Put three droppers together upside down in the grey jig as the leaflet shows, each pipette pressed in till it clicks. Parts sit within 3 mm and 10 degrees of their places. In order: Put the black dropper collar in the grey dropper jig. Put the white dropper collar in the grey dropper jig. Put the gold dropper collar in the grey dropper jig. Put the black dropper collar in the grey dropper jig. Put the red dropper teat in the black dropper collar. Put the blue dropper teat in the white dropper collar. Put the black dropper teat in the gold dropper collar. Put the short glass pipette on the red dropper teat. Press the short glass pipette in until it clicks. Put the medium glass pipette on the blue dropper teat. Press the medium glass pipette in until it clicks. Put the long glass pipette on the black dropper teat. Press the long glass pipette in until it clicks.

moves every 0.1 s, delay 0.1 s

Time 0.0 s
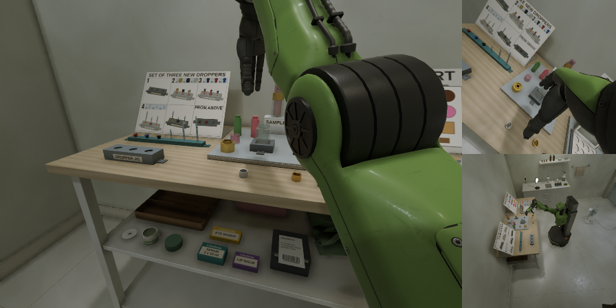C521 R509506366500600500506500600096t515488623i521606624m504606625r487607622e526510294 E504521

hold
Rm500498500
Ri498500500m500481499r500489501
Ri496500500m500456485r500458494
Ri495500500m502445462r502437467
Rm502459456r503450447
Ri498500500m502483469r502478458
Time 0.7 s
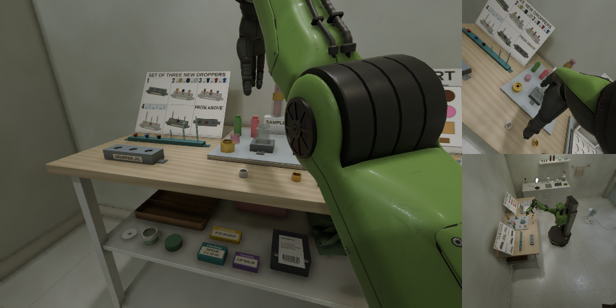C521 R509506366500600500506500600074t515488623i516605624m505548591r489543590e526510294 E504521

Rr501496480
Rm500499494r500499493
Rm500500496r500500494
R500499500m500500497r500501496
R500496500e500496500
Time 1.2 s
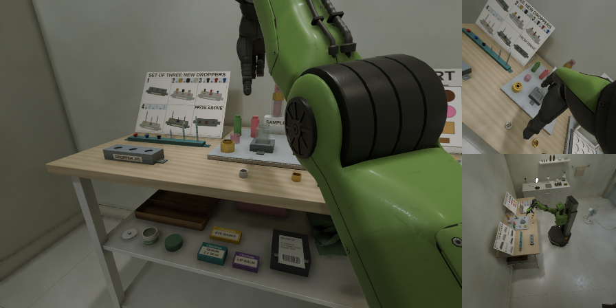C521 R509506366500600500506500600072t515488623i515605624m506544575r490540567e526510294 E504521

R500491500e500492501
R500487500e500487501
R500483500e500483500
R500479500e500479499
R500476500e500475497
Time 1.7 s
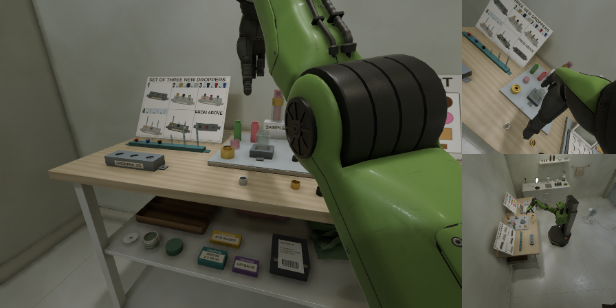C521 R510506366500600500506500600072t515488623i515605624m506544575r490540566e526510294 E504521

R499473501e500472495
R499472501e500473495
R499474500e500475497
R500475501e500477499
R500476501e500477499
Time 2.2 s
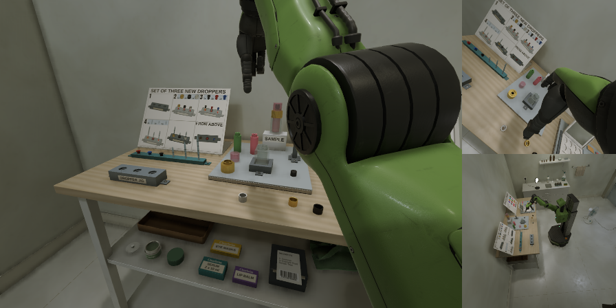C521 R509505366500600501506499600072t515488623i515605624m506544575r490540566e526510293 E504521

R500477501e500478500
R499477501e500478500
R499477501e500478500
R500476501e500477500
R500476501e500477499
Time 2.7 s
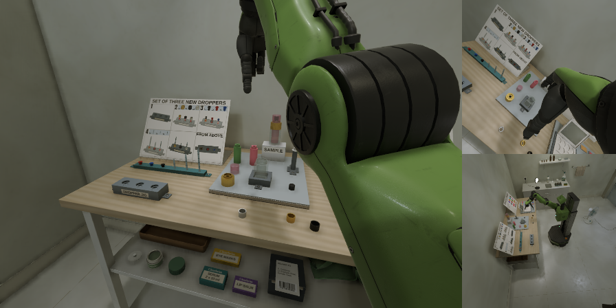C521 R509505366500600501506499600072t515488623i515605624m506544575r490540566e526510293 E504521

R500476501e500477499
R499476501e500477500
R499476501e500478500
R500477501e500478500
R500475501e500477499
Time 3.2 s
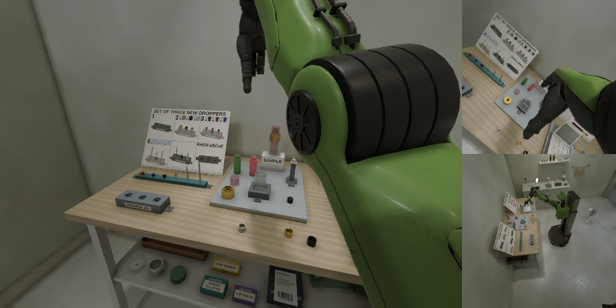C521 R509505366500600501506499600072t515488623i515605624m506544575r490540566e526509293 E504521

R500476501e500477499
R500476500e500477499
R500476501e500477499
R499476501e500478500
R499476501e500478500
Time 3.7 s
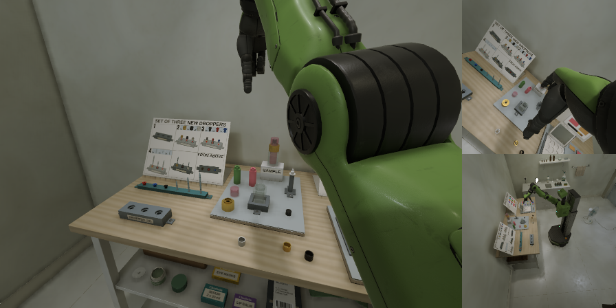C521 R510505366500600501506499600072t515488623i515605624m506544575r490540566e526509293 E504521

R499476501e500477499
R500476501e500477499
R500477500e500479501
R500481501e500482504
R500486501e500487505
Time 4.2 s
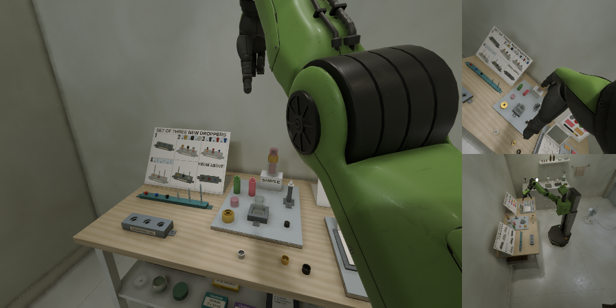C521 R510505366500600500506500600072t515488623i515605624m506544575r490540566e526509294 E504521

R500490501e500491502
R500494500e500495500
hold
hold
hold
hold
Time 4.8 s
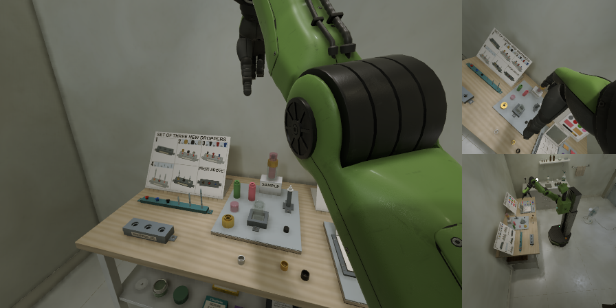C521 R509506366500600500506500600072t515488623i515605624m506544575r490540566e526510294 E504521

R500499499
R500496499e500497500
R500492500e500492500
R500488500e500488500
R500484500e500484500
R500480500e500479499
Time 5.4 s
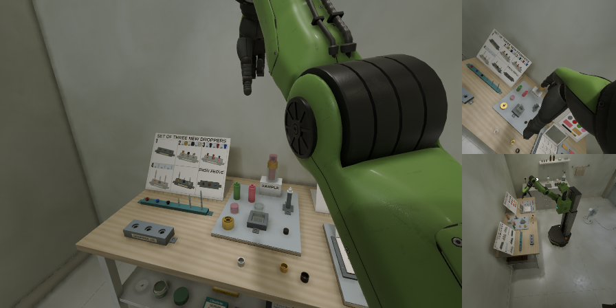C521 R510506366500600500506500600072t515488623i515605624m506544575r490540566e526510294 E504521

R500476500e500475497
R499473500e500473495
R499473500e500474496
R499475500e500476498
R500476501e500477499
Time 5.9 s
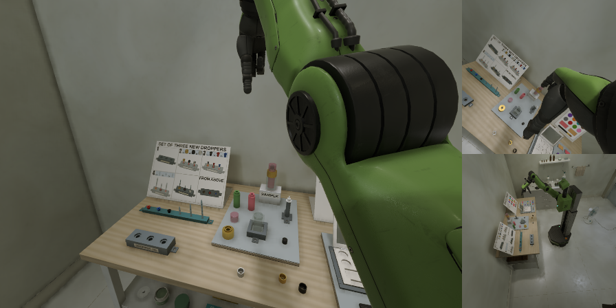C521 R510505366500600501506499600072t515488623i515605624m506544575r490540566e526507293 E504521

R500477501e500477499
R500475501e500476499
R500475501e500477499
R499476501e500477499
R499476501e500477500
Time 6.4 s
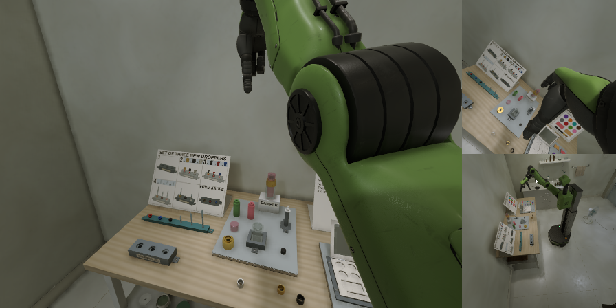C521 R510505366500600501506499600072t515488623i515605624m506544575r490540566e526508293 E504521

R499476501e500477499
R500476501e500477499
R500476501e500477500
R500476501e500478500
R500476501e500478500
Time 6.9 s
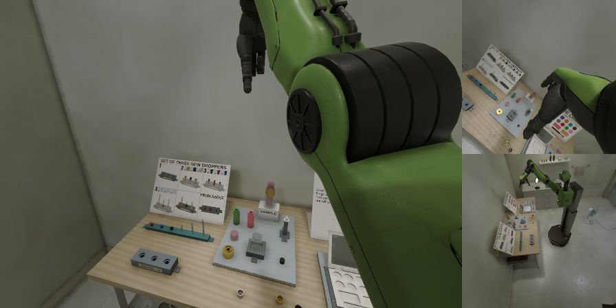C521 R510505366500600501506499600072t515488623i515605624m506544575r490540566e526508293 E504521

R500476501e500478500
R499476501e500477499
R499476501e500477500
R499476500e500478500
R500475500e500477499
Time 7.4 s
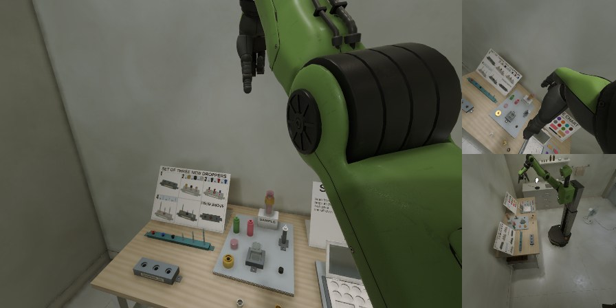C521 R509505366500600501506499600072t515488623i515605624m506544575r490540566e526507293 E504521

R500476501e500477500
R500476501e500477499
R500477501e500478500
R499478501e500479501
R499480501e500481503
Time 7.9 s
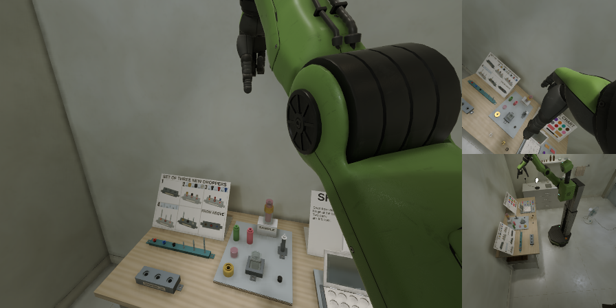C521 R510505366500600501506499600072t515488623i515605624m506544575r490540566e526508293 E504521

R500484501e500485505
R500489500e500490503
R500493500e500494501
hold
hold
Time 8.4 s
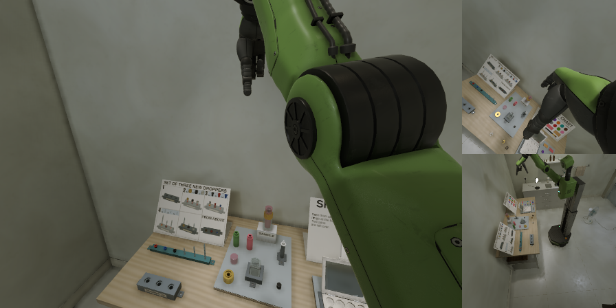C521 R509506366500600500506500600072t515488623i515605624m506544575r490540566e526510294 E504521

hold
E493510
E475534
E451568
E429598
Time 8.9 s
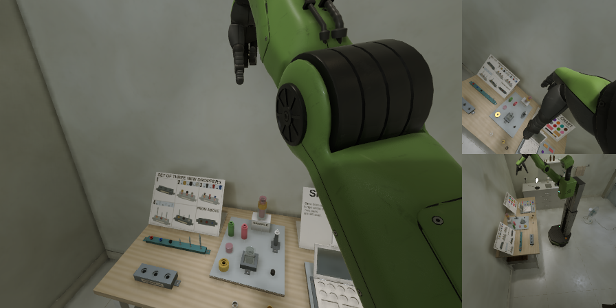C528 R498504367500600500497500600072t515488623i515605624m506544575r490540566e520508296 E499528

E417616
E417616
E430597
E454564
hold
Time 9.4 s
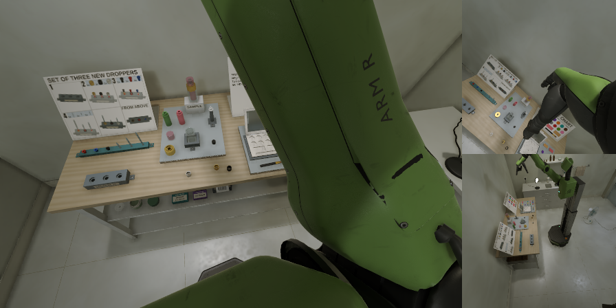C558 R447494360500600500461500592072t515488623i515605624m506544575r490540566e495498303 E477557

hold
hold
hold
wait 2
R500509505498499499500t500502501i500498501
R500520511496499498500t500510501i500490501
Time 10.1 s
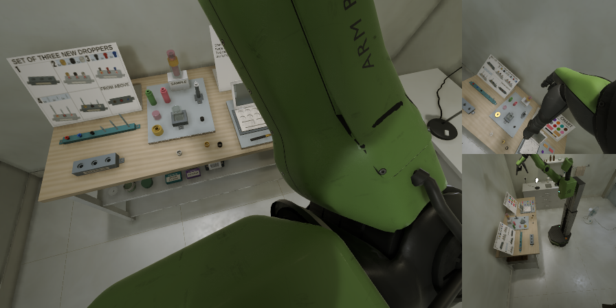C562 R441492357500600500456500590072t515488623i515605624m506544575r490540566e491497303 E474562

R500533518494498496500t500512501i500488501
R501542522493497495500t500513501i500488500
R502549523492497495500i500488500
R503552522491497495500i500486500
R504553519491497495500t500503498i500487500
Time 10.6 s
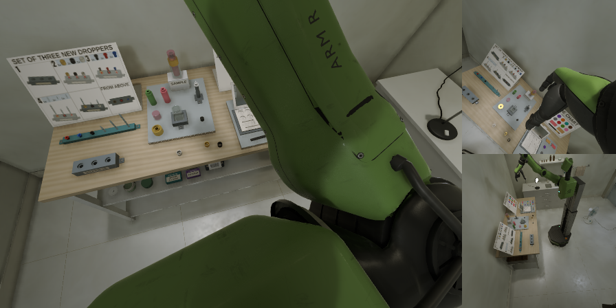C562 R441511366507599489453513587048t515503626i516589625m506544575r490540566e489508313 E474562

R505552517492497495500t500508499i500489500
R505553516492498496500t500510500i500495500
R506554515492499496500t500511500i500497500
R506554514493499497500t499500500
R506553512494499498500t500507499i500489498m500500498r500500499
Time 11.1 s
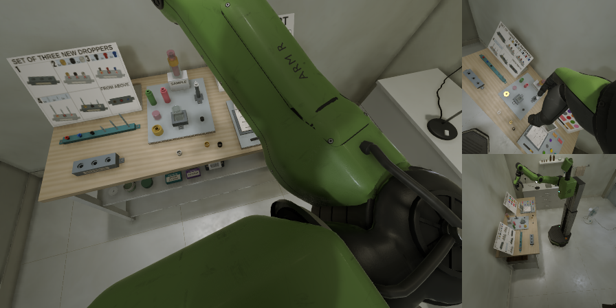C562 R444539375516595474451530582031t515513625i516575625m506544575r490540566e488527323 E474562

R507554510494500498500t500502500i499499500m500500499r500499500
R508554509494501498500t500505500r500500501
R508554508495501499500t500505500i500499500r500500501
R509554507496502499500t501516497i502485497m500500498r500501498
R510554505496503499500t500501500i500502500m500500501r500500499
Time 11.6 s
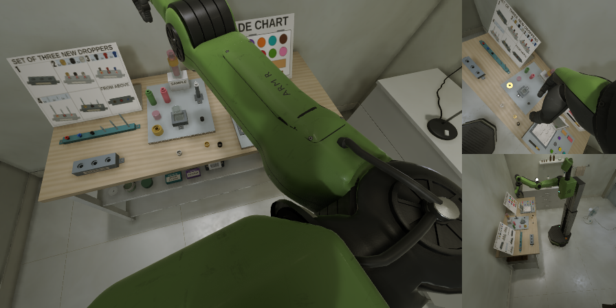C562 R448569380519591464452541578024t515519624i515572625m506544573r490540567e489550328 E474562

R510554504497504500500
R511554503498505501500r500500501
R512554502499506501500
R513554500500507501500
R513553499501508502500
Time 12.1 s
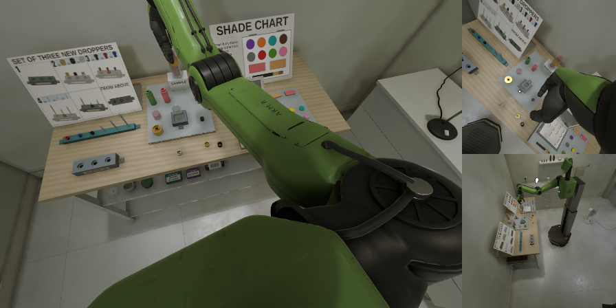C562 R454598382516589458459544579023t515520624i515573625m506544574r490540566e493573327 E474562

R514553498502510503500
R515553497503512504500
R516551495505514505500
R517548494506515506500
R517543494507515507500
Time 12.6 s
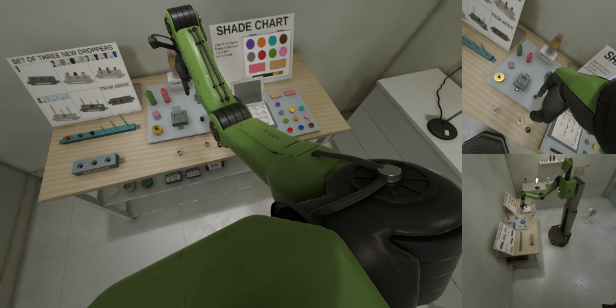C562 R462629380499592462475537590024t515520624i515573625m506544574r490540566e504604316 E474562

R517540493508515507500
R517537492508515508500
R518536491508515508500
R518534491508514509500
R517533492508514509500
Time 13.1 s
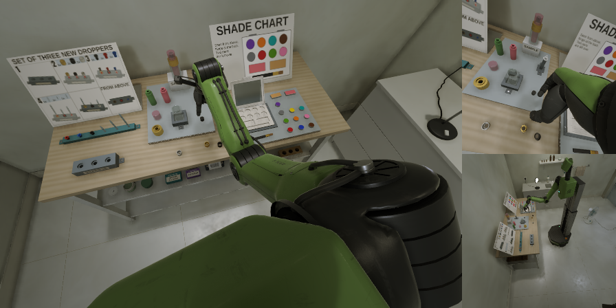C562 R470650377477595479497521598024t515520624i515573625m506544574r490540566e517623299 E474562

R517532492508514510500
R517531491508513511500
R517529490509512511500
R518528490509512512500
R518527489509511513500
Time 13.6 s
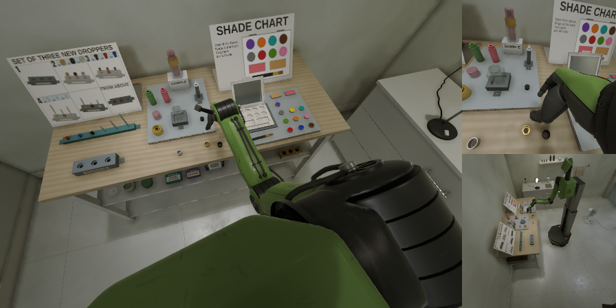C562 R478665374458591499517509598024t515520624i515573625m506544574r490540566e528632284 E474562

R518526487508510513500
R519524485508509514500
R519524484508509515500
R519522482508507515500
R518518482507506514500
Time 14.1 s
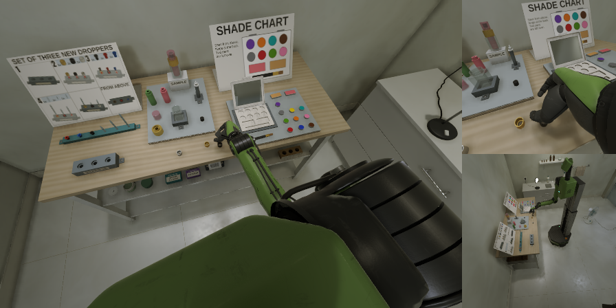C562 R488679366436574523535501594024t515520624i515573625m506544574r490540566e544636264 E474562

R515514485505504511500
R510509490503503508500
R505504495
R501501498501500501500
R500500500
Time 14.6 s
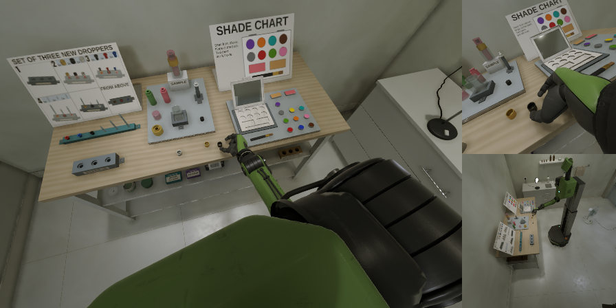C562 R493684361428562531540500592024t515520624i515573625m506544574r490540566e549636259 E474562

hold
hold
hold
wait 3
R495503502
R490506505
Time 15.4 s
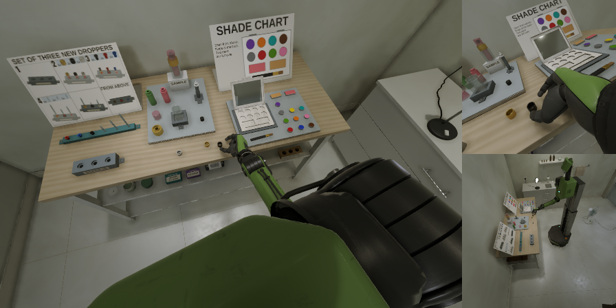C562 R493684361428561531540500592024t515520624i515573625m506544574r490540566e549636259 E474562

R488508505
R490507504500499500500
R494503502
hold
R500500500
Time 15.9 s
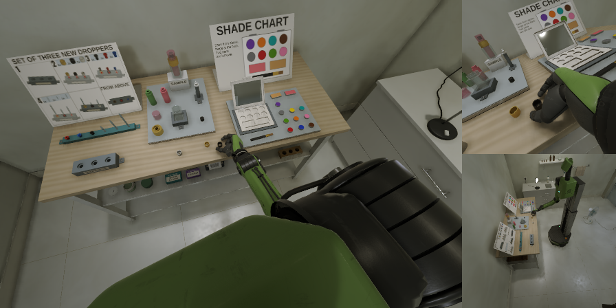C562 R488687363427561531539500592024t515520624i515573625m506544574r490540566e544637262 E474562

hold
Rt500505500i500497500
Rt500506500i500496500
hold
Rt500504500i500496500
Rt500504500i500496500
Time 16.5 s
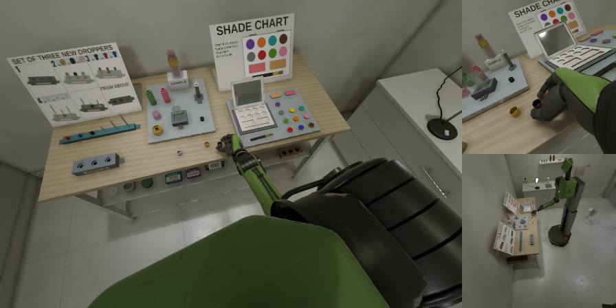C562 R488687363427561531539500592016t515526624i515570625m506544574r490540566e544637262 E474562

Rt500504500i500496500
Rt500504500i500496500
Rt500504500i500496500
Rt500504500i500496500
Rt500500499i499500500
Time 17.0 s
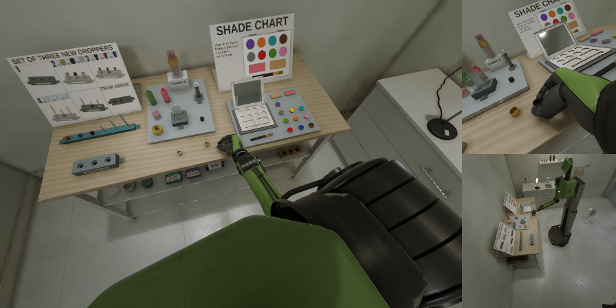C562 R488687363427561531539500592009t515531625i515565626m506544574r490540566e544637262 E474562

Rt500504499i500496499m500500499r500500499
Rt501508498i501492498m500500497r500500497
R500499500
R500493503t500508498i501492498m500500497r500500497
R500486508500501500500i501492498m500500497r500500497
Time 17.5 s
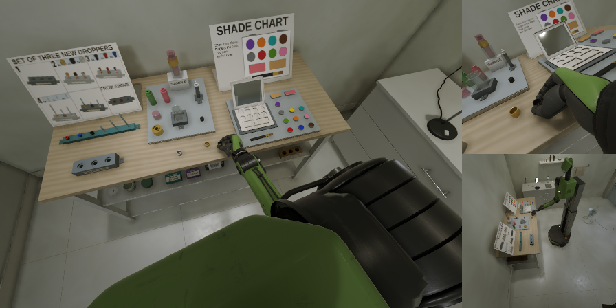C562 R489686363427561531539500592007t515532624i515564625m506544571r490541563e544637262 E474562

R498480518m500500497
R496477527500502500500t501508498m500500497r500500497
R496477532
R496480531500502499500m500500497r500501497
R497485524499502500500
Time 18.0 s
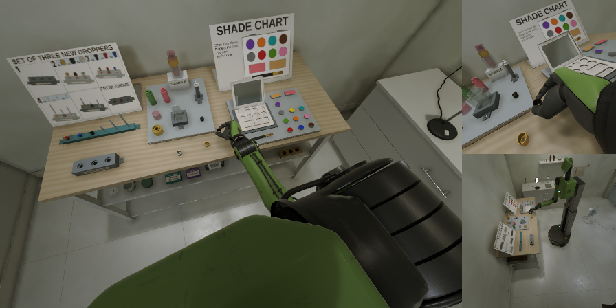C562 R487676375428561533541500591007t515532624i515564625m506544568r490541559e543636269 E474562

R499490516m500500497r500501498
R500495508
Rm500501498r500501499
R500500501
hold
hold
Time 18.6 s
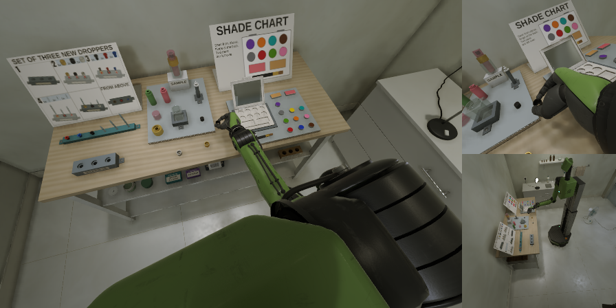C562 R486673381429562534543500590008t515532624i515564625m506545564r490542556e541635276 E474562

B500500506
B500500516
B500500529
R499500500 B500500540
B500500550
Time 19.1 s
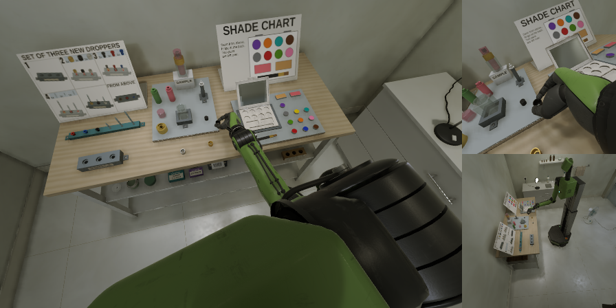C562 R486673381429561534543500590008t515532624i515564625m506545563r490543556e540635276 E474562

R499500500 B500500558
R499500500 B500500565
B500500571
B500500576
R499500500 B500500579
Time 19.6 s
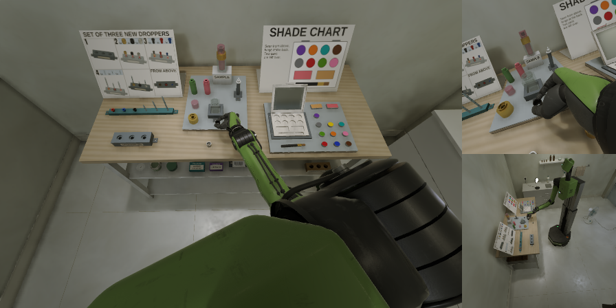C562 R486673381429561534543500590008t515532624i515564625m506545563r490543556e539635277 E474562

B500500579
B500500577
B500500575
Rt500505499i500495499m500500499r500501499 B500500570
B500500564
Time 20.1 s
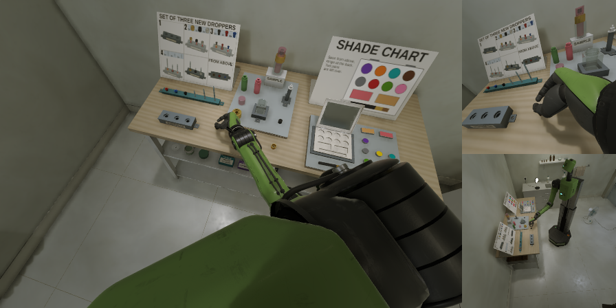C562 R486673381429562534543500590000t516539622i516557624m506545563r490543556e539635277 E474562

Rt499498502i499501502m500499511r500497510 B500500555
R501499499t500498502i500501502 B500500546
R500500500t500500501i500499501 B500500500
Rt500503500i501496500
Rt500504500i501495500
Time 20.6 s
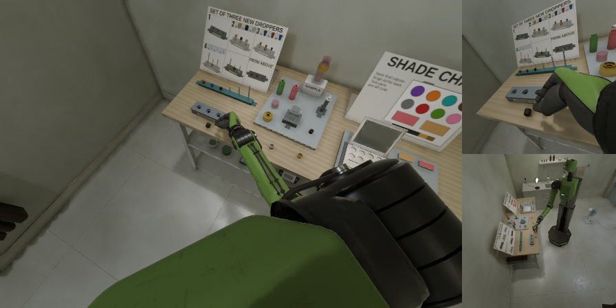C562 R486673381429562534543500590000t515539624i516556625m506544574r490540566e542635276 E474562

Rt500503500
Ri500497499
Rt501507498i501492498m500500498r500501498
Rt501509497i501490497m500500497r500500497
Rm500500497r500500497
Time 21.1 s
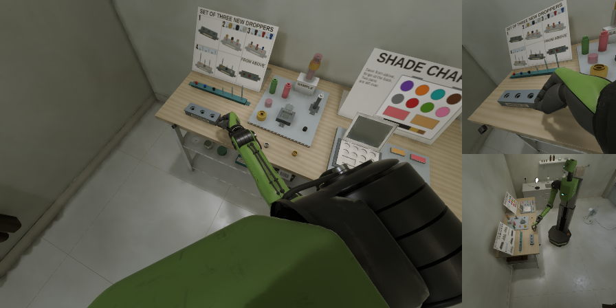C562 R486673381429562534543500590000t515541624i517552626m506544573r490540565e541635276 E474562

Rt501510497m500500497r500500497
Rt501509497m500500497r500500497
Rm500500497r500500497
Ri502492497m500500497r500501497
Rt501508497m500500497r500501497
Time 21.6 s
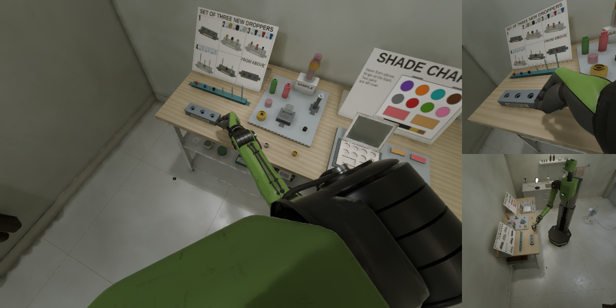C562 R486673381429562534543500590000t515542624i517552626m506544568r490540560e540635276 E474562

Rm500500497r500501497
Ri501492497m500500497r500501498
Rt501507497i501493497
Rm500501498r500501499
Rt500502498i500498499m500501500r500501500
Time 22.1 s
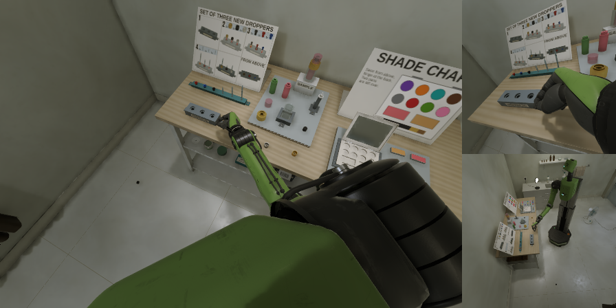C562 R486673381429562534543500590000t515542624i518552626m506544564r490542557e540635276 E474562

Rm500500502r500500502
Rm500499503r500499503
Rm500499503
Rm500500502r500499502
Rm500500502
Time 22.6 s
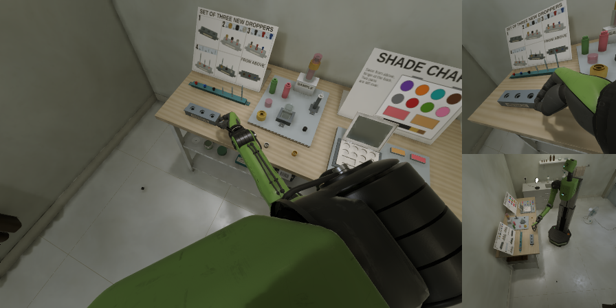C562 R486673381429562534543500590000t515541623i517553625m506544566r490542559e540635276 E474562

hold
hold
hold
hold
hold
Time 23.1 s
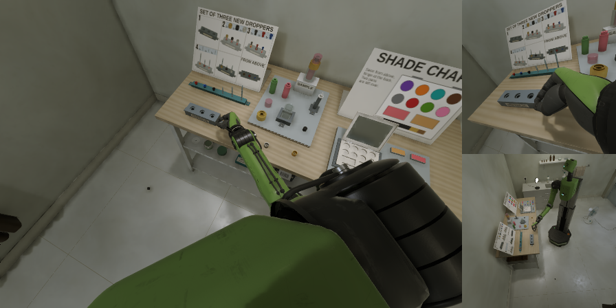C562 R486673381429562534543500590000t515541623i517553625m506544568r490541560e540635276 E474562

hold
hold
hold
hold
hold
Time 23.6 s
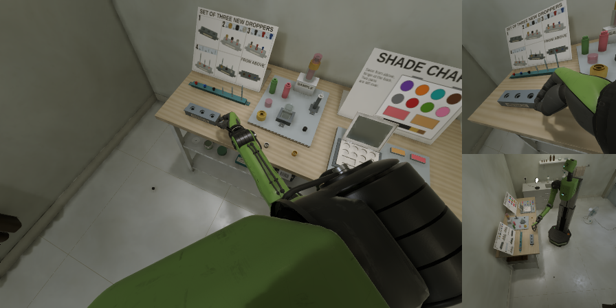C562 R486673381429562534543500590000t515541623i517553625m506544568r490541560e540635276 E474562

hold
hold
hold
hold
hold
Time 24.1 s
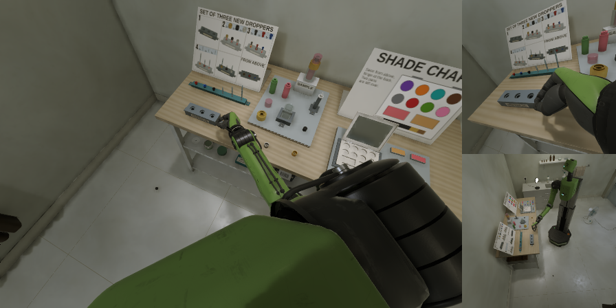C562 R486673381429562534543500590000t515541623i517553625m506544568r490541560e540635276 E474562

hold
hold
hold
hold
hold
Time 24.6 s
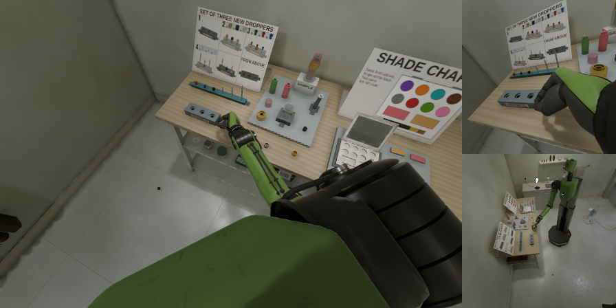C562 R486673381429562534543500590000t515541623i517553625m506544568r490541560e540635276 E474562

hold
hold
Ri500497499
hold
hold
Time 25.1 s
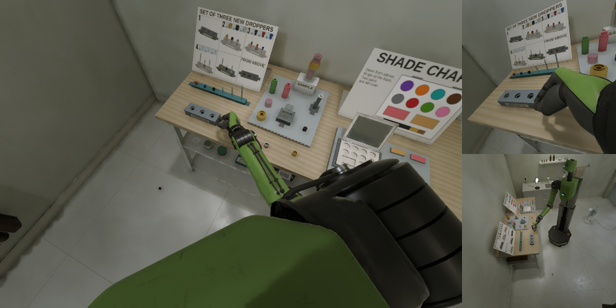C562 R486673381429562534543500590000t515541623i517553625m506544568r490541560e540635276 E474562

hold
R508501497500501500500
R517502493t500496501i500504501m500500502r500500502
R529504488500502500500t500485501i499516501m500500505r500499504
R538505485500503500500t500479501i499522501m500500506r500499505
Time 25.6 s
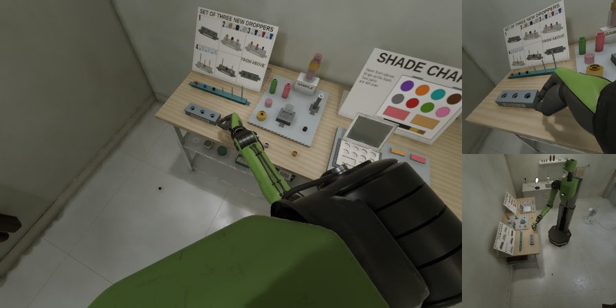C562 R489673380429562534544500590000t515540623i517553626m506544568r490541560e543635274 E474562

R544506483500503500500t500482500i499518499r500499504
R545506483500502500500t500490500i499509499
R546506483500502500500t500497500r500500501
R546506483i499500500
R547506483
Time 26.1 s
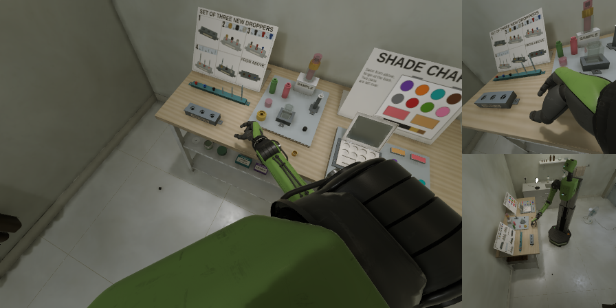C562 R512676371431562537548500588026t515519624i515575625m506544574r490540566e564632266 E474562

R547506483501499500500t500501500
R547507483501497500500i500499500
R545508484500497500500t500501500
R539508487500497500500i500499500
R531509490500497500500
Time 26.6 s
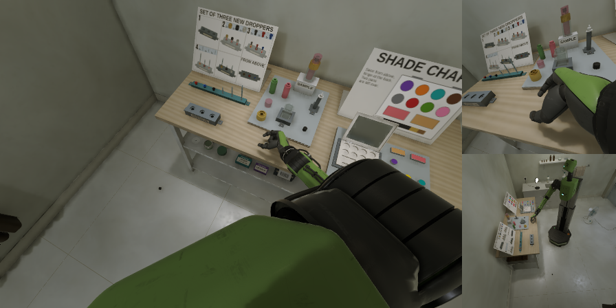C562 R539680361429562535545500590024t515520624i515574626m506544574r490540566e588619261 E474562

R517510495500499500500
R504509499
R499506501500501500500
R499502501
hold
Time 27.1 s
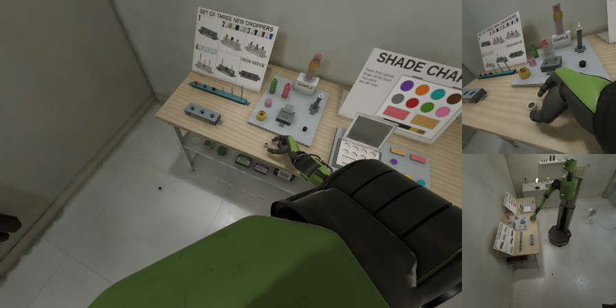C562 R546684360429561534544500590024t515520624i515574626m506544574r490540566e589619261 E474562

hold
R495503503500501500500
R490506505500502500500
R489508505500502500500
R491507505500502499500
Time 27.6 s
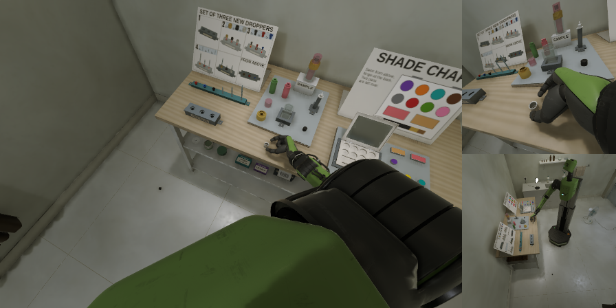C562 R543686361429561536545500589024t515520624i515574626m506544574r490540566e585622262 E474562

R495504503
hold
hold
hold
R499500500t500504500i500494500
hold
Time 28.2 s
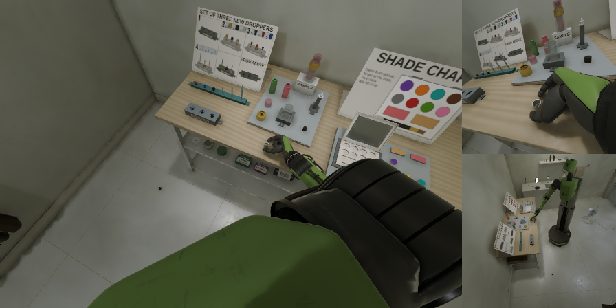C562 R541687362430562537546500589024t515520624i515574626m506544574r490540566e583623262 E474562

Rt500504500i500494500
Rt500504500i500494500
Rt500504500i500494500
Rt500504500i501494500
Rt500504500i501494500
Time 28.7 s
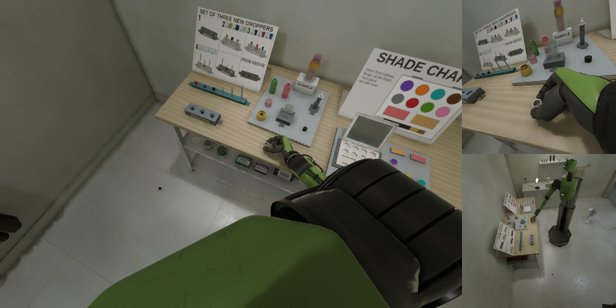C562 R541688362430562537546500589012t515527624i515564626m507544574r490540566e583623262 E474562

Rt500504500i501494500
Rt500502500i500496499
Rt500506498i500493497m500500498r500501498
Rt500509497i501491496m500500497r500500497
Ri501492497m500500497r500500497
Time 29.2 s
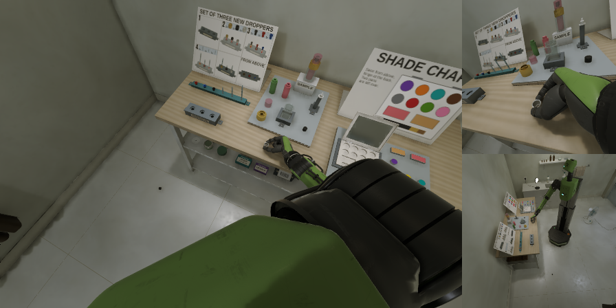C562 R541687362430562537546500589010t515527625i515560626m507544574r490540566e583623262 E474562

R498496501t501511498i501491498m500500497r500500497
R493490504t501510498m500500497r500500497
R483486510500501500500m500500497r500500497
R472486518500503500500
R462487525500504500500m500500497r500501497
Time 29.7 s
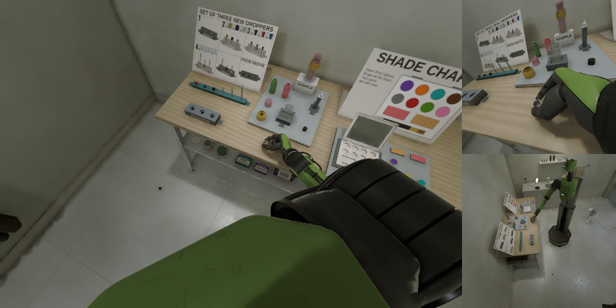C562 R538684364431562537547500588009t515529624i515560626m507544569r490540561e582624263 E474562

R457488528500503500500
R455490529500502500500
R456491529m500500497r500501498
R455492529
R455494528500499500500
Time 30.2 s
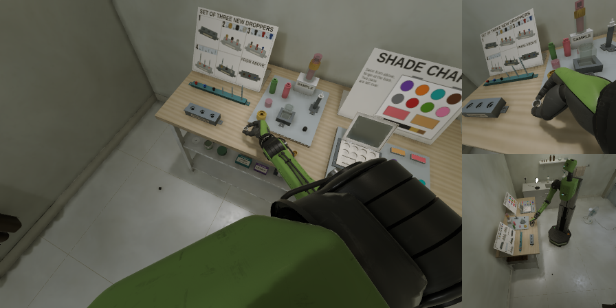C562 R515678379432561540551500586009t515529624i515560626m507544566r490541557e562632272 E474562

R454495528500498500500m500501498r500501499
R454497527500497500500
R455500526500496499500
R457502524500496499500
R464502519500497500500
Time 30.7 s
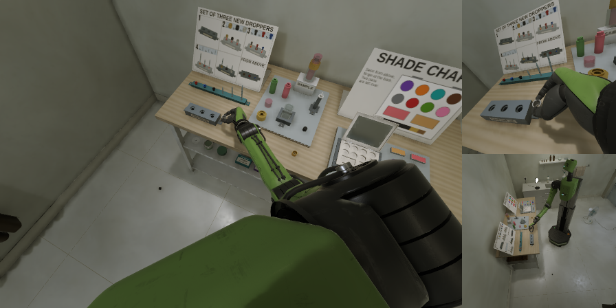C562 R488676395430562537546500589009t515529624i515560626m507545563r490543556e535630290 E474562

R474502513500498500500
R485502508500499500500
hold
R500500500500500500500
hold
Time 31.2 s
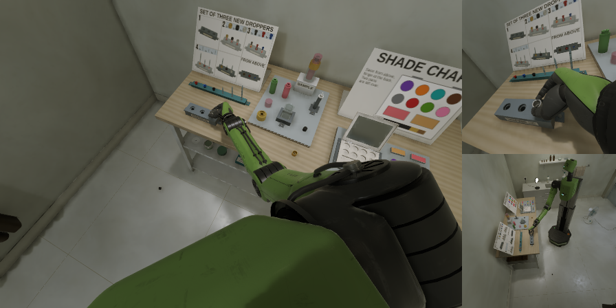C562 R478677400429562534544500590009t515529624i515560626m507545562r490543556e528627296 E474562

hold
R500503501
R500506501501499499500
R500507501
R500506500500500500500
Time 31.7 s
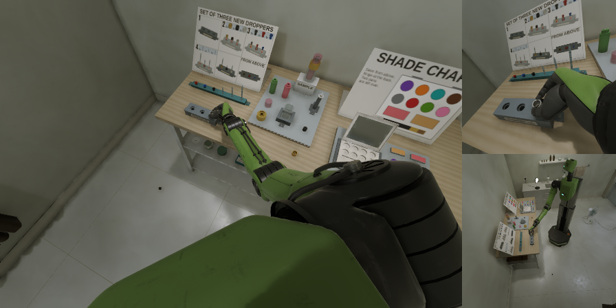C562 R478679400429562534543499590009t515529624i515560626m507545562r490543556e528627297 E474562

R500503500
R500501500
hold
hold
Rt501505499i501495498
R500499500t499500500i500499500
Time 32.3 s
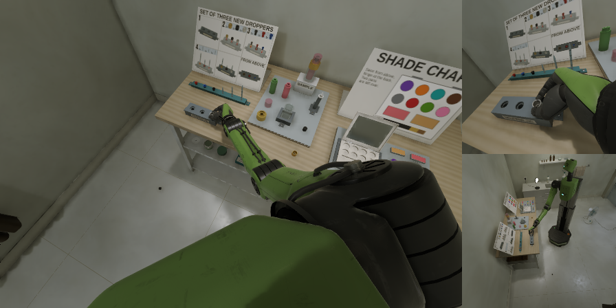C562 R478680400429562534543499590009t515529624i515560626m507545562r490543556e527627297 E474562

Rt500498500i500502500
R500498500t500497500i500503500
R500493500t500496500i499504500
R502489499t500493500i499510500m500500502r500499503
R511489494500501500500t500493500i500510500m500497504r500498506
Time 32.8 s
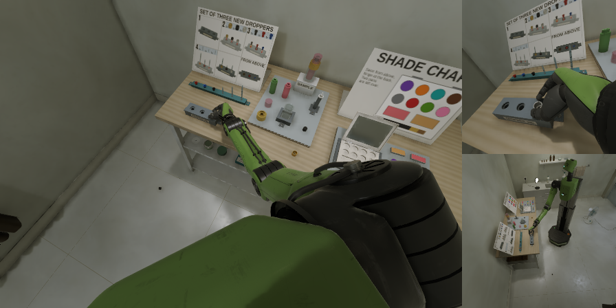C562 R478678400429562535543499590016t515525624i515565626m507545562r490543556e528627297 E474562

R522492488500502500500t500497500i500507499m500498507r500498507
R534495481500503500500m499500506r500499506
R543499477500504500500m499500506r500499504
R547502474500504500500m500500505r500500503
R548503474500504501500r500500502
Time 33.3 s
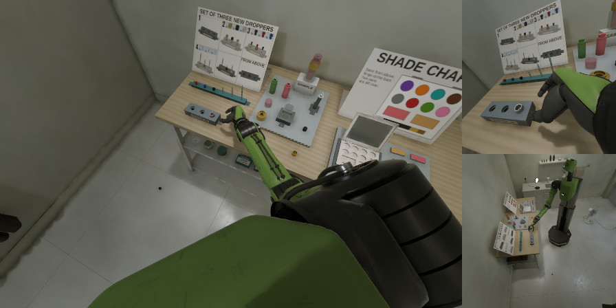C562 R498676390432562538549499587023t515520624i515574625m506543572r490540565e545633283 E474562

R548503475500503501500
R548503475500502500500
R548504475500501500500
R548504475
R549504475500499500500
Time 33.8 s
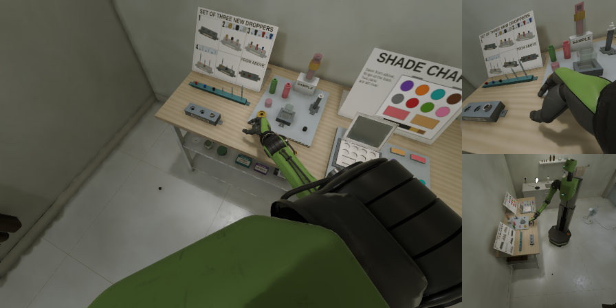C562 R524678377433562541552499586023t515520624i515574625m507543574r490540566e570629270 E474562

R549503475500498500500
R549503475500496501500
R549503476500494501500
R549504476500492500500
R549504476500491500500
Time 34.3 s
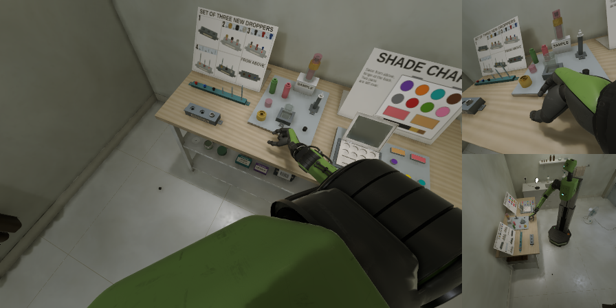C562 R548679365430562536545500589023t515520624i515574625m507543574r490540566e590618265 E474562

R549504476500490500500
R548504477500490500500
R543505479500493500500
R535506482500496500500
R520508488500499500500
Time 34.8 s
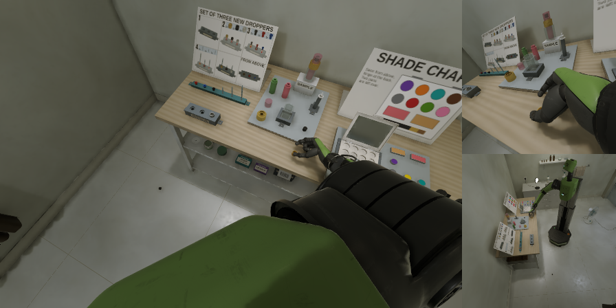C562 R574682351425562524530500595023t515520624i515574625m507543574r490540566e604604265 E474562

R506509495500502500500
R499506499
R499502500
hold
hold
R495503502500502500500
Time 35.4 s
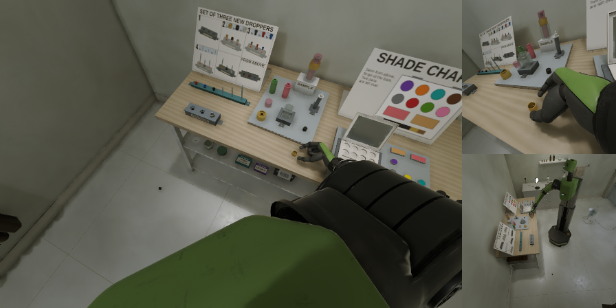C562 R576684350425562525532500595023t515520624i515574625m507543574r490540566e603605264 E474562

R490506504500503500500
R488507504500503500500
R490506503500503500500
R494504502
hold
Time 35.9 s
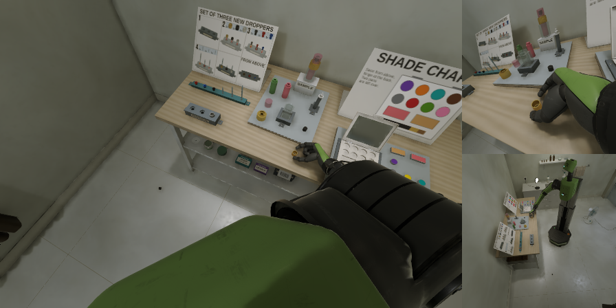C562 R572687352426561529536500593023t515520624i515574625m507543574r490540566e599609263 E474562

hold
hold
Rt500505500i500496500
hold
Rt500505500i500496500
Rt500504500i500495500
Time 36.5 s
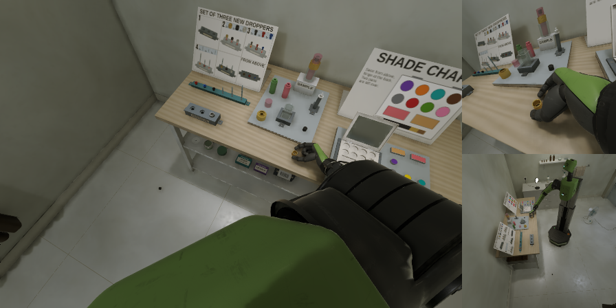C562 R572687352426561529537500593018t515525624i515570625m507543574r490540566e599610263 E474562

Rt500504500
Rt500504500i500495500
Rt500504500i500495500
Rt500504500i500495500
Rt500502500i500497500
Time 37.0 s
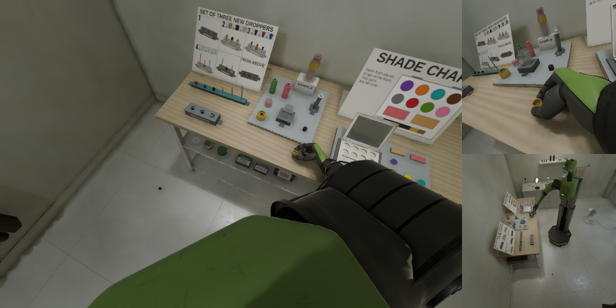C562 R572687352426561529537500593010t515529624i515565625m507543574r490540566e599610263 E474562

Rt500504499i501496499
Rt500508497i501492497m500500497r500500497
hold
R498497501500499500500t501510498i501491498m500500497r500500497
R496490502500497500500m500500497r500500497
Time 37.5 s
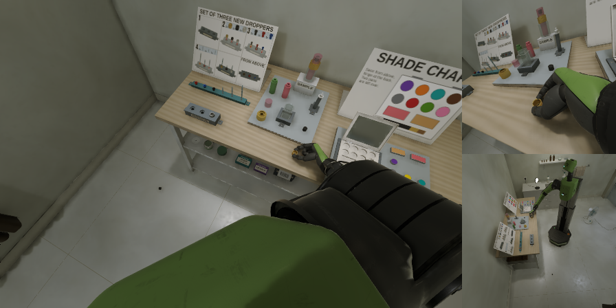C562 R572687352426561529537500593008t515531624i515563625m507543571r490540563e599609263 E474562

R491483504500496500500t501509498m500500497
R483478507500496500500m500500497r500500497
R476477509500496500500
R473478509m500500497r500501497
R476482508
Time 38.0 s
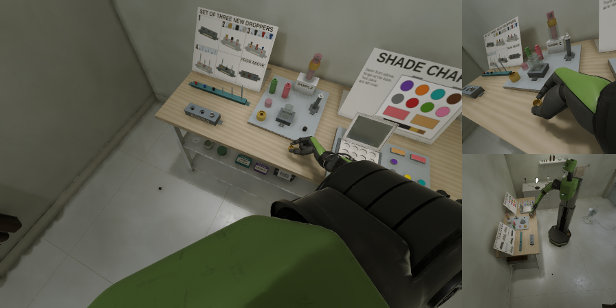C562 R565679354425561524531500595008t515531624i515563626m507544568r490541560e603604264 E474562

R482487506m500500497r500501498
R490493503
R496497501m500501498r500501498
hold
hold
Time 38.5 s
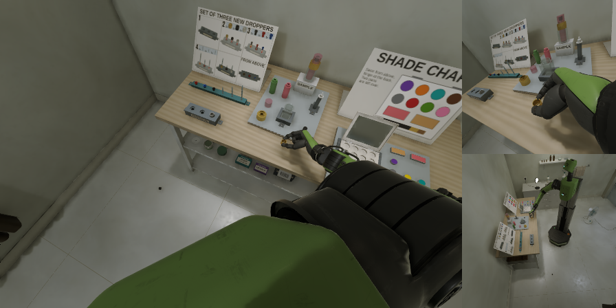C562 R557673357425561524530500595008t515531624i515563626m507544564r490542556e604603266 E474562

B501500501
B510500509
B525500523
R498500503 B538501536
R496501506 B541502540
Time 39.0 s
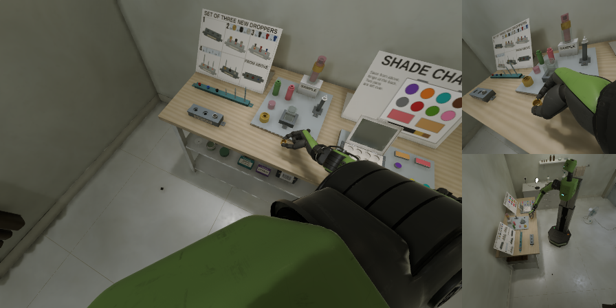C562 R556672358424561524530500595008t515531624i515563626m507545563r490542556e603603268 E474562

B535501533
B520500517
R503498493
hold
hold
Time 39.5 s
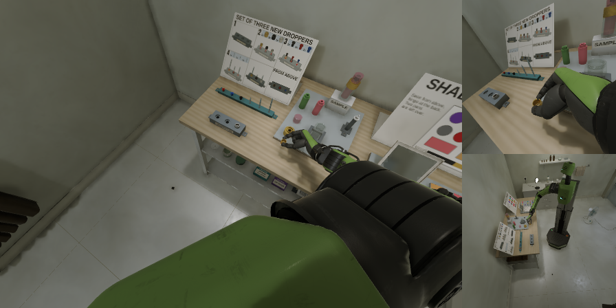C562 R557673357425561524530500595008t515531624i515563626m507545563r490542556e605603265 E474562

R499501503
hold
hold
hold
hold
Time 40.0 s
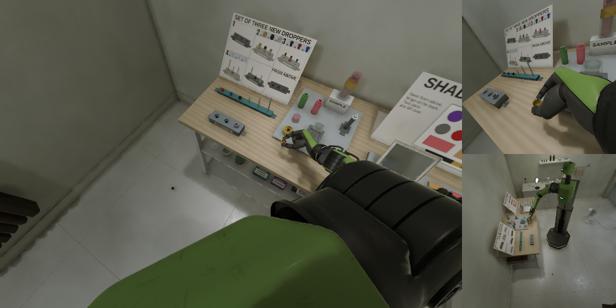C562 R557673357425561524530500595008t515531624i515563626m507545563r490542556e605603265 E474562

hold
R491500505500503500500
R482499510500506500500
R471498515500510500500
R463498520500512500500
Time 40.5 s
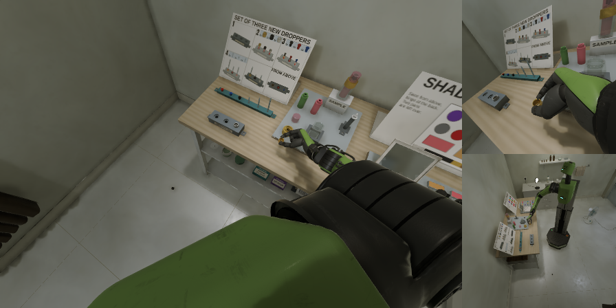C562 R553673359426561527534500594008t515531624i515563626m507545563r490542556e602606265 E474562

R458499524500511500500
R455499526500509499500
R454498527500507499500
R455498527500505500500
R456499527
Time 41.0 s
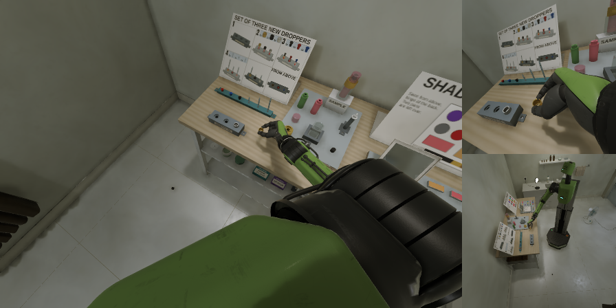C562 R529672374432561541552500586008t515531624i515563626m507545563r490543556e575627269 E474562

R456499527
R455501527
R455503526499498500500
R455505526500497500500
R456507525500497500500
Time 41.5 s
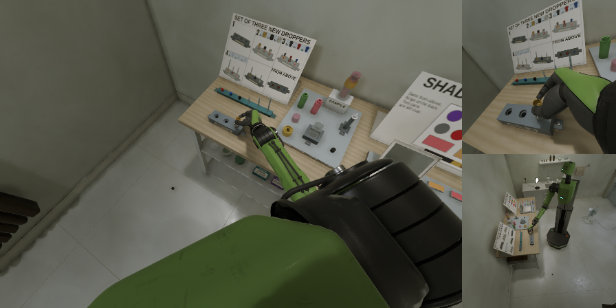C562 R504673388432561540551500586008t515531624i515563626m507545563r490543556e549633281 E474562

R459509523500497500500
R464509521500497500500
R472508515500497499500
R481506510
R492503505
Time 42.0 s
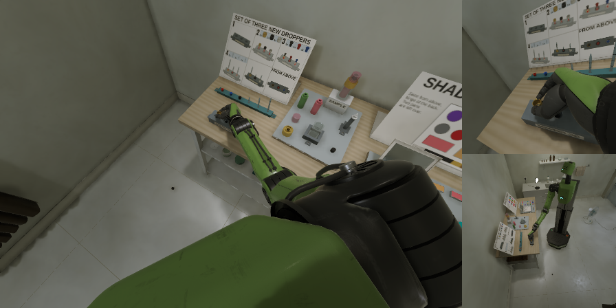C562 R485677398430562536546500589008t515531624i515563626m507545563r490543556e533629293 E474562

R498500501500500500500
hold
hold
R501502500501499499500
R501505499502499499500
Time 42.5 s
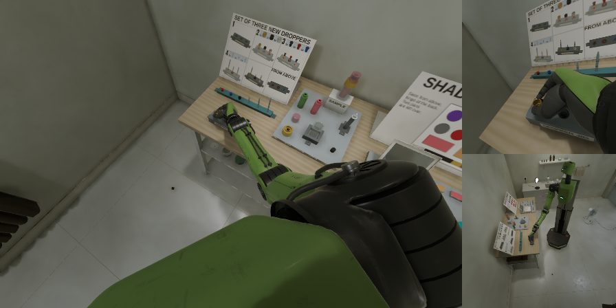C562 R483677399430562536546500589008t515531624i515563626m507545563r490543556e532629294 E474562

R500507499502499499500
R500508499
hold
R500502500
hold
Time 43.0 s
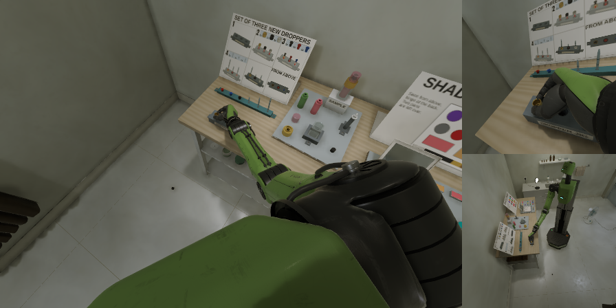C562 R484680399430562536544497590008t516531624i515563626m507545563r490543556e531628295 E474562

hold
R500500500t500504499i501495499
Rt499500500i500499500
R500499500t500498500i500501500
R500498500t500497500i500503500
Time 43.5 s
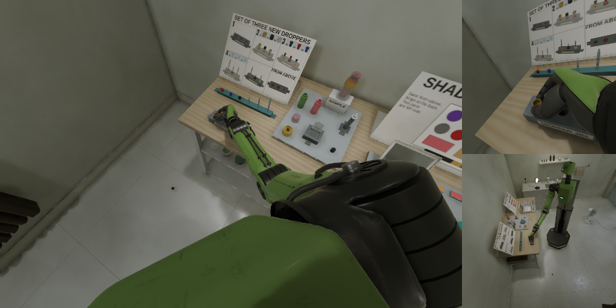C562 R484681399430562536544497590009t516531624i515564626m507545563r490543556e531628295 E474562

R500493500t500496500i500504500
R501488500t500493500i500508500m500500502r500499502
R507482501500501500500t500493500i500508500m500499505r500499505
R514476503499503500500m499500506r500497506
R523473505498505500500i500502500m499500506r500498506
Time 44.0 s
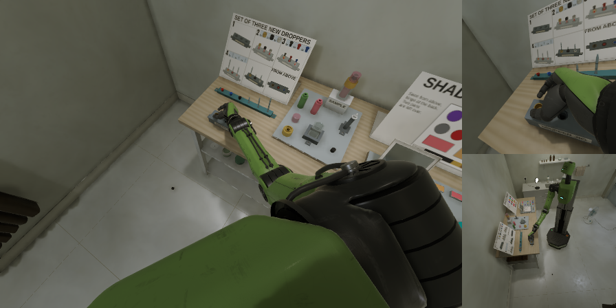C562 R485676399431562537545497589020t516523625i515572626m507544565r490542558e534629293 E474562

R528473505497506499500m500500506r500499505
R524478504498505499500t499499500m500500502r500501504
R516486503499503499500m500500502
R508493502m500500502
R503498501500501500500m500500502
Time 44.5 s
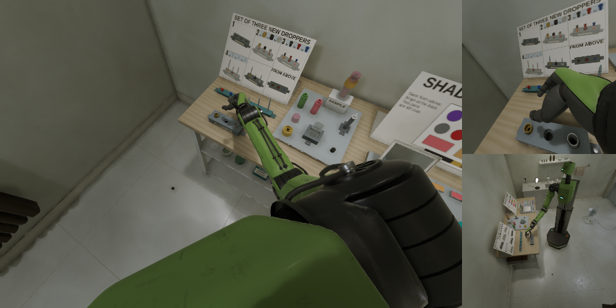C562 R497664402435564540552500585024t515521625i515574626m506544572r490540566e542629292 E474562

Rm500500501
hold
hold
B500500505
B500500513
B500500524
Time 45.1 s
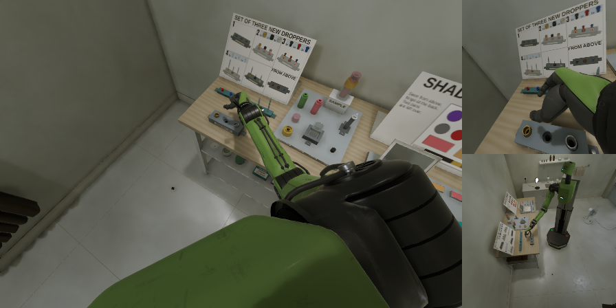C562 R498663402435564540553500585024t515520625i515574626m506544574r490541566e543629292 E474562

R498500500 B500500534
B500500543
R498499500 B500500551
B500500559
R499500500500500500500 B500500565
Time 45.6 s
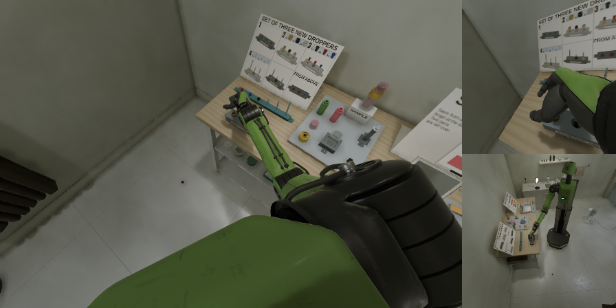C562 R497663402435564540553500585024t515520625i515574626m506544574r490541566e541629293 E474562

R499500500 B500500570
R499500500 B501500574
B501500578
B500500581
R499500500 B500500582
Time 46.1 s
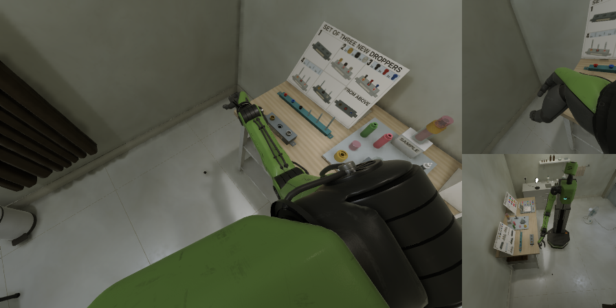C562 R497663402435564540553500585024t515520625i515574626m506544574r490541566e540629293 E474562

B500500582
B501500580
B501500577
B500500573
B500500569
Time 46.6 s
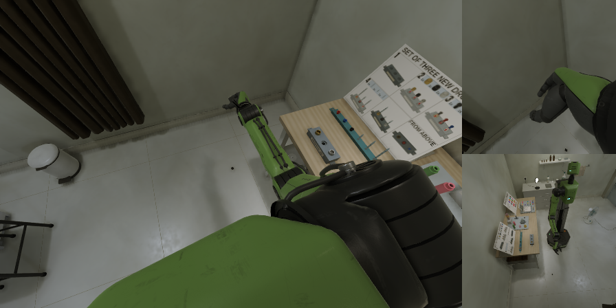C562 R497663402435564540553500585024t515520625i515574626m506544574r490541566e541629293 E474562

R501499499 B500500562
B501500555
B501500548
B500500539
R501500500 B500500530
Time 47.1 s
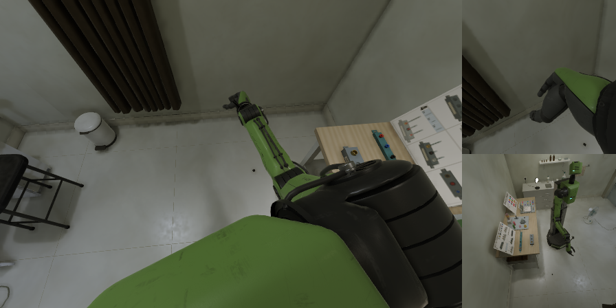C562 R497663402435564540553500585024t515520625i515574626m506544574r490541566e543629293 E474562

B500500520
B500500510
R501500500 B505500502
B519500499
B534500500
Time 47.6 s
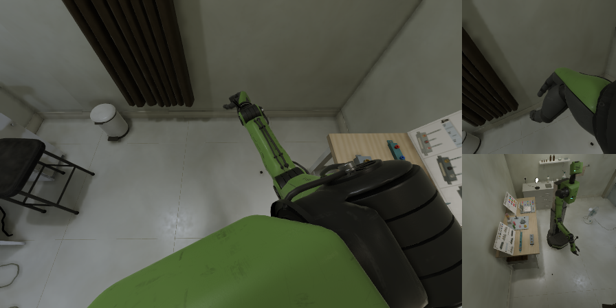C562 R497663402435564540553500585024t515520625i515574626m506544574r490541566e543629293 E474562

B545500502
B548500502
B542500502
B529500502
hold
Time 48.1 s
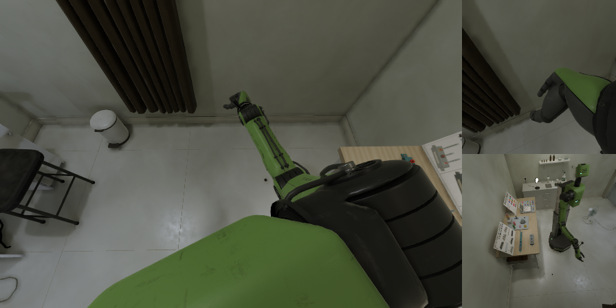C562 R498664401435564540553500585024t515520625i515574626m506544574r490541566e544629291 E474562

hold
hold
hold
hold
hold
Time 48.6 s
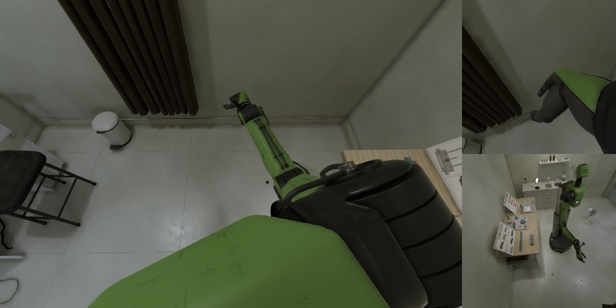C562 R497663402435564540553500585024t515520625i515574626m506544574r490541566e543629293 E474562

hold
hold
hold
hold
R505500500498500497500
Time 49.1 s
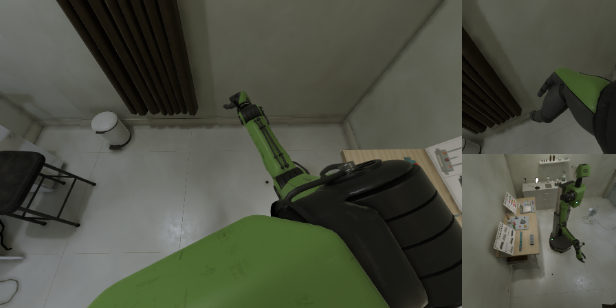C562 R497663402435564540553500585024t515520625i515574626m506544574r490541566e543629293 E474562

R512499499496501494500
R521498498494501491500
R527498498492501488500
R530498499491501485500
R531498499490501485500
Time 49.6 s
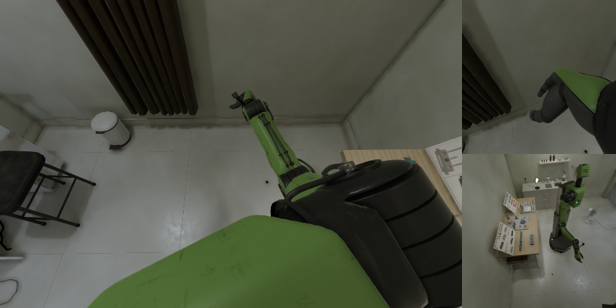C562 R508663401447577534554500584024t515520625i515574626m506544574r490541566e548627295 E474562

R531499499489501485500
R531498499490500485500
R532498499490499484500
R531499499490498484500
R531499499490496485500
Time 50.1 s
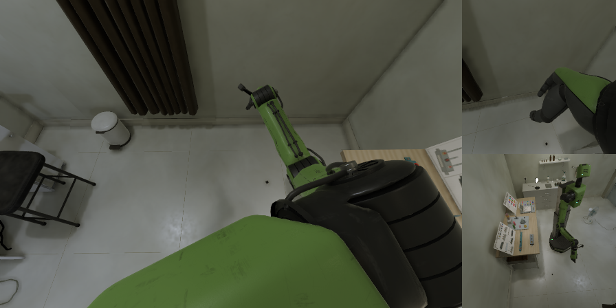C562 R526663400472594518554500584024t515520625i515574626m506544574r490541566e553623301 E474562

R530500498491495485500
R529499499492493485500
R528499498492491486500
R527499498493490486500
R526500499494489487500
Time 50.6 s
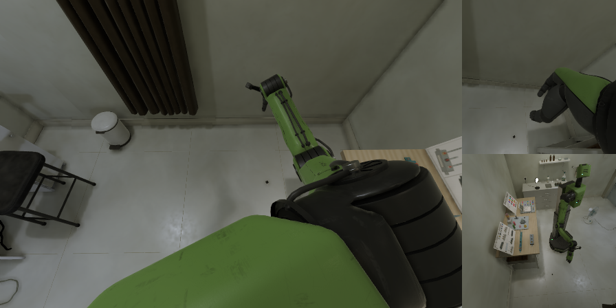C562 R542663398498600501543500590024t515520625i515574626m506544574r490541566e557619305 E474562

R525500499495489487500
R523499498496488487500
R522500498496487487500
R521500498497487488500
R520501497498487488500
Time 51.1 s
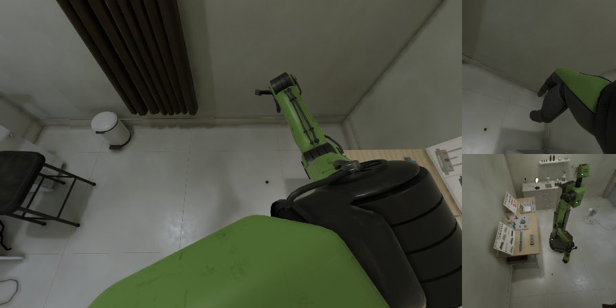C562 R555663398520598495524500597024t515520625i515574626m506544574r490541566e562618305 E474562

R521501497498486488500
R520500497499486488500
R520500497500486488500
R520500497500486488500
R520501497501487488500
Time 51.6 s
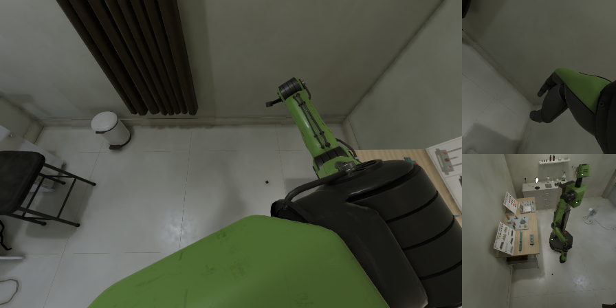C562 R567663397542591501498500600024t515520625i515574626m506544574r490541566e569617301 E474562

R519501497502487489500
R517501497502488490500
R513501497501491493500
R509500498501494495500
hold
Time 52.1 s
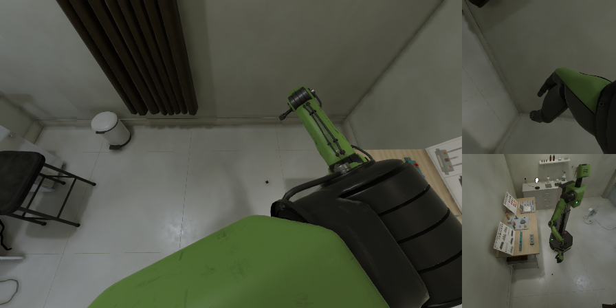C562 R577663396557581515475500597024t515520625i515574626m506544574r490541566e578616295 E474562

hold
R500500500500500500500
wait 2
R500502500
R500505500e500505500
R499508500e500509500
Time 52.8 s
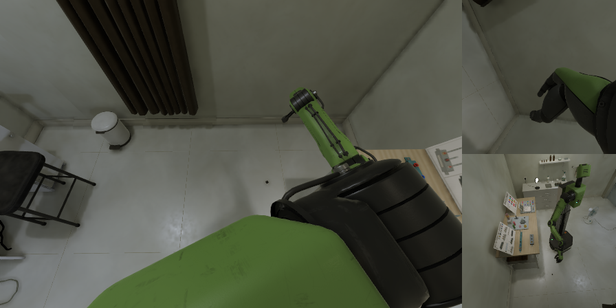C562 R578663396558580516473500596024t515520625i515574626m506544574r490541566e579616295 E474562

R499511500e501512500
R500514500e500515500
R500518500e500518500
R500520500e500520500
R499523500e499521500
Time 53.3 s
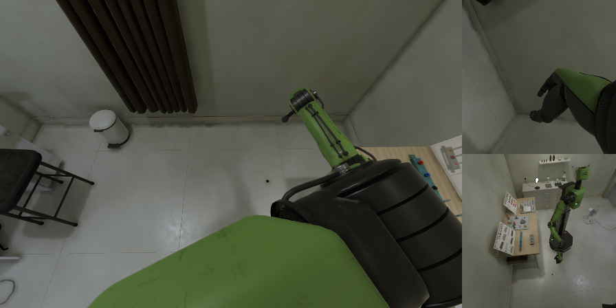C562 R578663396558580516473500596024t515520625i515574626m506544574r490541566e579615295 E474562

R499526500e499523500
R499526500e499523499
R499525500e499523499
R500524499e500522500
R500522499e500522500
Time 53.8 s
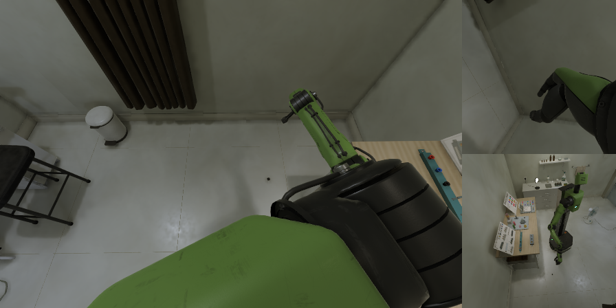C562 R578665396557580516473500596024t515520625i515574626m506544574r490541566e578617295 E474562

R500522500e500522500
R499523500e500522500
R499523500e500522500
R500522500e500522500
R500522500e500522500
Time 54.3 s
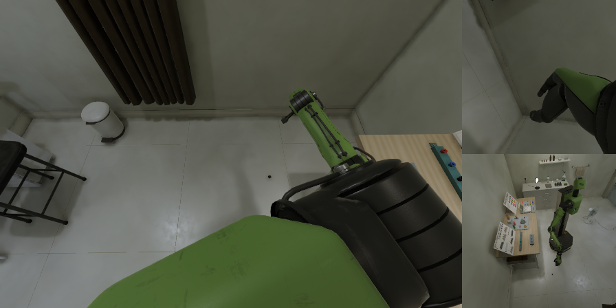C562 R578665396558580516473500596024t515520625i515574626m506544574r490541566e578617295 E474562

R499523500e500522500
R499523500e500523500
R500524500e500523500
R500524500e500522500
R500522500e500522500
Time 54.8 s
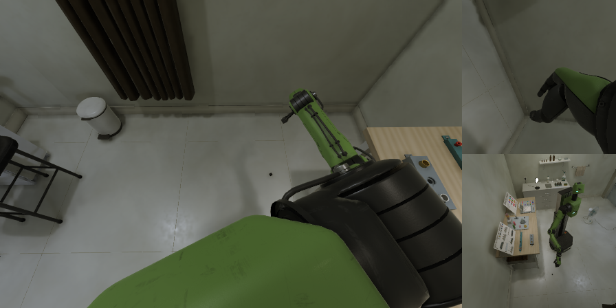C562 R578665396558580516473500596024t515520625i515574626m506544574r490541566e578617295 E474562

R499522500e500522500
R499523500e500522500
R499524500e500522500
R500523500e500522500
R500523500e500522500
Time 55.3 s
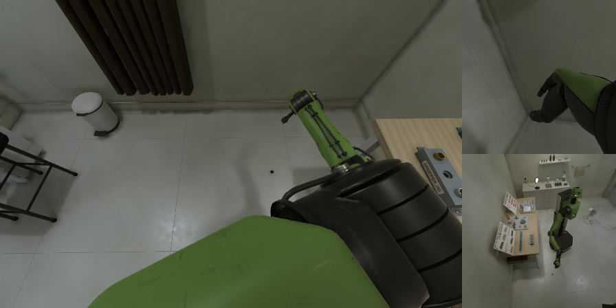C562 R578665396557580516473500596024t515520625i515574626m506544574r490541566e578617295 E474562

R500523499e500522500
R500523499e500522499
R500522500e500522500
R499523500e500522500
R499523500e499523500
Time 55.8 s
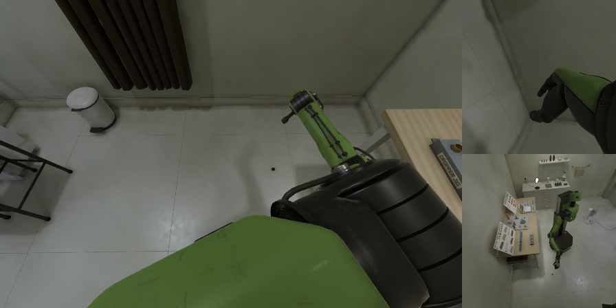C562 R578665396558580516473500596024t515520625i515574626m506544574r490541566e578616295 E474562

R499524500e500523500
R500523500e500522500
R500523500e500522500
R500522500e500522500
R500522500e500522500
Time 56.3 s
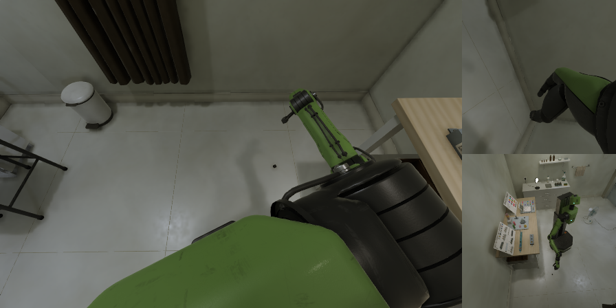C562 R578665396558580516473500596024t515520625i515574626m506544574r490541566e578616295 E474562

R499523500e500522500
R499522500e500522500
R500519500e501521500
R500516500e502520500
R500513500e501515500
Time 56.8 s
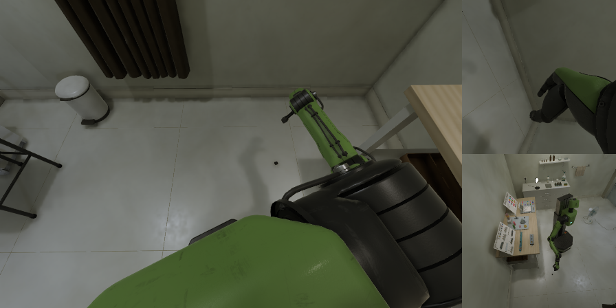C562 R578664396558580516473500596024t515520625i515574626m506544574r490541566e579617295 E474562

R500509500e500510500
R500505500e500505500
hold
hold
hold
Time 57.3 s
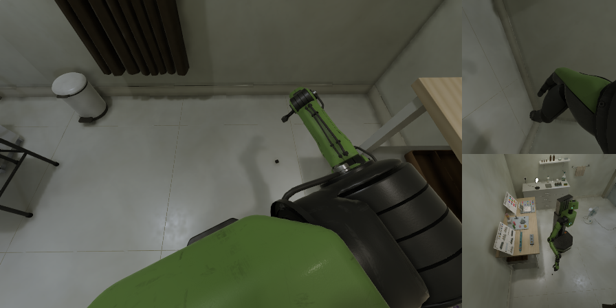C562 R578663396558580516473500596024t515520625i515574626m506544574r490541566e579615295 E474562

R500501500
R500504500e500503500
R500507500e501507500
R500510499e501510499
R500512500e501512500
R500515500e500516500
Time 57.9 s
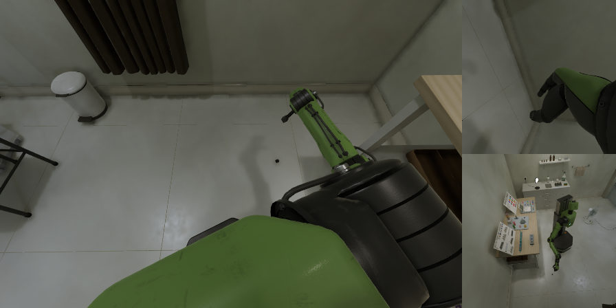C562 R578663396558580516473500596024t515520625i515574626m506544574r490541566e579616295 E474562

R500519500e500519500
R500522500e500521500
R500525500e499522500
R499527500e498523500
R499526500e499523500
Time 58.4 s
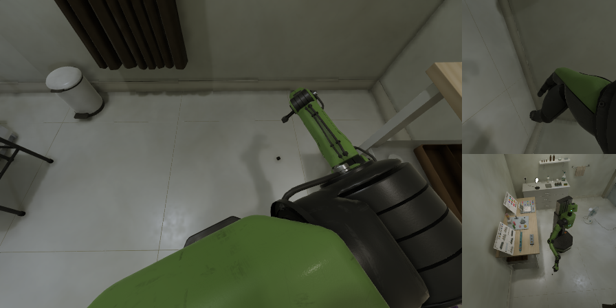C562 R578664396558580516473500596024t515520625i515574626m506544574r490541566e579616295 E474562

R500524500e499523500
R500523500e500522500
R500523500e500522500
R499523500e500522500
R499523500e500522500
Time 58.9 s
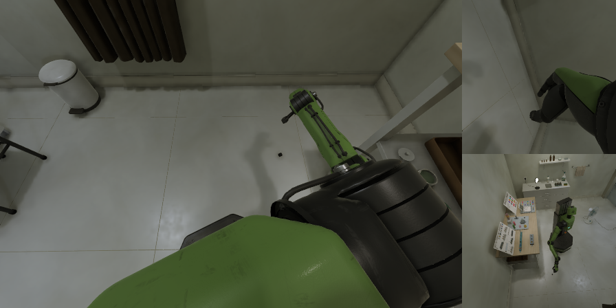C562 R578665396558580516473500596024t515520625i515574626m506544574r490541566e578617295 E474562

R499523500e500522500
R500523500e500522500
R500523500e500522500
R500523500e500522500
R500523500e500522500
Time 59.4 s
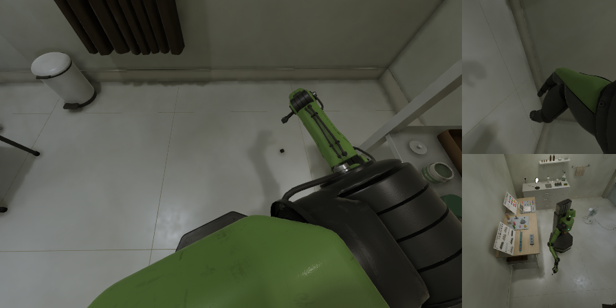C562 R578665396558580516473500596024t515520625i515574626m506544574r490541566e578617295 E474562

R500522500e500522500
R500522500e500522500
R499523500e500523499
R499524499e500523499
R499524499e500523499
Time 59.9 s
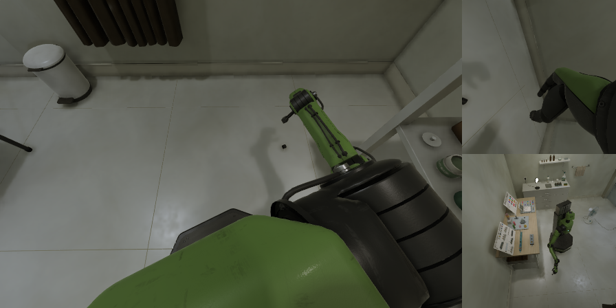C562 R578665396558580516473500596024t515520625i515574626m506544574r490541566e578617295 E474562

R500524500e500523500
R500522501e500522500
R500523500e500522500
R500523500e500522500
R500523500e500522500
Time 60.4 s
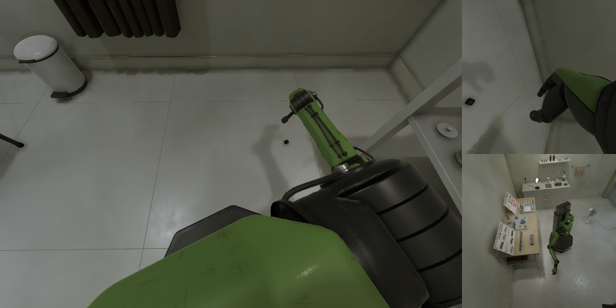C562 R578665396558580516473500596024t515520625i515574626m506544574r490541566e578616295 E474562

R499522500e500522500
R499523500e500522500
R500524500e500522500
R500523500e500522500
R500522500e500522500
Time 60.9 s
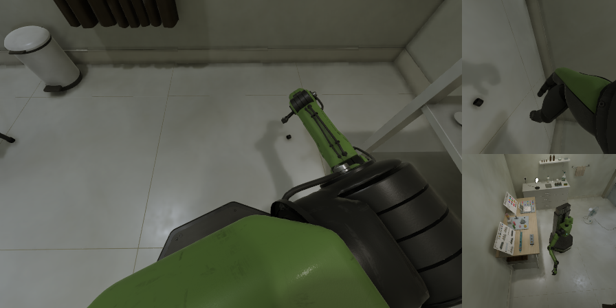C562 R578665396558580516473500596024t515520625i515574626m506544574r490541566e578616295 E474562

R500522500e500522500
R500524500e500522500
R499523500e500522500
R499522500e500522500
R500520500e501522500
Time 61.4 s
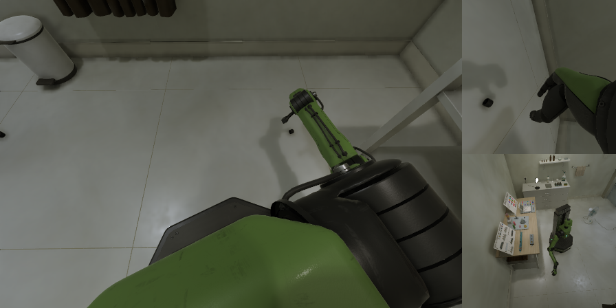C562 R578665396558580516473500596024t515520625i515574626m506544574r490541566e578616295 E474562

R500518500e502521500
R500515500e501518500
R500511500e501513500
R500508500e500508500
R500505500
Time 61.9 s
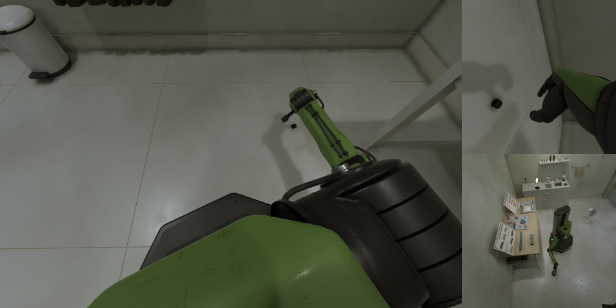C562 R578663396558580516473500596024t515520625i515574626m506544574r490541566e579615295 E474562

hold
hold
hold
R499508497500497500500
R497517493500494500500
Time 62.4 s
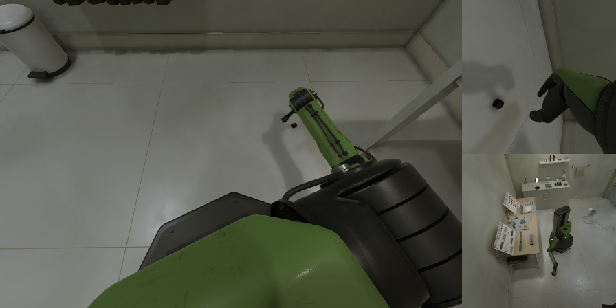C562 R578664396558580516473500596024t515520625i515574626m506544574r490541566e579616295 E474562

R495525490500492500500
R494530490500491500500
R495533491500491500500
R496532492500491500500
R497527495501493500500
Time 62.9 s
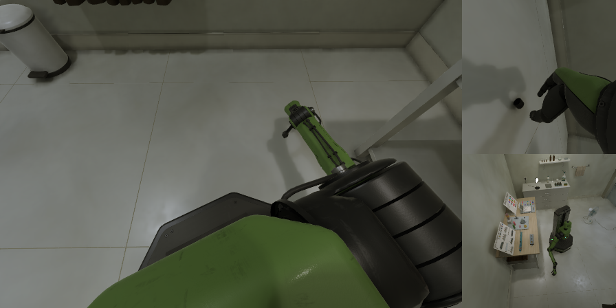C562 R575678391555580525458500591024t515520625i515574626m506544574r490541566e578619290 E474562

R499520498501496500500
R499511500500498500500
hold
hold
hold
hold
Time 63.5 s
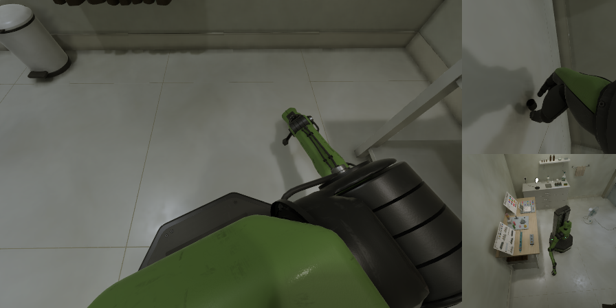C562 R574686390553580528453500588024t515520625i515574626m506544574r490541566e575621289 E474562

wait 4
R501505499
R501510498500499500500
R500510499500498500500
R499508500
hold
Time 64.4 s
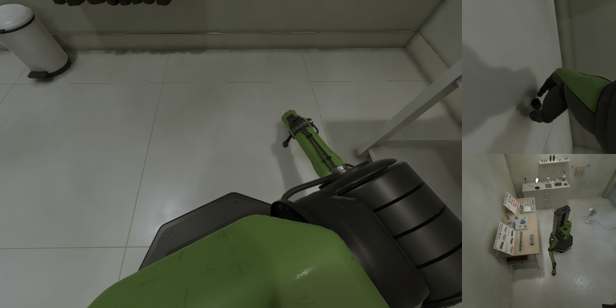C562 R575689390553580529452500588024t515520625i515574626m506544574r490541566e573622289 E474562

hold
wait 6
Rt500505500i500493500
hold
Rt500505500i500492499
Rt500505500i500492499
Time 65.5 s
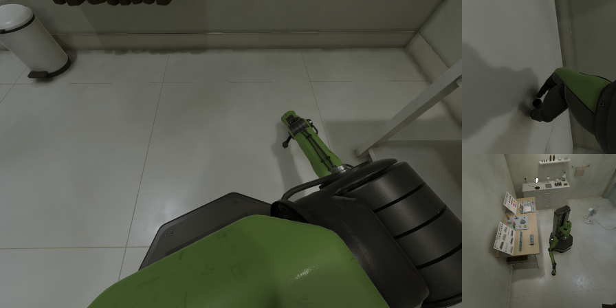C562 R574690390553580529452500588018t515524625i515569626m506544574r490541566e573622289 E474562

Rt500504500
Rt500505500i500495500
Rt500502500i500498500
Rt500504499i500496499
Rt501508497i502492497m500500497r500500497
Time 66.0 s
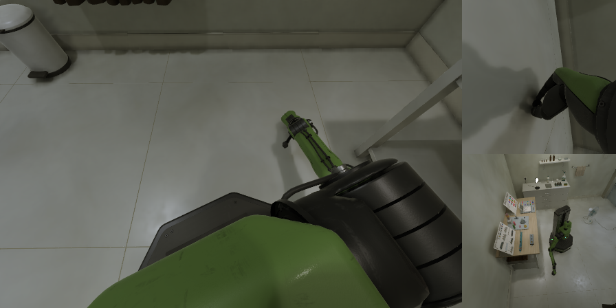C562 R574690390553580529452500588010t515528625i515562626m506544574r490541566e573622289 E474562

Ri501492497
R500497500t500510498i501491498m500500497r500500497
R500492500500501500500t501510498i501492498m500500497r500500497
R500485500500502500500t501509498m500500497
R500478500500504500500m500500497r500500497
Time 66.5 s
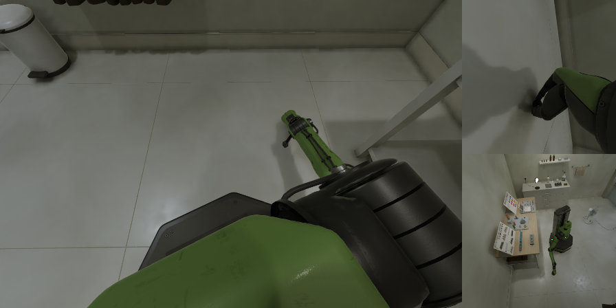C562 R575687390553580528453500588008t515529624i515561625m506544570r490541561e575621289 E474562

R500475500500504500500
R500479501500504500500m500500497r500501497
R500486500500503500500
hold
Rm500500497r500501498
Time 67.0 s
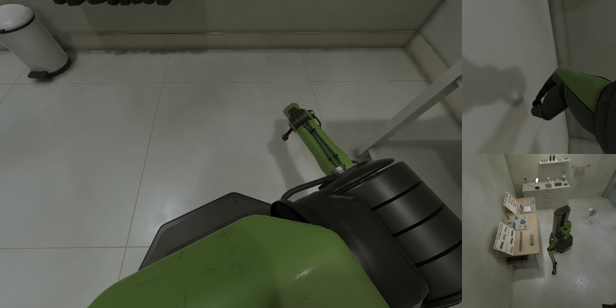C562 R574678390555580525458500591009t515529624i516561625m507544566r490542558e578619288 E474562

hold
hold
R500499500
R500497500
R500494500e500494500
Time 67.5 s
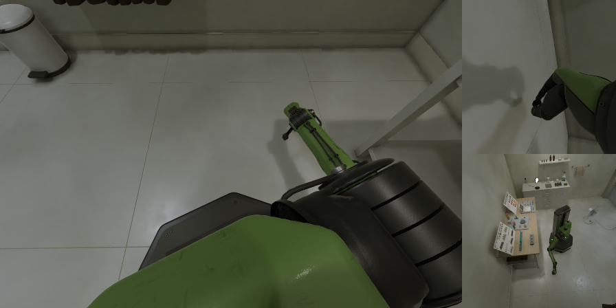C562 R575677390555580525458500591009t515529624i516561625m507544563r490542556e579619288 E474562

R500490500e499489500
R500486501e499486500
R500484500e500484500
R500481500e500481500
R500477500e501479500
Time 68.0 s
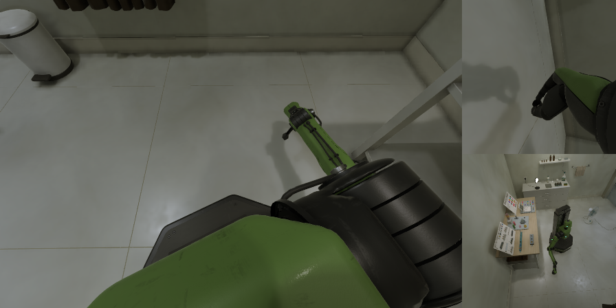C562 R574677390555580525458500591009t515529624i516561625m507544563r490542556e579619288 E474562

R500474500e502478500
R500474500e502477500
R500476500e501477500
R500477500e501478500
R500478500e500478500
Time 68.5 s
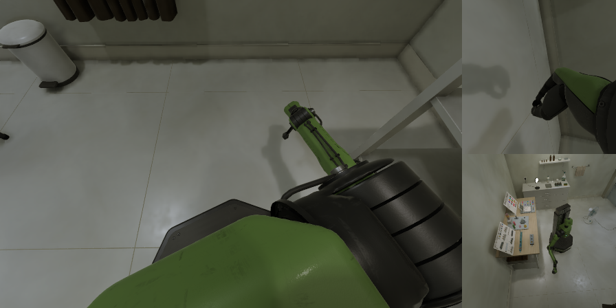C562 R574676390555580525458500591009t515529624i516561625m507544563r490542556e579619288 E474562

R501477500e501478500
R500477500e500478500
R500477500e500478500
R500476500e500478500
R500476501e501477500
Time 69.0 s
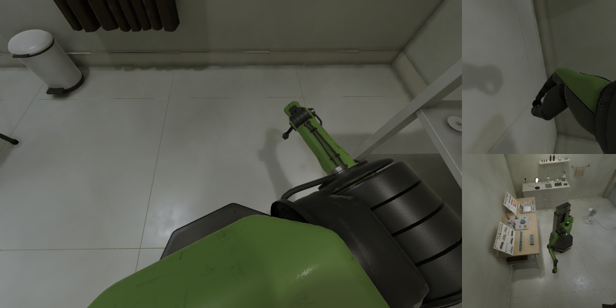C562 R574676390555580525458500591009t515529624i516561625m507544563r490542556e579620288 E474562

R500478500e500478500
R500478500e500478500
R501477500e501478500
R500476500e501478500
R500478500e500478500
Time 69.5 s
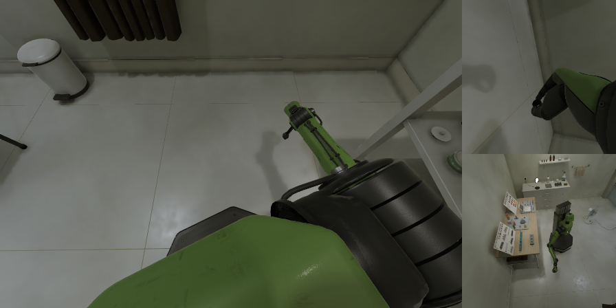C562 R575675390555580525458500591009t515529624i516561625m507544563r490542556e579619288 E474562

R500478500e500478500
R500477500e500478500
R500476500e501478500
R500476500e501478500
R500477500e501478500
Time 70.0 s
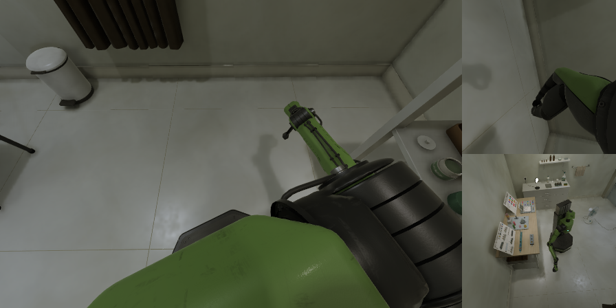C562 R574676390555580525458500591009t515529624i516561625m507544563r490542556e579619288 E474562

R500477500e500478500
R500477500e500478500
R500478500e500478500
R500477500e500478500
R500476500e501478500
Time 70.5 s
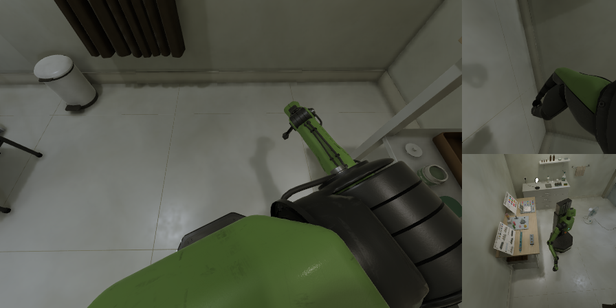C562 R574676390555580525458500591009t515529624i516561625m507544563r490542556e579620288 E474562

R501476500e501478500
R501478500e500478500
R500478500e500478500
R499476500e500478500
R500476501e500478500
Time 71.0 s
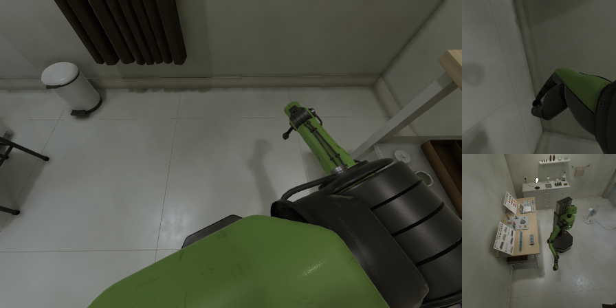C562 R575676390555580525458500591009t515529624i516561625m507544563r490542556e579620288 E474562

R500478500e500478500
R500480500e499479500
R500483500e498480500
R500486500t502509498i501491497m500501499r500501500e498483500
R500489500e499488500
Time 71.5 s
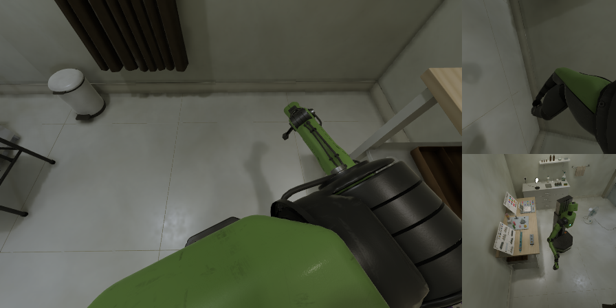C562 R575677390555580525458500591009t515529624i516561625m507544563r490543556e579619288 E474562

R500493500e500493500
R500496500
hold
hold
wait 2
R500497500
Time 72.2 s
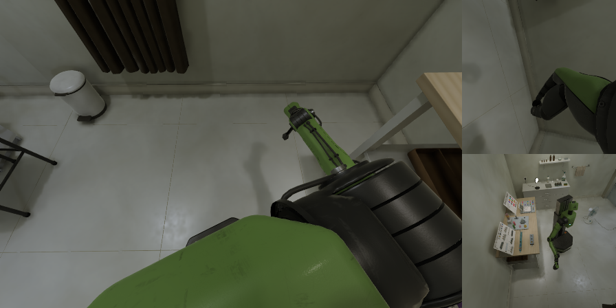C562 R575677390555580525458500591009t516529624i516560625m507545562r490543556e579619288 E474562

R500494500e500494500
R500491500e499489500
R499487500e499486500
R499484500e500484500
R500481500e500481500
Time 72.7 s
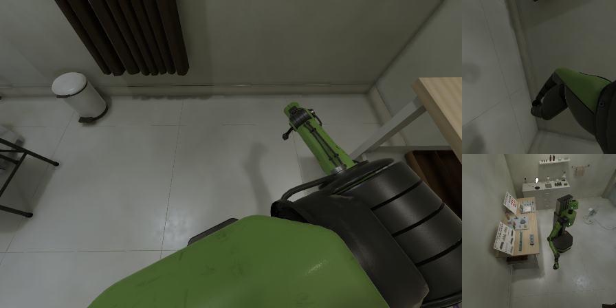C562 R574677390555580525458500591009t516529624i516560625m507545562r490543556e579620288 E474562

R500478500e501479500
R500475500e502478500
R500473500t500509498e502477500
R500474500e502477500
R500476500e501477500
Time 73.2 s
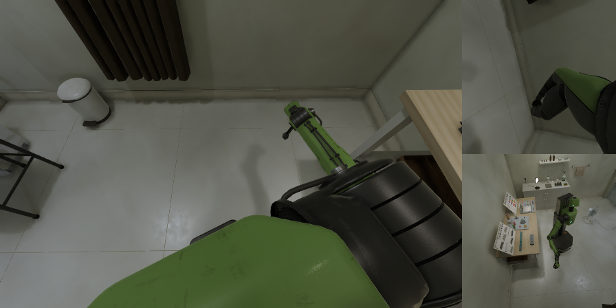C562 R574676390555580525458500591009t516529624i516560625m507545562r490543556e579619288 E474562

R500476500e501477500
R500478500e500478500
R500477500e501478500
R500476500e501478500
R500476500e501478500
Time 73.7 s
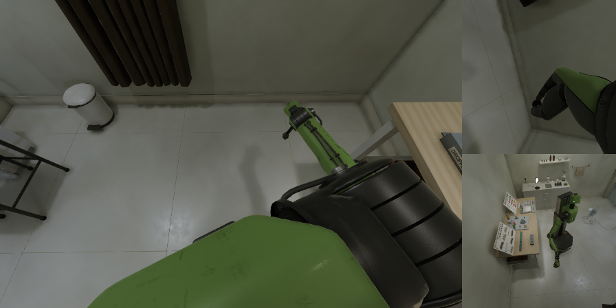C562 R574675390555580525458500591009t516529624i516560625m507545562r490543556e579619288 E474562

R500477500e500478500
R500477500e500478500
R500477500e500478500
R500478500e500478500
R500478500e500478500
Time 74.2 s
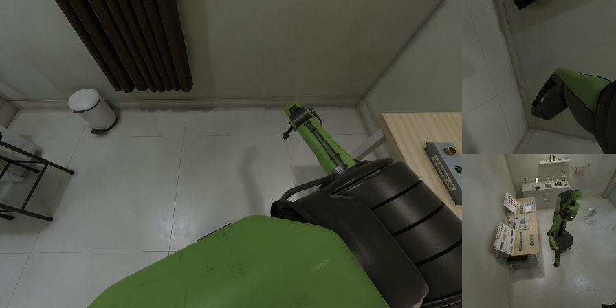C562 R575676390555580525458500591009t516529624i516560625m507545562r490543556e579619288 E474562

R500477500e501478500
R500477500e500478500
R500477500e500478500
R500477500e500478500
R500477500e501478500
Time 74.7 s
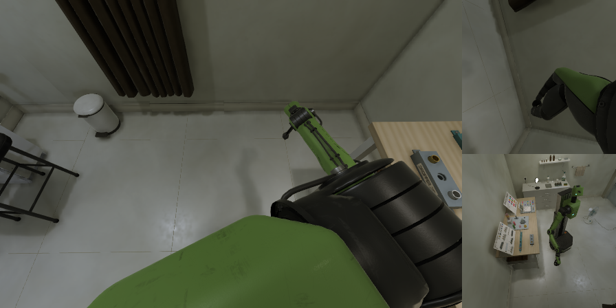C562 R574676390555580525458500591009t516529624i516560625m507545562r490543556e579619288 E474562

R500476500e501478500
R500477500e501478500
R500477500e500478500
R500478500e500478500
R500477500e500478500
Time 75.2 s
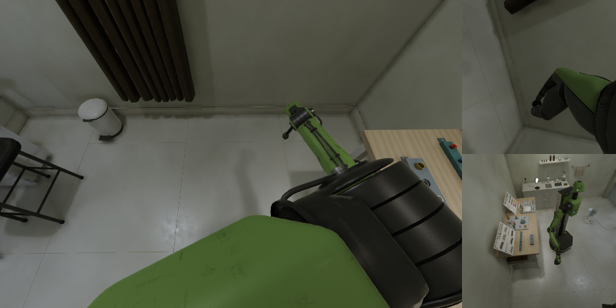C562 R574676390555580525458500591009t516529624i516560625m507545562r490543556e579619288 E474562

R500476500e501478500
R500476500e501478500
R500477500e500478500
R500478500e500478500
R500478500e500478500
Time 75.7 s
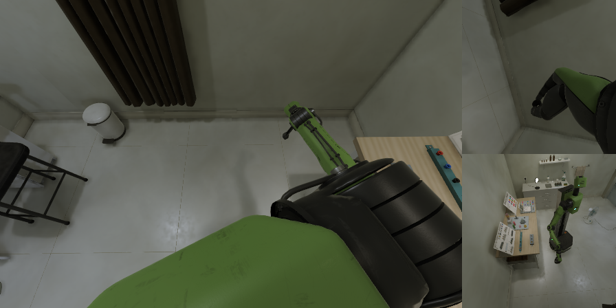C562 R575676390555580525458500591009t516529624i516560625m507545562r490543556e579620288 E474562

R500476500e501477500
R500477500e500478500
R500479500e499478500
R500482500e498479500
R500485500e498483500
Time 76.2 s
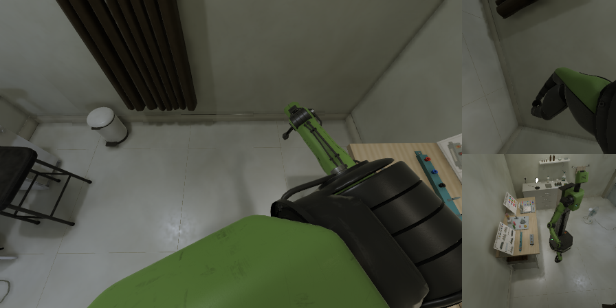C562 R575677390555580525458500591009t516529624i516560625m507545562r490543556e579619288 E474562

R500489500e499488500
R500493500e500493500
R500496500e500496500
hold
hold
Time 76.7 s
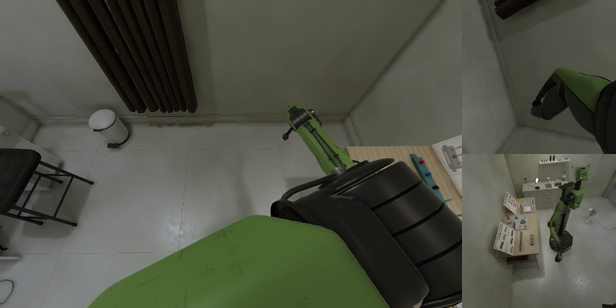C562 R575677390555580525458500591009t516529624i516560625m507545562r490543556e579619288 E474562

R499499500
R497498499499503502500
R495497498499506504500
R493496498498510506500
R491495497497513507500
R490495496497515509500
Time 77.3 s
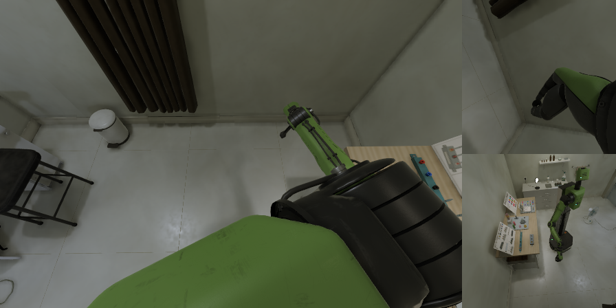C562 R573677389552583519466500594009t516529624i516560625m507545562r490543556e577620289 E474562

R489495496498516510500
R489495495498517510500
R490494496499516509500
R491495496500516509500t499509498
R490495495500516509500
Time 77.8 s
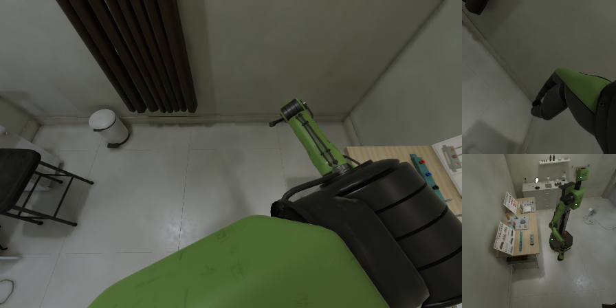C562 R567674386540592502495500600009t516529624i516560625m507545562r490543556e574620292 E474562

R490495495501516509500
R490495495501516509500
R490496494502517510500
R490495494503516510500
R490495494503516509500t502509498
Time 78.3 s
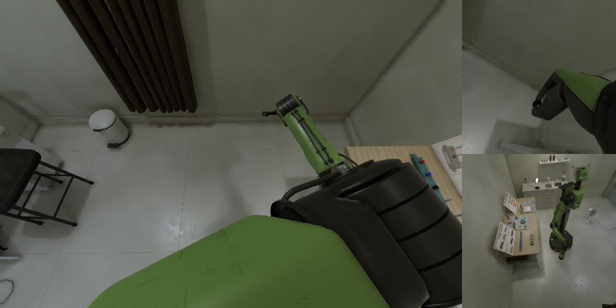C562 R561672383522597494526500597009t514529624i516560625m507545562r490543556e571621293 E474562

R489495494503515509500
R488495493505515510500
R487496492506515510500
R486495491507513511500
R485494490508512511500
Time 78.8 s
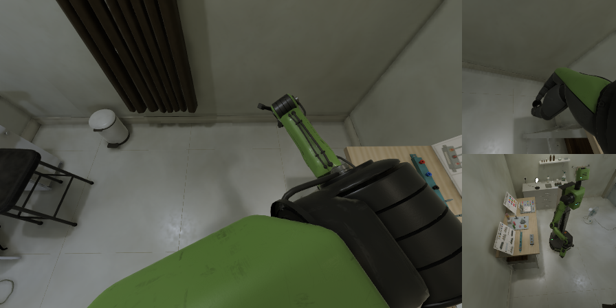C562 R553669379500600500554500584009t515529625i516560625m507545562r490543556e571623289 E474562

R483494489509510512500
R481494488510507513500
R480494487512504514500
R480493487512501514500
R480494487512498514500
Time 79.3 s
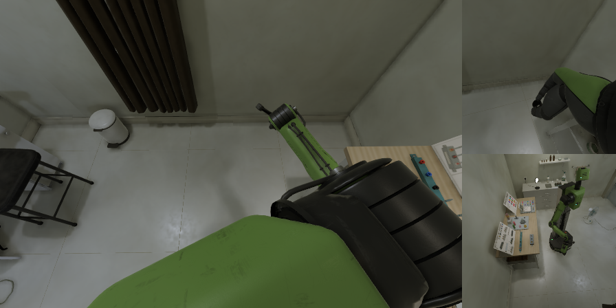C562 R544666374480596518565500576009t515529625i516560625m507545562r490543556e575624281 E474562

R480494488512496514500
R481495488511494514500
R481495488511493514500
R481495488510492515500
R482495489509492514500
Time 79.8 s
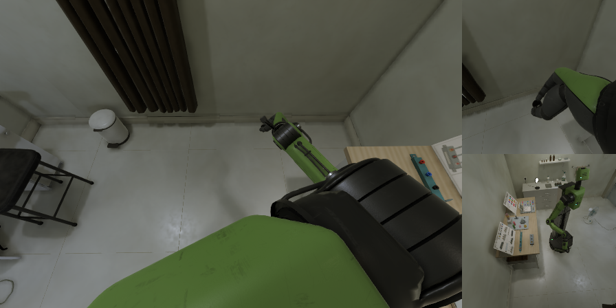C562 R533662369454582534559500581009t515529625i516560625m507545562r490543556e582623270 E474562

R483495490509492514500
R484496491508492513500
R488497492506494510500
R492498494504496507500
hold
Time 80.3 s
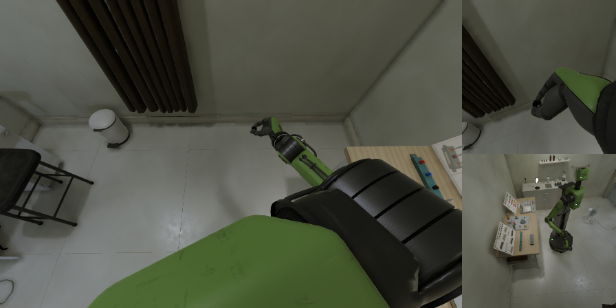C562 R524659364432563537547500588009t515529625i516560625m507545562r490543556e586621263 E474562

R499500499
R500500500500500501500
hold
hold
hold
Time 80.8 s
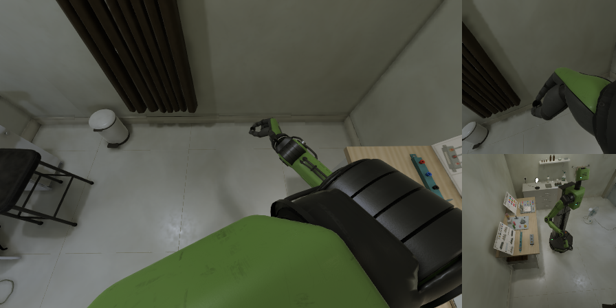C562 R523659363429560536546500589009t515529625i516560625m507545562r490543556e586621262 E474562

B503500497
B508500493
B514500488
B520500482
Rt502510498i501492498 B525499477
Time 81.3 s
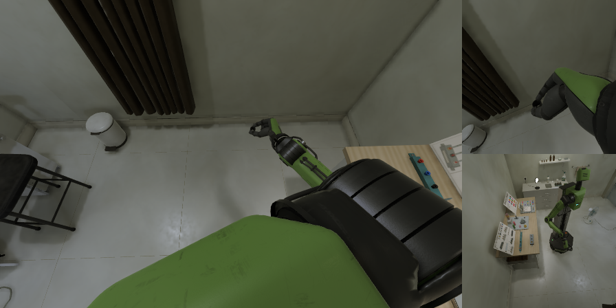C562 R523659363429560536546500589009t515529625i516560625m507545562r490543556e586621262 E474562

R500500501 B530499472
B536499469
B541499465
B546498459
B550498455
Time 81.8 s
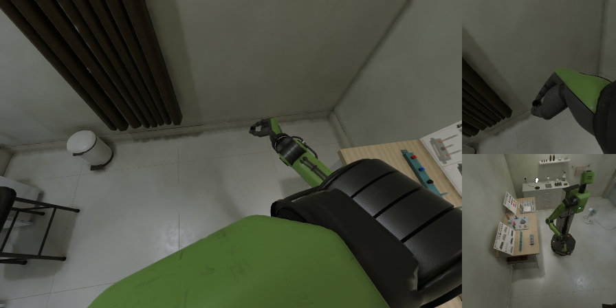C562 R523658363429560536546500589009t516529625i515561625m507545562r490543556e587621262 E474562

R501500500 B554498452
B558497449
B562497444
B564497443
B567496440
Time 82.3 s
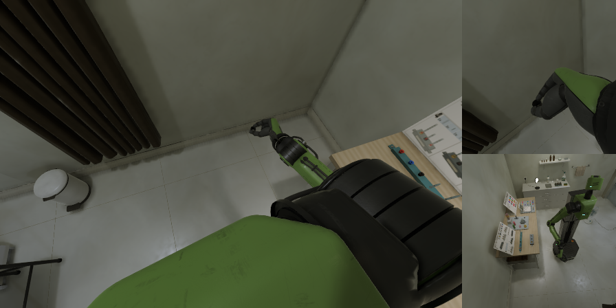C562 R523658363429560536546500589009t516529625i515561626m507545562r490543556e588621261 E474562

B570496437
B572496437
B573495436
R500501501 B574495434
B574495435
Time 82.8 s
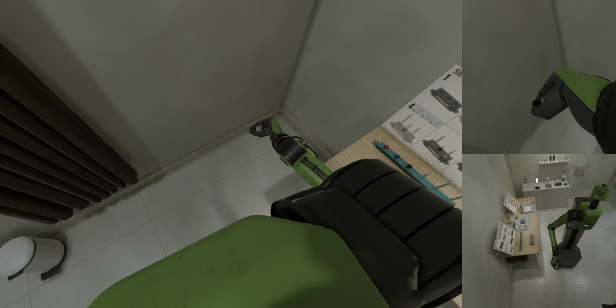C562 R524659363429560536546500589009t516529625i515561626m507545562r490543556e588621261 E474562

Rt500508498 B575495435
B574495435
B573495436
B572495437
B571496439
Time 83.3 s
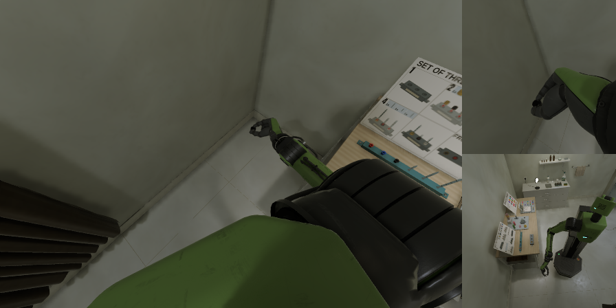C562 R524659363429560536546500589009t515529625i515561625m507545562r490543556e588621261 E474562

B569496441
B565496442
B562496444
B559496448
B556497451
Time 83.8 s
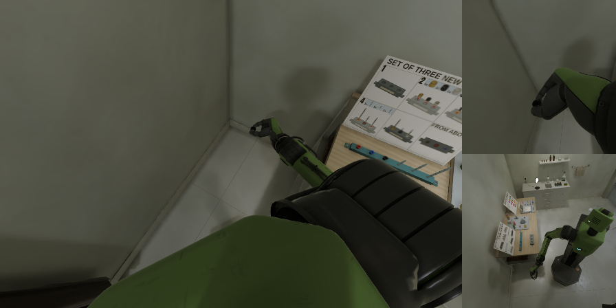C562 R523659363429560536546500589009t515529625i515561625m507545562r490543556e588621261 E474562

B552497456
B548497459
B542498464
R500499499 B537498470
B533499474
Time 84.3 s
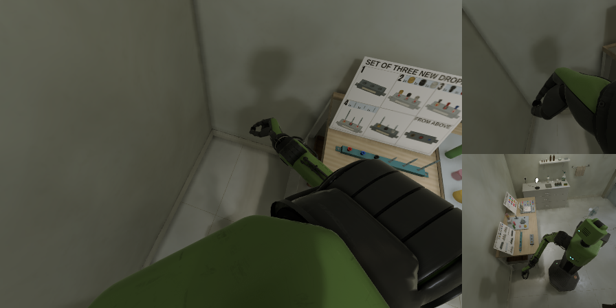C562 R523659363429560536546500589009t515529625i515561625m507545562r490543556e587621262 E474562

B527499480
R499500500 B521499485
B516499488
R500499499 B511499492
hold
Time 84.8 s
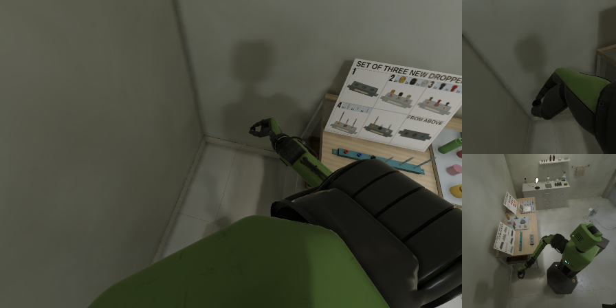C562 R523659363429560536546500589009t515529625i515561625m507545562r490543556e586621262 E474562

B501499495
B499499486
B499499475
R501500500 B500499464
B500499455
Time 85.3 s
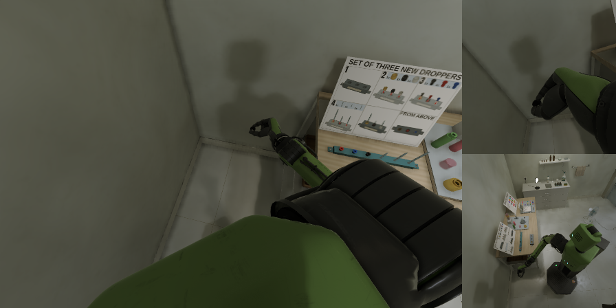C562 R523659363429560536546500589009t515529625i515561625m507545562r490543556e586621263 E474562

B500499448
B500499441
B500499435
R501500500 B499499429
B499499424
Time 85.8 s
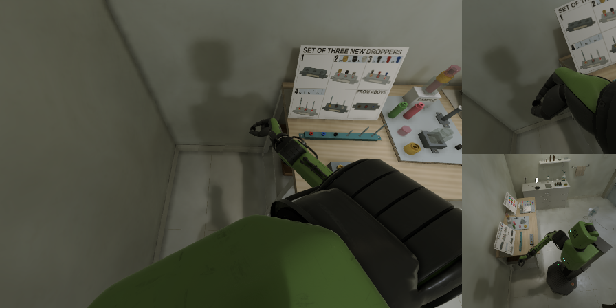C562 R523659363429560536546500589009t515529625i515561625m507545562r490543556e586621264 E474562

B499499421
B499499420
B499499419
B499499419
B499499422
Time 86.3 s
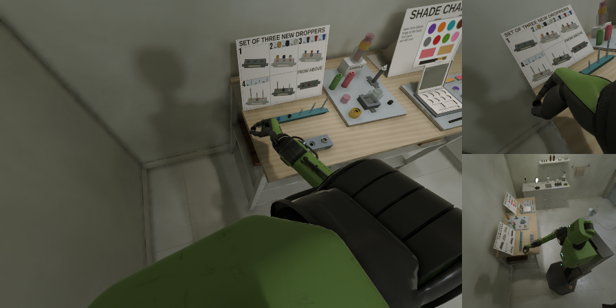C562 R523659363429560536545500589009t515529625i515561625m507545562r490543556e587620262 E474562

B499499426
B499499430
B499499436
B499499444
B499499452
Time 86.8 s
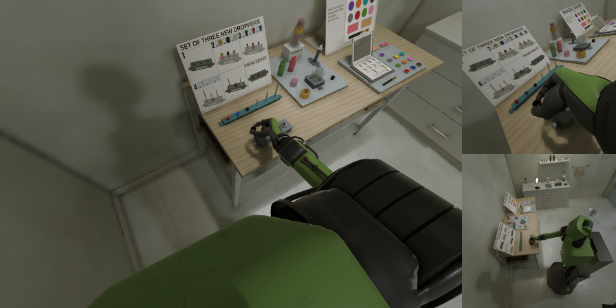C562 R523659363429560536545500589009t515529625i515561625m507545562r490543556e586620264 E474562

B499499461
B499499470
R498500500 B499499480
B499499490
hold
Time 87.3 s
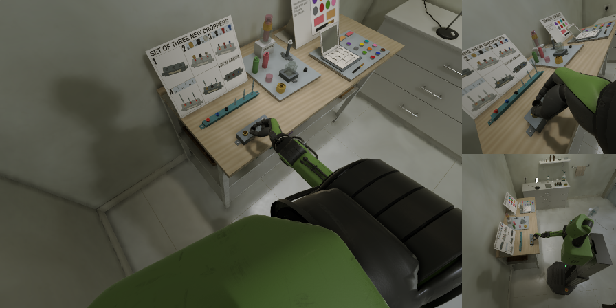C562 R523659363429560536546500589009t515529625i515561625m507545562r490543556e586621263 E474562

hold
R502505508500502500500 B500500500
R504511517500504500500
R506517526500505500500
R507521531500505499500t500508498i502490497
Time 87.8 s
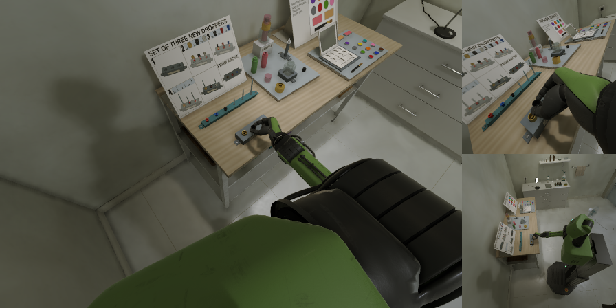C562 R525663370430560540550500587009t515529625i515561625m507545562r490543556e582624265 E474562

R506520525500504499500
R504516516
R503509507500501500500
hold
R500500501
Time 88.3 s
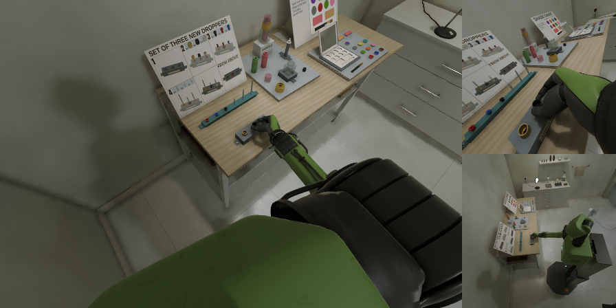C562 R527670377432560542553500585009t515529625i516561625m507545562r490543556e576626270 E474562

hold
hold
R500503500
R500506500
R500507501
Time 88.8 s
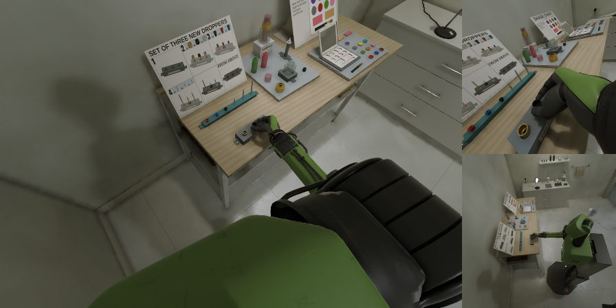C562 R527671377432560542553500585009t515529625i516561625m507545562r490543556e575627270 E474562

R500506501
R500504500
hold
hold
R500500500t500504499i500495499
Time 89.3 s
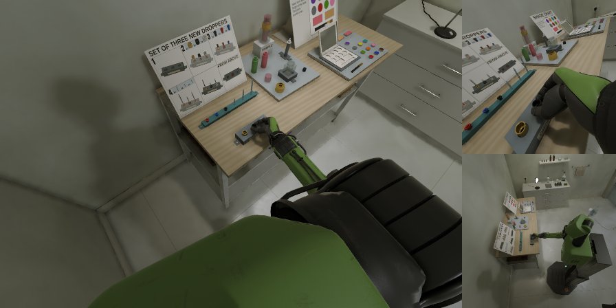C562 R527673377432560542553500585009t515529625i516560625m507545562r490543556e574627270 E474562

R500499500t499500500i500499500
Rt500498500i500501500
R500498500t500497500i500503500
R500493500t500497500i500504500
R498489500t500493500i500509500m500500502r500499502
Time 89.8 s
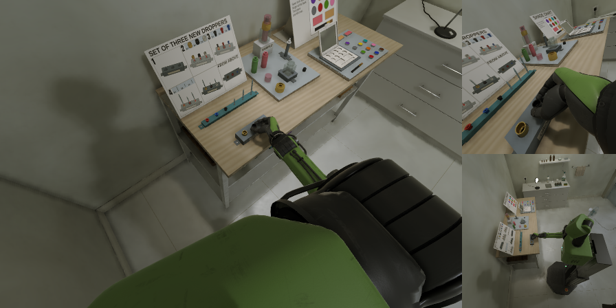C562 R527672377432560542553500585014t515526625i516564626m507545562r490543556e575627270 E474562

R490488500t500495500i499508500m500499507r500499505
R481489500m500499508r500499505
R467491501499499498500m500498508r500499505
R457496501498497497500m499499505r500499505
R451500503498496497500m499500502r500498504
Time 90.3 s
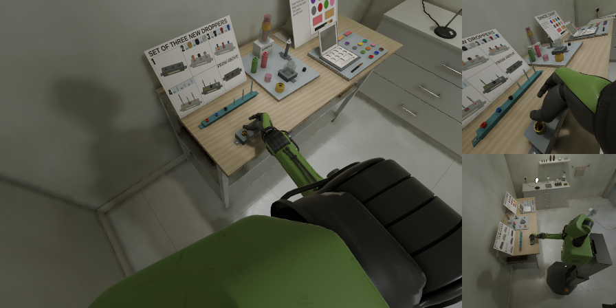C562 R516667378433562541552500585022t515521625i515572626m507543571r490542562e570629270 E474562

R449503506499495498500m500501502r500499503
R450507510499495499500
R452510513500495499500t500501500
R454511516500495499500
R457512517500495500500
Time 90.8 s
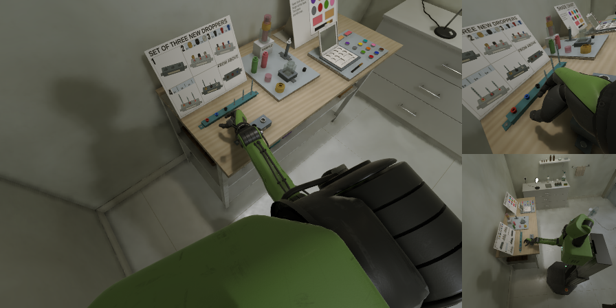C562 R488671383431564533543500590022t515521625i515572626m507544574r490540566e541634278 E474562

R465512515500496500500
R474511511500497500500
R483509508
R488508505500499500500
R494504503
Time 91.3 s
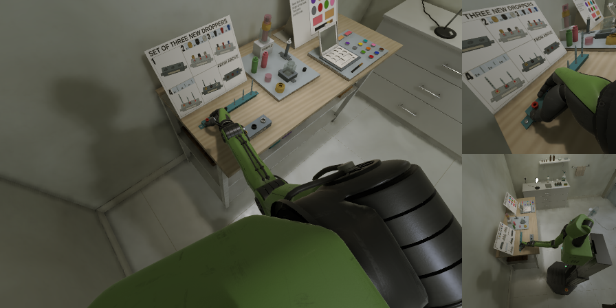C562 R474677389429564530538500592022t515522625i515572626m507544574r490540566e529632286 E474562

hold
R500500500
R500500500500500500500
Rt500505500i500494500
Rt500506500i500493500
Rt500506500i500493500
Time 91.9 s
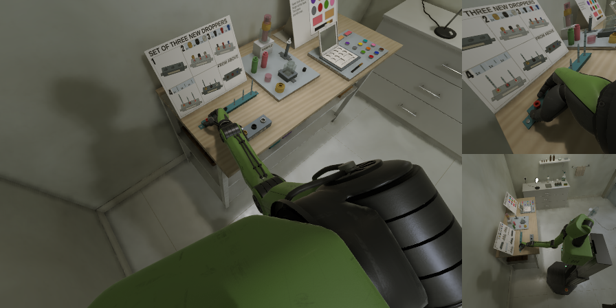C562 R474677389429564529538500592016t515525625i515568626m507544574r490540566e529631287 E474562

Rt500506500i501493500
Rt500505500i501493500
Rt500505500i501493500
Rt500505500i501493500
Rt500503499i500496499
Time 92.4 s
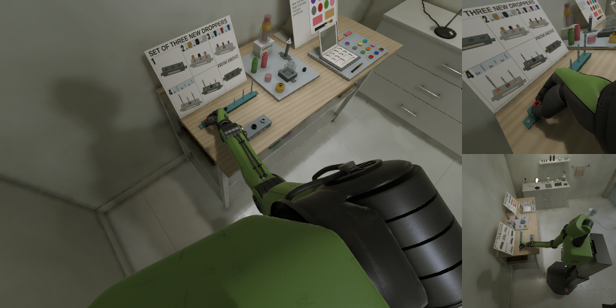C562 R474677389429564529538500592006t515531625i516560627m507544574r490540566e529631287 E474562

Rt500507498i501492497m500500498r500500498
Rt500508497m500500497r500500497
R500499500t500510497i501491497m500500497
R500494500t501510498m500500497r500500497
R501488499t501509498m500500497r500500497
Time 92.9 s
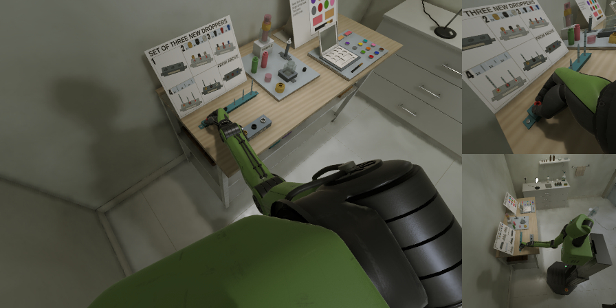C562 R474677389429564529538500592004t515533624i516558626m507544571r490540563e529631287 E474562

R507485498500501500500m500500497
R514486496500502500500m500500497r500500497
R526487493500503500500
R537489490500505500500m500500497r500501498
R544491488500506500500
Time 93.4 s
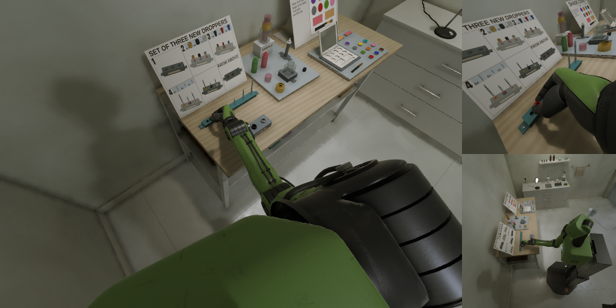C562 R482669387431565532542500591003t515533624i516557626m507544567r490541559e535633283 E474562

R546492488500506500500
R547493488500505500500r500501499
R548494488500505500500
R548494488500505500500
R547495488500504500500
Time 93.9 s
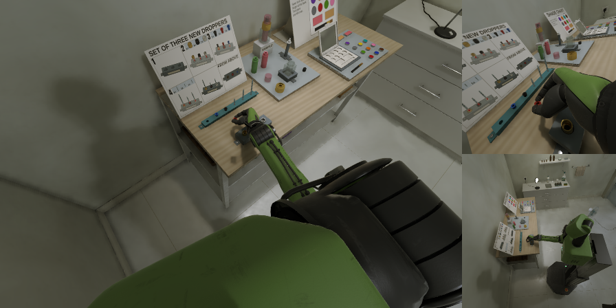C562 R510665380435565539552500586003t515533624i516557626m507544565r490542557e562632273 E474562

R544496489500503500500
R539498491500502500500
R528502494
R517506497
R507505499
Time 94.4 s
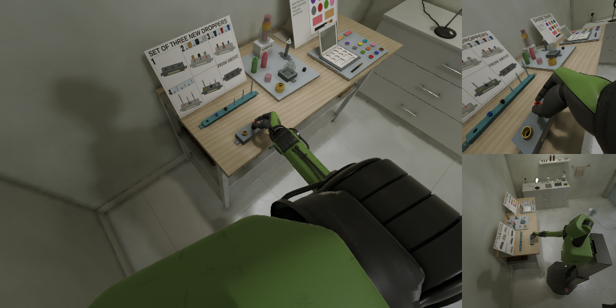C562 R527665376436565542554500584003t515533624i516557626m507544565r490542557e578625270 E474562

R502501500500500500500
hold
hold
R495504504
R490508507
R492511505
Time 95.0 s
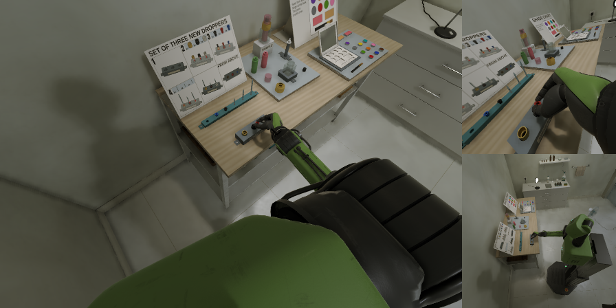C562 R528666376436564542554500584003t515533624i516557626m507544565r490542557e578625270 E474562

R497512501
R500508500
R501503500
hold
Rt502508498
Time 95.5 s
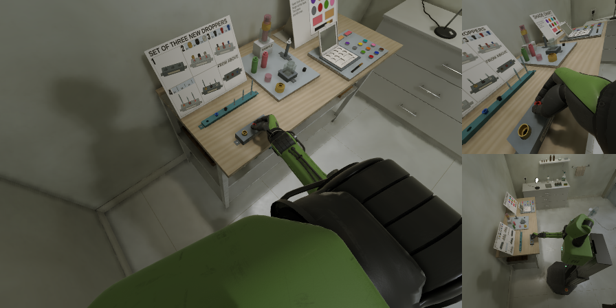C562 R526671378436564541554500584003t515533624i516557626m507544565r490542557e574627271 E474562

hold
Rt501504499i501496499
R500499500t499500500i500501500
R500498500t499499500i500502500
Rt499497500i499502500
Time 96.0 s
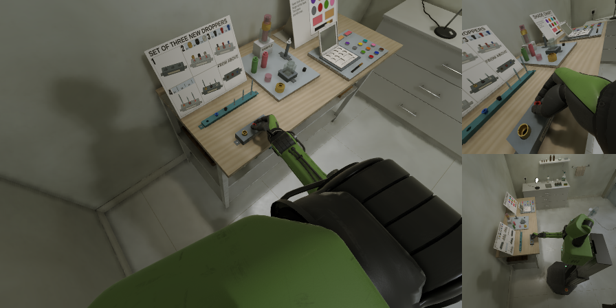C562 R526671378436564541554500584005t515532625i516559626m507544565r490542557e574627271 E474562

R499496500t500496500i499503500
R496492501t500493500i499509500m500500502r500499502
R488491504m500501504r500499505
R477493509501500501500t500497500m500500504r500499505
R467497514501499501500m499500504r500499505
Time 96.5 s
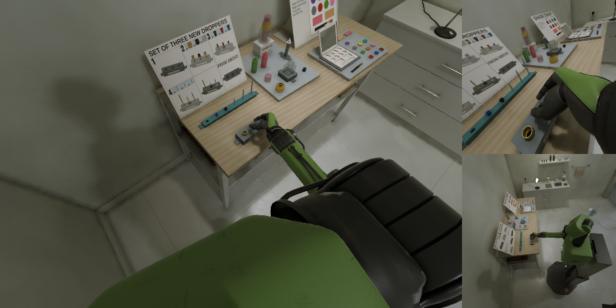C562 R524668378436564542554500584015t515526625i515566626m507544567r490541559e573628272 E474562

R460502518501498501500r500499504
R457506520500497501500m500500502
R457509521500497500500m500500502
R459511521500496500500m500500502r500500501
R460512521500496500500m500500502
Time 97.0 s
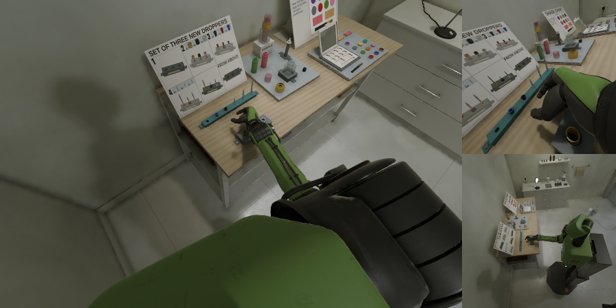C562 R503669388433563540551500586017t515525625i515569626m506544571r490540565e552633280 E474562

R465511518500497500500m500500502
R473510514500497500500
R482510510500498500500
R487508507m500500501
R492506504500499500500
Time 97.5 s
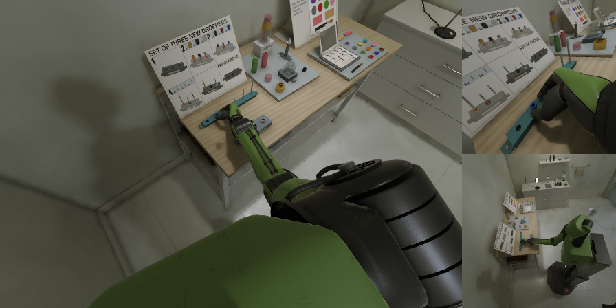C562 R486676397431563535546500589017t515525625i515569626m506544574r490540566e534630291 E474562

R497503502
hold
hold
Rt500506500i500494500
Ri500493500
Rt500506500i501493500
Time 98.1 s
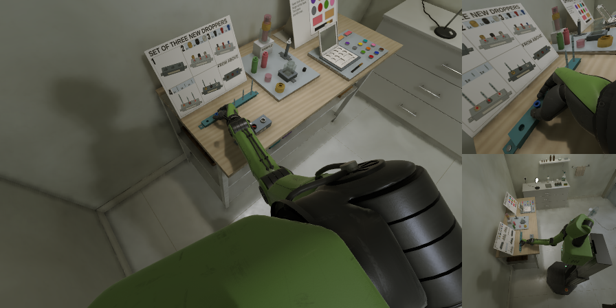C562 R484677397431563535545500589015t515526625i515568626m506544574r490540566e533629292 E474562

Rt500506500i501492500
Rt500506500i501493500
Rt500502499i500497499
Rt500506497i501493497m500500499r500500499
Rt500508497i501491497m500500497r500500497
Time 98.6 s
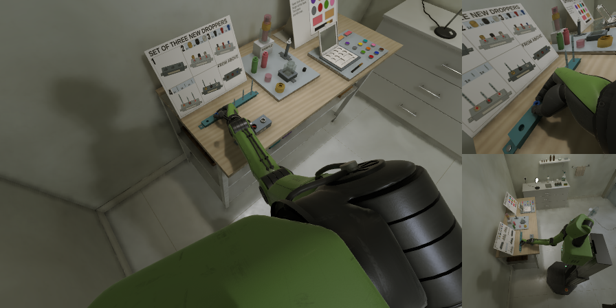C562 R484677397431563535545500589005t515532625i516560626m506544574r490540566e533630292 E474562

R500499500i501492498
R500494500t501508498m500500497r500500497
R501488500m500500497r500500497
R506485498500501500500m500500497
R513485496500502500500m500500497r500500497
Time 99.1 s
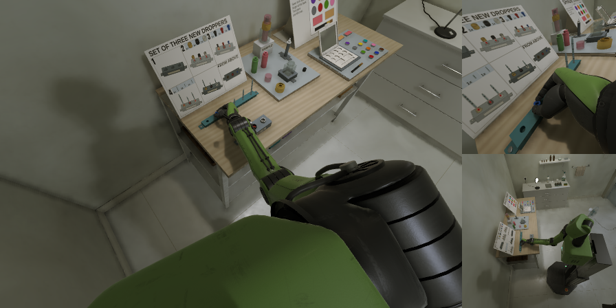C562 R484675397431563535545500589003t515533624i516558626m506544571r490540562e534630292 E474562

R525488493500503500500
R537489490500505500500m500500497r500501498
R544491488500505500500
R547492487500505500500
R548493487500505500500m500500498r500501499
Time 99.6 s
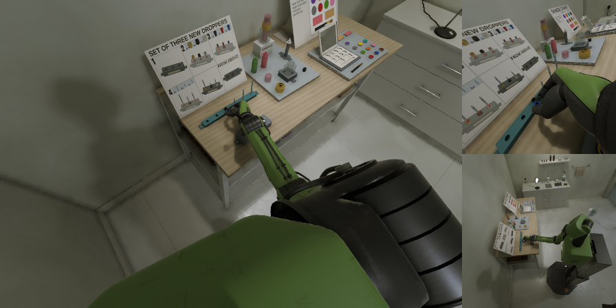C562 R502668393434563540552500585003t515533624i516558626m507544566r490541559e552632283 E474562

R547494488500505500500
R547494488500505500500
R547495488500504500500
R545496489500503500500
R539498491500502500500
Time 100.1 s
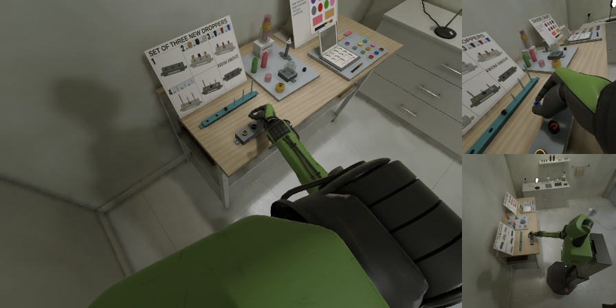C562 R528665386438563546559500581003t515533624i516558626m507544565r490542558e576625277 E474562

R527502494
R516505497
R507504499
R502502500500500500500
hold
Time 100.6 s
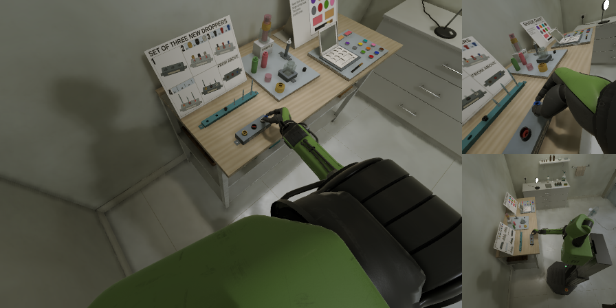C562 R539666384438563547560500580003t515533624i516558626m507544565r490542558e583621275 E474562

R500500500
R499500501
R496503503
R493508505t502507498
R494511504
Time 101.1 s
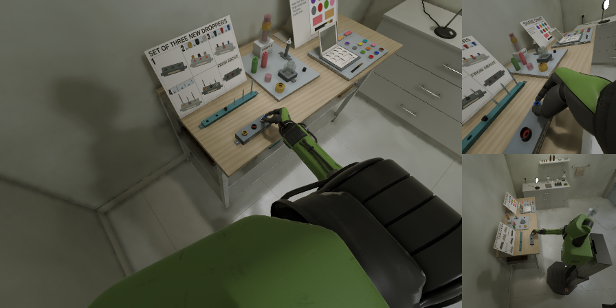C562 R538667385438563547560500580003t515533624i516558626m507544565r490542558e581622276 E474562

R497512502
R500507500
hold
hold
R500500500t501503499i501496499
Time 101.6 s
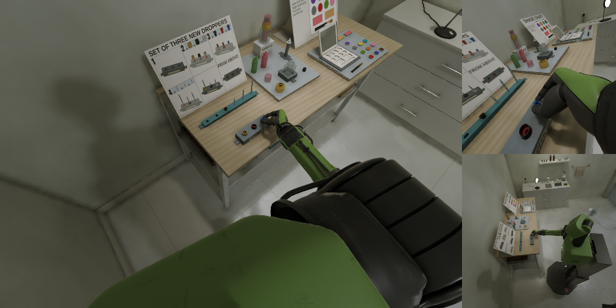C562 R537671386438563547560500580003t516533624i516558626m507544565r490542558e578624276 E474562

Rt499500500i500499500
R500499500t500499500i500502500
R499497500t500497500i500503500
R497494501t500496500i499504500
R493491502t500492500i499509499m500500502r500499502
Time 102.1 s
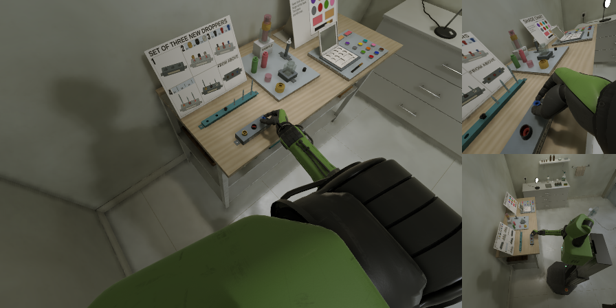C562 R537669386438563547560500580008t516530624i516561626m507544564r490542558e578624276 E474562

R482491505t500495500r500499505
R470494508501499501500m500499507r500499506
R461499513501498501500i500501500r500499505
R457504517501497501500m500501504r500499503
R456508520501497501500m500500502r500500502
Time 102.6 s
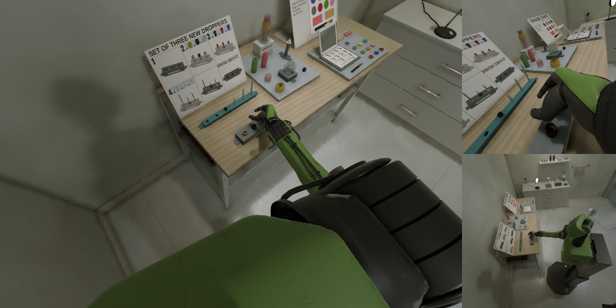C562 R523667390436562546559500581016t515525624i515569625m507543571r490540564e569628279 E474562

R457510522500497500500m499500502
R460512523500497500500
R463512523500497500500m500500502
R470511519500497500500
R478510514
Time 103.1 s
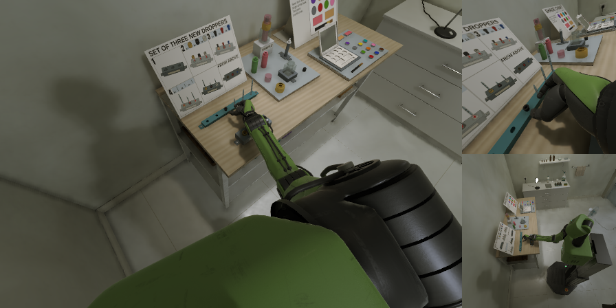C562 R500674403433561542553500585016t515525624i515568625m506543574r490540566e542629293 E474562

R485509509500498500500
R490507507
R494504504
hold
hold
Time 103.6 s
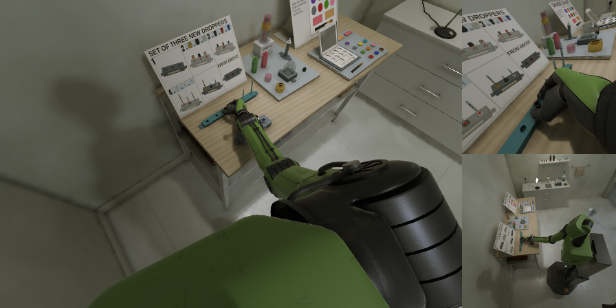C562 R494677406432561541552500586016t515525624i515568625m507543574r490540566e536626298 E474562

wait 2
Rt500503500i500496500
Rt500504500i500495500
Ri500495500
Rt499504500i500495500
Ri500495500
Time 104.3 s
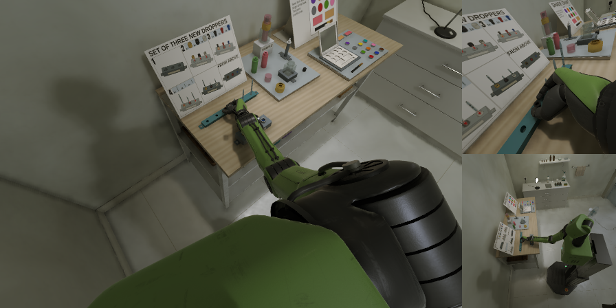C562 R494677406432561541552500586011t516528624i515564625m507543574r490540566e536627298 E474562

Rt500503500i501495500
Rt500504500i501495500
Rt500501500i500498500
Rt501505499i501494498m500500498r500500499
Rt501506498i501493497m500500497r500500497
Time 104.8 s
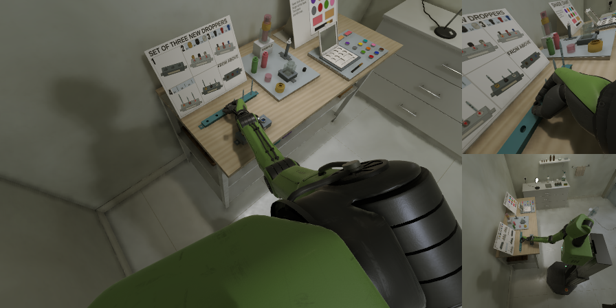C562 R495677406432561541552500586006t515531625i516559626m507543574r490540566e536627298 E474562

R500499500t501509498i501492498m500500497
R500494500i501493498m500500497r500500497
R501488499m500500497r500500497
R503485494m500500497
R507485487m500500497r500500497
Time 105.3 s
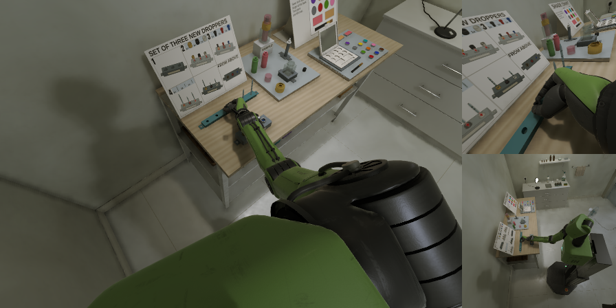C562 R495674406432561541552500586003t515533624i516558626m507544570r490541562e537627297 E474562

R513487477500501500500
R519488468m500500497r500501498
R523490461500500500500
R524491458
R524492457500499500500m500501499r500501499
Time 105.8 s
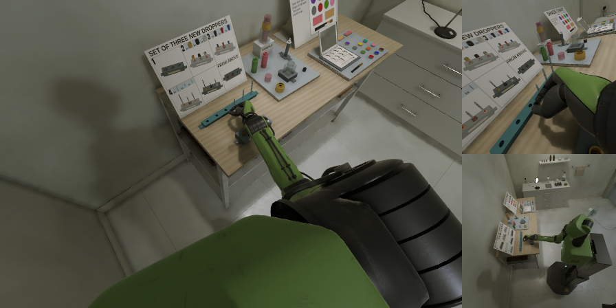C562 R503667392433562541553500585003t515533624i516557625m507544566r490541558e551632283 E474562

R524494458500498500500
R523496461500498500500
R520498466500497500500
R513502475500497500500
R507505485
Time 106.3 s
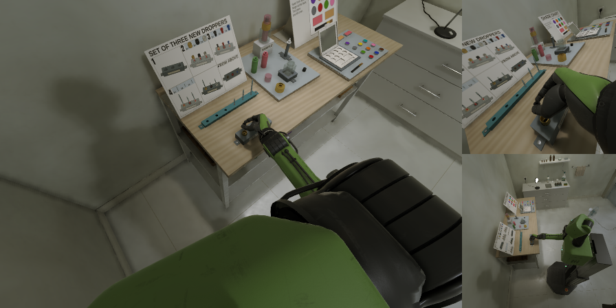C562 R517664370432562539549500587004t515533624i516557625m507545565r490542557e574628265 E474562

R503505493500499501500
hold
hold
hold
R496504502
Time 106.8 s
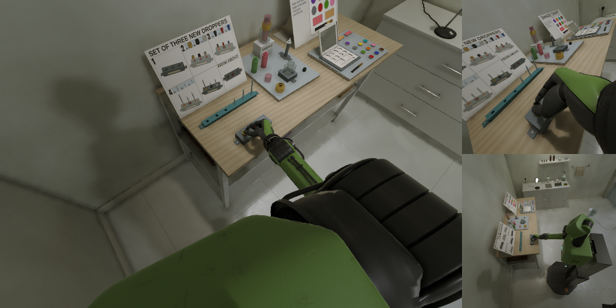C562 R518666367431561538548500588004t515533624i516557625m507545565r490542557e575628263 E474562

R492508505
R493511504
R498512502
R500508500
hold
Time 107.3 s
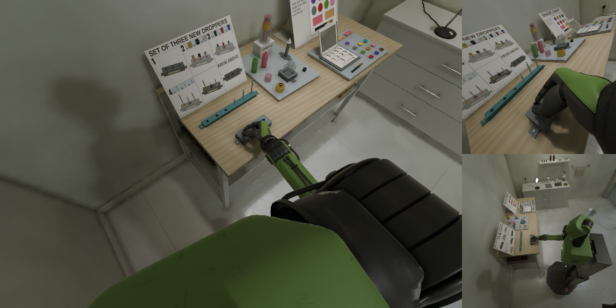C562 R516671369431561538548500588004t515533624i516557625m507545565r490542557e571630264 E474562

hold
R500499500t501505499i501495499
Rt500502500i500498500
R500499500t500499500i500501500
R500498500t500498500i500502500
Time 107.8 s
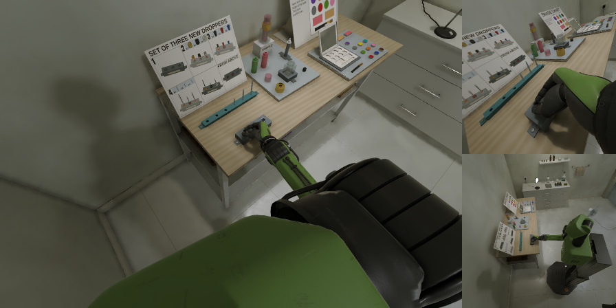C562 R516671369431561538548500588005t515532625i516558626m507545565r490542557e571630264 E474562

R500494504t500497499i500503499
R499491510500501500500t500496500i499504500
R497491524500503500500t500494500i499507500m500500502r500499504
R496493537500505501500t500497500i499506500m500497505r500499505
R495497546501505501500m500498505r500499506
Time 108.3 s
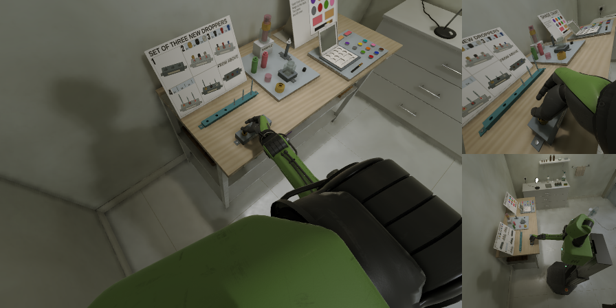C562 R515667376432561540551500586014t515526624i515565626m507545566r490542559e569630268 E474562

R495499551501505501500m500500503r500499505
R495500553501505501500m499500502
R495501552501505501500m499500502
R495505545r500500501
R495509536500502500500m500500502
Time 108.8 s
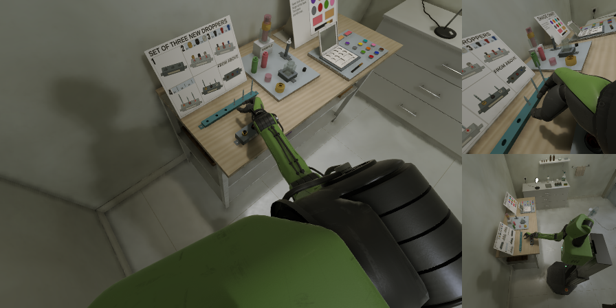C562 R512667403434559547558500581014t515526624i515567625m506543571r490540565e554629289 E474562

R492513524m500500502
R490515516500500500500
R488512511500499500500m500501502
R489506509
R494502505
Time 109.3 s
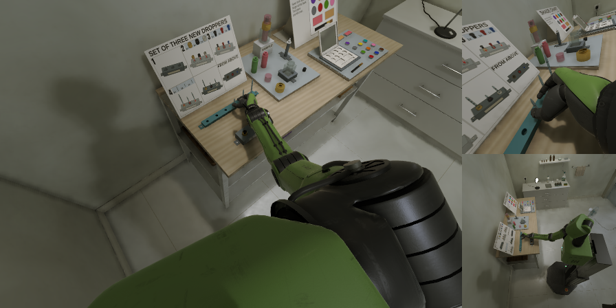C562 R506674413434558547558500581014t515526624i515568625m506543573r490540566e541624302 E474562

hold
hold
hold
hold
R502498491500499500500t500491500i500509500
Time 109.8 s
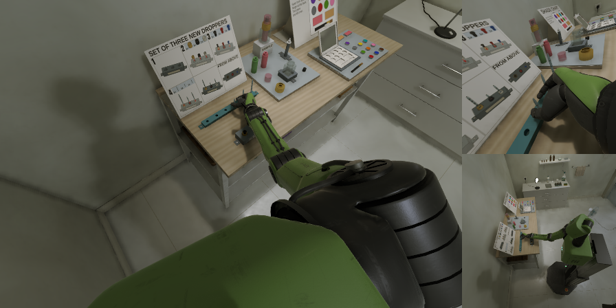C562 R505674414434559547558500581015t515526624i515568625m506543574r490540566e540623304 E474562

R505495480500499499500
R509493466499498499500i500507500
R511490456499498499500
R512489450499497499500
R511488449499497499500
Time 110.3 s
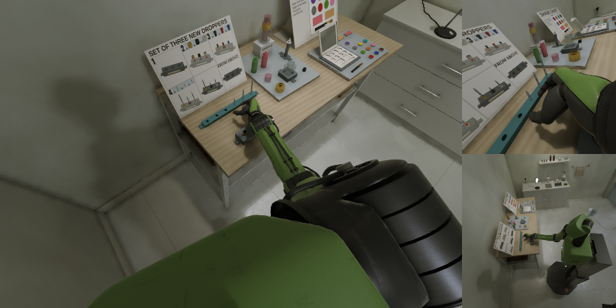C562 R510670396434561544556500583028t515517624i515576626m506543574r490540566e554630285 E474562

R511489448499496498500
R511490448499495498500
R510491448499495498500
R507494451499494499500
R501500461499495499500
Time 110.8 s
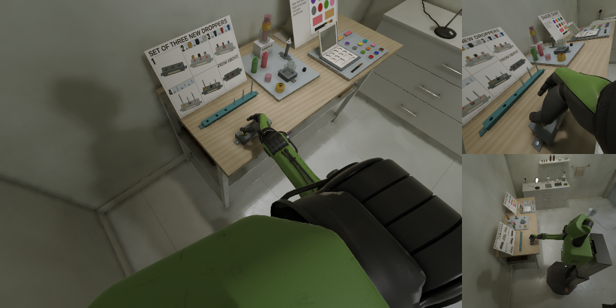C562 R516665371433564538550500587028t515517624i515576626m506543574r490540566e570630268 E474562

R495506472500496500500
R490510486500497500500
R489512497
R492508501
hold
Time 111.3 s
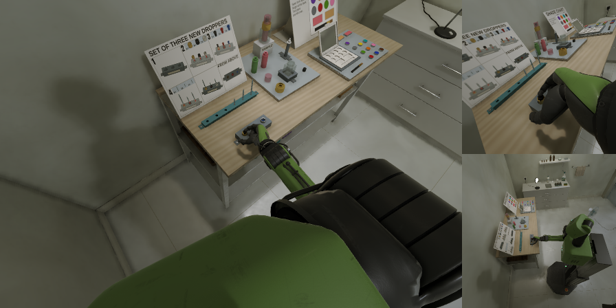C562 R513669362432565534545500589028t515517624i515576626m506543574r490540566e571630259 E474562

hold
hold
R500503500
R500505500
R500506500
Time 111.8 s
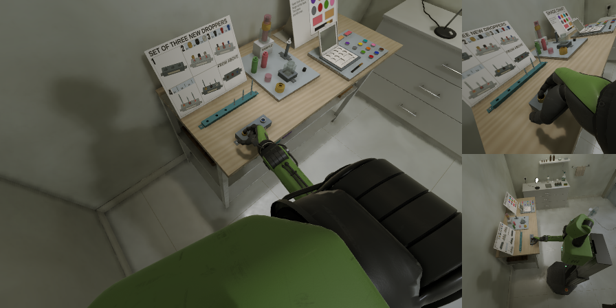C562 R513670362432564534545500589028t515517624i515576626m506543574r490540566e570630259 E474562

R500505500
R500503500
hold
hold
R500494500t500504500i500495500
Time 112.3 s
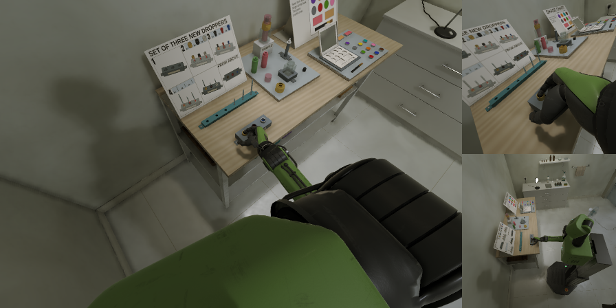C562 R513671362432564534545500589028t515517624i515576626m506543574r490540566e570630259 E474562

R500488502t500505500
R500488511500502500500t500505500i500495500
R499492523500503501500t500504500i500494500
R499497536501505501500t500503500
R499501545501506502500t500503500i500496500
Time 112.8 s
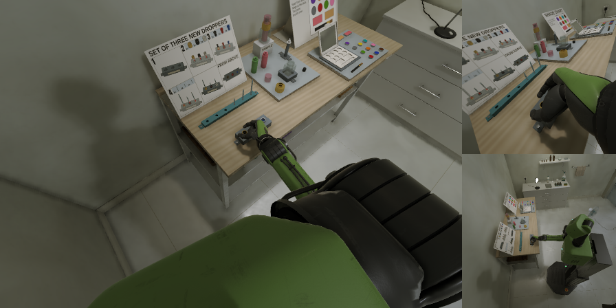C562 R513667369432564537548500588018t515523624i515569626m506543574r490540566e569630263 E474562

R500503550501506502500t500504500
R501505552501506502500t500502500i500496499
R501505552502505502500t500506499i500492498m500500497r500500497
R500505551502505502500t500501500i499500500m500500501r500499500
R499505547501504502500m500500501r500500501
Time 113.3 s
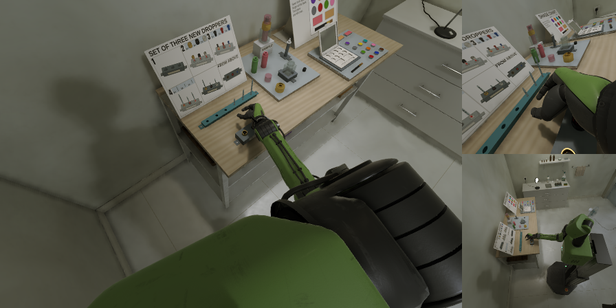C562 R512670398434559546557500582009t515529624i515562625m506543573r490540564e554630287 E474562

R498507541501503501500
R494508530
R489508520
R487507513500499500500
R489504509
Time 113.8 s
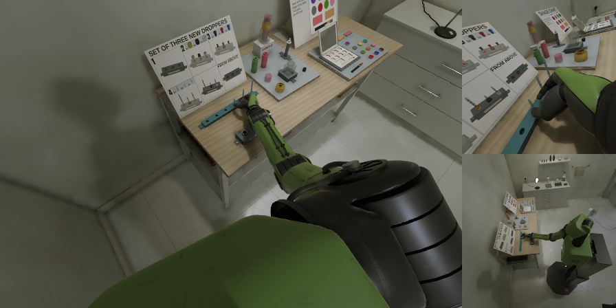C562 R507674413434558548558500581012t515528624i515566625m506543574r490540566e541624302 E474562

R494501505
hold
hold
hold
R500500500
Rt500505500i501495500
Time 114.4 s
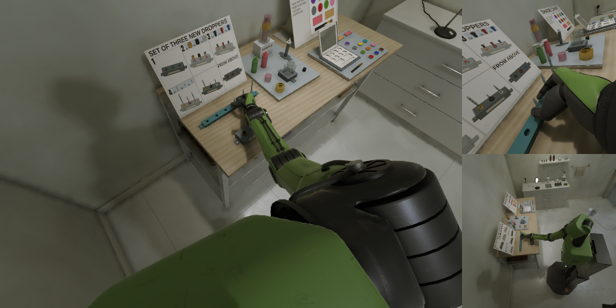C562 R505674414434558547558500581012t515528624i515566625m506543574r490540566e540623304 E474562

hold
R500500500i501494500
Rt500504500i500494500
Ri500495500
Rt500504500i501494500
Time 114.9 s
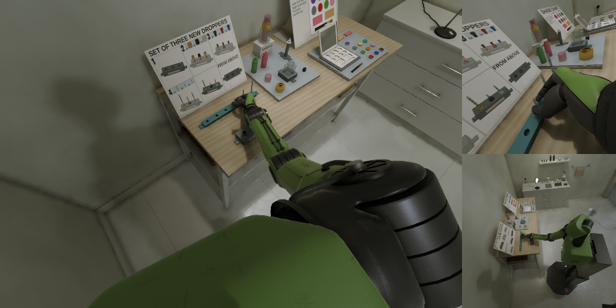C562 R505674414434558547558500581002t515534624i516558626m506543574r490540566e540623304 E474562

Rt500504500i501494500
Rt500504500i501494499
Rt500501500i500496499
Rt500503499m500500498r500500498
R500496500t500503499m500500497r500500497
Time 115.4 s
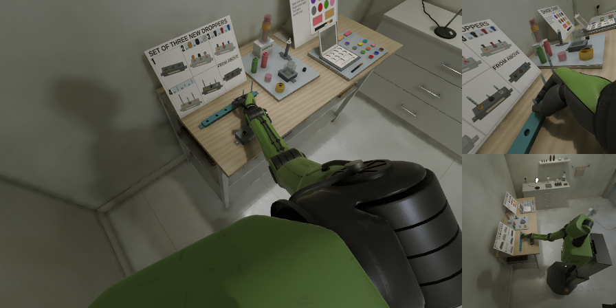C562 R505674414434558547558500581000t515535625i516554626m506543574r490540566e540623304 E474562

R500490500
R503484495m500500498r500500498
R507483486
R515484475500501500500
R522486463
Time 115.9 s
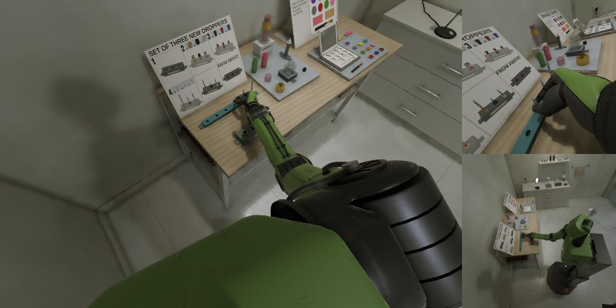C562 R509667409434558548559500581000t515535625i516554626m506543571r490540563e548627296 E474562

R525488454500500500500
R526489452500499500500
R526491453500498500500
R524493455501496500500
R520497463501496500500
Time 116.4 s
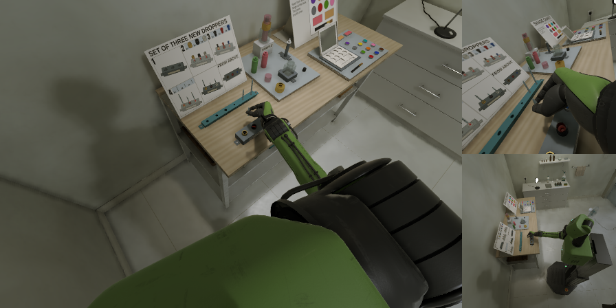C562 R522662387434559546557500582000t515535625i516554626m506543571r490540563e567628279 E474562

R513503475500496501500
R507505486
hold
R500501499
hold
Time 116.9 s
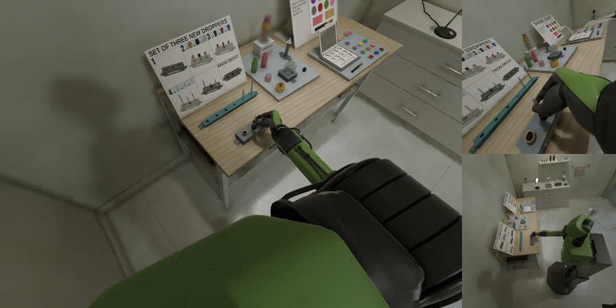C562 R527662377431558543554500584000t515535625i516554626m506543571r490540563e580624270 E474562

hold
R500503499499501502500
R501506499499502503500
R501510500499501502500
R500513500500500501500
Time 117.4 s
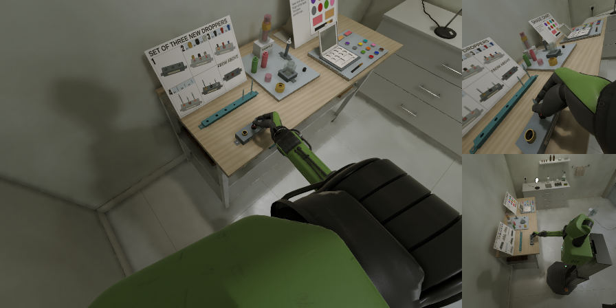C562 R527665377430557544555503584000t515535625i516554626m506543571r490540563e579625270 E474562

R499512500
R500509500
R500505500
hold
R500500500
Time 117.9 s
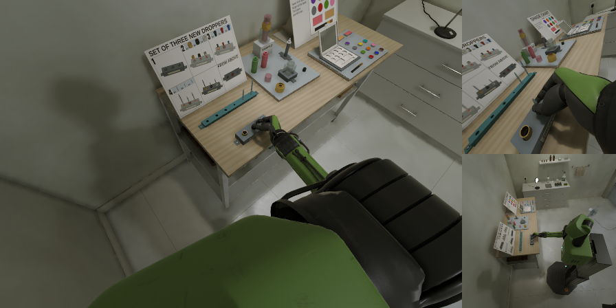C562 R527669377430556544554503584000t515535625i516554626m506543571r490540563e577626270 E474562

hold
Rt500502499i500498499
Rt500501500i500499500
R500499500t500499500i500501500
R500498500t500498500i500502500
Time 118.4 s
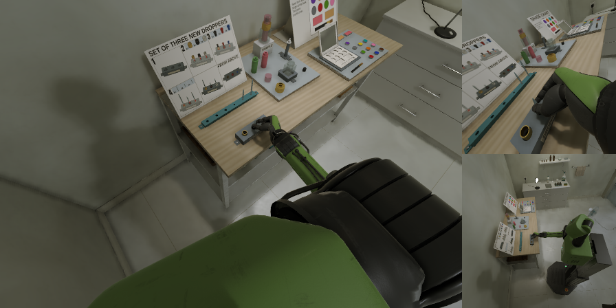C562 R527669377430557544555503584000t515535625i516555626m506543571r490540563e577626270 E474562

R500497500t500496500i500503500
R500493500t500496500i498510501
R499488499501499499500t500489499i498518499m500500502r500500502
R499483499501499498500t500483500i498523499
R498481498501499498500t500488500i500516498m500500502r500500503
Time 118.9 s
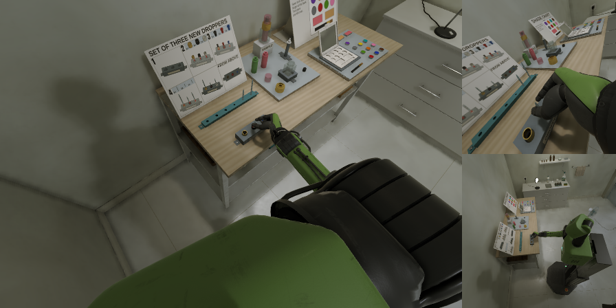C562 R527665377430557544554502584013t515526624i515564627m506543572r490540564e579625270 E474562

R495487492501498499500m500500502
R492496486501496500500
R491501485
R492502488500497500500
R495501493
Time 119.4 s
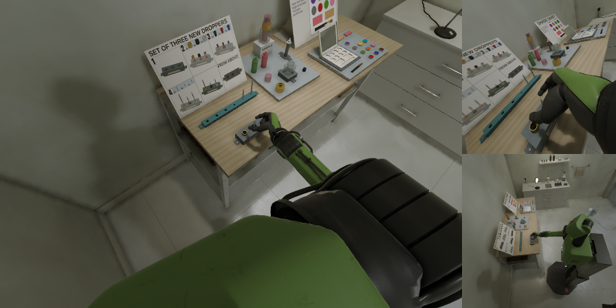C562 R524661372429557541550500586028t515517625i515577626m506543574r490540566e581624267 E474562

R499501497
hold
hold
R499500499
R498501499
R499503500
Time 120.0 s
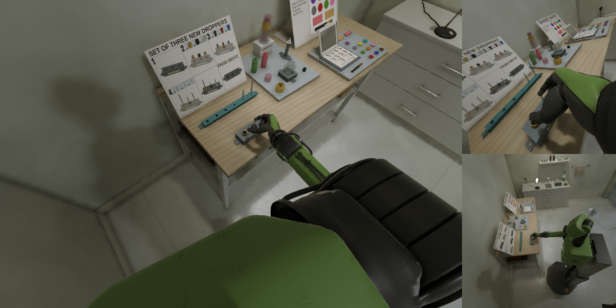C562 R523661370429557540549500587028t515517625i515577626m506543574r490540566e581624266 E474562

R500505500
R501507499
R501509498
R503513497500499500500
R505516496i498501500
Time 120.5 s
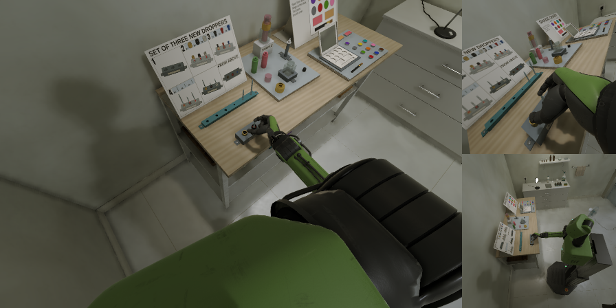C562 R523663371428556540548499588028t515517625i517575625m506543574r490540566e580625266 E474562

R505515496
Ri496502500
R504513496i495503500
hold
Ri494504500
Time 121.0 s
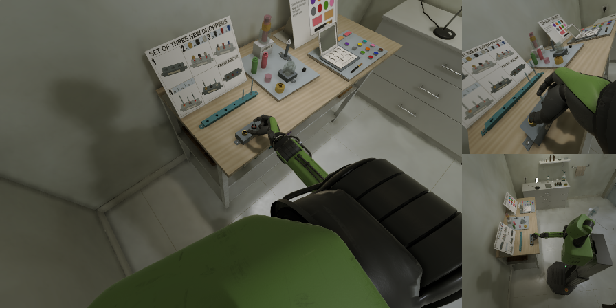C562 R524664371427555540547498588027t515517625i518574625m506543574r490540566e580625267 E474562

hold
Ri493503500
hold
Rt500502500i493503500
R503511494t500506500i497493501
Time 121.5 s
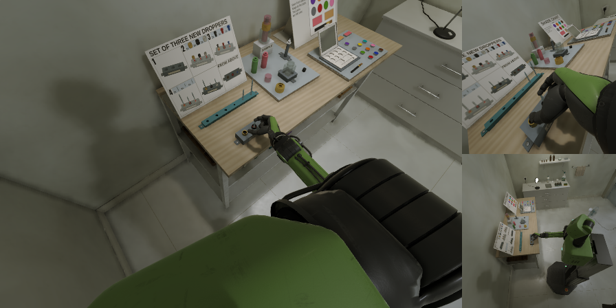C562 R524664372427555541547497588028t515517625i517576625m506543574r490540566e580625267 E474562

R502508495i498490501
R501503496496502499500t500505500i499496500
R500498497t500505500i498497500
R499493498497502500500t500505500i499499500
R499488499t501504499i500494499
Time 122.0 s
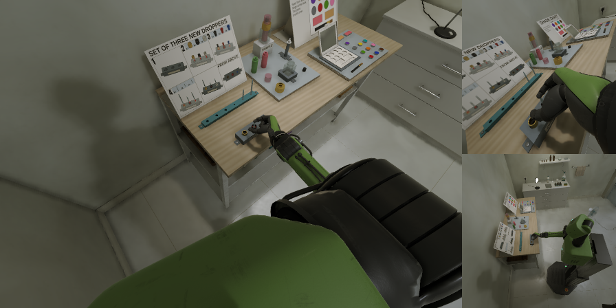C562 R524662371429557540549499587017t515524625i515568626m506543574r490540566e581624266 E474562

R499489507500502500500t501512497i502487497m500500497r500500497
R499495520500504500500t500501500i500501500m499500500r499500500
R498501533500506501500i499505501m500500501r500500501
R498506543500507500500
R498509548500507500500
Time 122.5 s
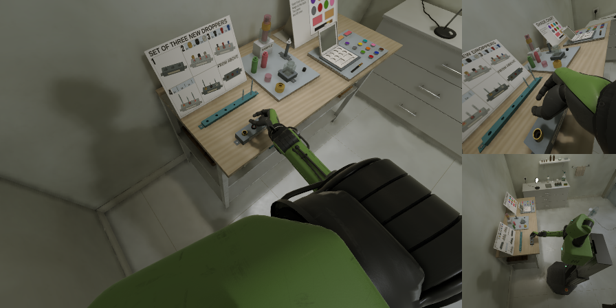C562 R523660381431557545555500583011t515529624i516565625m506543574r490540566e574627275 E474562

R499510549500506500500t500499500
R500510550500505500500
R499510550500505500500
R499511548500504500500
R498511543500503500500
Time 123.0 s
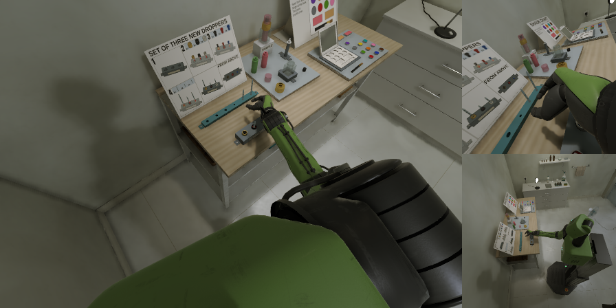C562 R522666407436557552563500578013t515528624i515566626m506543574r490540566e555626295 E474562

R495511534500502500500
R491510524
R489508516
R490505512500499500500
R493502507
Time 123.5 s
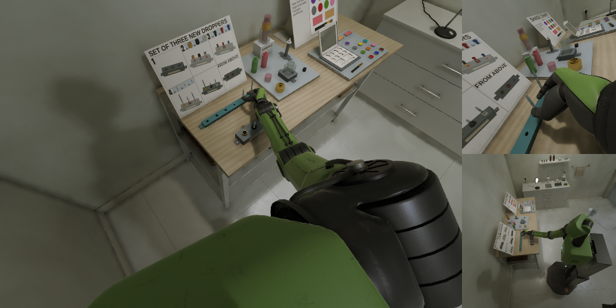C562 R517671421437556553565500576013t515528624i515566626m506543574r490540566e544620308 E474562

hold
hold
hold
R500500500
Rt500505500i500495500
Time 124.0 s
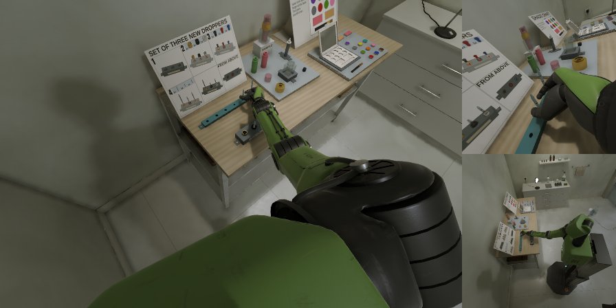C562 R516672422437556553564500577013t515528624i515566626m506543574r490540566e541618311 E474562

hold
Rt500505500i500494500
Rt500504500i501494500
Rt500504500i501494500
Rt500504500i501494500
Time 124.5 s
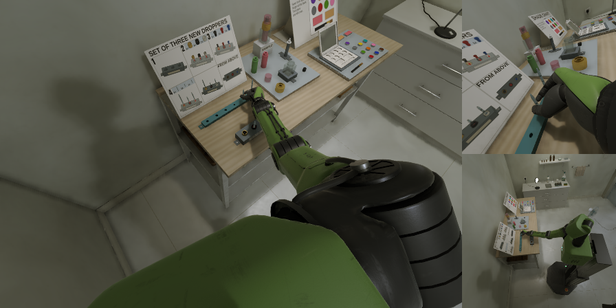C562 R515672423437556553564500577003t515534624i516559626m506543574r490540566e541618311 E474562

Rt500504500i501494500
Rt500505500i501494499
Rt500503499i500496498m500500499r500500499
Rm500500498r500500498
R500499500m500500497r500500497
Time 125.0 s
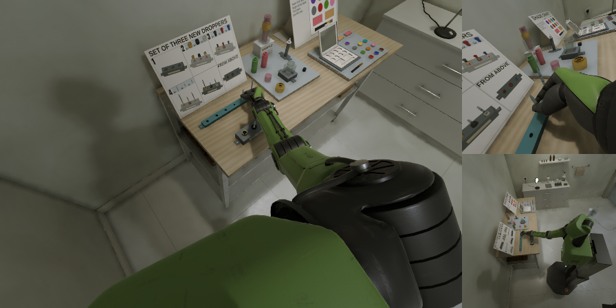C562 R515672423437556553564500577000t515536625i516555626m506543574r490540565e541618311 E474562

R500492500m500500497
R502486498
R506483490500500500500
R511484480500501500500
R519485467
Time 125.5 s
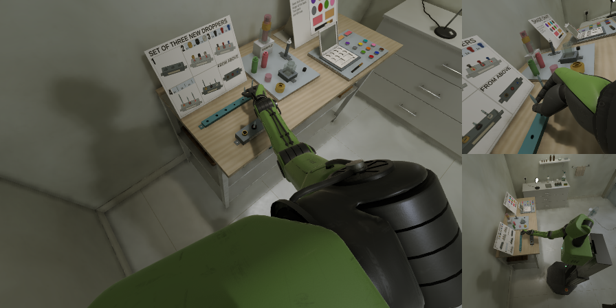C562 R518665418437557553565500576000t515536624i516555625m506544571r490540563e548622304 E474562

R524486458
R527488452501499500500
R527490451501498500500
R525493453500496500500
R522495459500495500500
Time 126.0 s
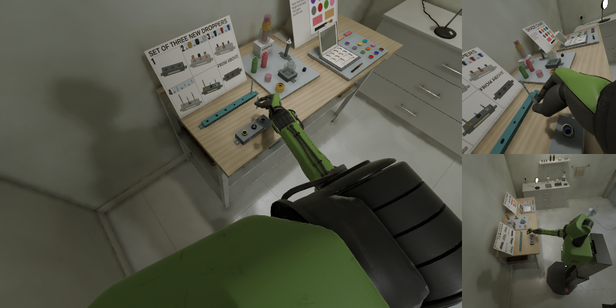C562 R531659397437557552564500577000t515536624i516555625m506543571r490540563e569625286 E474562

R516501470500496501500
R509505482500497501500
R504504492500498500500
hold
hold
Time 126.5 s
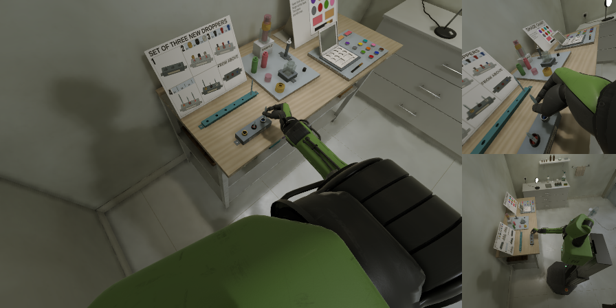C562 R537659386434557549559500581000t515536624i516555625m506543571r490540563e585620276 E474562

hold
R500502499499501501500
R499503500498503503500
R499504500497504503500
R500506500498503503500
R500509499
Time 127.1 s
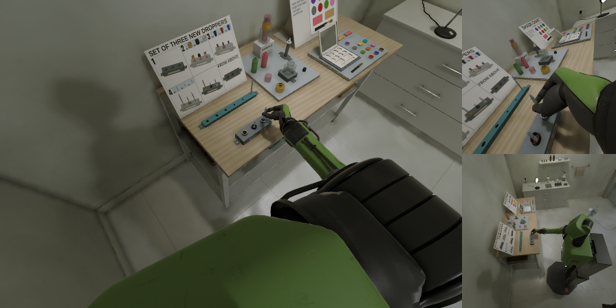C562 R537661385434556550562505578000t515536624i516555625m506543571r490540563e584620276 E474562

R500512499
R500511500
R500509500500500500500
R500505500
hold
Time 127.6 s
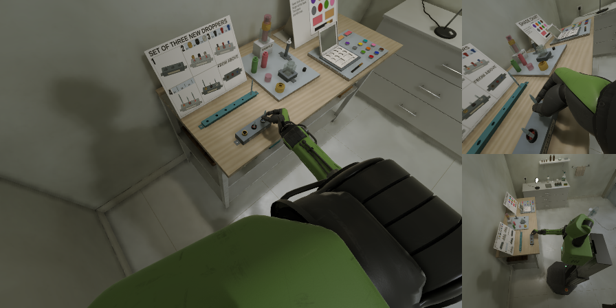C562 R537666385433555549562506578000t515536624i516555625m506543571r490540563e581622275 E474562

hold
Ri500498499r500500499
R499499500t500501500i500499500r500500499
Rt500499500i500501500r500500501
R500497500t500497500i500502500r500500501
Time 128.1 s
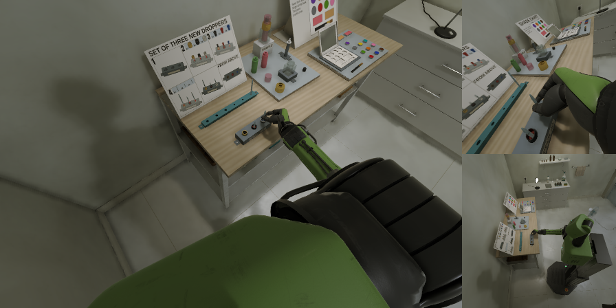C562 R537666385433555549562506578000t515536625i516556626m506543571r490540563e581622276 E474562

R500491500500500499500t500496500i500503500
R500484500501499498500t500495500i499505500
R500477500502498497500t500489500i499513500m500500502r500500501
R499473498502498496500t500485500i499518500r500500502
R495480493502497497500m500500502
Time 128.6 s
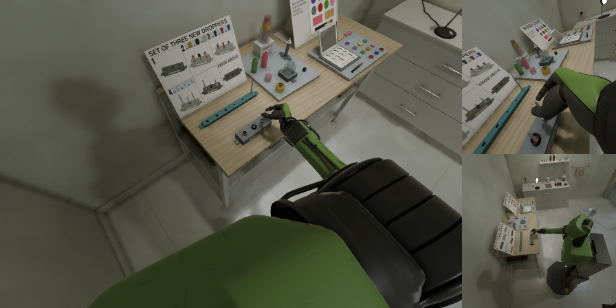C562 R537658385434557549561502579013t515527625i515565625m507543572r490540564e584620276 E474562

R492490488501496499500m500500502
R490498486501496500500r500500501
R491501487500496500500
R494503491
R498501497500499500500
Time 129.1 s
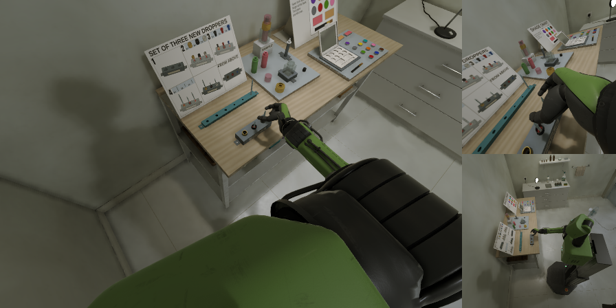C562 R533655379432558546556500583028t515517625i515576626m507543574r490540566e588618274 E474562

hold
R500500500
hold
R499502500
R499505500
R500508500
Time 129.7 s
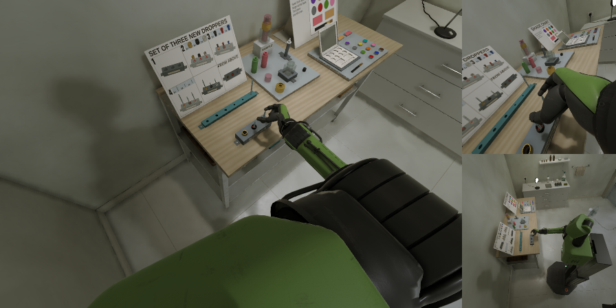C562 R533656379432558545556500583028t515517625i515576626m507543574r490540566e587619273 E474562

R502509499500499500500
R504513497
R506516496499499500500
R506516496i497503500
hold
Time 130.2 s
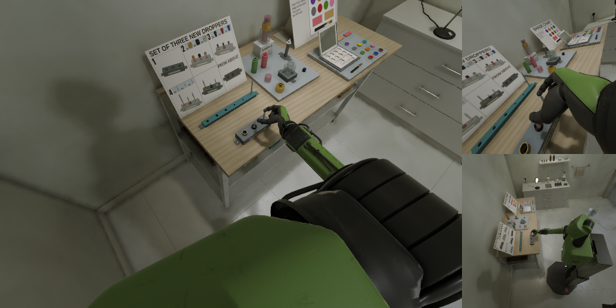C562 R534658380430556545553498585027t515517625i518574625m507543574r490540566e587619274 E474562

Ri495504500
Ri494504500
R503513496
Ri494504501
hold
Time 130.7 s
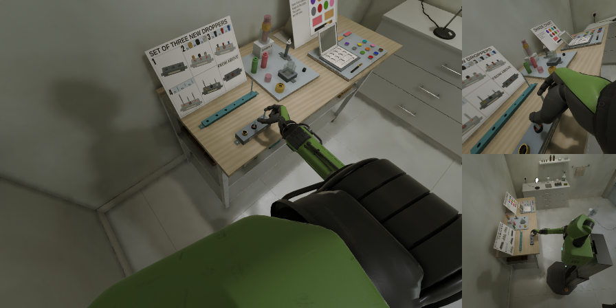C562 R534658381430556545553498585028t515517625i517576625m507543574r490540566e587619274 E474562

R503513494t500506500i496498501
R503509495i497489500
R502505495496502500500i498494499
R500501496t500505500i498495500
R499495498497502500500t500505500i499499500
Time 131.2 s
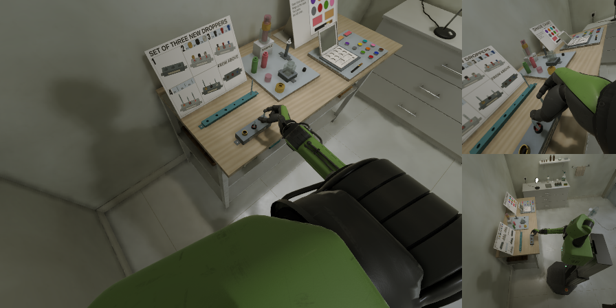C562 R534657380431557545554499584018t515523625i516568625m507543574r490540566e587619273 E474562

R499490499498502500500t500501500i499500500
R499488502499502500500t501508498i501492498m500500499r500500499
R499493512500504500500t500502500i500499500m499500500r499500500
R499499525500506500500t500501500r500500501
R498506537501507501500m500500501r500500501
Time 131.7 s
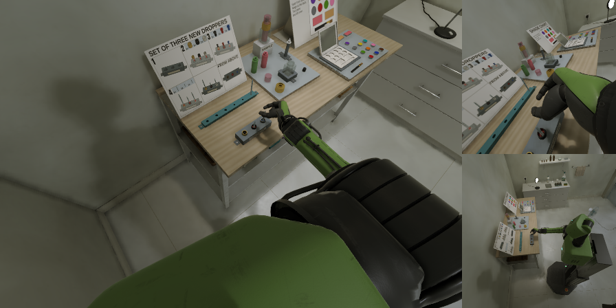C562 R533653384434557548559500581010t515529624i516564625m506543574r490540566e587618275 E474562

R498509545501507501500
R498511548501506501500
R499512549501506501500
R499512549500505501500
R499512549501504500500
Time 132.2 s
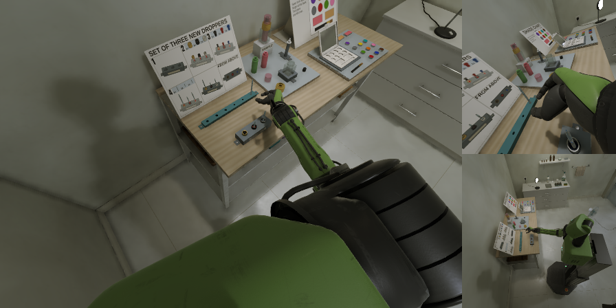C562 R532660410439555557568500573012t515528624i516566626m506543574r490540566e564624294 E474562

R499513545501503500500
R497512539500503500500
R493511529
R490509520500500500500
R490506514
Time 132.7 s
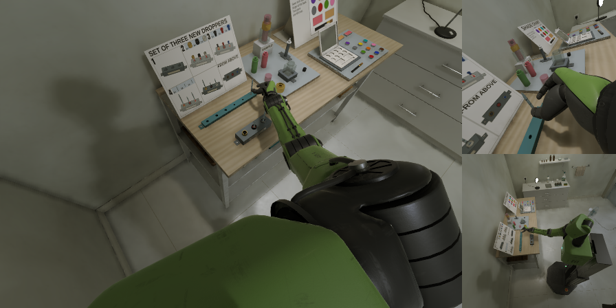C562 R529666427440554559570501571012t515528624i516566626m506543574r490540566e549617311 E474562

R492503511
R496502506
hold
hold
hold
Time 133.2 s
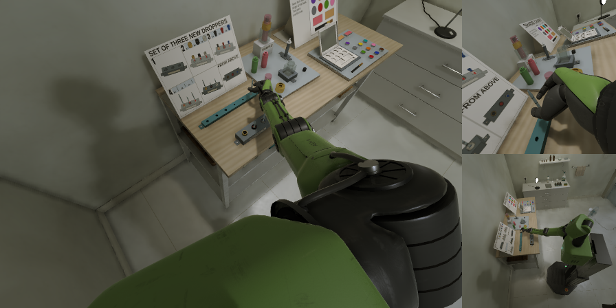C562 R526667431440554559570500571012t515528624i516566626m506543574r490540566e541609320 E474562

hold
Rt500505500i500495500
hold
Rt500505500i500494500
Rt500504500i501494500
Rt500504500i501494500
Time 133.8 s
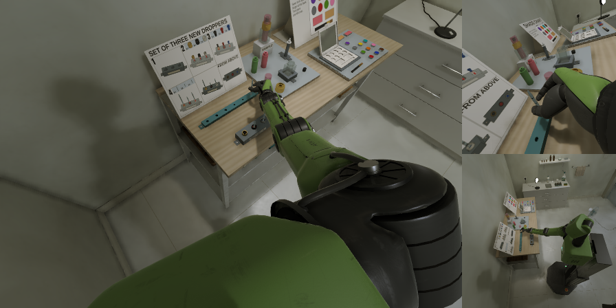C562 R526667431440554559570500571005t515532624i516561626m506543574r490540566e541609320 E474562

Rt500504500i501494500
Rt499504500i500494500
Rt500503500
Rt500503499i500496498m500500499r500500499
R500500500m500500497r500500497
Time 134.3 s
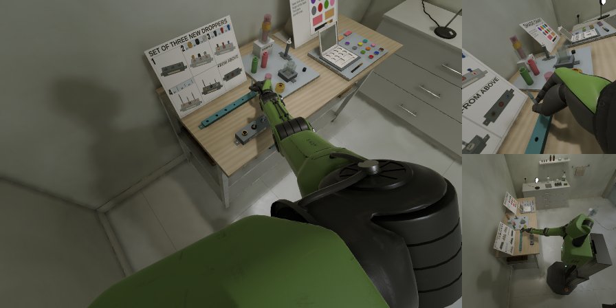C562 R526667431440554559570500571000t515536625i516555626m506543574r490540566e541609320 E474562

R500499500
R500493500i500498499m500500497
R500487499
R499484493
R497485485500499500500
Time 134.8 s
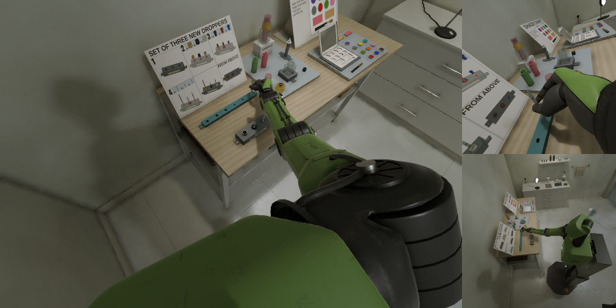C562 R526665431440555559570500571000t515536624i516555625m506544571r490540564e543612317 E474562

R495486473500498500500
R493487463501496500500
R492488455501495500500
R491489453501495500500
R491490451500495500500
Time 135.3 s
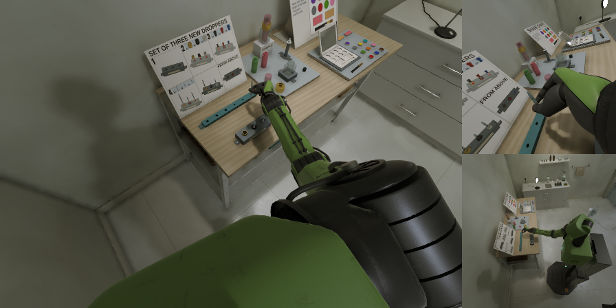C562 R524657415438555556567500574000t515536624i516555625m506544570r490540564e556623299 E474562

R490491451500494501500
R490491451501494501500
R490492451501493500500
R491493451500492500500
R491495452500492501500
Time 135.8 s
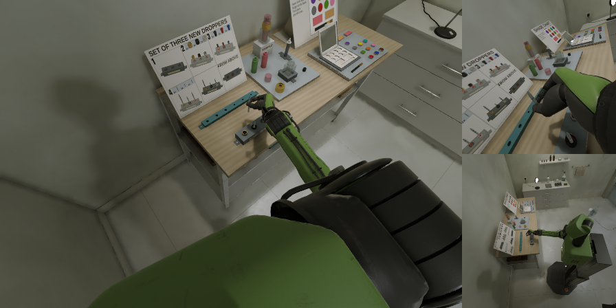C562 R519652387432555548558500582000t515536624i516555625m506544570r490540564e573626276 E474562

R492500457500492501500
R494505466500493500500
R496510479500495500500
R498513489
R499510496
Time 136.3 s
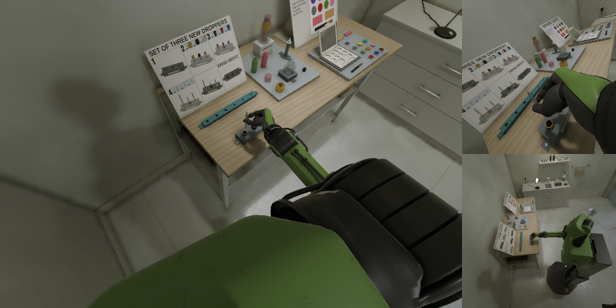C562 R516653369427555541549500587000t515536624i516555625m506544570r490540564e578626265 E474562

hold
R500500499
hold
hold
hold
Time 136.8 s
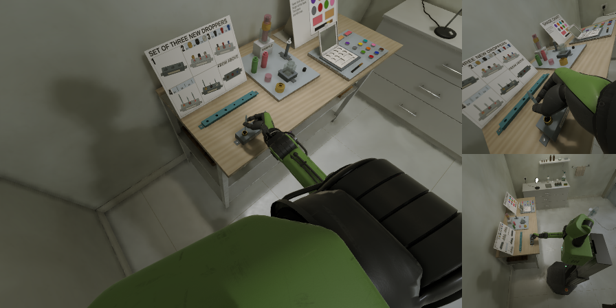C562 R516655368427555540548500588000t515536624i516555625m506544570r490540564e578626265 E474562

R500501500499501501500
R499503500498502502500
R499506500497502502500
R500508500497502501500
R500510500
R500510500
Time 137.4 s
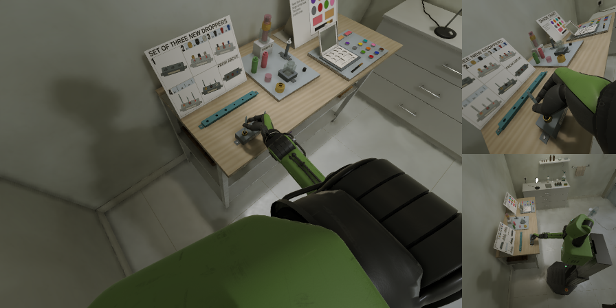C562 R516658368427554541551505586000t515536624i516555625m506544570r490540564e576627264 E474562

R500510500
R500508500
hold
R500501500
hold
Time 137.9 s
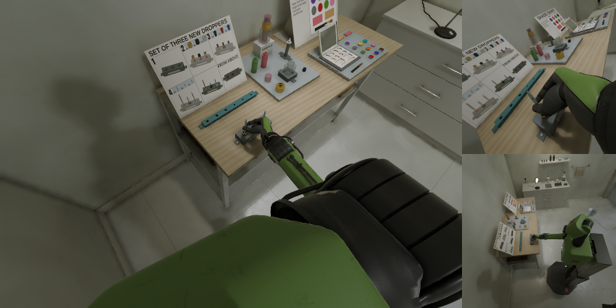C562 R516662368427555540551505586000t515536624i516555625m506544570r490540564e575628264 E474562

hold
Rt500502500i500499500r500500499
R500499500t499500500i500500501r500500501
R500498500t500498500i500501500r500500501
R500497500t500497500i500502499r500500501
R499490500501500499500t501496500i500504499
R499482500501499498500t500493500i499510500m500500501
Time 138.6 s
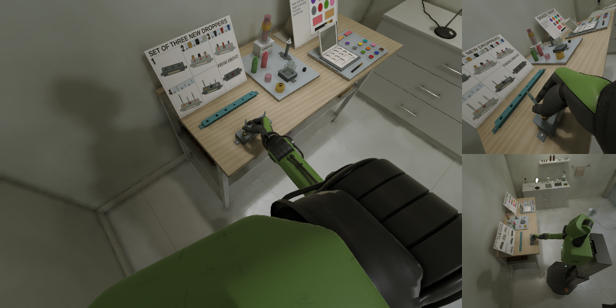C562 R516661369427555540551505586000t515534625i516556626m506543570r490540564e575628264 E474562

R500473500501499497500t500485500i499517500m500500502r500500501
R499468498501500497500t500486500i499517500m500500502
R497475494501499497500m500500502r500500501
R494487489501497498500m500500502r500500501
R492496485501497499500i500501500
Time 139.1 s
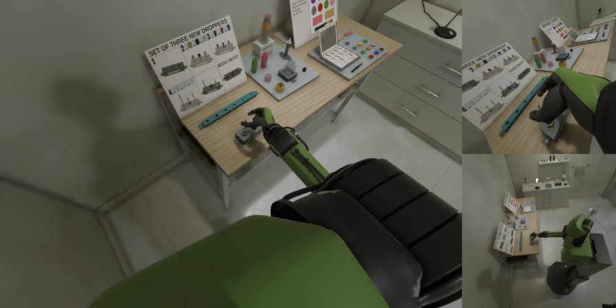C562 R515648367429558540549501587027t515518625i515576625m506543573r490540565e580625265 E474562

R491500484500497500500
R494502489
R498501496
hold
hold
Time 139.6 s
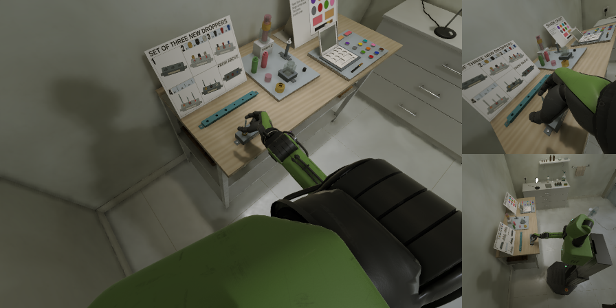C562 R513648362428558538546500589028t515517625i515576625m506543574r490540566e580625262 E474562

R499503499
R499506499500499500500
R500508499
R502510499
R504513499500499500500
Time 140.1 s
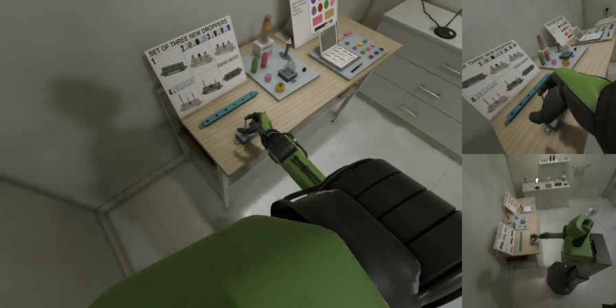C562 R512650362427557537546500589028t515517625i516576625m506543574r490540566e579626261 E474562

R505516498
R505516498
Ri496503500
hold
R503513496i494503500
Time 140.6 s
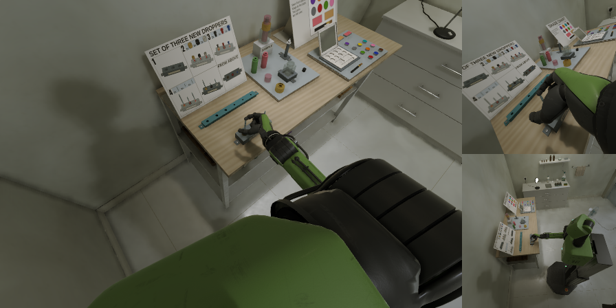C562 R513651363426556538544498590028t515517625i518575625m506543574r490540566e580625262 E474562

hold
Ri494502500
R502511496
R502507497
R501502497496502500500i494501501
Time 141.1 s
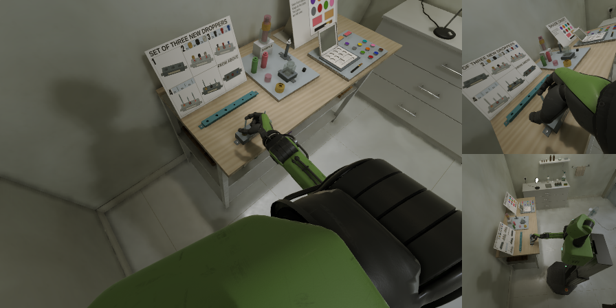C562 R513650363426556538544497590028t515517625i517577625m506543574r490540566e580625262 E474562

R500498498
R500494498498502500500i496501500
R500490498
R503485505499503500500i499499499
R508482514499505500500i501498500
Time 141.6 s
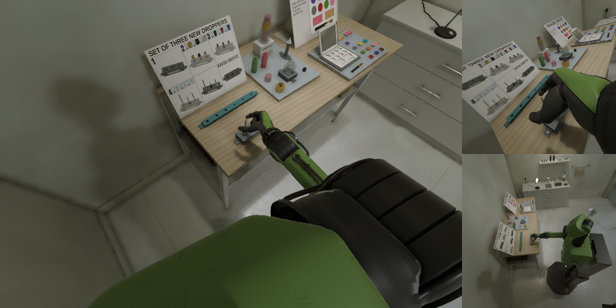C562 R513647362427557538546500589029t515517625i513578626m507543574r490540566e581625262 E474562

R512482524500507500500i502498500
R516482532500508500500
R517483534500509500500
R516485532500509500500
R512489526500508500500
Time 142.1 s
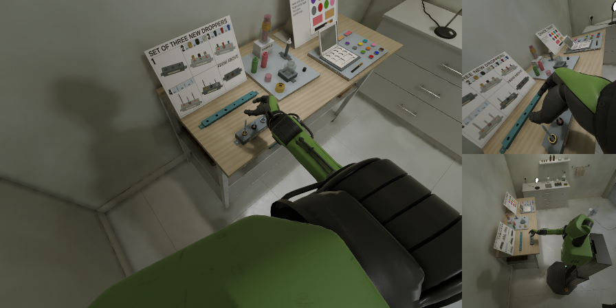C562 R520638375433557547557500582028t515517625i515576626m507543574r490540566e583621274 E474562

R508492519500505500500
R505495511500503500500
hold
hold
hold
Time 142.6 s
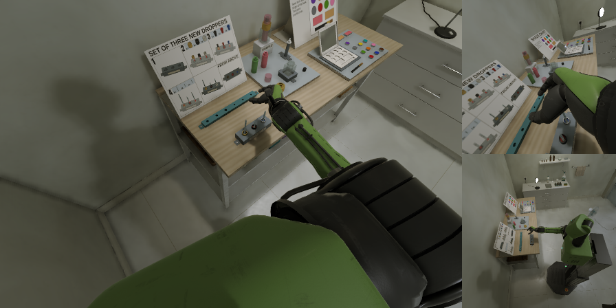C562 R524635384437557552564500577028t515517625i515576626m506543574r490540566e582620280 E474562

hold
hold
hold
hold
hold
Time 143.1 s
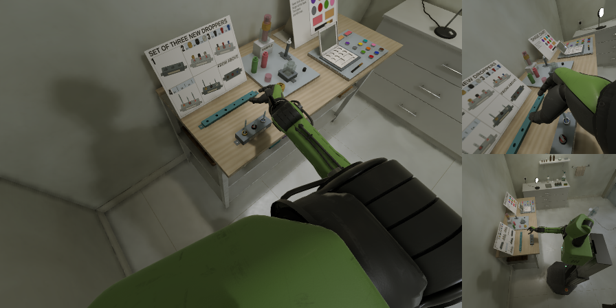C562 R524635384437557552564500577028t515517625i515576626m506543574r490540566e582620281 E474562

hold
hold
hold
hold
hold
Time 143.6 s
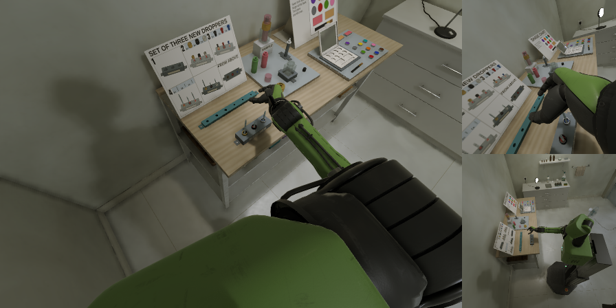C562 R524635384437557552564500577028t515517625i515576626m506543574r490540566e582620281 E474562

done
